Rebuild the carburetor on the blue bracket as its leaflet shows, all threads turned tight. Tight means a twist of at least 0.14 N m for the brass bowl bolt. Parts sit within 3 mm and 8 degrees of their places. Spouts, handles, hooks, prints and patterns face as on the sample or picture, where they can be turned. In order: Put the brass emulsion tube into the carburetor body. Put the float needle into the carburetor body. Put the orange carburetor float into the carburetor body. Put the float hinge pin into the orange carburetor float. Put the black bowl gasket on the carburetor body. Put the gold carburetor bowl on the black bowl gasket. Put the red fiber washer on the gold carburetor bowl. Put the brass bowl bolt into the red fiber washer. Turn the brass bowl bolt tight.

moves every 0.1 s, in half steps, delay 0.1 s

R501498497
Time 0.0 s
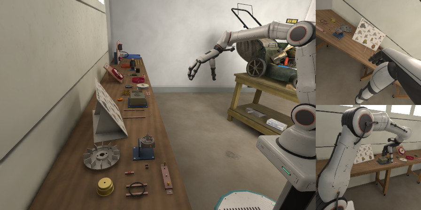C525 R582578533500600501400500491136t521485675i530648677m506649678r482650673l460647646e660503449

B501498500
B504493500
B508486500
B512480500
B516473500
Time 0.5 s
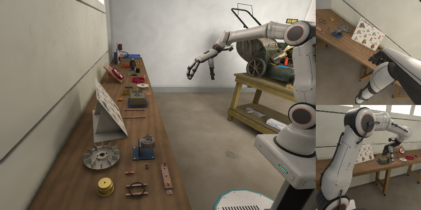C525 R579578536500600501400500491136t521485675i530648677m506649678r482650673l460647646e658503451

B520467500
B523461500
B526456500
B528452500
B531447500
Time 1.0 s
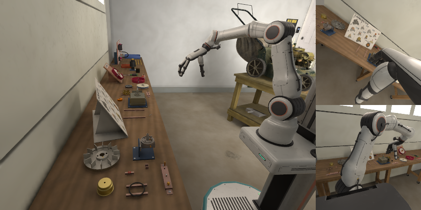C525 R565578555500600501400500491136t521485675i530648677m506649678r482650673l460647646e645503469

B533444500
B534442501
B534441501
B535439500
B536439500
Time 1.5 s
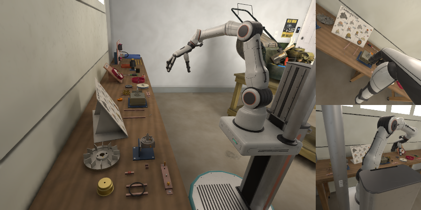C525 R544578585500600501400500491136t521484675i530648677m506649678r482650673l460647646e624503498

B536440500
B535441500
B533443500
B532445500
B530449500
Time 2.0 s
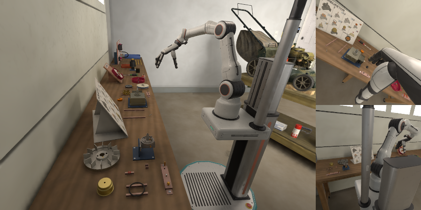C525 R520578619500600500400500491136t521484675i530648677m506649678r482650673l460647646e598503535

B527454500
B524460500
B521464500
B518469500
B514476500
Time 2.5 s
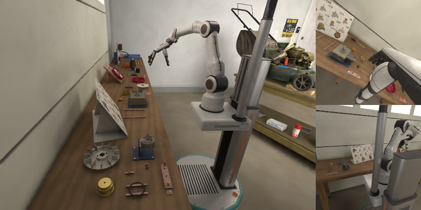C525 R506578638500600500400500491136t521484675i530648677m506649678r482650673l460647646e586503552

B511482500
B506489500
hold
hold
hold
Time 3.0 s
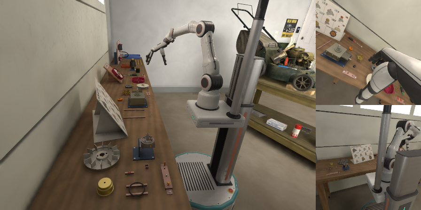C525 R502578644500600500400500491136t521484675i530648677m506649678r482650673l460647646e580503560

hold
hold
Rm500498500
Ri497500500m500479499r500489502l500498501
Ri494500500m500443482r500447494l502472509
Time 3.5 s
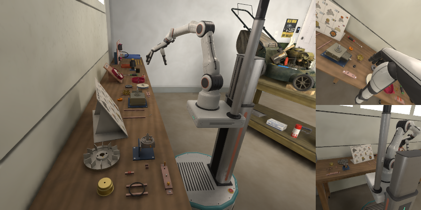C525 R502578644500600500400500491136t521485675i530649677m506647678r482649673l460647646e580503560

Ri493500499m502425449r502413457l508428497
Rm503443434r504430429l510415458
Rm503476453r502470435l506447433
Ri499500500r501496468l502485452
Rm500499494l500501479
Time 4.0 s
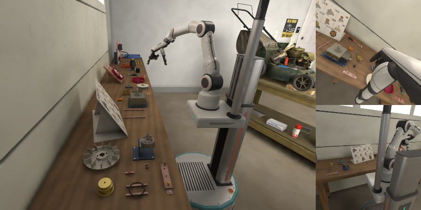C525 R502578644500600500400500491100t521484675i522648676m509562609r485557600l470553597e580503560

Rr500500497l501501494
R501500491t500504501i500489502l501501496
R501502476501500497500t500510501i500483502
R501506452500500496500t500512501i500484501
R504512426501502491500t500513500i500488500
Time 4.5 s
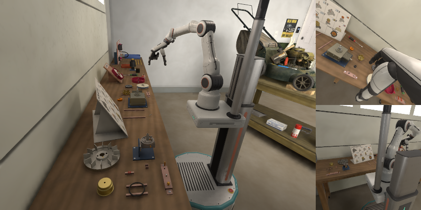C525 R502579639502600501400502491081t522494677i522631678m508562605r486557594l470555585e581501556

R505516406500502489500t500512500i500488500
R504518393501502487500t500512500i500488500
R503520392501502487500t500513500i500488498
R503520392499502487500t500512500i500488490
R504520393499502487500t500510499i501488482
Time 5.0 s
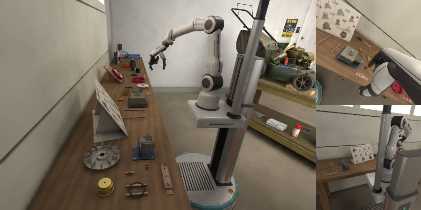C525 R504585611513599502401513494050t522514677i522610674m508562605r486557594l470555585e589496537

R504520393499502487500t500509494i502489482
R504520393500502489500t500510487i502490490
R504522393498502490500t500508485i501490497
R503522392498502490500t500504490i501489499
R504520393498502490500t502507491i501494500
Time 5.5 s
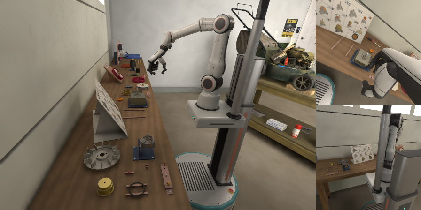C525 R505591582524597502403524496026t522529661i524592657m508561605r486557594l470555585e600495525

R504520393498502490500t502511494i501495500
R503522392499502492500t502510496i501495500
R504522393497502493500t501507499i500496500
R505520395498502494500t501507500
R505520395498502494500t500499499i500498499r500500499l500500499
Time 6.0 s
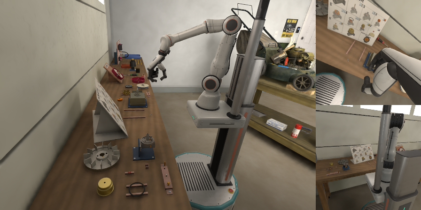C525 R507596555531595502405531498011t524541655i525586657m509561605r486557594l470555585e609496522

R506520393496502495500t500505497i501492496m500500498r500501497l500501497
R506522393497504497500t500502500i500499500m500500501r501500500l500500499
R507522395t500505501r500500501l501500501
R506522393496502500500t500505499i500498499m500501500r500500499l501500500
R506520393496502500500t500502500i500501500m500501500r500500501l500500501
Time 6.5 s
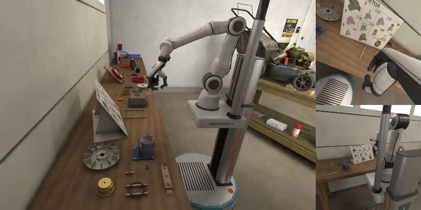C525 R509603523535594501406535500004t525548654i526584656m509561605r486557593l470556584e615497527

R504522393496504501500r500500501
R507522395
R507520395497502503500
R506520393497504503500
R507522395496504506500
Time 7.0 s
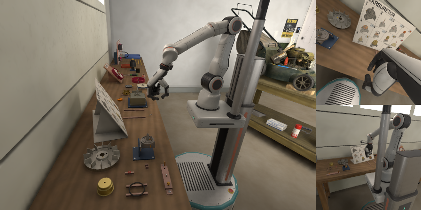C525 R510608496533594501406533502004t525548654i526585656m509562605r486557594l469555585e611496532

R507522395497502508500
R508522392497502508500
R509520394497504508500
R509520394497504510500
R508520392498502511500
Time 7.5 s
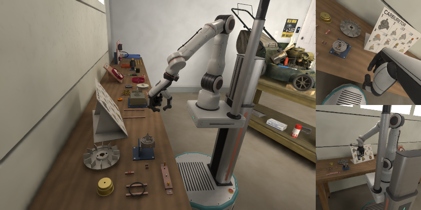C525 R513615464525597500403525505004t525548654i526585656m509562605r486557594l469555585e597495527

R508522392498502511500
R509522394498502511500
R507522396496504512500
R507522396496504512500
R509522394498502511500
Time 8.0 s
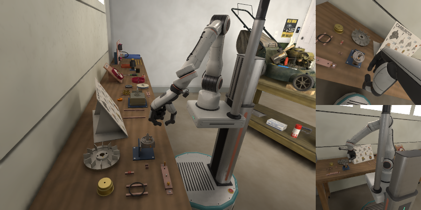C525 R515621434514599499401514507004t525548654i526585656m509562605r486557594l469555585e586497510

R507522395501502513500
R508524398499502513500
R510530402499502513500
R508540415499502513500
R505556440499502513500
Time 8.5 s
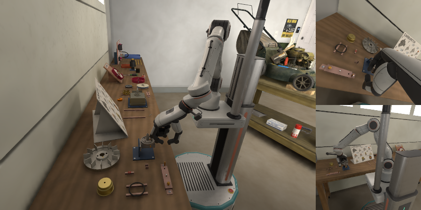C525 R516628408503600501400502509004t525548654i526585656m509562605r486557594l469555585e581504491

R505564468498502511500
R503560490499502509500
R501548502498500507500
R500534504498500505500
R501518504
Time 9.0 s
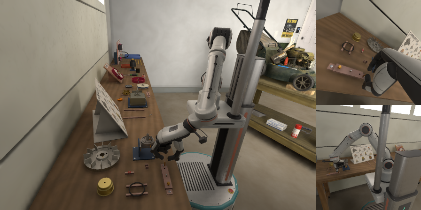C525 R517644402493600501401493511004t525548654i526585656m509562605r486557594l469555585e579514476

R501506502
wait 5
R501498504
hold
hold
R500508504
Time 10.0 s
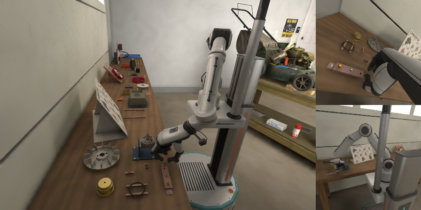C525 R517645402493600500401493511004t525548654i526585656m509562605r486557594l469555585e579514476

R498520507501500502500
R498522505
R501516502
R501508502
hold
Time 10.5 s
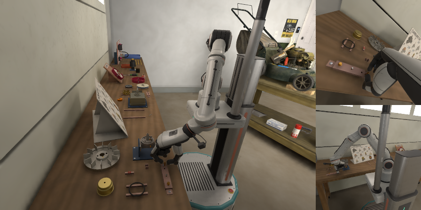C525 R516649402492600501401492511004t525548654i526585656m509562605r486557594l469555585e578516473

hold
hold
Rt500505500i500495500
hold
Ri500495500
Rt500503500i501495500
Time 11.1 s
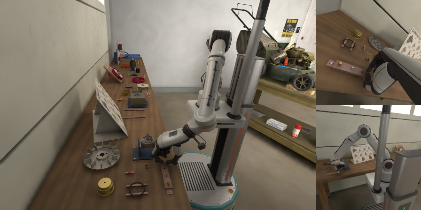C525 R516650402492600501401492511000t525552654i526581657m509562605r486557594l469555585e578516473

Rt500503500i501495500
Rt500503500i501495500
Rt500500499i500499499r500500499l501500499
Rt500502498i500497497m500500496r500500496l501501496
hold
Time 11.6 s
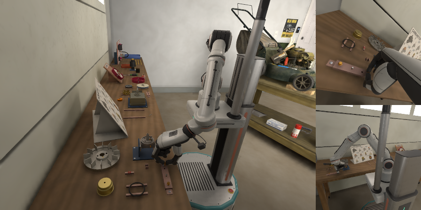C525 R516650402492600501401492511000t524553655i527578657m509562605r486557593l470555584e578516473

Rt500504499i500496499m500500495r500500496l501501496
Rm500500496r500500496l501501497
Rm500500496r500500496l500501497
Ri501497498m500500496r500501496l500501497
R501490502m500500496r500501496l500501497
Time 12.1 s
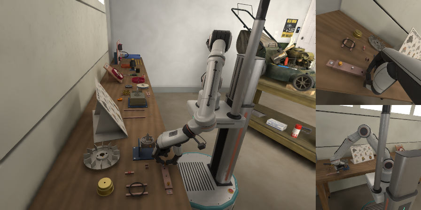C525 R516650402492600501401492511000t524554654i526577657m509562597r486557586l470558578e578516473

R501474502m500500496l500501497
R499450503500494500500t501503498m500501496r499501497
R498426505500484500500
R487416518500478500500r499502499
R468420538500474500500
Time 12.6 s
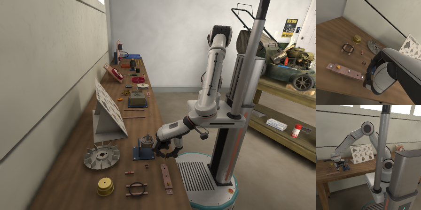C525 R516637403492600500400492503000t525554654i527577657m509563591r486559582l469559575e580511480

R450432554500472500500
R441446563500474500500
R441456565500476500500
R446462559500480500500
R457470549500484500500
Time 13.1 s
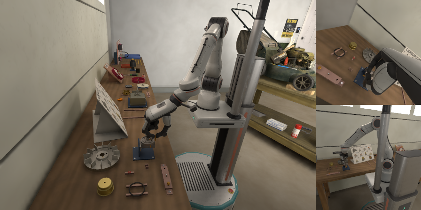C525 R502622418493600499403492478000t525554654i527577657m509563591r485560582l469559575e581500501

R464478541500486500500
R475488531499490503500
R484498519499494503500
R493504509
hold
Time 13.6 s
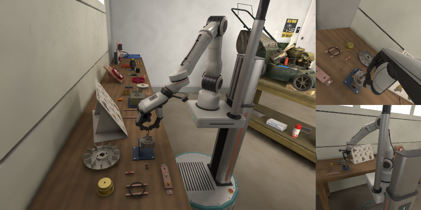C525 R494619426492600498406492468000t525554654i527577657m509563591r485560582l469559575e582498509

hold
R501498504
hold
hold
hold
R499500503499500503500
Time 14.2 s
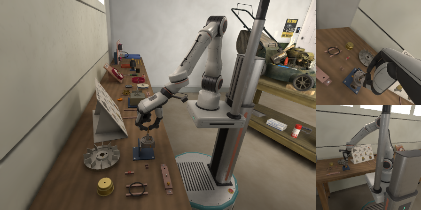C525 R494619426492600498405492468000t525554654i527577657m509563591r485560582l469559575e582498509

R499504503
R501506502499500503500
R501508502499500503500
R501510502
R501512502
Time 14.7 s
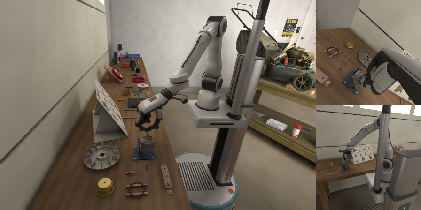C525 R493621426490599497406489468000t525554654i527577657m509563591r485560582l469559575e581499508

R501510502
R501510502
hold
hold
hold
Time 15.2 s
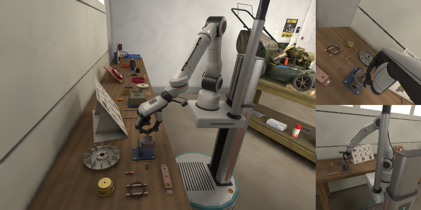C525 R493624426490599497406489468000t525554654i527577657m509563591r485560582l469559575e580499506

hold
Rt501502500i500498499
Rt500501500i500499500
Rt500499500i500501500
Ri500501500
Rt500498499i500502499
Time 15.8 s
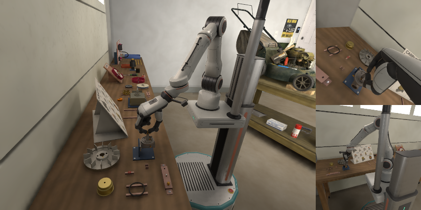C525 R493623426490599497406489468000t525553654i526578657m509563591r485560582l469559575e580499507

Rt500497500i500502500
Rt500496500i500504500
Ri499505500m500499505r500498503l501498503
Rt500499501m500499508r501496505l501498505
Rm500500509r501496505l500500505
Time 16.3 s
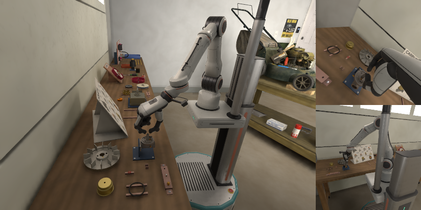C525 R493623426490599497406489468003t525549654i526584657m509562594r486558584l469557576e580499507

Rm500500503r500498504l500500504
Rm500500503r500500503
Rm500500503r500500503l500500502
Rl500500502
Rm500500503r500501502
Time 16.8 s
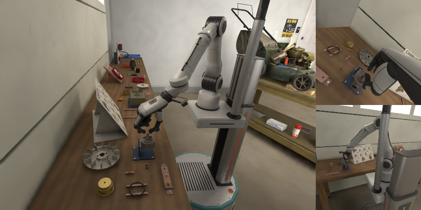C525 R493623426490599497406489468003t525549655i525585657m509562602r486555590l469557582e580499507

Rr500501502l501499501
Rm500500502l501499501
Rr500501502
Rl500499501
R504496499i500499500
R509490490500502500500
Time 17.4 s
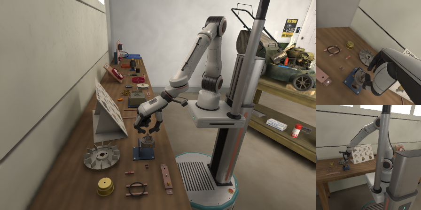C525 R493623426490599497406489469003t525549655i525585657m509562605r486557594l470555584e580499507

R521498471500504500500
R535520446499506498500
R544540430501508497500
R547546422501510497500
R548546419499510498500
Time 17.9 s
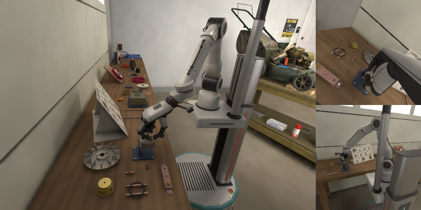C525 R501628413491600498404491474003t525549655i526584657m509562605r486557594l469555585e578503494

R549546421499510498500
R547544426499508498500
R541538435499508498500
R535532446499506498500
R527526458499504498500
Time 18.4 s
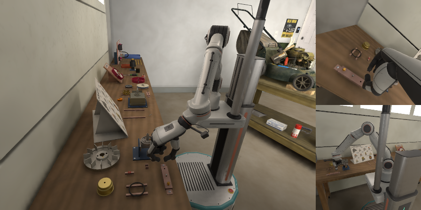C525 R513640394493600499402493482003t525549655i526584657m509562605r486557594l469555585e578512479

R519522471
R509518486497502499500
R505512496
hold
hold
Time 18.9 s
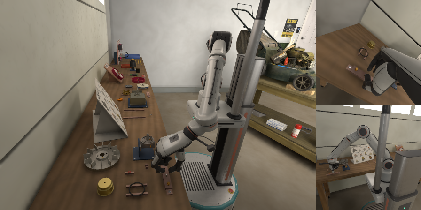C525 R517646386494600499401493485003t525549655i526584657m509562605r486557594l469555585e578517472

hold
R501508502
R500516500
R500518500
R501510502
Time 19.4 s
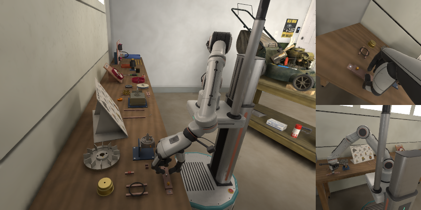C525 R517649386494600499401494485003t525549655i526584657m509562605r486557594l469555585e578518470

R501504502
hold
hold
hold
Rt500505500i501495500
hold
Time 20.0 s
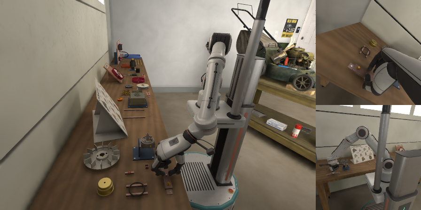C525 R517650386494600499401494485001t525550655i526583657m509562605r486557594l469555585e578519470

Rt500505500i500495500
Rt500504500i500495500
Rt500504500i500495500
Rt500504500
Rt500500499i500498499
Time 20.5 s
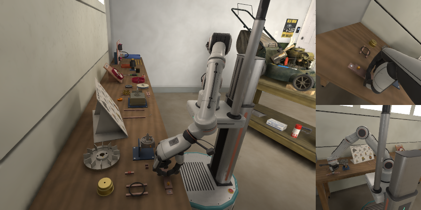C525 R517650386494600499401494485000t525556656i526576658m509562605r486557594l469555585e578519470

Rt500500498m500500498r500500498l501501498
Rt500502498i501497498m500500496r499501496l501501497
hold
Ri500498499m499500497r500501497l500500498
hold
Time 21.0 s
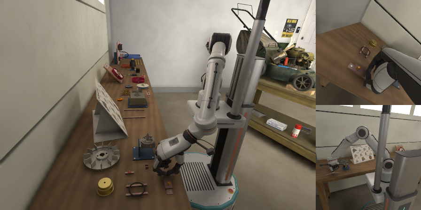C525 R517650386494600499401494485000t524556655i527576657m509562601r486558590l470556582e578519470

Rm500500499
R500490504
R498476505503498501500
R495466510511492502500
R493464520524482506500
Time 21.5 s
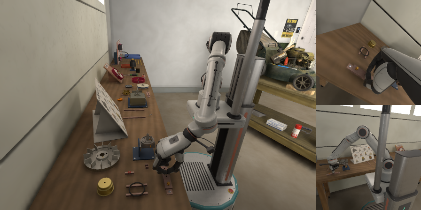C525 R517646387493600502402493482000t524556654i526576657m509562600r486558589l470556581e578517472

R487466528533476509500
R485464534536474510500
R485464534537474512500
R488464535536474516500
R489464534537472518500
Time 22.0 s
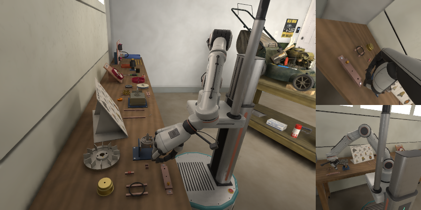C525 R512637396481594528409493460000t524556654i526576657m509562600r486558589l470556581e579515474

R488466537535472519500
R489468538532474522500
R489470538530474523500
R491472533528476522500
R491476531525478520500
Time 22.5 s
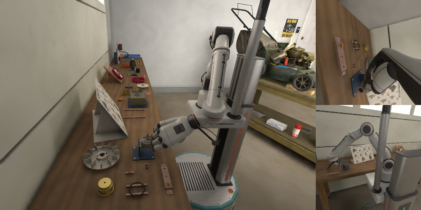C525 R507626407451574547425493434000t524556654i526576657m509562600r486558589l470556581e583511478

R492478529521482520500
R494482524515486516500
R496488519511490511500
R498492511507492508500
R498494507504496505500
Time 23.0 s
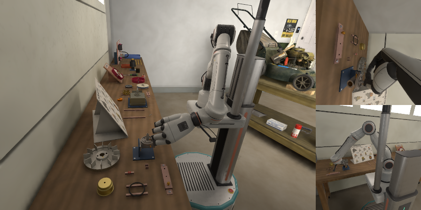C525 R505622413437560548435493424000t524556654i526576657m509562600r486558589l470556581e584509481

hold
hold
hold
R500500504499508498500
R498498505496516495500
R493498505490526491500
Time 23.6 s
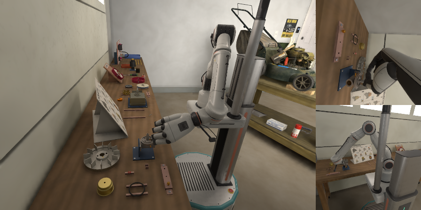C525 R505622413438560551433493426000t524556654i526576657m509562600r486558589l470556581e584510480

R490496506484538487500
R488496507482544486500
R488496509480546488500
R489496511479546491500
R488496513479546491500
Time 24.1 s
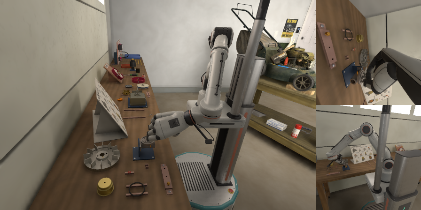C525 R504622415466574558410493457000t524556654i526576657m509562600r486558589l470556581e579513476

R488496513478546493500
R488498513477546496500
R491496514476546499500
R491496516476546499500
R493498516479544502500
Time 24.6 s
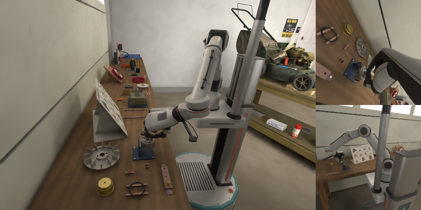C525 R502622418495588548400493502000t524556654i526576657m509562600r486558589l470556581e574516475

R493498516478546504500
R495500515479546506500
R494498517479546508500
R496498517480546510500
R496498517479546512500
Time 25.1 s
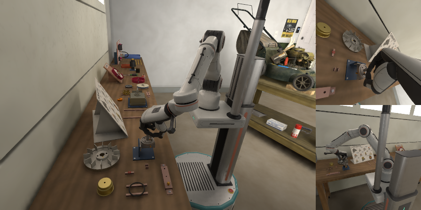C525 R501623421507596527411493546000t524556654i526576657m509562600r486558589l470556581e570516476

R498498516482544513500
R500498517484544515500
R499500515485546516500
R499500515485546516500
R501500515487546518500
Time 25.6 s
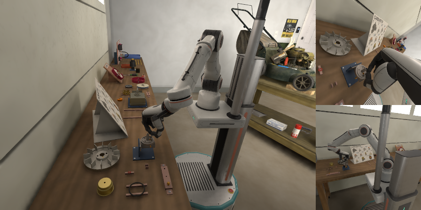C525 R500623423501600509437494577000t524556654i526576657m509562600r486558589l470556581e569516477

R503500514490544519500
R502502510492540518500
R502502510494536517500
R501502508497530514500
R502504506498522511500
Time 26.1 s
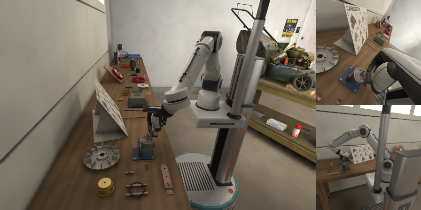C525 R499624426485599501473495596000t524556654i526576657m509562600r486558589l470556581e568518476

R501508504498514507500
R501510504499508503500
R500506504
hold
hold
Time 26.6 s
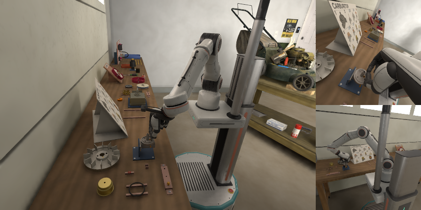C525 R498626426479598502486495599000t524556654i526576657m509562600r486558589l470556581e567520474

R503498501
hold
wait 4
R503504501
R501512502
R501514502
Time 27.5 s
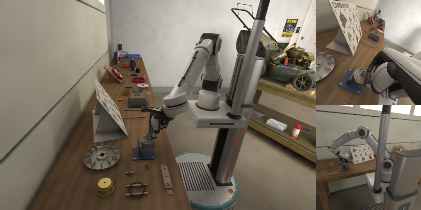C525 R499627426479598502486495599000t524556654i526576657m509562600r486558589l470556581e567520474

R501510502
hold
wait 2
R501500502
R501502502501500502500
R501502502
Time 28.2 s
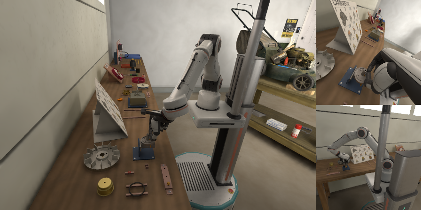C525 R498629426479598502486495599000t524556654i526576657m509562600r486558589l470556581e566521472

hold
R501500502
hold
hold
Ri500498500
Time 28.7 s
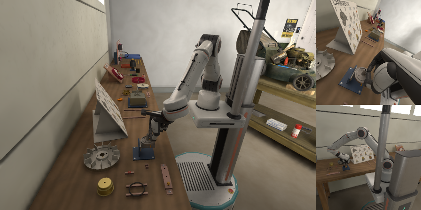C525 R498630426479598502486494599000t524556654i526576657m509562600r486558589l470556581e566521472

Rt500501500i500499500
Rt500499500i500501500
Rt500498500i500502499
Rt500497500i500503500
Rt500496500i499504500
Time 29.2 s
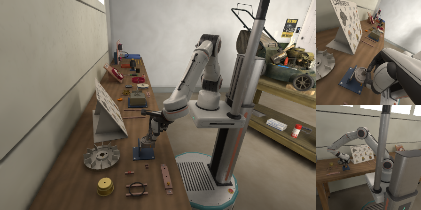C525 R498630426479598502486495599000t524556654i526576657m509562600r486558589l470556581e566521472

Rt500494500i499506500m500500501r500500501l500500501
Rt500494501m500500503r500500503l500500502
Rt500495501l500500502
Rt500496501m499500503r500500503l501500502
Rm499500503r500499502
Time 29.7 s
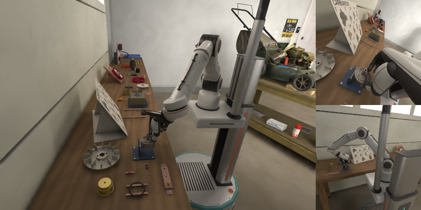C525 R498630426479598502486495599002t524549654i525583657m509562603r486558591l469556583e566521472

Rl501499501
Rm500500501
Rl500500501
Rt500499501
hold
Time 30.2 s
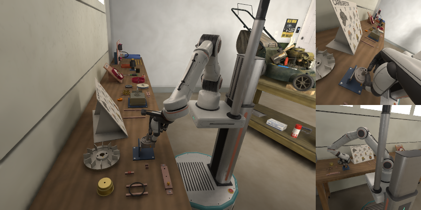C525 R498630426479598502486495599004t525548654i525584657m509562605r486557593l470555585e566521472

Rt500500501
hold
hold
R501490504t499500501
R501478504
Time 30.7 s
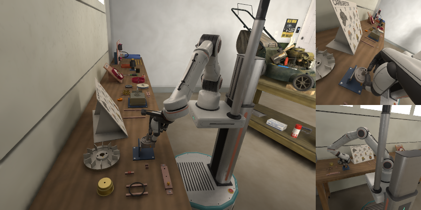C525 R498629426479598502486495599003t525548655i525584657m509562605r486557593l470556585e566521472

R501470502t500502500
R501468502
R501474502
R501484502t500501499
hold
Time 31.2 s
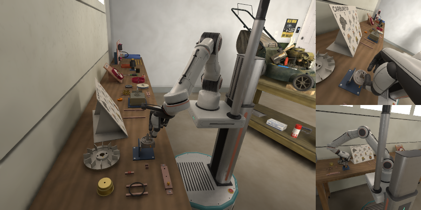C525 R498623426479598502486495599002t524549655i525584657m509562605r486557593l470556585e567519474

R501496502
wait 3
Rt500495506i499506507
Rt500478518i497526519
Rt500454522i496549520
Rt499449514i498549510
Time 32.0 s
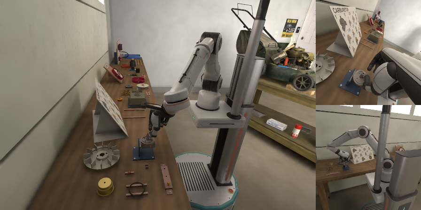C525 R498622426479598502486494599015t524542663i524595668m509562605r486557593l470556585e567519475

Rt499462502
Rt498482498i500514497
Rt498491498
Ri500504499
R501496502498498501500t499504501i500498501
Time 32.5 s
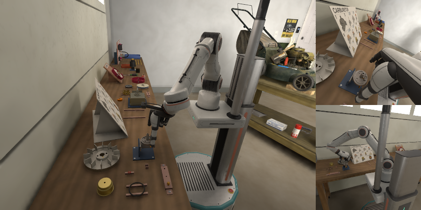C525 R498622426479598502486494599097t522486676i521647677m509562605r486557593l470556585e567519475

R501484504496494500500t500510501i500492501
R498470511493486498500t500515501i500488501
R488460535490476495500t500512500i500489500
R477460558486468492500t500510500i500488500
R468472579484462491500t500512500i500487500
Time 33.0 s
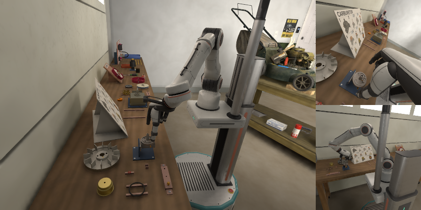C525 R497617429480598495475500597076t522500677i521634678m509562605r486557593l470556585e570512482

R462488590486462491500t500512500i500487500
R457498596488464490500t500511500i500487500
R457502596490464491500t500510500i500487500
R457506596490464491500t500509500i500495500
R457506596490466491500t500507500i500495500
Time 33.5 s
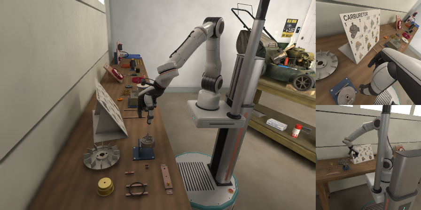C525 R486615454497597477441517579046t521519677i521611678m509562605r486557593l470556585e578499511

R458504591492468490500t500501500i500496500l500500499
R460504586495470491500t500499500i500498500l501500500
R462506579495472493500t500501500i500499500
R463506576497474493500t500507499i500494499m500500498r500500498l500500498
R465504576497474493500t500503500i500498500m500500501r499500500l500499500
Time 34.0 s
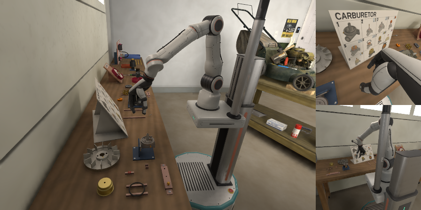C525 R476617476515595471422529556040t522523677i522608678m509562605r486557593l470556585e577498519

R466504573498474494500i500502500m500500501l500500501
R467504570500474496500t500498500l500500501
R467504570500474496500r500500501
R464504574501472497500
R465506576501472497500
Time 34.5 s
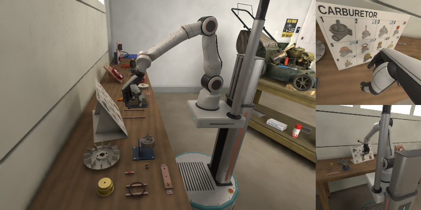C525 R468618494527593475414535537038t522525677i522608678m509562605r486557594l469555585e571499522

R465506578501470497500
R465506582502468499500
R462506585504468500500
R462506585505468502500
R461504588504466505500
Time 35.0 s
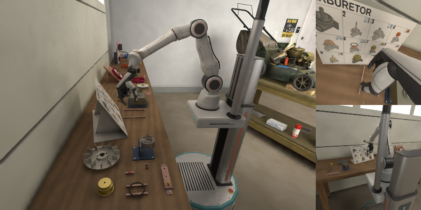C525 R458620516535592486408537510039t522525676i522608678m509562605r486557594l469555585e559503527

R462504590503466507500
R462506590501466508500
R463506589502466510500
R463506589502466512500
R465504588501466513500
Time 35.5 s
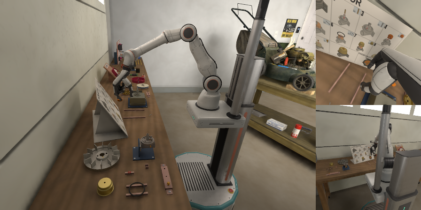C525 R446622541533594499407532480039t522525676i522608678m509562605r486557594l469555585e548510536

R464506591499466513500
R464506591497466514500
R465506588497466514500
R464506591497466514500
R465508593495466515500
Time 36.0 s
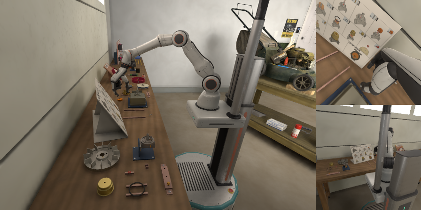C525 R435624566521598507416521450039t522525676i522608678m509562605r486557594l469555585e538520549

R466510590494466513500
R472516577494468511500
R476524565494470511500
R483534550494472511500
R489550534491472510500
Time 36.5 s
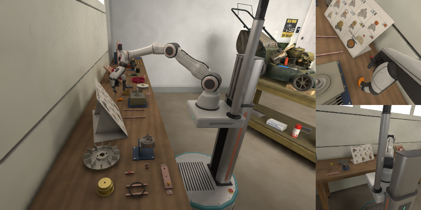C525 R425628589507600505434509426039t522525676i522608678m509562605r486557594l469555585e528542565

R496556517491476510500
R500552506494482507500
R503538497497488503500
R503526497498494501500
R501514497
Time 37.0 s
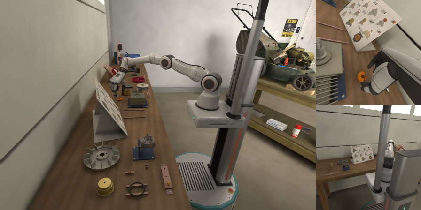C525 R423642593500600499450499413039t522525676i522608678m509562605r486557594l469555585e522564572

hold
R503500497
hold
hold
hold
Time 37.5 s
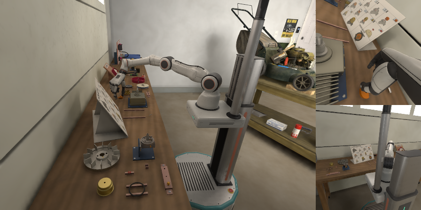C525 R423643593500600499451499413039t522525676i522608678m509562605r486557594l469555585e522565573

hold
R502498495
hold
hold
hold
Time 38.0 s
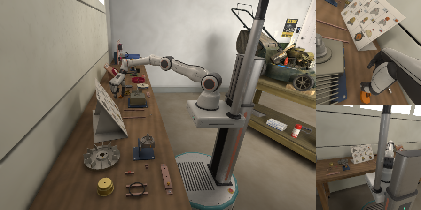C525 R423643593500600499451499413039t522525676i522608678m509562605r486557594l469555585e522564572

R502486499
R502474499
R502460499
R503456497
R503458497
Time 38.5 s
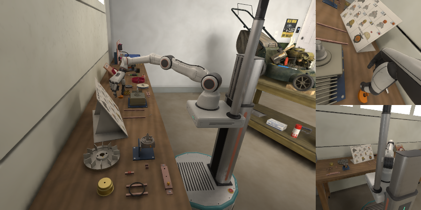C525 R423637593500600499450499413039t522525676i522608678m509562605r486557594l469555585e523563572

R503466497
R502476499
R502482499
hold
hold
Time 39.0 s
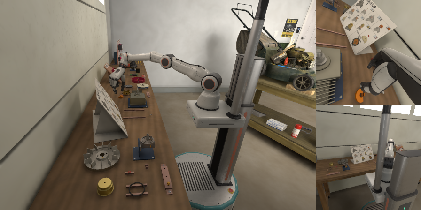C525 R423631593500600499450499413039t522525676i522608678m509562605r486557594l469555585e523561572

hold
hold
B500493500
B501481500
B502468500
B503456500
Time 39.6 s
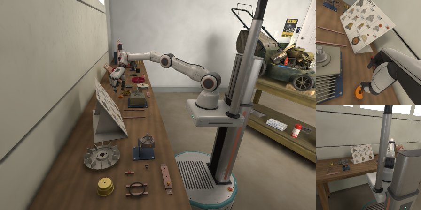C525 R422630598500600500451499413039t522525676i522608678m509562605r486557594l469555585e523560575

B503448500
B504442500
B504440499
B504439500
B503442500
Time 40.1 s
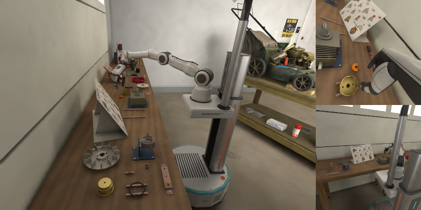C525 R417631632500600499450499413039t522525676i522608678m509562605r486557594l469555585e517560611

B503450500
B503459499
B502470500
B501483500
hold
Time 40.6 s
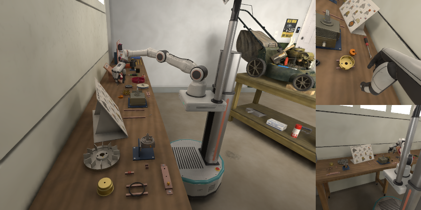C525 R414631652500600498450499413039t522525676i522608678m509562605r486557594l469555585e515560629

hold
hold
hold
hold
hold
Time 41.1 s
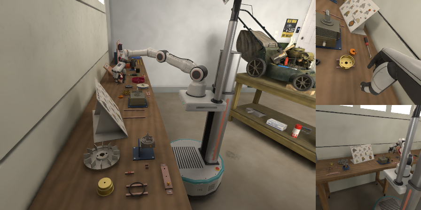C525 R414631652500600499450499413039t522525676i522608678m509562605r486557594l469555585e514561630

hold
R502498493504506499500
R504498488507516497500
R505498479512526498500
R505500474516534496500
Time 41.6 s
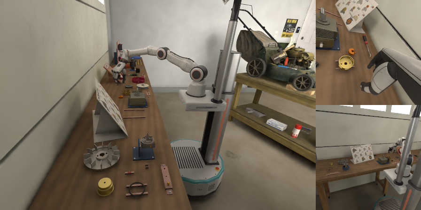C525 R414631651502600502443503418039t522525676i522608678m509562605r486557594l469555585e515554629

R505500468518540495500
R504500466517544494500
R504498466518546491500
R502500467518546491500
R502500465516548492500
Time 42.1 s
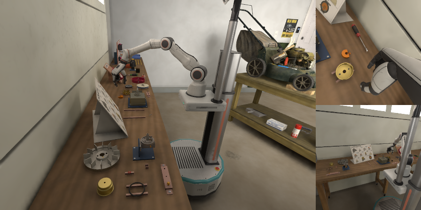C525 R416632643513598514417519448039t522525676i522608678m509562605r486557594l469555585e522533617

R502500467514548491500
R503500469511548489500
R503502469511548489500
R504504471512548491500
R504502471510548492500
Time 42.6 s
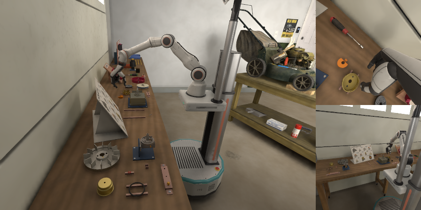C525 R417633634531594514405531497039t522525676i522608678m509562605r486557594l469555585e522527605

R504502471508548493500
R504502471508548493500
R504502471509548495500
R504502473507548497500
R506504472508548499500
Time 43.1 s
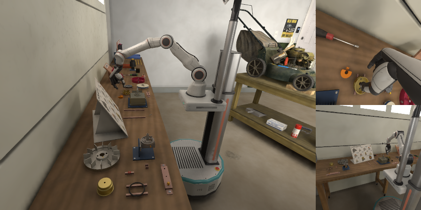C525 R418634626539592502416534541039t522525676i522608678m509562605r486557594l469555585e519528598

R508502471511548500500
R508500469514546503500
R508502471515546505500
R510502470517544504500
R509502469516544502500
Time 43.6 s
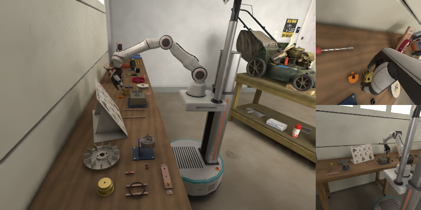C525 R420635618534594496441524577039t522525676i522608678m509562605r486557594l469555585e518529591

R508502469517546500500
R507506474517544500500
R505508474519542499500
R507510478518542497500
R505514485518538495500
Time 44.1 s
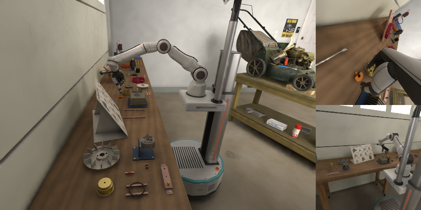C525 R421637610531595498478509597039t522525676i522608678m509562605r486557594l469555585e511538584

R504518494515532494500
R503520497513528495500
R502518499511520496500
R502518499507512497500
R503516501503508497500
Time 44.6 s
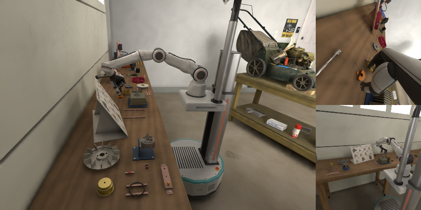C525 R421642609533594501501498600039t522525676i522608678m509562605r486557594l469555585e504553581

R503510501
R503502501500500500500
hold
hold
hold
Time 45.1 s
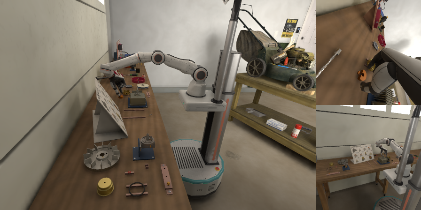C525 R421643609534594501502498600039t522525676i522608678m509562605r486557594l469555585e504555581

hold
hold
R501498504
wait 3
R503512501
R503524501500502500500
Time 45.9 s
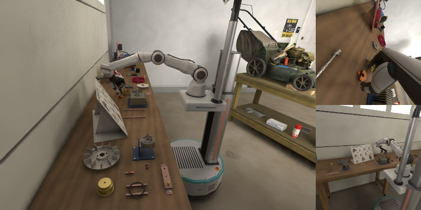C525 R421643610534594501503498600039t522525676i522608678m509562605r486557594l469555585e503556581

R503526501
R503518501
R503508501
hold
hold
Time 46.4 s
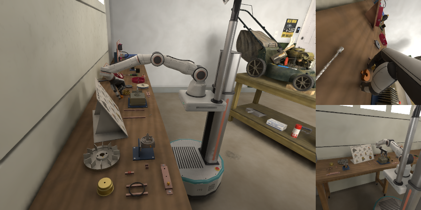C525 R421648610534594501503498600039t522525676i522608678m509562605r486557594l469555585e503559581

hold
Rt500506500i500496500
hold
Rt500505500i500496500
Rt500504500i500496500
Rt500504500
Rt500504500i500496500
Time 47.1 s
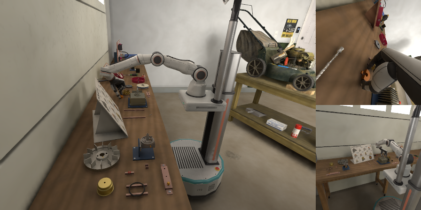C525 R421648610534594501503498600030t521531676i522604678m509562605r486557594l469555585e503559581

Rt500504500i499496500
Rt500504500
Rt500501500i500499500
Rt500504499i501495499m500500497r500501497l501501497
Rt500506499i501493499m500499495r500500496l501501496
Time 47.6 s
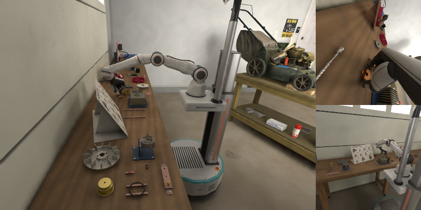C525 R421648610534594501503498600025t521535677i521601678m509562605r486557594l469555585e503559581

Rt500507499i500492499r500500496
Rm500500495r500500496l501501496
Rt501508499m500500495r500500496
Ri501493499m500500496r500501496l501501497
Rm500500496r500501496l500501497
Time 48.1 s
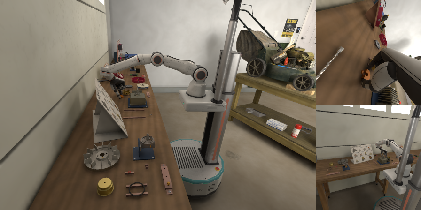C525 R421648610534594501503498600024t521536677i521600678m509561597r486557587l470557578e503559581

Rm500500496r500501496l500501497
R502490499500498500500t500507498m500500496r500501496l500501497
R502474499498496501500m500501497r500501497l500501497
R503448501496488500500
R503422501489474500500m500502498r499502498
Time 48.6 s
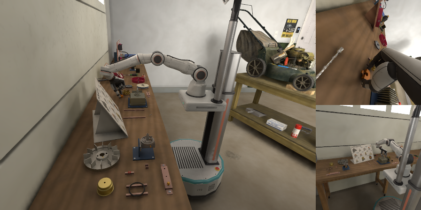C525 R421646610534594501502498600024t521536676i521600678m509561591r486558581l469559574e503556581

R506414489485464499500
R515422471484458498500
R522444446486456497500
R529462425488454496500
R535480412489456494500
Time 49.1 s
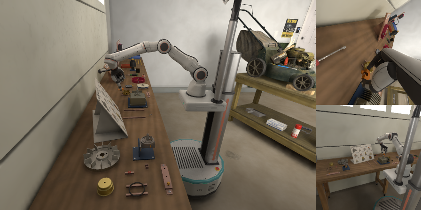C525 R424626602536593502464512593025t521536676i521600678m509563589r486560580l469559573e518529579

R538488404489456494500
R539492401489458494500
R539492401489458494500
R540492399490456491500
R540492399492456490500
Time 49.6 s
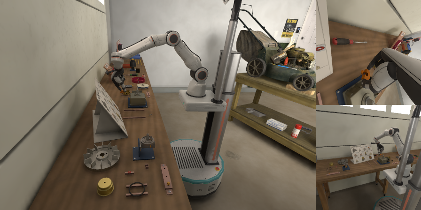C525 R434624578540591509434522571025t521536676i521600678m509563589r486560580l469559573e528519573

R539492401492458490500
R540494399492456490500
R539494400495456491500
R540494399495458491500
R540492399495458493500
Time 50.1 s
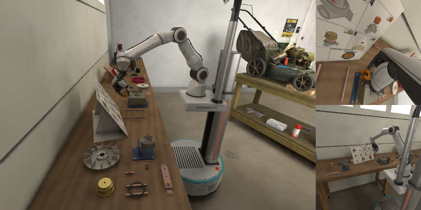C525 R445622551542588523412532536025t521536676i521600678m509563589r486560580l469559573e537514565

R541492401498456494500
R542492398499454496500
R543492400497456499500
R546492401497456499500
R546492401496454501500
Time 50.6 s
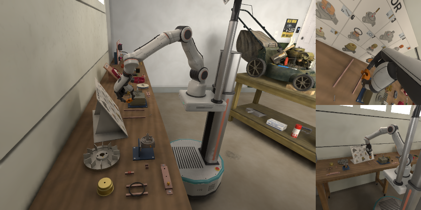C525 R457621520530586540407536493025t521536676i521600678m509563589r486560580l469559573e546511556

R545492399495454504500
R546492401495454504500
R544492404495454504500
R545492406494454507500
R545492406490454508500
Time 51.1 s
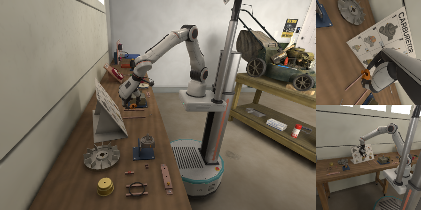C525 R467619496510587548417533455025t521536676i521600678m509563589r486560580l469559573e553510551

R547492405488452509500
R546492407486452508500
R544492408486452508500
R543492411483452506500
R543490411482452505500
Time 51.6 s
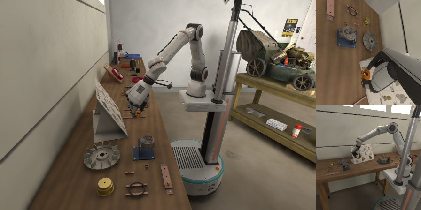C525 R479618466479591537448522418025t521536676i521600678m509563589r486560580l469559573e561508548

R541490411482454505500
R536492420484458502500
R530494428484462502500
R527492436485464499500
R525494441487468499500
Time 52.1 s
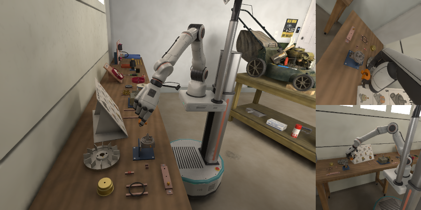C525 R489616442465593514485509402025t521536676i521600678m509563589r486560580l469559573e562509546

R520496447487472499500
R519496454489474498500
R518498459489476498500
R513502467490482497500
R507508480495488498500
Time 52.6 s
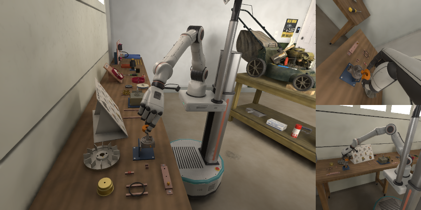C525 R495616427464593496511501401025t521536676i521600678m509563589r486560580l469559573e560512542

R502508493497494497500
R499504498
hold
hold
hold
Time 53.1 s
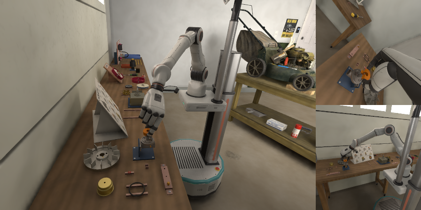C525 R495617425465594494515499401025t521536676i521600678m509563589r486560580l469559573e559513541

hold
hold
R500498504
hold
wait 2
R501500504498498501500
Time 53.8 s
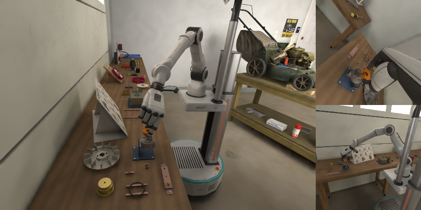C525 R495617425466594493515499401025t521536676i521600678m509563589r486560580l469559573e558513541

R500504504497496499500
R500506504
R501510504
R503514503
R501516504
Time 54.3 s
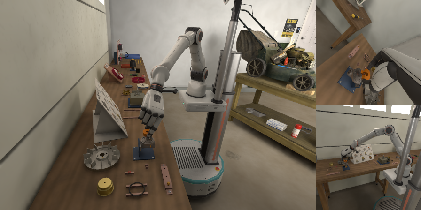C525 R495619426466594492517497401025t521536676i521600678m509563589r486560580l469559573e558513541

R501518504
R501518502
R501516502
R501512502
hold
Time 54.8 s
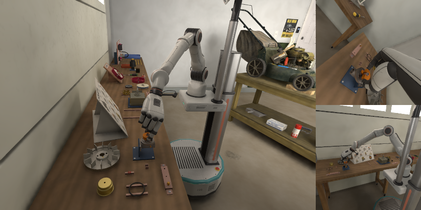C525 R495624426466594492517498401025t521536676i521600678m509563589r486560580l469559573e557515539

hold
hold
Rt500503499i500496499
Rt499500500i500499500
Rt500499500i500501500
Rt500499500i500502500
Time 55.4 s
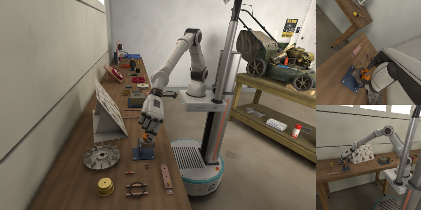C525 R495625426466594492517497401027t521534676i521601678m509563589r486560580l469559573e556515539

Rt500498500i500502500
Rt500497500i500503500
Rt500493500i500505500m500499506r500500504l501498503
Rm500498510r500498505l500498504
Rt501496500m500498510r501496506l501497508
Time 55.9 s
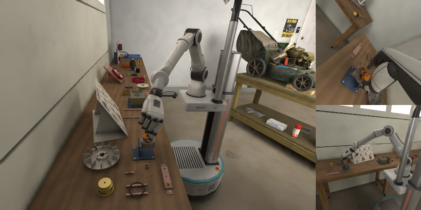C525 R495625426466594492517497401034t520529676i521606678m509562593r486560582l469558575e556515539

Rt501498500m500500508r500498507
Rm500501506r500500506l500500504
Rr500501505l500500503
Rr500500503
Rm500500501r500500503l501500502
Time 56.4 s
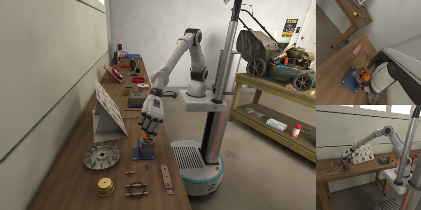C525 R495625426466594492517497401037t522526676i521607678m509562605r486557593l469556584e556515539

Rl501500501
R503496501
R503490501
R501486504
R501486504
R501490502
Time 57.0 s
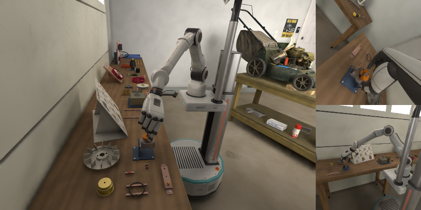C525 R495624426466594492517497401037t522526676i521607678m509562605r486557594l470556584e557515539

hold
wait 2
Rt500498500i500502500
Rt500490502i500512502
Rt500476502i500521501
Rt500468500i500532498
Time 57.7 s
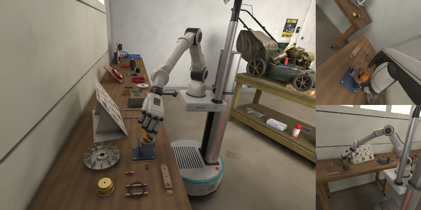C525 R495623426466594492517497401049t521519678i521616680m509562605r486557594l470556584e557514540

Rt500471497i501528496
hold
Rt500493498
Ri500501500
hold
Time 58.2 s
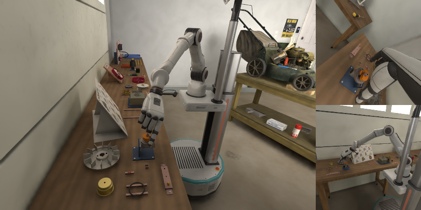C525 R495623426466594492517497401099t521485675i522649676m509562605r486557594l470556584e557514540

R501492504500502500500t500508501i499488502
R501478502502506499500t500514502
R502466499504508500500t500515501i500490501
R504462499506514500500t500512500i500491500
R504464499508518499500t500510500i500489500
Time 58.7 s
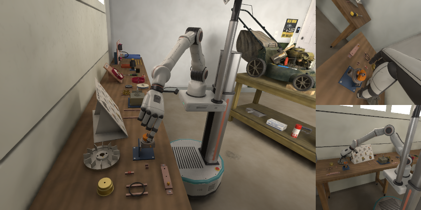C525 R495618426466594496512500401077t522500677i521635678m509562605r486557594l470556584e558514540

R500466500510520498500t500511500i500489500
R499466503512522498500t500511500i500489500
R500468511511528496500t500510500i500489500
R500476522513536495500t500508499i500489495
R498488535515540494500t500508494i500488487
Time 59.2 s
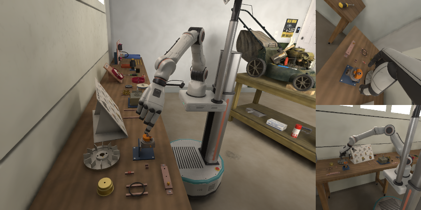C525 R495609429472595515485511402048t522518677i521613677m509562605r486557594l470556584e561513539

R498498546514542492500t500510486i502488480
R498512556512544493500t500508485i502490485
R498520561512542491500t500503492i502490493
R499526565511542489500t501505491i501490499
R497526570511544489500t502510493i501489499
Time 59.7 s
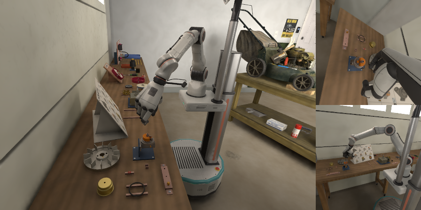C525 R495613444490594532449523417026t522530660i524594657m509562605r486557594l470556584e562513540

R497528570511544489500t502511495i501494500
R497530572508544488500t502508499i501494500
R498530574506542487500t501505500
R499528575502542489500t500508500
R499530575501544491500t500499499i500498499r500500499
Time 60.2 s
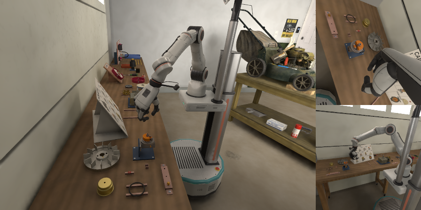C525 R495621463515592535423533445008t524544655i525585657m509562605r486557594l470556584e560511543

R498530578500544494500t500499500r499500500
R500528577499544496500t500503500i500499500
R501526577497542497500t500506500
R500528579496542501500t500502499i500498499
R501528577495542504500t500503498i500496498m500500498r501500498l500500498
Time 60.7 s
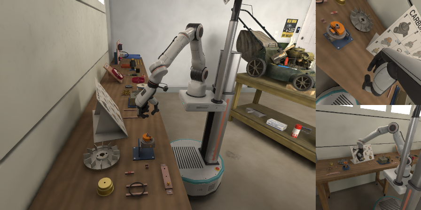C525 R495629483530593522408535480004t524547655i525584657m509562605r485557594l470556584e560507551

R504528578494542507500t500499500i500499500m499500500r501500500l500499500
R503526574495540510500t500502500i500498500m500500499r500500499l501500500
R505524573497540514500t500501501i500502501m500500502r500500501l501500501
R506524573498540516500
R506524571499540515500
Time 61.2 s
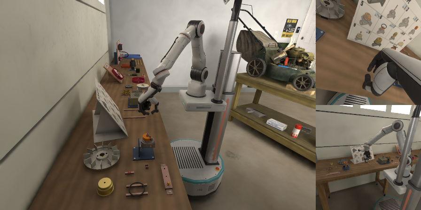C525 R495637502526596504405525516002t525549654i526584657m509562605r486557594l470556584e565502560

R507526568500538517500
R506526566503538518500
R506526566505538519500
R506524566505538519500
R507524562507536519500
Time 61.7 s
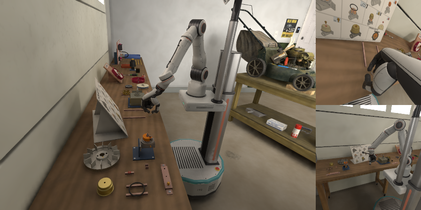C525 R495643518512599498413512547002t525549655i526584657m509562606r486557594l470556584e566501562

R507522557508534516500
R506522549508530514500
R505520541506524510500
R503518529505516509500
R501516519504510505500
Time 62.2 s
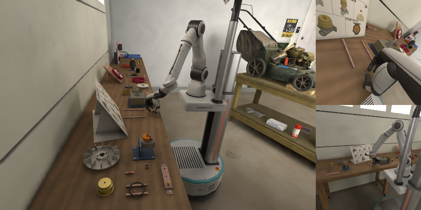C525 R496649531498600501428499570002t525549655i526584657m509562606r486557594l470556584e564503559

R502512510503506501500
hold
R501500502
hold
hold
R501506502
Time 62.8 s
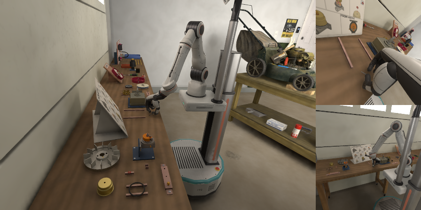C525 R496652533497600502431496572002t525549655i526584657m509562606r486557594l470556584e562504556

R501514502
R501514502
R501508502
R501504502
hold
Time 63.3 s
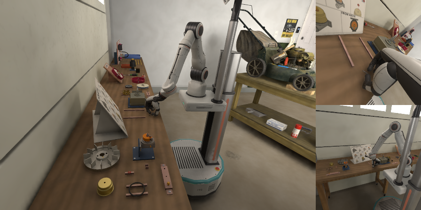C525 R496655533497600502431496572002t525549655i526584657m509562606r486557594l470556584e561505554

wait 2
Rt500505500i500495500
hold
Rt500505500i501495500
Rt500503500i501495500
Rt500503500i501495500
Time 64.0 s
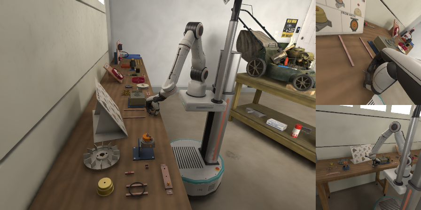C525 R496655533497600502431496572000t525554655i526580657m509562606r486557594l470556584e560506554

Rt500503500i500496500
Rt500499500i500499500
Rt500501499i500498499m500500498r500500499l500500499
Rm500500496r500501497l500500498
Rt500502499m500500496r500500496l500501497
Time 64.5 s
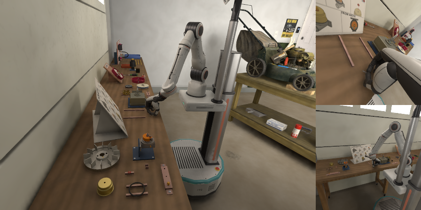C525 R496655533497600502431496572000t524555655i527575657m509562604r486557593l470556584e560506554

Rm500500496r500501496l500501497
hold
hold
R502492499501498502500
R502480493501496504500
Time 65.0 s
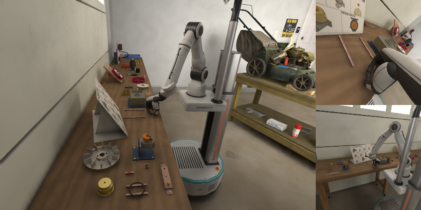C525 R496655533497600502431496572000t524555655i527575657m509562600r486558589l469557580e560506554

R504472473502492512500
R506472444505486524500
R508474420506480532500
R509476407504476537500
R508476405502474540500
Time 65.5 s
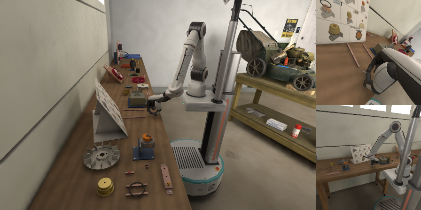C525 R496648519478597505425480563000t524555655i527575657m509562600r486558589l469557580e567507547

R508476405501474542500
R508476405499472541500
R509478407496472540500
R508480409494474541500
R505480408492474541500
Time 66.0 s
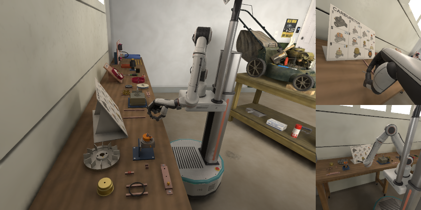C525 R497641495446584497424453545000t524555655i527575657m509562600r486558589l469557580e572513534

R505480408490474540500
R505480412489474538500
R503482419488474537500
R503484428487478533500
R501488442488482526500
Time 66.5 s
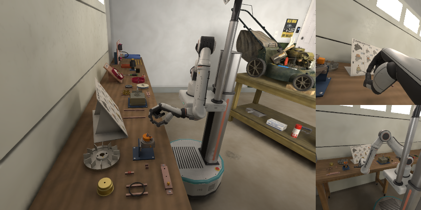C525 R497634470424560476436431533000t524555655i527575657m509562600r486558589l469557580e575526519

R501490452491484521500
R500492466491488516500
R498496479494492511500
R499496487496494506500
hold
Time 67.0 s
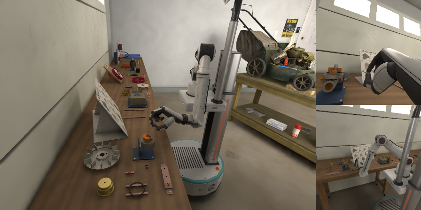C525 R497631456418544463444423531000t524555655i527575657m509562600r486558589l469557580e574535513

hold
R501500502499500503500
hold
hold
R499498503
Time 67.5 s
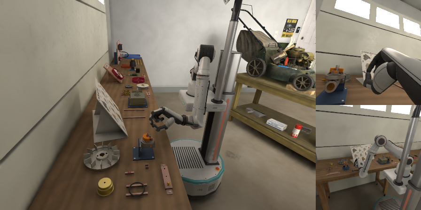C525 R497631456418542462445422532000t524555655i527575657m509562600r486558589l469557580e574536512

hold
hold
R499498503
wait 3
R499498492505498496500
R500496478512498493500
R499494460522498491500
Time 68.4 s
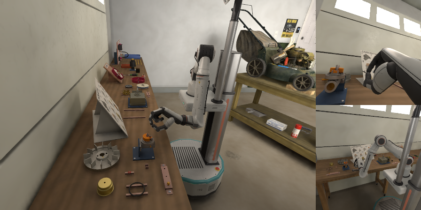C525 R497631455419544462444423530000t524555655i527575657m509562600r486558589l469557580e574536513

R499494447528496489500
R499496447528494489500
R500496451528494489500
R501494457523496493500
R502494465518496495500
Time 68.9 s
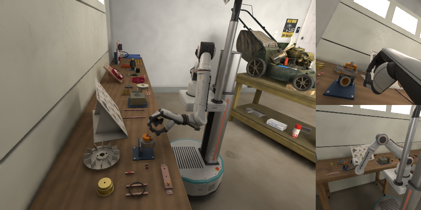C525 R497631442424559472437423509000t524555655i527575657m509562600r486558589l469557580e575532515

R501498476514498497500
R501498487508498499500
R500498496504498499500
hold
hold
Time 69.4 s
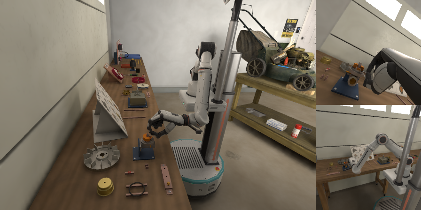C525 R497630436426563478435424499000t524555655i527575657m509562600r486558589l469557580e575532515

hold
R500498500
R500498496
R502500495
R502498495
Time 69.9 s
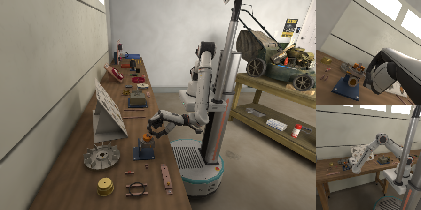C525 R497631436426563478435424499000t524555655i527575657m509562600r486558589l469557580e575532515

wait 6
R501498502
hold
hold
R501498497
R502498495
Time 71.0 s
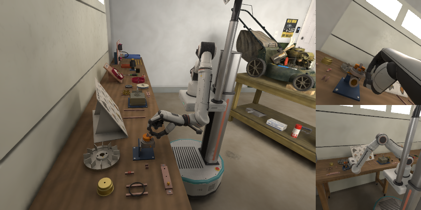C525 R497630435426563478435424499000t524555655i527575657m509562600r486558589l469557580e575532515

R502500495
R502500495
R502498493
R502498493
R502498495
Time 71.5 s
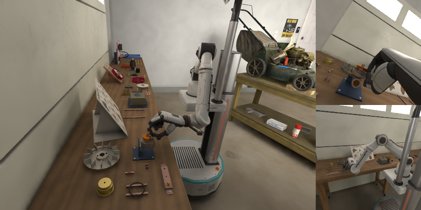C525 R497630433426563478435424499000t524555655i527575657m509562600r486558589l469557580e576533514

R502498495
R502498495
R500500496
hold
R500498500
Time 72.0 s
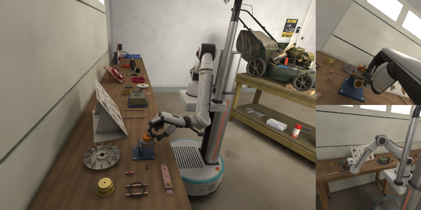C525 R498631431426563478435424499000t524555655i527576657m509562600r486558589l469557580e576534513

hold
hold
Rt501501500i500499500
Rt501500500i500499500
Rt500499500i500501500
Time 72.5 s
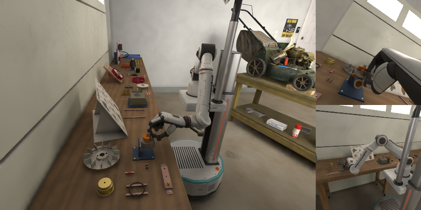C525 R498631431426563478435424499000t524555655i527576657m509562600r486558589l469557580e576534513

Rt500498500i500502500
Rt500497500i500503500
Rt500496500i499504500
Rt501489502i499509500m500500502r500500502l500499502
Rt501488502m500500503r500500503l500500502
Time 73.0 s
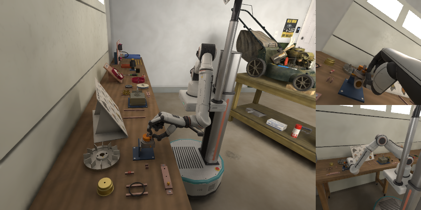C525 R498630431426563478435424499000t524553654i526580657m509562600r486558589l469557580e576534513

Rt501489501m500500503l500500502
Rt501492500m500500503r499499502l501500502
Rm500500503r499499502
Rt500497501i499500499r500499502
Rl500499501
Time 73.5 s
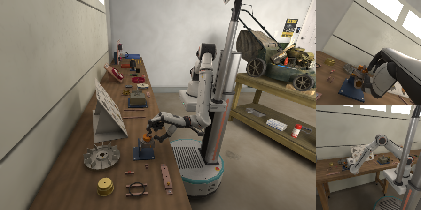C525 R498631431426563477435424499012t525541654i526586657m509561605r486557593l470556584e576534513

Rt500505501
Rt500507500
Rt500508499
R496498501498500501500t500507499
R496496501t500507498
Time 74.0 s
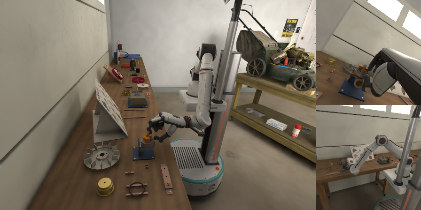C525 R498631431426563477435424499010t524543655i525586656m509561605r486557594l469555585e576534513

hold
R494496507t501507498
R492498518
R491496521t500499500
R486488514t500497501
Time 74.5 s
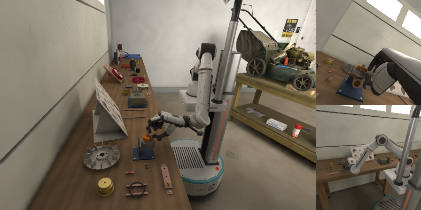C525 R497630433426563477435424500003t524550654i525586656m509562605r486557594l469555585e575533514

R483482506t500497501
R482482503
R486488497
R495494493
R503498490
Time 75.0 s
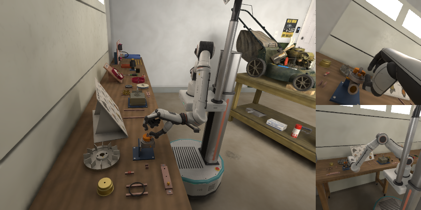C525 R493627433426563477435424500005t524547654i525586656m509562605r486557594l469555585e574531516

R503498492
R502498495
hold
hold
hold
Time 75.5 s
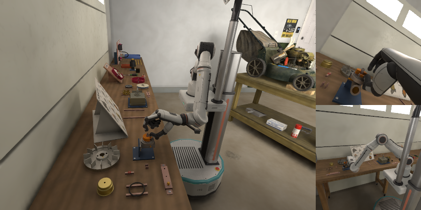C525 R494627431426563477435424500005t524547654i525586656m509562605r486557594l469555585e574532515

R501486508
R501472513
R501462508
R499458498
R500466494
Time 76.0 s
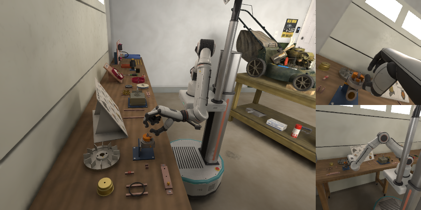C525 R494621432426563477435424499005t524547654i525586656m509562605r486557594l469555585e574529517

R500476496
hold
R500494500
hold
R499498503
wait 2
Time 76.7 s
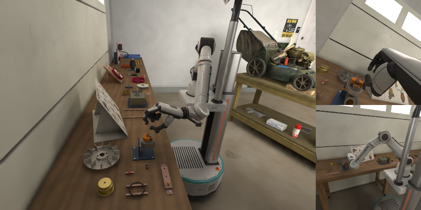C525 R493617431426563477435424500005t524547654i525586656m509562605r486557594l469555585e575526519

B500502500
B498509500
B496520500
B494530500
B493539500
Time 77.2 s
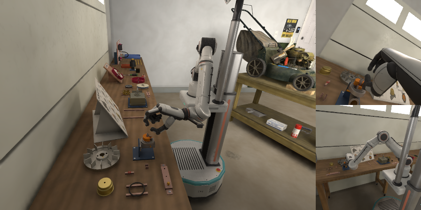C525 R495617426426563477435424500005t524547654i525586656m509562605r486557594l469555585e576527515

B491546499
B490553499
B489559500
B488563500
B487566500
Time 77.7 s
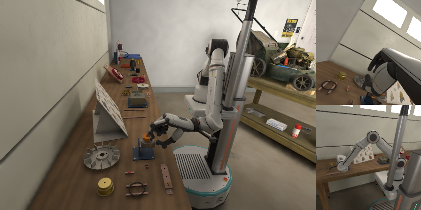C525 R502617398426563477435424500005t524547654i525586656m509562605r486557594l469555585e583527490

B487566500
B487566500
B488563499
B489558499
B490553500
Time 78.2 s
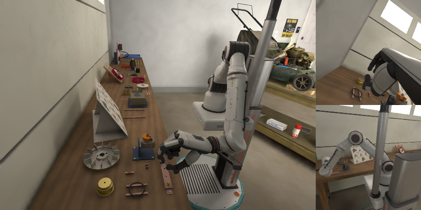C525 R513617360426563478435424500005t524547654i525586656m509562605r486557594l469555585e595526449

B491547500
B493539500
B495529500
B496520500
B498510500
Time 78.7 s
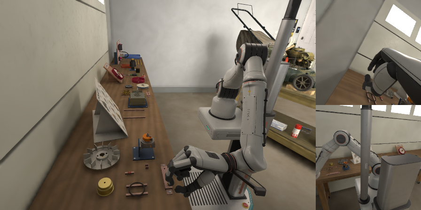C525 R518617342426563478435424500005t524547654i525586656m509562605r486557594l469555585e599526431

hold
hold
hold
hold
Ri500501501
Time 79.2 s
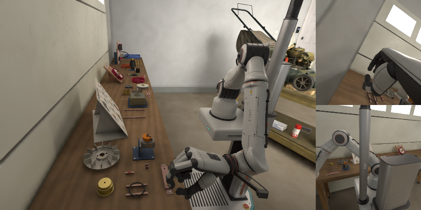C525 R518617341426563477435424500005t524547654i525586656m509562605r486557594l469555585e600526429

Rt500494507i498508509
Rt500478518i496528520
Rt500459522i495548519
Rt500450512i499547507
Rt498462502i501527499
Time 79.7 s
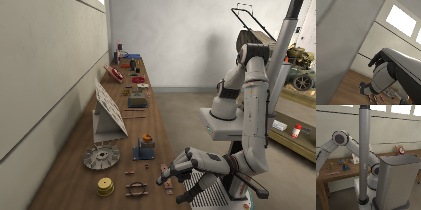C525 R518617341426563477435424500061t524513677i520630679m509562605r486557594l469555585e600526429

Rt497481497i501512497
Rt498493498i501504499
hold
R499498503t499505501i500491502
R494500507500506496500t500512501i500485502
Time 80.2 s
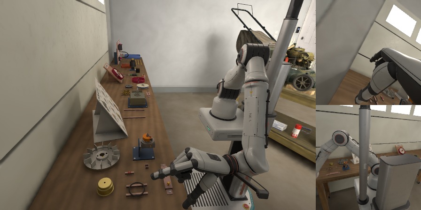C525 R518617341426563477435424500099t522484675i522648676m509562605r486557594l469555585e600526429

R489506511503512490500t500516501i500483501
R479512517504522483500t500513500i500488500
R470518522504530477500t500512500i500488500
R463522527503536473500t500513500i500487500
R460524530502538471500t500513500i500490500
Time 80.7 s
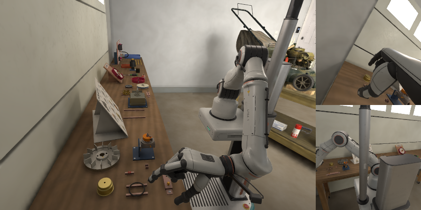C525 R513622346433574493426434511064t522507677i522623678m509562605r486557594l469555585e598528428

R460524530499538470500t500504500
R458524531497538469500t500503500
R456524532495538470500t500501500i500498500
R457524534493538471500t500506500i500494500m500500498r500501498l501501498
R459526533490538469500t499500500i500499500m499500500r500501500l501500500
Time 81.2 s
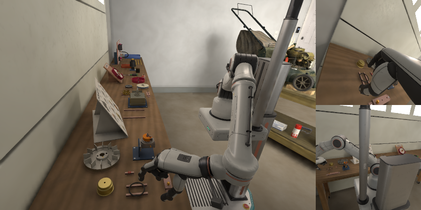C525 R502630355458590511420457542051t522516677i522615678m509562605r486557594l469555585e590536424

R458526535489538472500t500501500i500502500r500500501
R458524535486536475500m500500501l500500501
R460524535484536476500
R463522533485534478500
R469522531487528482500
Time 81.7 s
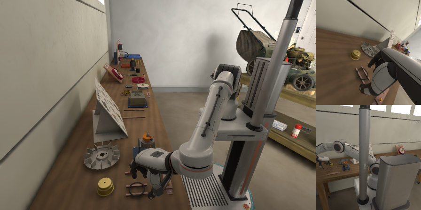C525 R492639364488599509435486575049t522518677i522615678m509562605r486557594l470555585e573550424

R476518526488522485500
R483514522489518489500
R488514513493512494500
R495514508497506497500
R500508504
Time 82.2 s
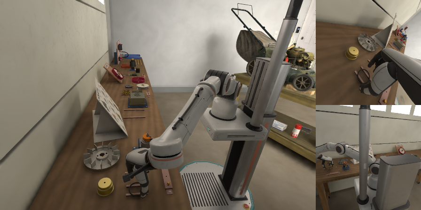C525 R487644368498600502446498584049t522518677i522615678m509562605r486557594l470556585e567554425

hold
hold
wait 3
R503498503
hold
hold
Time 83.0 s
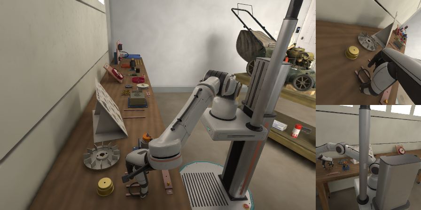C525 R487645368499600502446498584049t522518677i522615678m509562605r486557594l470556585e566555426

hold
R501508504
R501518504498502501500
R501520504
R501512502
hold
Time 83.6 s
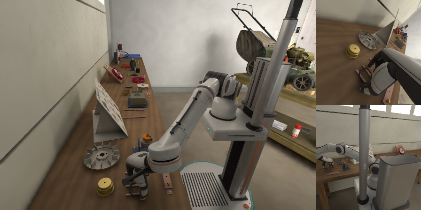C525 R487648369498600501447498585049t522518677i522615678m509562605r486557594l470556585e566556425

R503500503
hold
hold
Rt500503500i500497500
Rt500506500i500495500
Ri500495500
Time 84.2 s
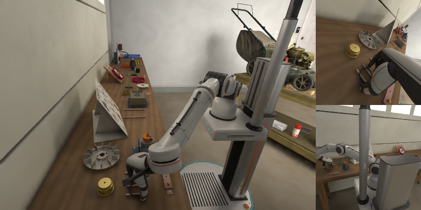C525 R487649369498600501447498585045t522520677i522612678m509562605r486557594l470556585e566556425

Rt500501500i500499500r500500499
Rt500501500i500499500m500500499r500500498l500500499
Rm500500498l500500498
hold
Rt500502500i500499500r500500499
Rm500500502r500500502l501500502
hold
Rt499501500
hold
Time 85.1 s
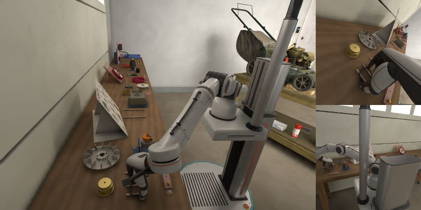C525 R487649369498600501447498585041t522524677i522610678m509562605r486557594l470555584e566556425

hold
hold
R501494502t500501500
R501480502
R503464507i499499500
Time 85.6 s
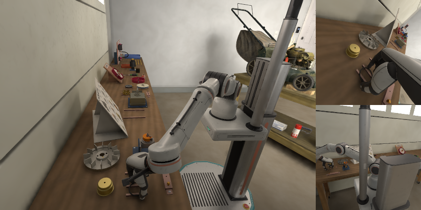C525 R487648369498600501447498585040t521524677i522610678m509562605r486557594l470556585e566556425

R505446530
R508438555
R510436577
R514442591i500498500
R516446597
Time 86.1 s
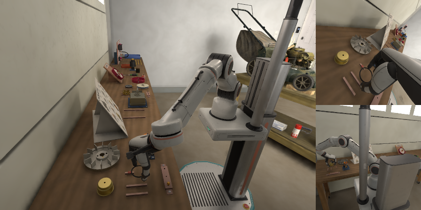C525 R489634382498600500447499585040t521524677i521609678m509562605r486557594l470556585e569538433

R516448597
R514446598
R514446598
R514448598i501499500
R512454594
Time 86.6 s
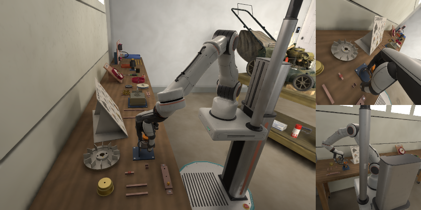C525 R492620408498600500446499584040t521524677i521609678m509562605r486557594l470556585e577515452

R511470586
R511492573t500501499
R506518543
R501536515t501501499i500499499
R501538502
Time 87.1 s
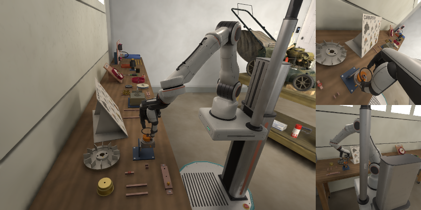C525 R494619425498600500447499585039t521524676i522608678m509562605r486557594l470556585e582507464

R501524502
Rt500501500
R501500504t500501501
Ri499500501
hold
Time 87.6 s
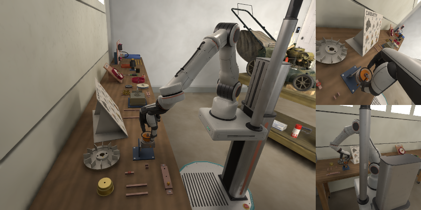C525 R494623425498600501447498585040t522524677i521609678m509562605r486557594l470556585e581508463

Rt499501500
Ri500499500
R503500501
R502504499501500502500
R502508499503498503500
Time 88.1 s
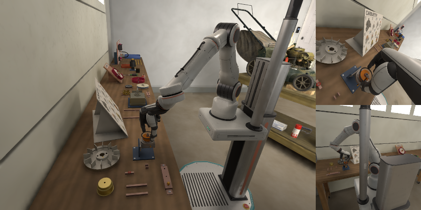C525 R494623425498600501447498585040t521524677i521609678m509562605r486557594l470556585e581508462

R502512499i501498499
R503516501
R503518503
R503518503i500499500
R501514502
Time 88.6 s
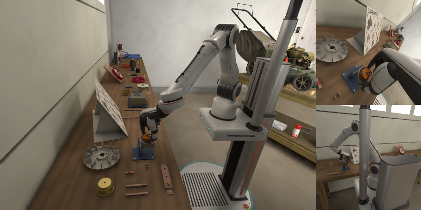C525 R494628425497600503446496584040t521524677i522609678m509562605r486557594l470556585e580509461

R501512502t501500500
hold
hold
Rt501501500
Rt501495500i500505501
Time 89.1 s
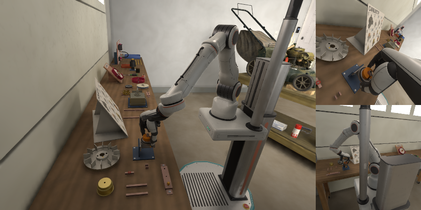C525 R494630425497600503446496584040t522524677i522609678m509562605r486557594l470556585e579510460

Rt502494500i500506501
Rt501495500
Rt499498500
Rt498500500i500500499
hold
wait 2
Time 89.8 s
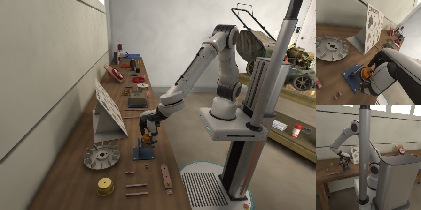C525 R494630425497600503446496584048t521518677i522614678m509562605r486557594l470556585e579510460

R501484502
R501470502
R500458500
R499460496
R481476473500490500500
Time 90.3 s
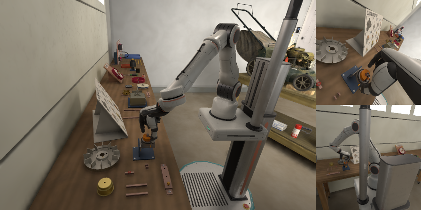C525 R494623425497600502446496584048t521518677i522614678m509562605r486557594l470556585e580508462

R462498446500482500500
R449514428500476500500
R444522421500474500500
R443524419498472501500
R443524419498472501500
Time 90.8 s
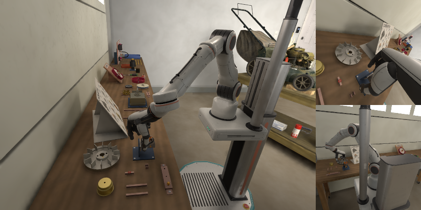C525 R482625407498600503431496572048t521518677i521614678m509562605r486557594l470556585e575515454

R441522418496472501500
R441522420496474501500
R444522421496472501500
R445522423496472501500
R450518431496476501500
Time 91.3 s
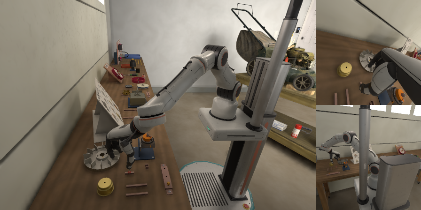C525 R466632385499600502415497552048t521518677i521614678m509562605r486557594l470556585e565531443

R457516439496480501500
R464514450494484502500
R473514463497486503500
R483512479497492503500
R492512490496496501500
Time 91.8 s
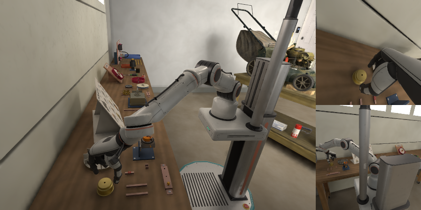C525 R456637370498600502407498538048t521518677i521614678m509562605r486557594l470556585e558547436

R497506497
hold
hold
hold
R501512504
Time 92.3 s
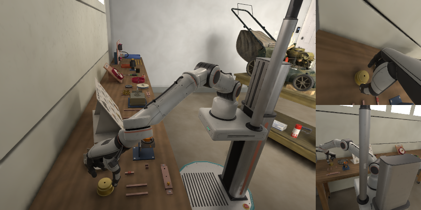C525 R455638369498600500407498537048t521518677i521614678m509562605r486557594l470556585e558549435

R501526502
R501536502
R501532502
R503526503
R503516503
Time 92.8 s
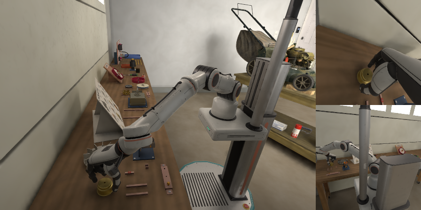C525 R455646369498600500407498537048t521518677i521614678m509562605r486557594l470556585e557552434

R503506501
hold
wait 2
Rt500505500i500495500
hold
Rt500505500i500495500
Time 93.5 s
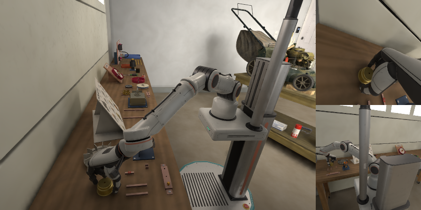C525 R455648369498600500407498537046t521520677i521613678m509562605r486557594l470556585e557553434

Rt500504500i500496500
Rt500504500i500496500
Rt500504500i500496500
Rt500501500i500501500
Rt500503500i500497500m500500499r500500499l500500499
Rt500507499i500493499m500500496r500500496l500500497
Rt501510499i501490499m500499495l501500496
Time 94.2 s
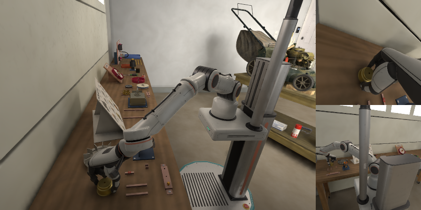C525 R455648369498600500407498537036t521526677i521607678m509562605r486557593l470556584e557553434

Rm500500495r500500496l501501496
Rt501511499i501490499m500500495r500500496l501501496
Rm500500496r499500496l501501496
Rm500500496r499501496l500501497
Rm500500496r500501496l500501497
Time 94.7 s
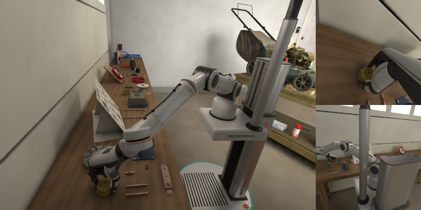C525 R455648369498600500407498537035t521528677i521606678m509561597r486557587l470557578e557553434

R501488502m500500496r500501496l500501497
R501474502m500500496r500501496l500501497
R505452509501504502500
R514430520501510502500i501489498m500502498r499502498l500501498
R528428539500514500500
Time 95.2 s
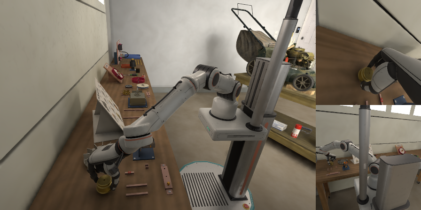C525 R456641370497600501408497539035t521528677i521606678m509562591r486558581l469559573e558547436

R543440561499516498500
R555456577499516498500t500511498i501490499m500501499r500502499
R560462584502516499500
R561464586502516499500
R558466585501516497500
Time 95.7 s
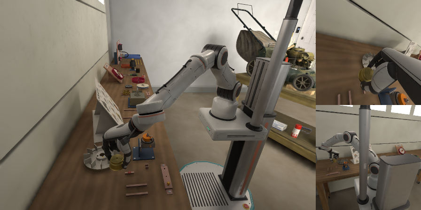C525 R468627388497600499415497552036t521528677i521606678m509564589r486561579l469559572e568524447

R559466587503516497500
R558466585503516497500
R560466584503516497500
R560466584503516497500
R553472576504514499500
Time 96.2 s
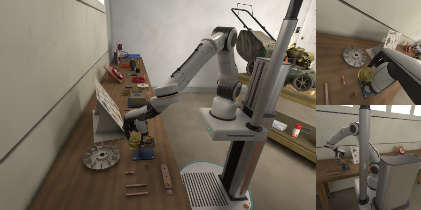C525 R483619408497600499422498563036t521528677i521606678m509564589r486561579l469559572e578511459

R548478569502514499500
R539492556501512497500
R525512538503510497500
R513524518503508497500
R505524507
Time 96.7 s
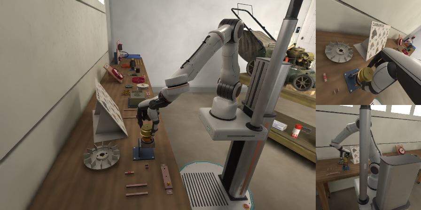C525 R494617425498600500430498572036t521528677i521606678m509564589r486561579l469559572e586504468

R501512504
R501504504
hold
hold
hold
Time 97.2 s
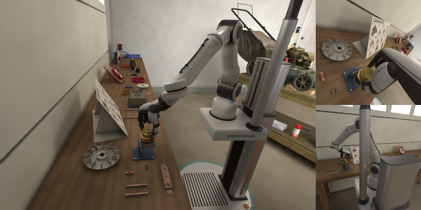C525 R494620425499600501431498572036t521528677i521606678m509564589r486561579l469559572e585504467

R501504502501500502500
R500510500
R502514499499500503500
R503514501t502510498
R501514504
R501512504
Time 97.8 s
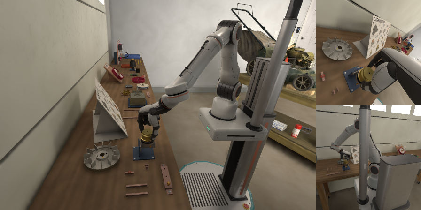C525 R494623425497600501431497572036t521528677i521606678m509564589r486561579l469559572e584505466

R501510504
R503508501
R503504501
hold
R501498502
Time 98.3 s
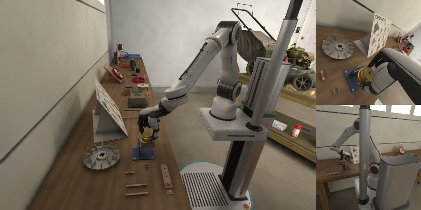C525 R494626425497600501431497572036t522528676i521606678m509564589r486561579l469559572e583506465

hold
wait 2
Rt500505499i501495499
Rt500501500i500499500
Rt500499500i500501500
Rt500499500i500502500
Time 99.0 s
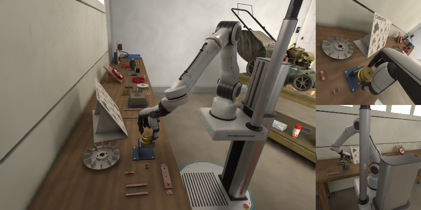C525 R494626425497600501431497572037t522527676i521607678m509564589r486561579l469559572e583506465

Rt500498500i500502500
Rt500497500i500503500
Rt500494500i500505500m500498506r500498505l501498504
Rm500497510l500498504
Rm500498511r500496506l501498508
Rm500500509r500498507l501498506
Rm500501506r500499506l500500504
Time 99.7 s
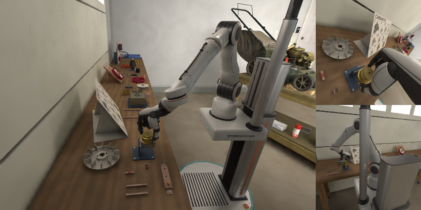C525 R494626425497600501431497572046t522520676i521613678m509561599r486558585l469557577e583506465

Rr500501505l500500502
Rr500500503l500500503
Rm500500501r500500503
hold
R501492502l501500501
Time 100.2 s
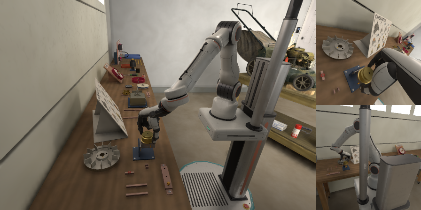C525 R494626425497600501431497572046t522520676i521613678m509562605r486557593l469556584e583506465

R501478502
R501466504
R503460503
R503462501
R501472502
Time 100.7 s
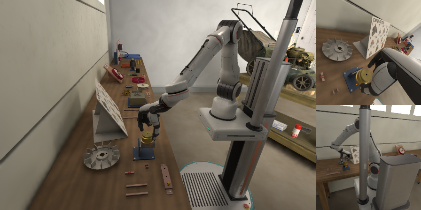C525 R494620425497600500431497572046t522520676i521613678m509562605r486557594l470556585e585504467

R501484502
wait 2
R501498502
hold
Rt500499500i500502500
Rt500492502i500510502
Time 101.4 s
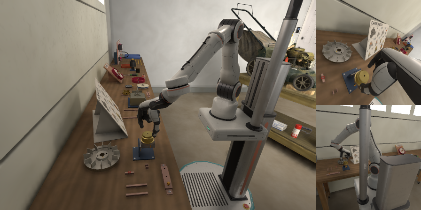C525 R494617425497600501431497572047t522520676i521613678m509562605r486557594l470556585e586504468

Rt500479502i500520502
Rt500475500i500528498
Rt500475497i500522496
hold
hold
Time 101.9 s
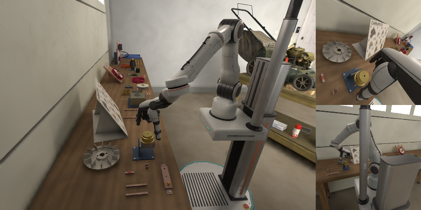C525 R494617425497600501431497572094t521488676i521646677m509562605r486557594l470556585e586504468

hold
hold
R497502493500502500500t500510502i500489502
R491508482500504500500t500516502i500484502
R489512476502506499500t500515501i500485501
R488512475501506502500t500510500i500489500
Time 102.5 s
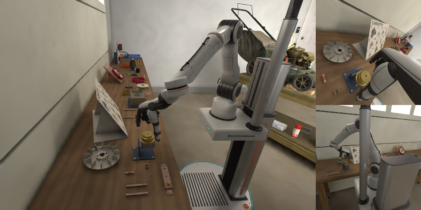C525 R493617423497600501432497574083t521494677i521636678m509562605r486557594l470556585e585505466

R488510475501506502500t500509500i500490500
R488510475500506500500t500510500i500489500
R488512475500506500500t500510500i500489500
R489512476500506500500t500509500i500489495
R489510476501504502500t500508499i500489487
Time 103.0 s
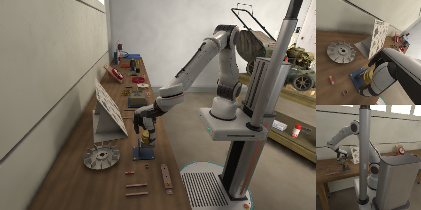C525 R489622415497600502437496578054t522513677i521615678m509562605r486557594l470556585e578512457

R488510475499506503500t500508495i502488479
R488512475498506501500t500509490i502490485
R488512475500506500500t501510483i502490493
R488510475501504502500t500505489i501490499
R488510475501504502500t501505489i501494500
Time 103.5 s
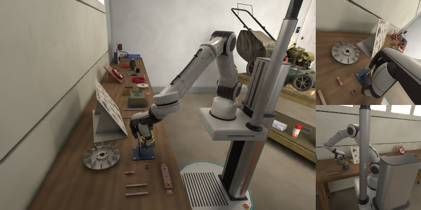C525 R486625408497600503442496581031t523527666i524598657m509562605r486557594l470556585e574517452

R488512475500506500500t502508494i501495500
R488512475500506500500t502510496i501496500
R489512476500506500500t501509499
R489512476499506503500t500505499
R489514476499506503500
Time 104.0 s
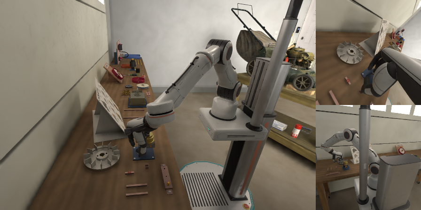C525 R482628400497600504446495584014t524540655i525589657m509562605r486557594l470556585e569526444

R489516476500506500500t500502500
R490518478500506500500t500503500
R490520480501506502500t500499500i500499499
R493522481501506502500t500502499i500496498m500500498r500500498l500500499
R494524483500506500500t500501500i500499500m499500500r500500499l500499500
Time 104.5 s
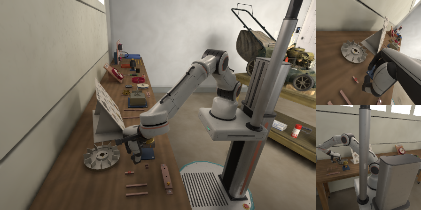C525 R479633394496600505452493587010t524544655i525588657m509562605r486557594l470556585e565536438

R496528489498506501500t500504499i500498499m500500499r500500498l500500499
R498528494498506501500t500501501i499502501m500500501r500500501l500500501
R499530498500506500500m500500501
R501530502501506502500
R501530502501504502500
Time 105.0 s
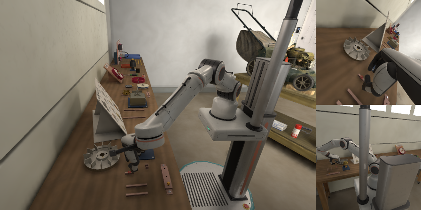C525 R477643390496600506458493590008t524545655i525588657m509562605r486557594l469556585e561547433

R501530502500504500500
R501526502
R501518504498502501500
R503506503
hold
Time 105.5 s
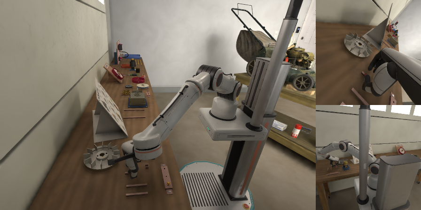C525 R477650391496600506460493592008t524545655i525588657m509562605r486557594l469556585e560551432

R503498501500500500500
hold
hold
R501504502
R501510502
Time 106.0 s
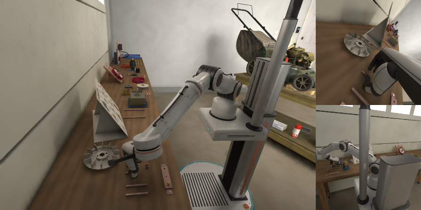C525 R477650391496600506460493592008t524545655i525588657m509562605r486557594l469556585e560552432

R503512501
R503506501
hold
hold
Rt500503500i500497500
Rt500506500i501495500
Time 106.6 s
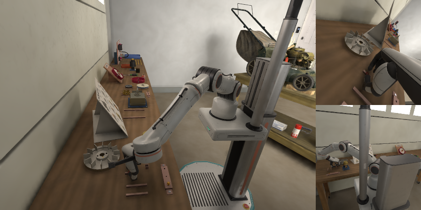C525 R477652390496600506460493592008t524545655i525588657m509562605r486557594l469556585e560553432

Ri501495500
Ri501494500
Rt500503500i500494500
Ri500494500
Rt500504499i500494499
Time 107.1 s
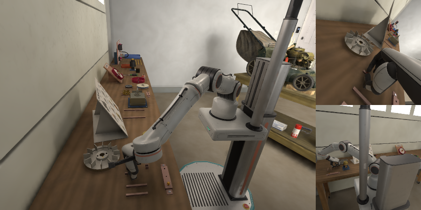C525 R477652390496600506460493592000t524552655i526580657m509562605r486557594l469556585e560553432

Rt500500499i500498499l501500499
Rt501501498i501497497m500500497r500501497l501500497
Rm500500496r500500496l501500496
Rt500504499i500496499m500500495r500500496l500500496
R501498502i500497499m500500496r500501496l500501497
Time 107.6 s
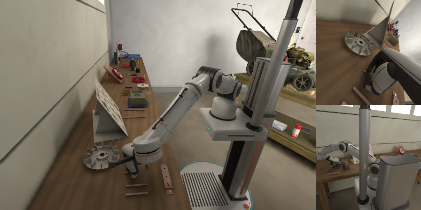C525 R477652390496600506460493592000t525551655i526579657m509562602r486557590l470556582e560553432

hold
R501496504m500501498r499501498l500501498
R501482504
R503464503500496500500
R503436503500486500500
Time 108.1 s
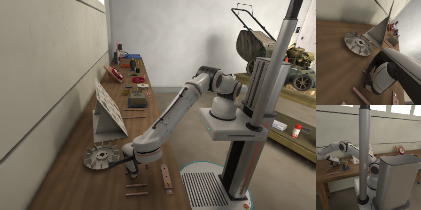C525 R477651391496600506460493592000t524552655i526579657m509562598r486558587l469557578e560552432

R506420510500478500500
R516418530500474500500
R526428550500472500500
R532440567500472500500
R538448577500474500500
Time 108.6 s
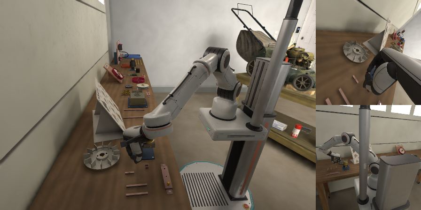C525 R480633396495600505442493581000t524552655i526579657m509563598r486558587l469557578e568530442

R542454582502474499500
R543454584503474501500
R539460579503474501500
R537468574502476499500
R528486556502480499500
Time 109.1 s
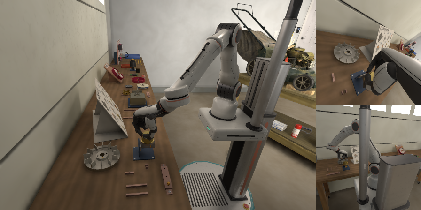C525 R490620418493600504423492564000t524552655i526579657m509563598r486558587l469557578e584506463

R518508536502484499500
R509522518502490499500
R503520507500496500500
R501512504500498500500
hold
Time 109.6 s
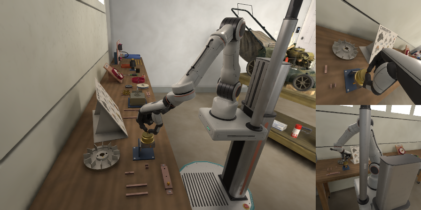C525 R494622426493600503415492552000t524552655i526579657m509563598r486558587l469557578e589502471

hold
R501498502
R501502502
R501506504502502499500
R501506504
R501502502500500500500
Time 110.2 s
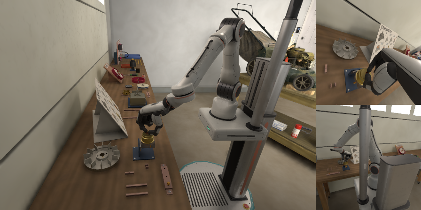C525 R494624426493600504415492553000t524552655i526579657m509563597r486558587l469557578e589502470

hold
hold
hold
Rt501502499r500500499
Rt500501500i500499500r500500499
Rt500499500i500501500r500500501
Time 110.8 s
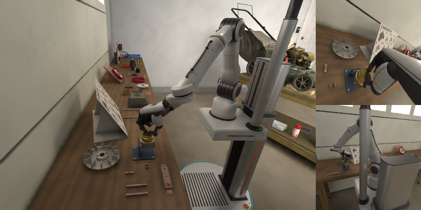C525 R494624426493600504415492553000t524552655i526579657m509563597r486558586l469557578e588502470

Rt500498500i500502500r500500501
Rt500497500i500503500
Rt500496500i499503500
Rt500494500i499507500m500500501r500500501l500500501
Rt500493500m500500503r500500503l500500502
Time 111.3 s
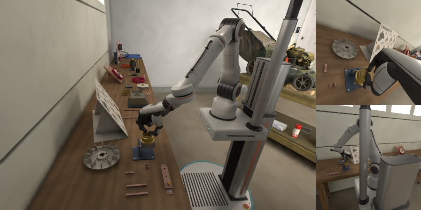C525 R494624426493600504415492553002t524549655i525582657m509563598r486558587l469557578e588502470

Rt500494500m500499505l500500502
Ri500501499m500499505r500500503l500500502
Rm500500503r500500503l500500502
Rm500500503r500500503l501500502
Rt501500501l501500502
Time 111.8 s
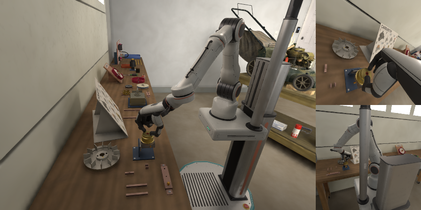C525 R494624426493600504415492553011t524543654i525588657m509562604r486558592l469557582e588502470

Rr500499502l501499502
Rt501501501
R501496502
R501482502t500501500l500499501
R504470499500504500500
R516472475500518500500t500502500
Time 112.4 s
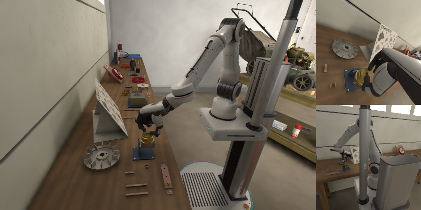C525 R494623426493600504415492553009t525544655i525588656m509561605r486557594l469556584e589502471

R529486446500530500500l501500500
R539508423500534500500t500502500i500499500
R544526414499534498500
R545534412499534498500
R545534412499532498500
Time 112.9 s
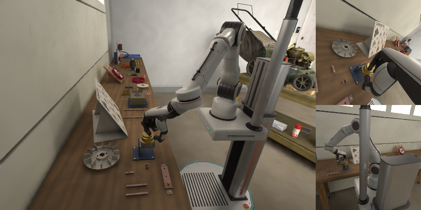C525 R502621411494600505431492572007t525546655i525587657m509561605r486557594l470555585e586508459

R545534412499532498500
R546534414497532499500
R546538414497532499500
R542540420497532499500
R536546433497532499500
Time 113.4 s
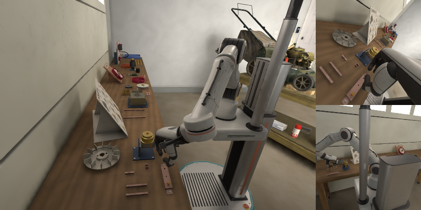C525 R514631387496600506457492590007t525546655i525587657m509561605r486557594l470555585e581525437

R526550449497528499500
R514550475497520499500
R504546494497514499500
R501536502497508499500
R501522502497504499500
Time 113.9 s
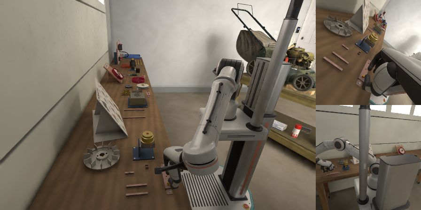C525 R520644375497600507479493598007t525546655i525587657m509561605r486557594l470555585e577543425

hold
R501500502
hold
hold
R501508502
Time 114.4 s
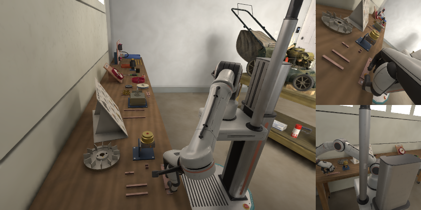C525 R520647375498600506481494598007t525546655i525587657m509561605r486557594l470555585e577545424

R501518502
R501518502
R501512502
hold
hold
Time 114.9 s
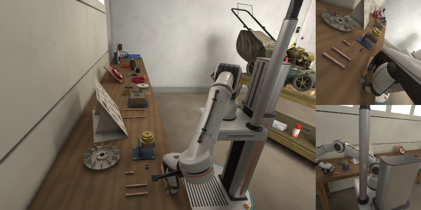C525 R520651375498600506481494598007t525546655i525587657m509561605r486557594l470555585e576547424

hold
Rt499504500i500495500
hold
Rt500504500i501495500
Rt500503500i500495500
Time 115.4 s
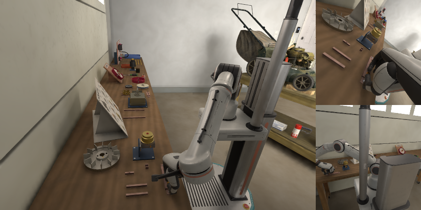C525 R520651375498600506481494598001t524550655i526583657m509561605r486557594l470555585e576547424

Rt500503500i500495500
Rt500499500i501495500
Rt500501498i500498498r500500499
R501500504t501504497i501497497m500500496r500501496l500501497
Rt501506497m500499495r500500496l501500496
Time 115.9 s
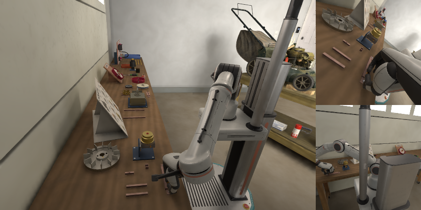C525 R520651375498600506481494598000t524550655i526579656m509561605r486557594l470555584e576547424

Rt501504499m500500495r500500496l501501496
Rm500500495r500500496l501501496
Rm500500495r500500496
Rm500500496r500501496l500501497
Rm500501497
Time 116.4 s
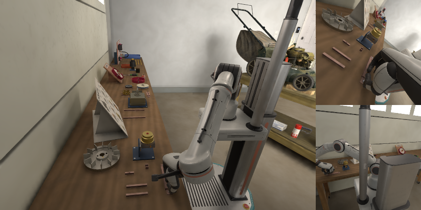C525 R520651375498600506481494598000t525553654i526579656m509561595r486557586l470557577e576547424

Ri500497499r499502498l500501498
Rt500503499m500501498r499502498
Ri500496499m500501498r500501497l500501498
R501490502498498501500i500497499r500502498
R500476506499496503500t501504499m500501498r500502498
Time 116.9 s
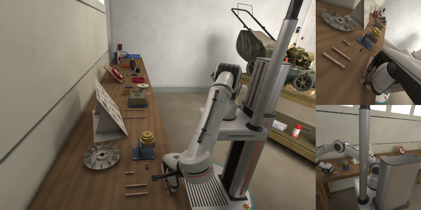C525 R520651375498600506481494598000t524553654i526577656m509563592r486559583l469559575e576547424

R496460519498486507500i501496499r499502498l500500499
R488452535495472515500m500501498l500500498
R482448548493464520500t501505498r500501498
R482448554492460523500m500500499
R481446557490456523500
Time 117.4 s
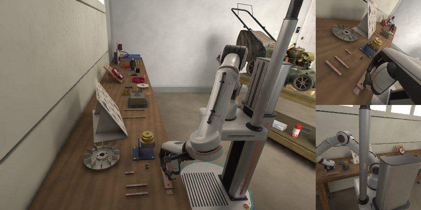C525 R515639384484599497456495589000t525553654i527578657m509564590r486561580l469559572e584523437

R480446559487456522500
R478446560484456521500
R476448561484458521500
R479452557483460517500
R480456553484464515500i501494496m500500499
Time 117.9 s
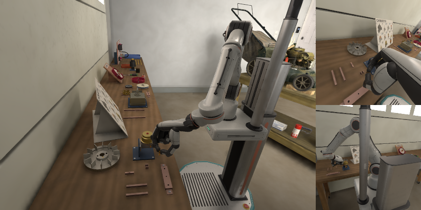C525 R509626397472593476426495567000t525553654i526578657m509564590r486561580l469559572e593505459

R481462546485470512500
R486470535488476509500
R489478528492482507500
R492484518493488505500
R494490513495494504500
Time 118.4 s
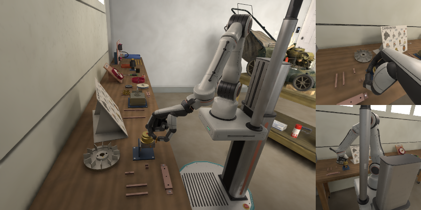C525 R505618405473587459412495547000t525553654i526578657m509564589r486561580l469559572e601497479

hold
hold
hold
hold
R501498502500500500500
R500498504503498501500
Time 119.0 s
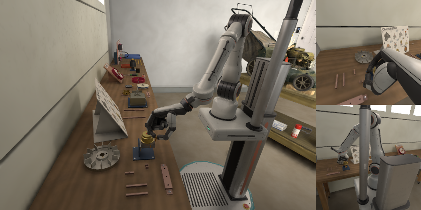C525 R504617406473586457411495546000t525553654i526578657m509564589r486561580l469559572e602497481

R497498510507496502500
R493498516514494503500
R488496524522490507500
R482498532527484509500
R478500538531480508500
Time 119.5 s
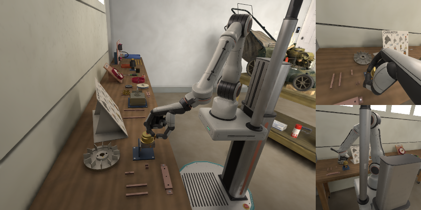C525 R502617410472590465409487540000t525553654i526578657m509564589r486561580l469559572e601497481

R477500541530476501500
R475498542529476491500
R476498539526478484500
R480498531520480479500
R483498524514484482500
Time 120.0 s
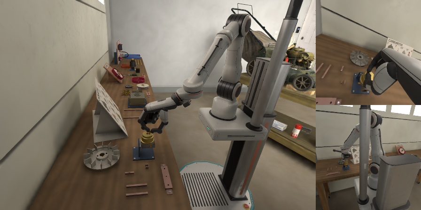C525 R496618422483598487402485513000t525553654i526578657m509564589r486561580l469559572e600497484

R486498518511488485500
R491504514509490490500
R495508510506494493500
R500508504503498497500
R501504502
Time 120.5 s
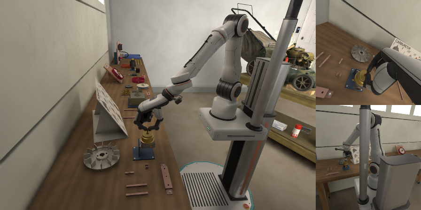C525 R494620426495600495400495503000t525553654i526578657m509564589r486561580l469559572e597497483

hold
hold
R501500504
hold
R503502501
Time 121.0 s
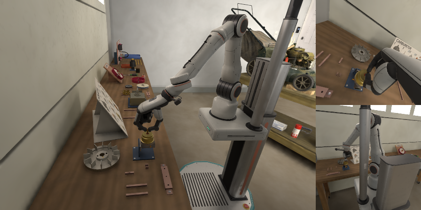C525 R493621426496600495400496503000t525553654i526578657m509564589r486561580l469559572e597497483

R503502501
hold
hold
R503502501
R503504501
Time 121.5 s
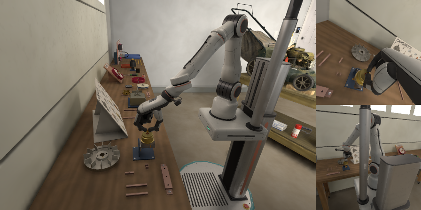C525 R494621426495600495400496503000t525553654i526578657m509564589r486561580l469559572e596497483

R501504502
R501504504
R501506504
R501506504
R501502502
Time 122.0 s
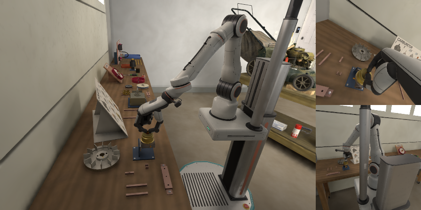C525 R494623426496600495400496503000t525553654i526578657m509564589r486561580l469559572e595498482

hold
hold
R501498502500526500500t501506498i501492496
R503498501500554500500t501507498
R503498501500572500500
R503500501500584500500
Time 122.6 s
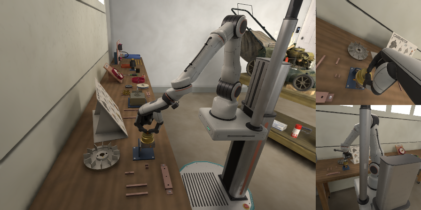C525 R494623426494600496405496529000t525553655i526578657m509564589r486561580l469559572e592500477

R503500501502592499500
R503500501502598499500
R502500499502600499500
R502500499501604497500
R502500499501604497500
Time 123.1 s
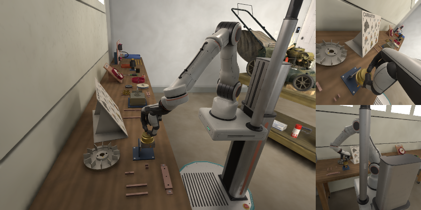C525 R494623426492600501455496589000t524553655i526578657m509564589r486561580l469559572e581508462

R502500499499606498500
R500500500499604498500
R500500500499604498500
R500500500497604499500
R500500500497604499500
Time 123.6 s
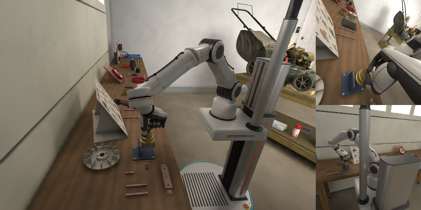C525 R495623425497600507559496581000t524553655i526578657m509564589r486561580l469559572e557530452

R498500501497602499500
R498500501497600499500
R499500503497590499500
R499500503496576500500
R499498503496554500500
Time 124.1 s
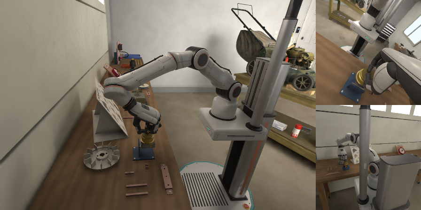C525 R495623425503600507599497511000t524553655i526578657m509564589r486561580l469559572e548535460

R501498502496524501500
hold
hold
R501498504497496499500t501505498i501494497
R501498504497488499500t500502499i500498499
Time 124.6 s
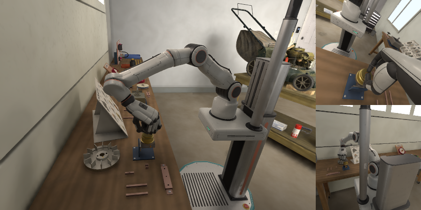C525 R495623425504600505599497487000t524553655i526578657m509564589r486561580l469559572e548533464

R503498503500468500500t500499500i500501500
R503498503500446500500t500499500i500501500
R503498503500426500500t500498500i500502500
R503500503500410500500t500498500
R505500502500400500500t500494500i499506499m500499503r500499502l500499502
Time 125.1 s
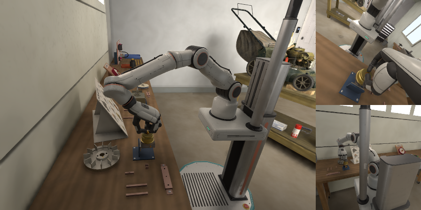C525 R495623425502600504597497525000t524551655i526580657m509564589r486561580l469559572e549534459

R506498504502398499500i499507499m500499508r500500505
R504496505504398499500t500498500m500499508r500497508l501498507
R502496506504396499500t500501500i500501500m499500509r500498504l501499505
R502498506503398501500i500499500m499500508r500496506
R501496504503398501500m500500503r500497505l501498504
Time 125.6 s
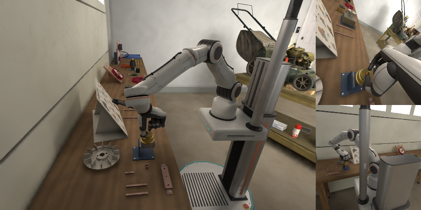C525 R495623426499600505525496597007t524547655i525587657m509562600r486559587l469557579e567521453

R501496504502396499500m500500503r500499506l501498504
R500496504500398500500m500500503r500500503l501499504
R501496504501400502500i500499500r500501502
R501496504501402502500m500500502l500501502
R501498502501402502500
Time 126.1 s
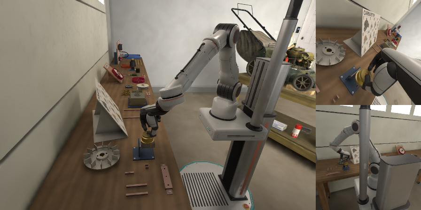C525 R494623426496600503434495575006t524547655i525587657m509562605r486557594l470555584e585504467

R501498502501406502500
R503496501499416503500
R503496501498428501500
R503498501498452501500
hold
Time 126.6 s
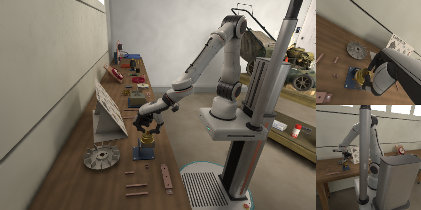C525 R494623426494600502401494511005t524547655i525587657m509562605r486557594l470556585e594499479

hold
R501496502498500501500
hold
hold
Rt500505500i501495500
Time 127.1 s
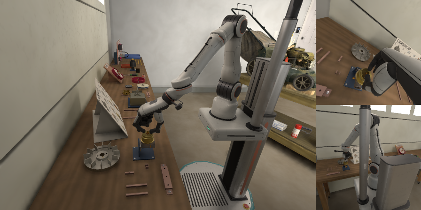C525 R494623426494600500400494502005t524547655i525587657m509562605r486557594l470556585e595498481

R501500502500502500500
R501500502500504500500i501495500
R501498502500504500500t500498500i500495500
R501498502500510500500i500495500
R501498502500518500500i500495500
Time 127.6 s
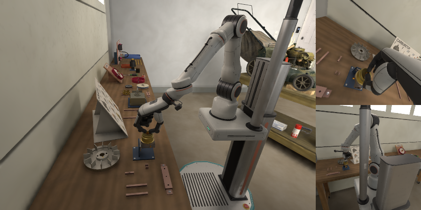C525 R494623426494600501400494506000t524550655i526580657m509562605r486557594l470556585e595498481

R503500501500532500500t500501499i500499499
R503500503500548500500t501505498i501496497m500500498r500500498l501500498
R503500501500568500500t501509496i502493495m500499495r500500496l501500496
R503500501500582500500t501510496i502491495r500500496
R504500499502592499500m500500495r500500496l501501496
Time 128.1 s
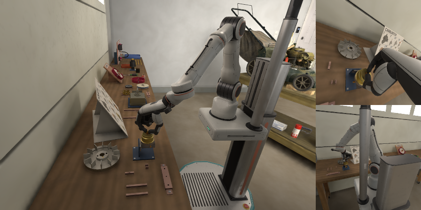C525 R494623426494600502413494549000t524550654i527578656m509561602r486557591l470556582e591501474

R504500499502598499500m500500495r500500496l501501496
R502500499502600499500m500500496r500500496
R502500499499600498500m500500496r500501496l500501497
R499500498499602498500m500500496r500501496l500501497
R499500498499602498500m500500496r499501496l500501497
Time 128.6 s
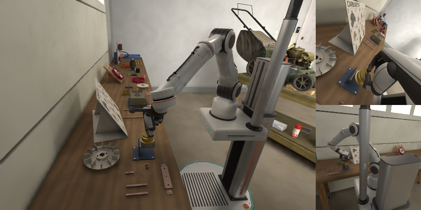C525 R495623426498600505488495599000t524551655i527578657m509561595r486557585l470558576e574514457

R499502498499600498500m500501496r499501497l500501497
R498502501499600498500
R498502501497602499500m500502498r500502498l500501498
R498502501497602499500
R498500501497600499500
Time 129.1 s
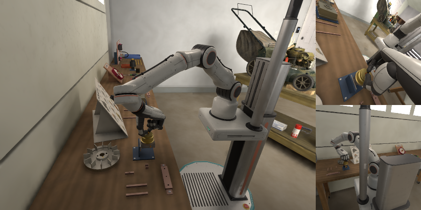C525 R495623425503600504580495559000t524551654i527578657m509564589r486559580l469559572e552534454

R496500501497596499500t502510495r499502499
R497500503497588499500
R497500503496576500500
R499500503496558501500
R500500504496532501500
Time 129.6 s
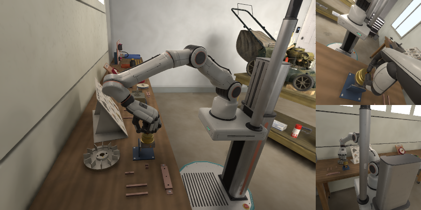C525 R495623424506600501600494492000t524551654i527578657m509564589r485561580l469559572e547534463

hold
hold
R501500504498496501500t502506497i501494497
R501500504500490500500t500501499i500498499
R501500504500468500500t500499500i500501500
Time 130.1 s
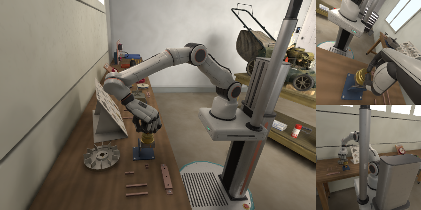C525 R495623424506600500599494487000t524551654i527578657m509564589r485561580l469559572e548532465

R501500504500446500500t500498500i500502500
R503498503501426502500t500497500i500502500
R505498502501412502500t500497500i500503500
R505498502503402501500t500497500i500504500
R503498503503396501500t500499500i499505500m500499504r500499502l500499502
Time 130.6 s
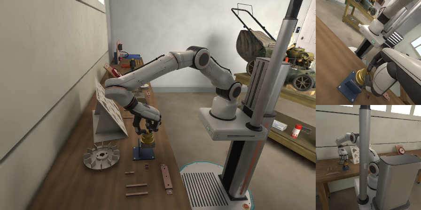C525 R495623425504600502589496546003t524548654i527582657m509564589r485561580l469559572e550535458

R503498503504394500500m500499508r501496505l501496504
R504496505504394500500m500499508r501497509l500499506
R504496505503394501500m500500509r501499506l500499504
R501496504503396501500m500499508r500500503l500501505
R501496504501396502500m500499505r499500503
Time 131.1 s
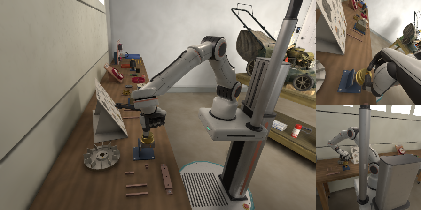C525 R495624426500600505509495599006t524547654i526586657m509562601r487557588l469557578e565522453

R501496502501396502500m500500503l501500502
R501494504501396502500i499500500r500500503l500500502
R501494504501400502500r500500503
R501496502499404503500r500500503l500499502
R501496502498406501500l501499501
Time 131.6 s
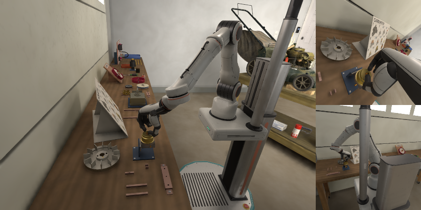C525 R494623426496600504423494564006t524547654i525586657m509562605r486557593l469557583e584505466

R501496502498414501500l501499501
R503496501497426503500l501499501
R503498501497446503500
R503496501498474501500
R501496502
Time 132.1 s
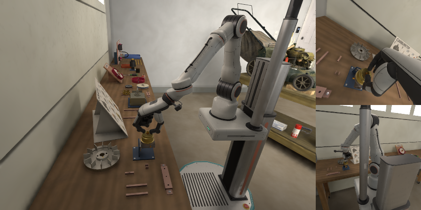C525 R494623426494600501400494503006t524547654i525586657m509562605r486557594l470556584e594498480

hold
hold
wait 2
R499500503
hold
hold
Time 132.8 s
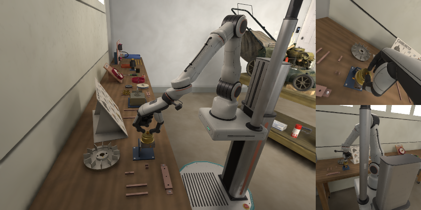C525 R493623426494600500400494503006t524547654i525586657m509562605r486557594l470556584e595498481

hold
Rt501505501i501495500
R501498502500502500500
R503498501500504500500t500504500i500495500
R501498502498506501500t500498500i500495500
R501498502498514501500i500495500
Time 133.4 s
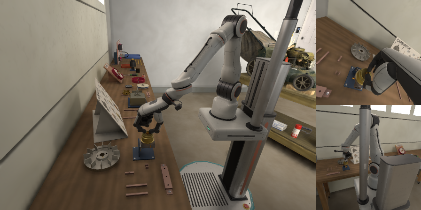C525 R494623426494600500400494505000t524551655i526581657m509562605r486557594l470556584e595498481

R501500502500524500500t500498499i501494499
R503500501502540499500t500503499i500498499
R503500503502556499500t501507498i501496497m500500497r500500497l500500498
R504500500500572500500t501510496i501493495m500499495r500500496l501500496
R504500500500586500500t502510496i502492495r500500496l501501496
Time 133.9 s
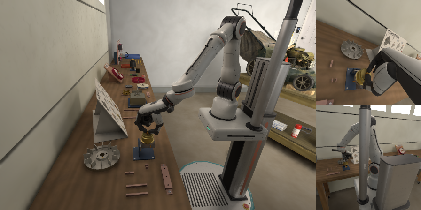C525 R494623426494600501409494541000t524550655i526577656m509562603r486557592l470556583e592500475

R502500499502594499500t502511496i502491496m500500495r500500496l501501496
R502500499502598499500m500500495r500500496l501501497
R501500497501600497500t503511495m500500496r500501496l501501497
R502502499501600497500m500500496r500501496l500501497
R502502499499600498500m500500496r500501496l500501497
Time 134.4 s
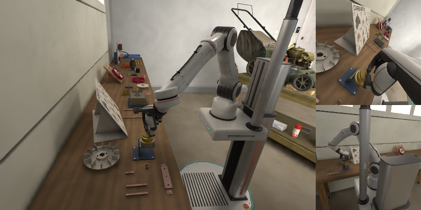C525 R495623426497600505476494597000t523551655i527576656m510561596r486557586l470557577e577512458

R499504498499602498500m500500496r499501496l500501497
R499504498499602498500m500501497r499501497l500501497
R497504499499602498500
R497504499497602499500i501492496m500502498r500502498
R498504501497602499500
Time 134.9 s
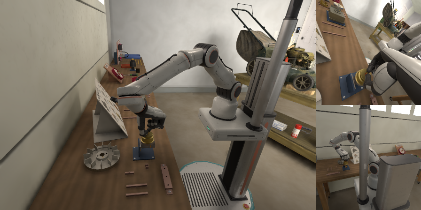C525 R495623425502600505573495568000t523551655i527577656m510563590r486559580l469559573e554533453

R498502501497600499500
R496502501497594499500r499502499
R497502503497582499500
R497502503496570500500
R499502503496548501500
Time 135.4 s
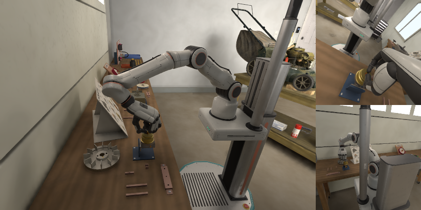C525 R495623424506600502600494498000t524551655i527577656m510564589r485561579l469559572e547535462

R500502504496520501500
hold
R500502504498500501500
hold
Ri501493497
R500502504498498501500t501505498i500496499
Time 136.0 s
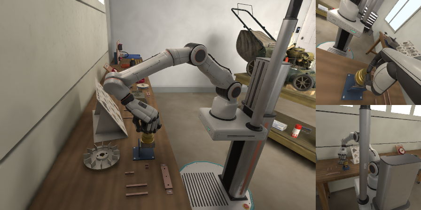C525 R495623424506600500598495483000t524551655i527577656m510564589r485561579l469559572e548532466

R500502504498494501500t500499500i500499500
R500502504500476500500i500501500
R501502504500454500500t500497500i500502500
R501502504500432500500t500497500i500503500
R504500505501414502500t500496500i500503500
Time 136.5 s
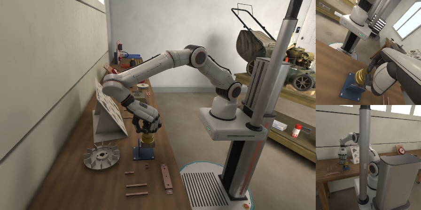C525 R495623425505600501600495507001t524549655i526579656m510564589r485561579l469559572e547534463

R503500503501404502500i499507500m500499506r500499502l501498505
R503498503503400501500t501499500m500499508r500497509l500498505
R504498505504394500500m499500508r500498506l501497505
R504498505504394500500m499500508r501496506l501499506
R502496506503394501500i500499500m500500503r501498505l501499506
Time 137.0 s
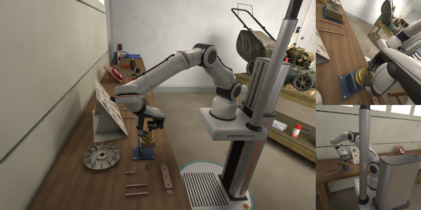C525 R495624425502600505546495589007t525547654i525587656m509563600r486557587l469556579e560528452

R500496506503396501500i500499500m500500503l501500505
R500496506503396501500m500500503r500500503
R501496504501396502500r499501502
R501496504501396502500m500500503r499501502
R501496504501396502500
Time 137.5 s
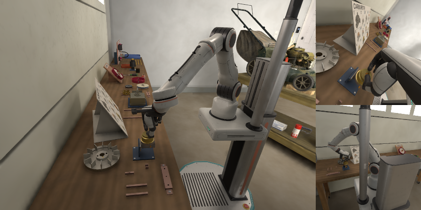C525 R494623426497600505460494591006t525547655i525586657m509562604r486557593l470556584e575513458

R501496502501402502500
R501496502498406501500
R501498502498410501500
R501498504498420501500
R503496501496436501500
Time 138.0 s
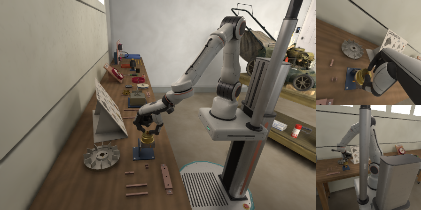C525 R494623426495600502402494519006t525547655i525586657m509562605r486557593l470556584e593499478

R503496501497464503500
R501498504499488503500
R501498502
hold
Rt500503500i500497500
Rt500505500i501495500
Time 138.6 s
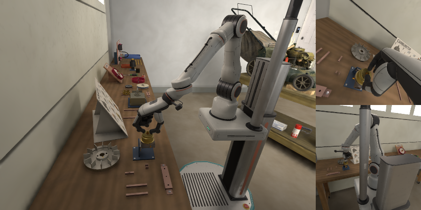C525 R494623426493600500400493503006t525547655i525586657m509562605r486557593l470556584e595498481

R501498502500502500500
R501498502500504500500t499503500i500495500
R501498502500506500500t500498500i500495500
R501500502500514500500i500495500
R503500501500524500500i501495500
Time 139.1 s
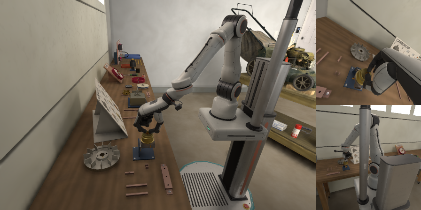C525 R494623426493600500400493507000t524550655i526579657m509562605r486557593l470556584e594498480

R503500501500540500500t500503499i500498499
R503500503500556500500t501507498i501495497m500500497r500500497l500500498
R503500501500572500500t501510496i501493495m500499495r500500496l501500496
R503500501500586500500t501510496i501492495m500500495r500500496
R502500499502594499500t502511496i502491495m500500495r500500496l501501496
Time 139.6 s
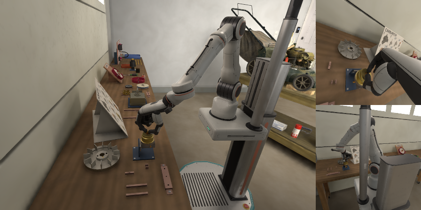C525 R494623426494600502412494548000t524550655i526577657m509562602r486557591l470556582e590501472

R502500499501598497500m500500496r500501496l501501496
R502500499501600497500t502511495m500500496r500501496
R502502499499600498500m500500496r500501496l500501497
R500502500500600500500m500500496r500501496l500501497
R500502500499602498500m500500496r500501496l500501497
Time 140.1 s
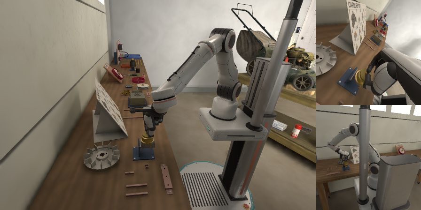C525 R495623426498600505496495600000t523551655i527577657m509562594r486558584l470558576e569519453

R500502500499600498500
R498502501499602498500t503511495m500501497r499502498l500501498
R498502501499602498500
R498502501497600499500
R496502501498598501500m500501499r500502499
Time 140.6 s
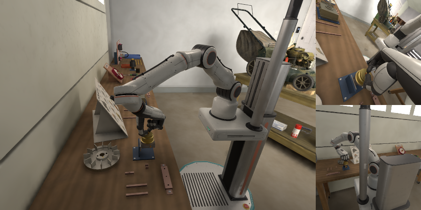C525 R495623425503600505573494568000t523551655i527577657m509563590r486560580l469559573e554533453

R497502503498596501500
R497502503496584500500
R498502505496572500500
R500500504496548501500
R500500504498520501500
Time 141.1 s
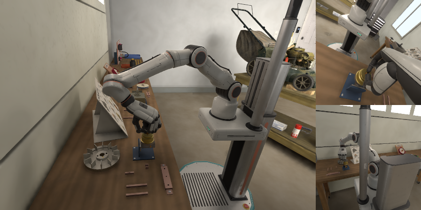C525 R495623424505600502600495492000t524551655i527577657m509564589r486561580l469559573e547533464

hold
hold
R501500504498496501500t502508496i501494497
R501500504498488501500t500502499i500498499
R501500504498468501500t500499500i500501500
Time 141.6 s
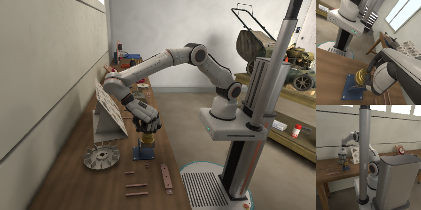C525 R495623424505600500599495485000t524551655i527578657m509564589r486561580l469559573e548532465

R502500506500446500500t500498500i500501500
R503500503500426500500t500497500i500502500
R503500501501412502500t500497500i500503500
R503500503503404501500t500495500i499507500m500499503r500499502l500499502
R505498502504398500500t500498500i498507500m500499508r500496505l501497504
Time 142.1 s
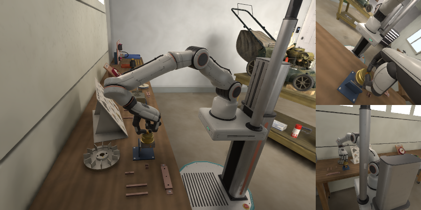C525 R495623425504600501592496539002t524548655i527580657m509564589r486561580l469559573e550535458

R505496502504396500500i499504500m500499508r500497509l501497507
R504496505503394501500t501501500m500500509r500500506l501499504
R502496506503394501500i500499500m499500508r500500504l500500502
R501496504503394501500m500498505r500500503l500500502
R501496504503394501500m500500503
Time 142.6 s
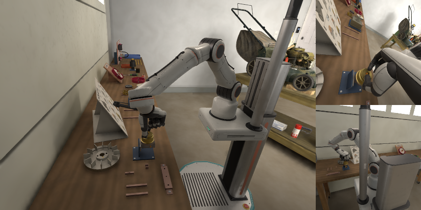C525 R495624426500600505520495598006t525547655i525587657m509562601r486558588l469556579e565523453

R501496504501394502500m500500502r500500503l501500502
R501496504499398503500r500500503l501500502
R501494504499400503500l501500503
R501496502499404503500m500500501r500499502
R501496502499408503500
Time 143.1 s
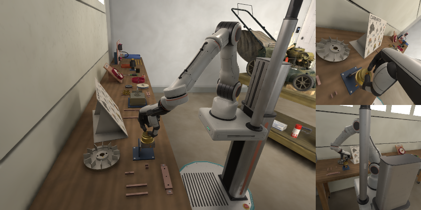C525 R494623426496600504429494571006t525547655i525586657m509562605r486558593l470556583e584505466

R501496502499414503500
R503496501498426501500
R503498503498446501500
R501496504498474501500
hold
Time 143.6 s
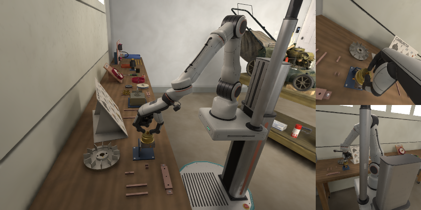C525 R494623426494600501400494504006t525547655i525586657m509561605r486557594l470556584e595498481

hold
hold
Rt500505500i501494500
hold
R501498502498504501500t500504500i501494500
R501498502500506500500t499499500i500494500
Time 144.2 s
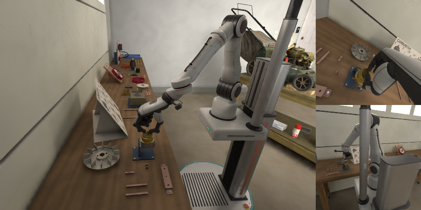C525 R494623426494600500400494503000t525550655i526582657m509561605r486557594l470556584e595498481

R503500501500514500500i500494500
R503500501500524500500t500500499i500499499
R503500501500540500500t501504498i501497497m500500498r500500498l500500499
R503500501500556500500t501508497i501493495m500499495r500500496l500500496
R504500500501572502500t501506498i501495497r500500496
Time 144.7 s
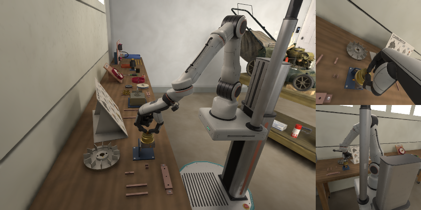C525 R494623426494600500403494523000t524551654i526578657m509562605r486557594l470556584e593499478

R504500500502586499500t501503499i501497499m500500495r500500496l501501496
R502502499501594497500t501504498i501496498m500500496r500500496l501501497
R502502499501598497500t501506498i501494498m500500496r499501496l500501497
R502502499502602499500m500501497r499501497l500501497
R501502497501602497500t501507497i501493497m500501497r500501497
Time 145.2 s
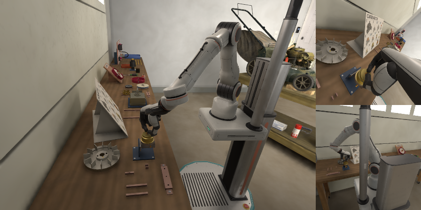C525 R495623426495600504450494586000t524551654i527577656m509561597r486557587l470557578e580508462

R501504497501600497500
R499504498499600498500t501508496i501492495m500501497r500502498l500501498
R499504498499600498500
R499504498499602498500t501509496i501491495m500501497r499501497l500501498
R498504501497602499500
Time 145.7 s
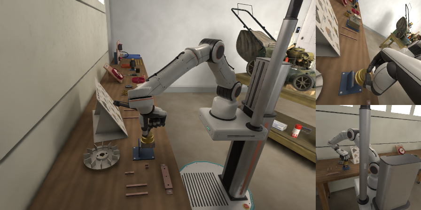C525 R495623425501600506551494586000t525552654i526577657m509563592r486559583l469559574e557531452

R498504501497600499500i502491495m500501498r500501497l500500499
R496504501497598499500
R496504501497596499500
R497502503497584499500
R498502505497570499500
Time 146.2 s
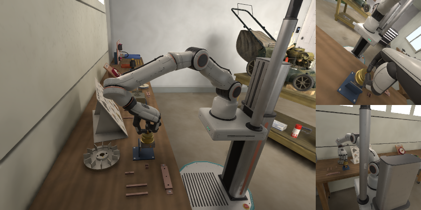C525 R495623425505600503598495519000t525552654i526577656m509564590r486560580l469559573e548536459

R500502504496548501500m500500499r499501499l501501499
R500502504496520501500
hold
hold
R501502504498496501500t500506498i501493497
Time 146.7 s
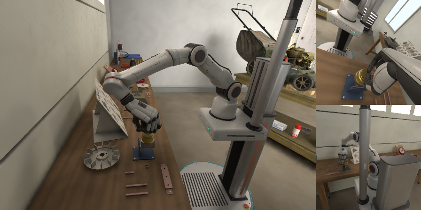C525 R495623424506600500598494483000t525552654i527577657m509564589r485561579l469560572e547532466

R501502504498488501500t500502499i500498499
R501502504500468500500t500499500i500501500l500500501
R501502504501446502500t500498500i500502500l500500501
R503502503501424502500t500497500i500503500l501500500
R504502505500410500500t500497500i500503500l501500500
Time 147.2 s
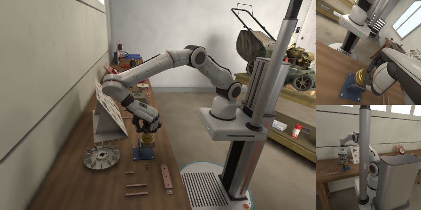C525 R495623425505600501599495513000t525551654i526579657m509564589r485561579l468560573e548535460

R503500503502402499500t500496500i499507500m500499503r500499502l501499502
R504498505503396501500t500498500i499505500m500499508r500498506l501498505
R504498505503394501500m500499508r500499505l501497507
R502496506503394501500t500500501m499500509r500498508l500499504
R501496504503396501500m500500503r500500505l500500502
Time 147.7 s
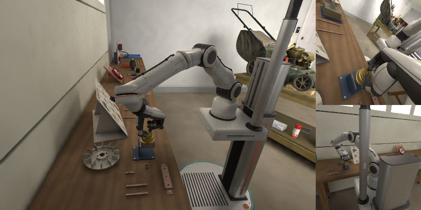C525 R495624425502600504556495583005t524547654i525586657m509563596r485559585l469557577e557530452

R501496504503396501500m500500503r500501505l501500502
R500496504503396503500m500500503r500500503l501500502
R500496504501394502500l501500502
R501496504501396502500m500500503r500499502l500500502
R501496504499400503500m500500503r500499502
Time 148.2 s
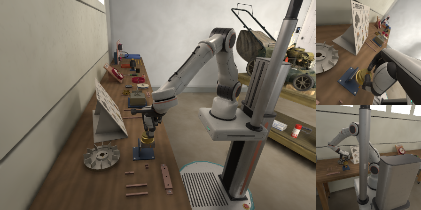C525 R494624426497600505453494588005t524547655i525586657m509562603r486558592l469557582e581508462

R501496502499402503500l500499502
R501496502499406503500l501499501
R501498502498412501500l501499501
R503498501498424501500l501499501
R503496501499446503500
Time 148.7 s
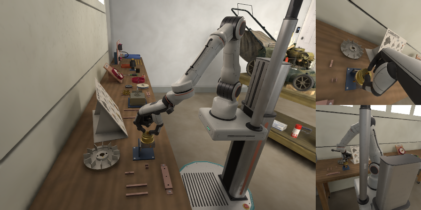C525 R493624426494600502404494527005t524547655i525586657m509562605r486557594l469556584e592500476

R503496503499474503500
hold
R501498502
R501498502498500501500
R501498502
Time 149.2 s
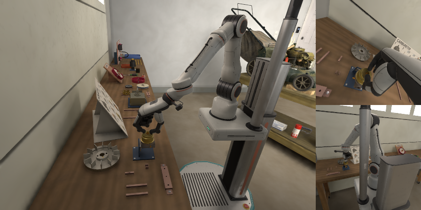C525 R494623426493600500400493503005t524547655i525586657m509562605r486557594l470555584e595498481

hold
Rt500505500i501495500
hold
R501498502500502500500t500505500i500495500
R501498502500504500500t500499500i500495500
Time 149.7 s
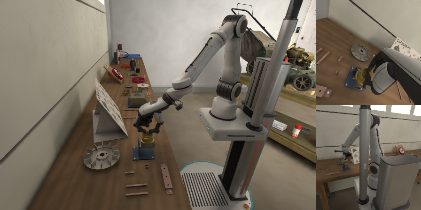C525 R494623426493600500400493503000t524551655i526582657m509562605r486557594l470555584e595498481

R501498502500510500500i500495500
R501498502500518500500i501495500
R503500501500530500500t500502499i500498499
R503500501500544500500t501506497i501496496m500500497r500500497l500501498
R503500501500562500500t501510496i501493495m500499495r500500496l501501496
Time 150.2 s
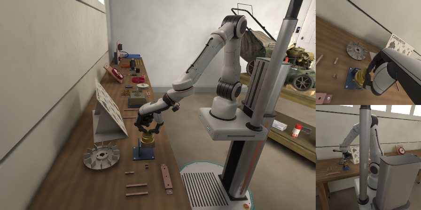C525 R494623426493600500403493522000t524550655i526578657m509562605r486557594l470555584e594499479

R503500501501580497500t502510495i502492495r500500496
R503500501501590497500t501510496m500500495r500500496l501501496
R502502499502596499500i501492496m500500495r500500496l501501497
R502502499502600499500m500500496r500501496l501501497
R502502499499600498500m500500496r500501496l500501497
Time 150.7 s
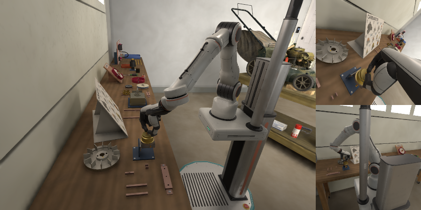C525 R495623426495600505457494590000t524552654i526577656m509562596r486557586l470557578e579510460

R500502500499602498500m500500496r500501496l500501497
R499502498499602498500i502491495m500500496r500501496l500501497
R499502498499600498500m500501496r500501497l500501497
R498502501499600498500r499501497
R498502501499602498500
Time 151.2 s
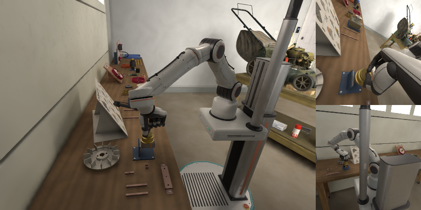C525 R495623425501600506549494587000t524553654i526578657m509563590r486559581l469559573e559529452

R498502501497602499500m500501499r499502499
R498502501497602499500
R497502503497596499500
R497502503497590499500
R499502503498578501500
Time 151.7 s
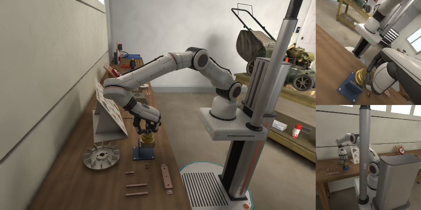C525 R495623425505600503597495522000t525553654i526578657m509564589r485560580l469559573e548536458

R500502504496564501500
R500502504496538501500
hold
hold
R501502504498500501500
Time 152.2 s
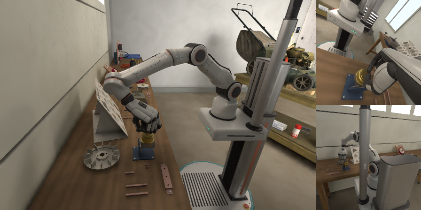C525 R495623424505600500598495483000t525553654i526578657m509564589r485560580l469559573e548532466

hold
Rt501507497i501493497r500501499
R501502504500496500500t500502499i500498499
R501502504500488500500t500499500i500501500r500499500
R501502504500468500500t500498500r500499500
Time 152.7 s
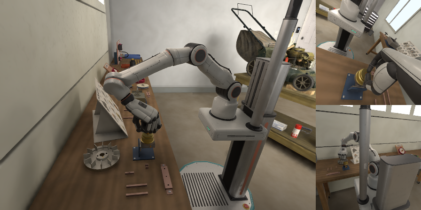C525 R495623424505600500599495487000t524553654i526578656m509564589r486560580l469559572e548532465

R501500504500446500500t500497500i500502500
R503500503500426500500t500497500i500503500
R503500503500412500500t500495500i499507500m500499503r500500502l500499502
R503500503503402501500t500498500m500499508r500499502
R504498505503398501500m500498510r500498508l501497507
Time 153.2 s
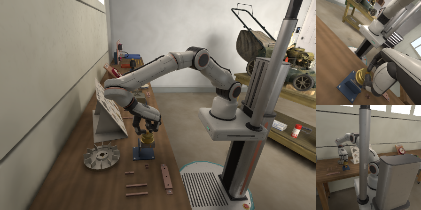C525 R495623425504600502589495546004t524548654i526584657m509563591r486559581l469559574e549535457

R504498505503394501500m499499510r500499506l501499504
R503498507503394501500m499500507r500499504l502497505
R502496506503394501500m500500503r500500503l501498504
R500496506503396501500m500501503r500500503
R500496504503396503500r500500503l500500502
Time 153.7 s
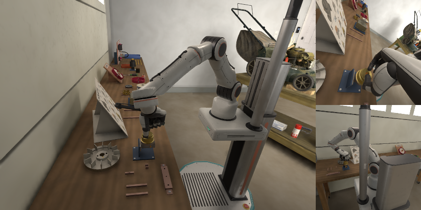C525 R495624426500600505500495600005t524548654i525587657m509561603r486558590l470555582e569519454

R501496504501394504500r500500503l500501502
R501496504501396502500m500500501r500500503
R500496504501400502500l501501502
R499496503499402503500
R501496502498406501500
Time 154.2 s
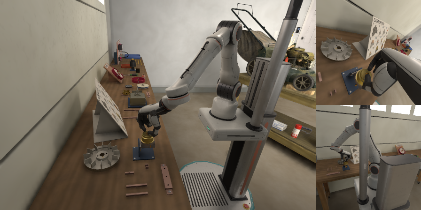C525 R493623426495600503418494557005t524548654i525587657m509562605r486558594l470556585e587503469

R503498503498414501500
R503498501498424501500
R503496501499444503500
R501496502499472503500
hold
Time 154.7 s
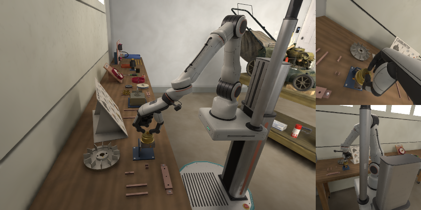C525 R493623426494600501400494504005t524548654i525587657m509562605r486558594l470556585e594498480

hold
hold
Rt500504501i500495500
R501498504498502501500
R501498504498504501500t500504500i500495500
R501498502500506500500t500499500i501494500
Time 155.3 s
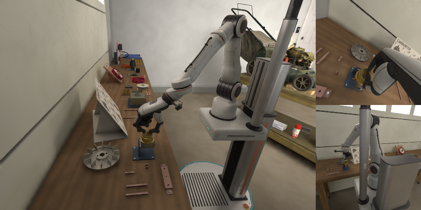C525 R493623426493600500400493503001t524550655i525583657m509562605r486558594l470556585e595498481

R501498502500514500500
R503500501500524500500i501494499
R503500501500538500500t500502499i500499499
R503500501500554500500t500505498i500497498m500500498r500500498l500500498
R503500501500572500500m500500496r500500496l500500496
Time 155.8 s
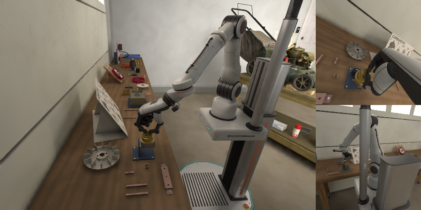C525 R494623426493600501404493528000t524550655i526577657m509562605r486558594l470556585e592500476

R503500501501588497500i501497499m500500496r500500496
R503502501501596497500t501504499m500500496r500501497l500501497
R502502499501598497500i500496498m500500496r500501497l500501498
R502502499501600497500t502505498i500496498m500500496r500501497l500501497
R502502499501600497500t502506497i501494497m500500497r500501497
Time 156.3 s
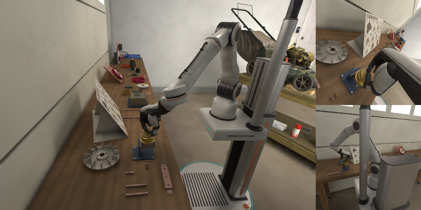C525 R494623426495600504450494586000t523551655i527577657m509562599r486558588l469557580e580508462

R502502499501602497500
R499502498499602498500t501507497i501493497m500501497r499501497l501501498
R499502498499600498500
R499504498499600498500t502508497i502492496m500501497r500501497l500501498
R498504501499602498500
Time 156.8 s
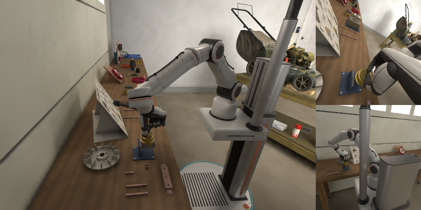C525 R495623426501600506543494590000t524552655i526577657m509563594r486559584l470558576e561527452

R498504501498600501500t502509496i502491495m500500497r500501498l500500498
R496504501498598501500t501510496i501490494r499501498l500500498
R497504503497594499500
R497504503496584500500m500501498r500501498l501501498
R498502505496572500500
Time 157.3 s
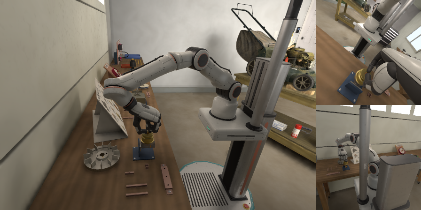C525 R495623424505600503599495511000t525552654i526577657m509563591r485561581l469559573e547534462

R500502504496546500500
R500502504498520501500
hold
hold
R500502504498496501500t500506497i501493496
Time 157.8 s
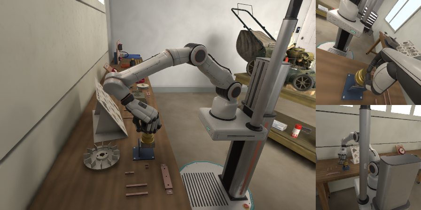C525 R495623424506600501598495483000t525552654i526577657m509564589r486561580l469559572e548532465

R500502504498488501500t500502499i500498499
R502502506498468501500t500499500i500501500
R502502506500446500500t500498500i500501500
R504502505500424500500t500497500i500502500
R503500503501410502500t500497500i499503500
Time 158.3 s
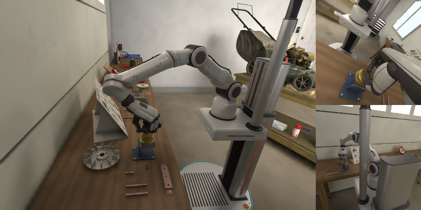C525 R495623425505600501599495513000t525551654i526578657m509564589r486561580l469559572e548535460

R503498503503402501500t500495500i499508500m500499503r500499502l500499502
R504498505504398500500t500497500i499508500m500498509r500496505l500498505
R502500506503396501500t500499500i500504500m500497511r500499504l501496506
R502498506503396501500m499499510r500498508l501498507
R502496506503394501500i500499500m499500506r500499507
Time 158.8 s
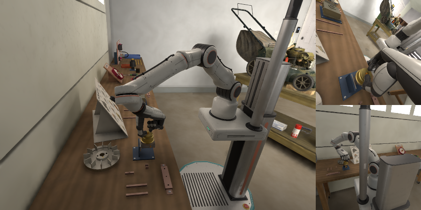C525 R495624425502600504557496582006t525547654i525587657m509562598r486558584l469557577e557530453

R502496506503394501500r500499507l500501504
R500496504503394501500m500500502r500500503l501500502
R500496504501394502500r500500503l501500502
R500496504501398502500m500501502
R500496504499400503500l500499501
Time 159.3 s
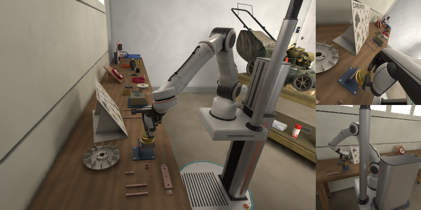C525 R494624426498600505461495592005t525547654i525587657m509561604r486557593l470556583e577511459

R501496502499402503500
R501496502499406503500
R501496502498414501500
R503496501498426501500
R503498501499446503500
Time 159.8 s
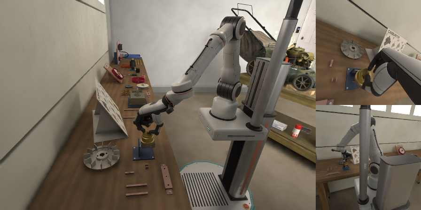C525 R493623426495600502404494527006t525547654i525587657m509562605r486557594l470555584e592500476

R501498504499474503500
R501498504498492501500
hold
hold
Rt500505500i501495500
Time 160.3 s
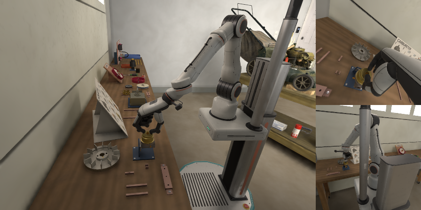C525 R494623426494600500400494503006t525547654i525587657m509562605r486557594l470555584e595498481

R501498502500502500500
R501498502500504500500i500494499
R501498502500506500500t499503500i500494499
R501498502500514500500t499498500i500495500
R503498501500524500500t500497500i501495500
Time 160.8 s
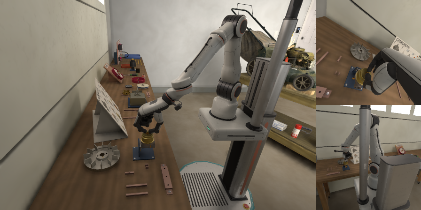C525 R494623426494600500401494509000t524552655i526579657m509562605r486557594l470555584e594498480

R503500501500540500500i500495500
R503500501500556500500t501505499i501497498m500500499r500500498l501500499
R503500501500572500500m500500497r500500497l501501498
R504502500502584499500t500506499i500497498m500500497r500500497
R504502500502594499500i500497498m500500497l500501498
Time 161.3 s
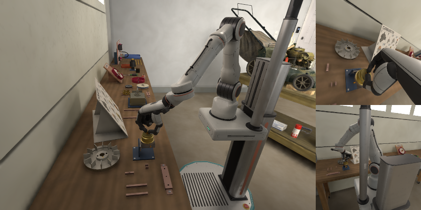C525 R494623426494600502422494562000t524551655i527577657m509562603r486557591l470556582e587503469

R504502500502600499500t501505498i500496498r500501498
R502502499501600497500t502506498i501495498m500500498l500500498
R502502499501602497500t502506497m500500498r499501498
R502504499499602498500t502507497i501494497
R500504500499602498500
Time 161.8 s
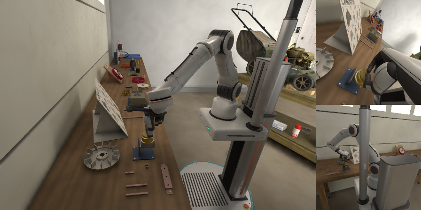C525 R495623426497600506496494600000t524552655i526577657m509562600r486558589l470556580e573516455

R500504500499600498500t502508496i501493496m500500499r500500498l501500499
R499504498499602498500
R498504501497600499500t502510496i501492496m500500498l500501499
R498504501497600499500
R497502503497598499500t502511495i502491495m500500498r500501499l500500499
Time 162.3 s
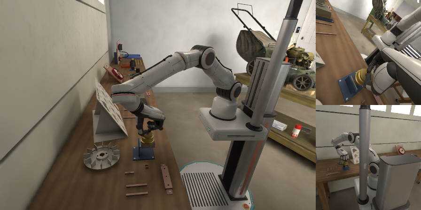C525 R495623425503600505585495552000t524552655i526577657m509562598r486558587l469557579e551535455

R497504503497594499500
R499502503497584499500t503512494i502490494r500500498l501500499
R500502504496572500500
R500502504496548500500t503513494i502489494m500500499l501501499
R501502504496520501500
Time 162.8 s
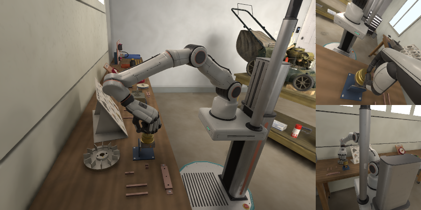C525 R495623424506600501599494485000t524552654i526577656m509562596r486558585l470557577e547532465

Rt503514493i503487493m500500498r500501499
R501502504498500501500
Rt503515493r500501498l500500499
Ri500486492
R500502506500498500500t501507497i499493497r500500499
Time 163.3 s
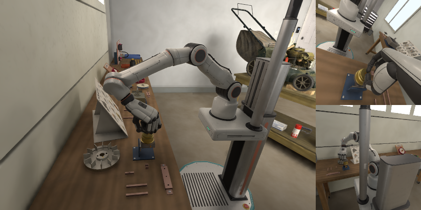C525 R495623424505600500598495483000t524552655i527577657m509562594r486559584l469558576e548532466

R502502506500494500500t501500500i502500500r500500501l500500501
R502504506500476500500t500499500i502501500
R502504506498454501500t500498500i501502500r500500501
R503502503498432501500t500497500i500503500
R503500503501416502500t500496500i500503500
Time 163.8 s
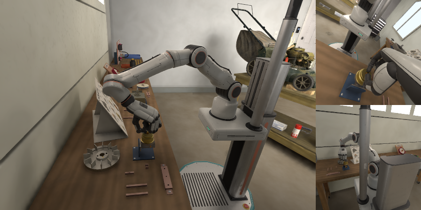C525 R495623425505600501599495515000t524550655i528579657m509562594r486559585l469558577e548534461

R503500503503406501500t500496500i499507500m500500505r500500503l501500502
R503500503503398501500t500498500i498506500m500499508r500497505l500500502
R504500505504394500500i498504500m500500508r500497505l500500502
R502498506504394500500m500500505r500498504l500500502
R500496506503394501500i499500500r500500503l500500502
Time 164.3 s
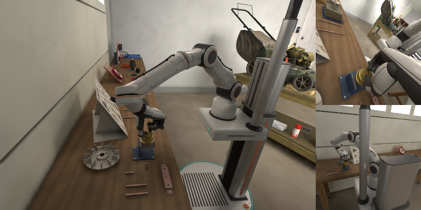C525 R495624425502600505546495589006t524547655i526586657m509562603r486556591l469558580e559528452

R500496506503396501500m499500502l500500502
R502496506503394501500r500501502l500500502
R501496504501394502500
R501496504501396502500l501499501
R499496503501398502500l501499501
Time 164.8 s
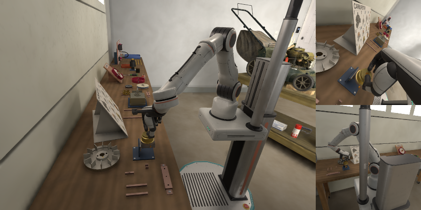C525 R494624426497600505460494591006t524547655i525586657m508562605r486557593l469558582e576513458

R501498502498400501500
R501498502498404501500l500499501
R501498504499412503500
R503498501499420503500l500499501
R503496501498436501500
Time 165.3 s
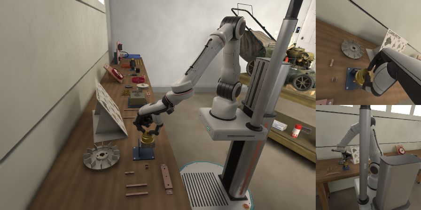C525 R494624426494600502404494526006t524547655i525586657m508562605r486557594l469556584e591500475

R501496504498462501500l501500501
hold
R503498501
hold
R501498502498502501500
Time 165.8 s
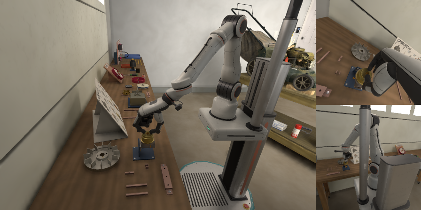C525 R494624426494600500400494503006t524547655i525586657m508562605r486557594l470556585e595498481

R501498502498512501500
R501498502500522500500
R503500501500526500500
R503500501500524500500
R503498501500514500500
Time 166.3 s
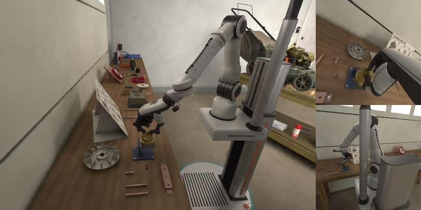C525 R494624426493600500402494521006t524547655i525586657m508562605r486557594l470556585e593499478

hold
hold
Rt500503500i500497500
Rt500505500i500495500
Rt500505500i500495500
Rt500504500i500494500
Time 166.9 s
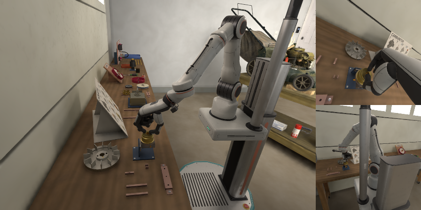C525 R494624426494600500403494523001t524550655i525583657m508561605r486557594l470556585e593499478

Rt500503500i501494500
Rt500498499i501494499
Rt500500499i500498499
R501500502500502500500t501508496i501491495m500500498r500500498l500500498
Rt502517492i503484490m500500495r500500496l500500496
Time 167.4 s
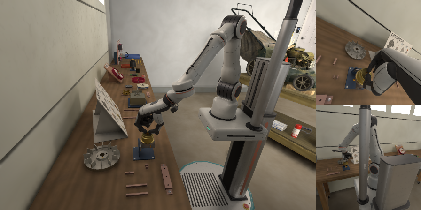C525 R494624426494600500403494523000t524551654i526579657m509561605r486557594l470556585e593499478

Rt504523488i505479486r500500496l501500496
Rm500500495r499500496l501501496
Rt504523488i505478486m500500496r499500496l501501496
Rm500500496r500501496
Rm500500496r500501496l500501497
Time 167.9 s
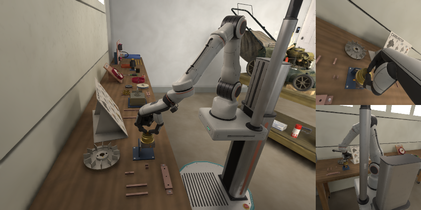C525 R494624426494600500403494524000t524552655i526579658m509562597r486557586l470557578e593499477

Rm500500496r500501496l500501497
R501500502500502500500i505477485m500500496r500501496l500501497
R501500502500512500500m500501496r500501497l500501497
R500500500500526500500
R499502498502532499500m500502498r499502498l500501499
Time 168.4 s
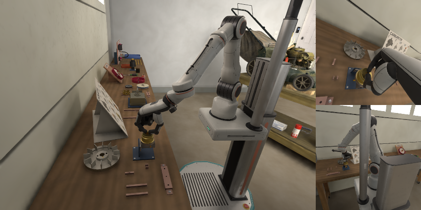C525 R494624426494600501405494530000t524552655i526579658m509562591r486558581l469559573e592499477

R499502498502532499500
R499502498500532500500
R498502501500532500500
R498502501500532500500
R498502501500532500500
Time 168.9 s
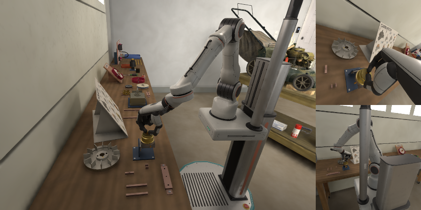C525 R494624426494600503420494560000t522552655i526579658m509564589r486560580l469559573e587503469

R498502501500532500500
R498502501502532499500
R498502501502532499500
R498504501500532500500
R498504501500532500500
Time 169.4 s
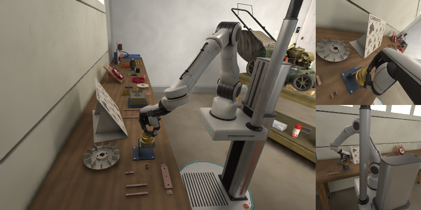C525 R494624426495600505442494581000t522552655i526579658m509564589r486560580l469559573e582508462

R498504501500532500500
R498504501500532500500
R497504503500532500500
R497504503499532498500
R497504503499532498500
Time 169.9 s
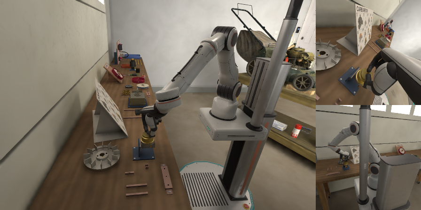C525 R495624426497600505469494595000t522552655i526579658m509564589r486560580l469559573e576513457

R497504503500532500500
R497504503500532500500
R497504503500532500500
R497504503500532500500t506524487r500501499
R497504503499532498500
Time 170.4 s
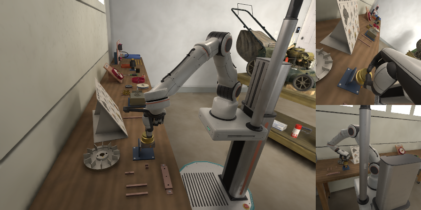C525 R495624426498600506496494600000t522552655i526579658m509564589r486560580l469559573e571518454

R497504503499532498500
R497504503500532500500
R497504503500532500500
R497506503500532500500
R498506505500532500500
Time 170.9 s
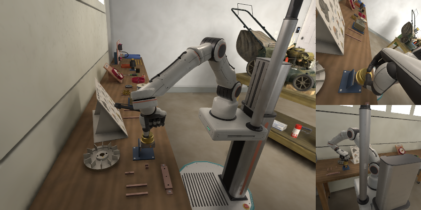C525 R495624425500600506529494596000t522552655i526579658m509564589r486561580l469559573e563525452

R498506505499532498500
R498506505499530498500
R498506505500518500500
R498506505500508500500
hold
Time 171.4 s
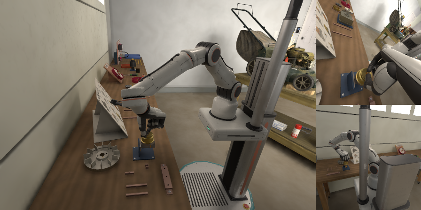C525 R495624425502600505548495588000t522552655i526579658m509564589r486561580l469559573e559529452

hold
R501500504t506518491i504483490
R501498504t502506497i501494497
R503496503t499500500i500501500
Rt499499500i500502500
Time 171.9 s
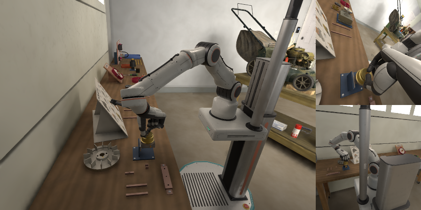C525 R495624425502600505548494588000t522552655i526579658m509564589r486561580l469559573e559529452

Rt500498500i500503500
Rt500497500i500503500
R501498502t500494500i499507500m500499502r500499502l500499502
Rt501496499i499506499m500499508r500496504l500500504
Rt502498500m500497510r500498508l501497507
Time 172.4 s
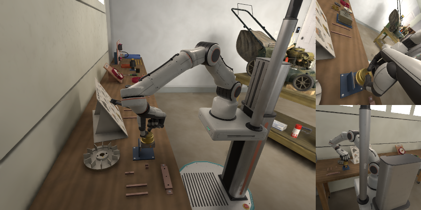C525 R495623426502600505548494588007t522546655i525586657m509563593r486559582l468559575e559529452

Rm500499510r500499506l501499504
Rm500500507r500500504l501497505
Rm500500503r500500503l501498504
Rm500500503r500500503l501498504
Rr500500503l501500503
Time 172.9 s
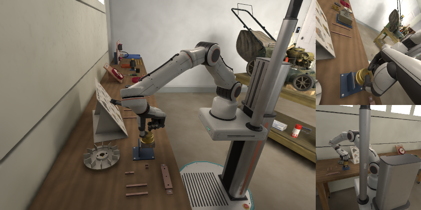C525 R495623426502600505548494588007t524546655i525588657m509561603r486557590l470555583e559529452

R503498503500488500500m500501502r500500503
R503500503500466500500r500500503
R503498503500444500500
R501498504500426500500
R501498504501416502500
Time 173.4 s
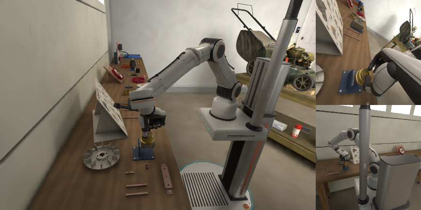C525 R495624426501600506518494598008t524546655i525588657m509562605r486557594l470555585e563524452

R501498504501414502500
R501498504498420501500
R501498504498434501500t501500500
R503498503501458502500
R503498501501482502500
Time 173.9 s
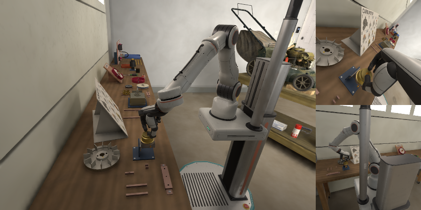C525 R494624426497600505450495586007t524546655i525588657m509562605r486557594l470555585e579510460

hold
hold
hold
Rt500505500i501495500
hold
Ri501494500
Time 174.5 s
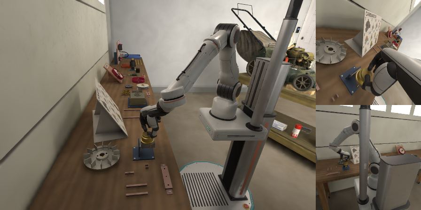C525 R494624426496600505446494584003t525549655i525585657m509562605r486557594l470555585e580509461

Rt499503500i500495500
Rt499498500i500495500
Rt500497500i501494500
Ri501494500
Rt501505498i501497497r500500499
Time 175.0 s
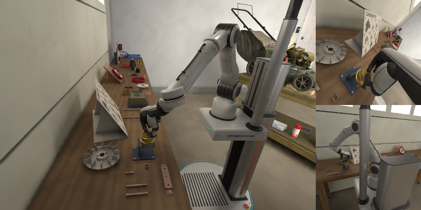C525 R494624426496600505447494584000t524548655i526578658m509562605r486557594l470555585e580509461

Rt502514494i502490492m500500497r500500496l500501497
Rt502521490i503483488m500499495l501500496
Rt503523489i504479487m500500495r500500496l501501496
Rm500500495r500500496l501501496
Rt503523488i504478486m500500496r500500496
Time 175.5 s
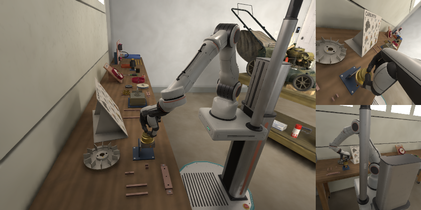C525 R494624426496600505447494584000t524551655i527578657m509562600r486557589l470556580e580509461

Rt503519490i504481488m500500496r500501496l500501497
Rt502515493i503485491m500500496r500501496l500501497
R503500503500506500500t502512494i502488493m500500496r499501496l500501497
R501498502500518500500t502513494i503487493m500500496r499501496l500501497
R501498502500528500500t502515493i503485491m500501496l500501497
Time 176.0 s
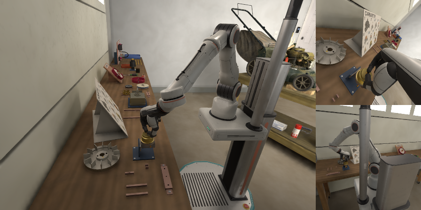C525 R494624426496600505450494586000t524551655i526578657m509562593r486558583l470558575e580509461

R500500500500532500500t503517491i504483489r500502498l500501498
R498500501500532500500t504520490i504481488m500502498
R501500502500532500500t505522488i505479486r500502499
R501500502500532500500t506523488i505478486
R501500502500532500500
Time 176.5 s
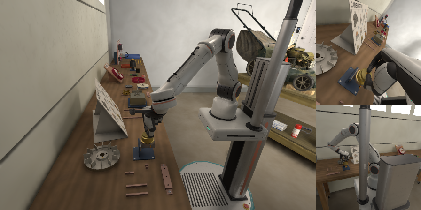C525 R494624426498600506480494598000t521551655i526578657m509564589r486561580l469559572e573515455

R501500502500532500500
R501500502500532500500
R501500502498534501500
R499500503498534501500
R499500503500532500500
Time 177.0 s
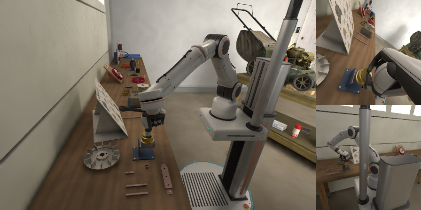C525 R495624426499600506511494599000t520551655i526578657m509564589r486561580l469559572e567521453

R499500503500532500500
R499502503500532500500
R499502503500532500500t509523487
R499502503500534500500
R499502503497534499500
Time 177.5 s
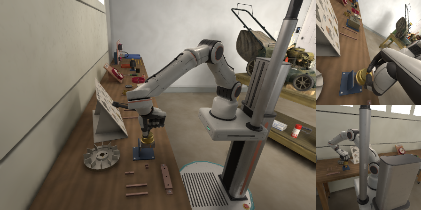C525 R495624426501600506537494593000t520551655i526578657m509564589r486561580l469559572e562526451

R499502503497532499500
R499502503500532500500
R499502503500532500500
R499502503500532500500
R500502504500534500500
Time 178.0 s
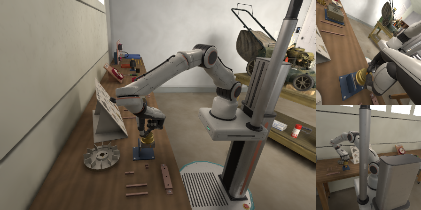C525 R495624425503600505563494577000t520552655i526578657m509564589r486561580l469559572e556531452

R498502505498534501500
R498502505498532501500
R498502505500532500500
R496502506500532500500t511523487i505479486
R497502508498534501500
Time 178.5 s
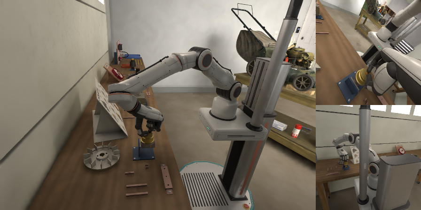C525 R495624425504600505583494555000t519552654i526578657m509564589r486561580l469559572e551535454

R498502507498534501500
R498502507500534500500
R498502507499526498500i504480487
R498502507497514499500
hold
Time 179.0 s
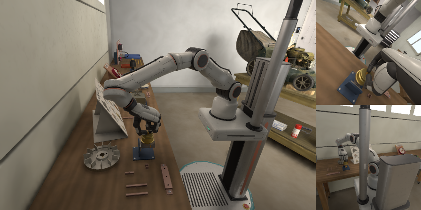C525 R495624425505600503595494531000t521552655i527578657m509564589r486561580l469559572e548536458

hold
R498498507t508519490i502483489
R500494504t503507497i500493497
R500494504501500502500t499500500i499500500
Rt499498500i499501500
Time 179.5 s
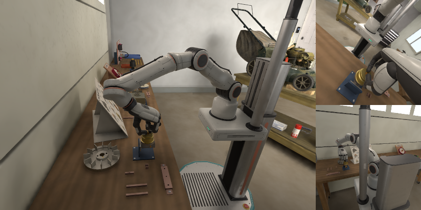C525 R495624425505600503595494530000t522552655i527578658m509564589r486561580l469559572e548536458

Rt500497500i500502500
Rt500496500i500503500
Rt501495500i500506500m500499502r500499501l500499501
Rt502496500i499507499m500499508r500499502l501497504
Rt502499500m500497510r500497509l501497508
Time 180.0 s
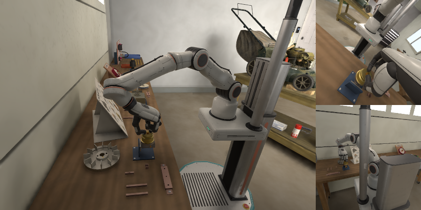C525 R495623425505600503595495530006t522546655i527583658m509563590r486560580l469559573e548536458

Ri499502499m500498510r500498506l501498507
Rt501501500i499501500m499500508r500499504l500499503
Ri499500500r500500503l501500502
Rm500501503l501500502
Rr500500503l501500502
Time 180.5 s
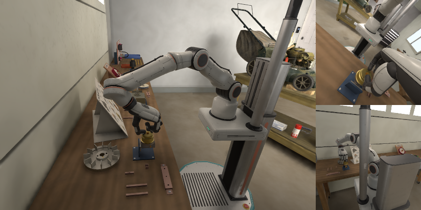C525 R495623425505600503595495530007t524546655i525587657m509562604r486557589l470556581e548536458

Rm500500501r500500503l500500503
R503498503r500500503
hold
hold
hold
R503482501t500494500i499505500
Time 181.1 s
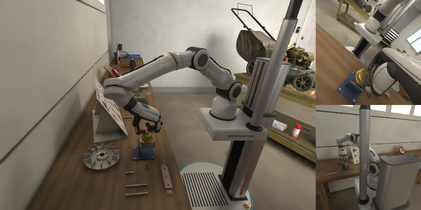C525 R495623425505600502595495530007t524546655i525587657m509562605r486558593l469556585e549535458

R506466504t500489500i499511500
R520448512t500488500i499511499
R533438519
R541434523i499503500
R543442524
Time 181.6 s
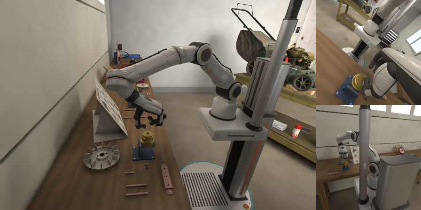C525 R498613427504600502595495530025t524534655i524599656m509562605r486558593l469556585e553528461

R540454521
R532464518
R522476513
R516484509
hold
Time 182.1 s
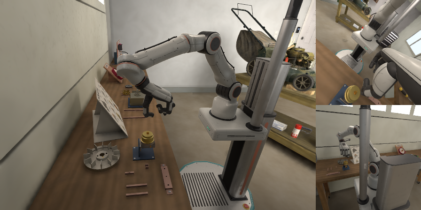C525 R507602432504600502595496530026t524533655i523600656m509562605r486558593l469556585e562518466

R504496505
hold
hold
hold
hold
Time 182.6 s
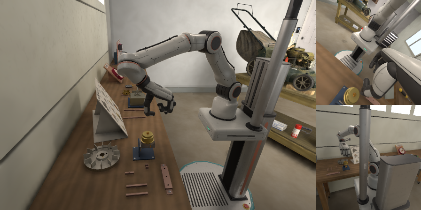C525 R508601432505600502595495530026t524533655i523600656m509562605r486558593l469556585e562517466

hold
hold
hold
hold
hold
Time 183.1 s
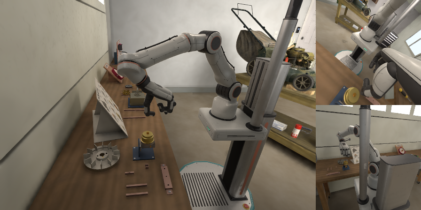C525 R508601432505600503595495530026t524533655i523600656m509562605r486558593l469556585e562517466

done
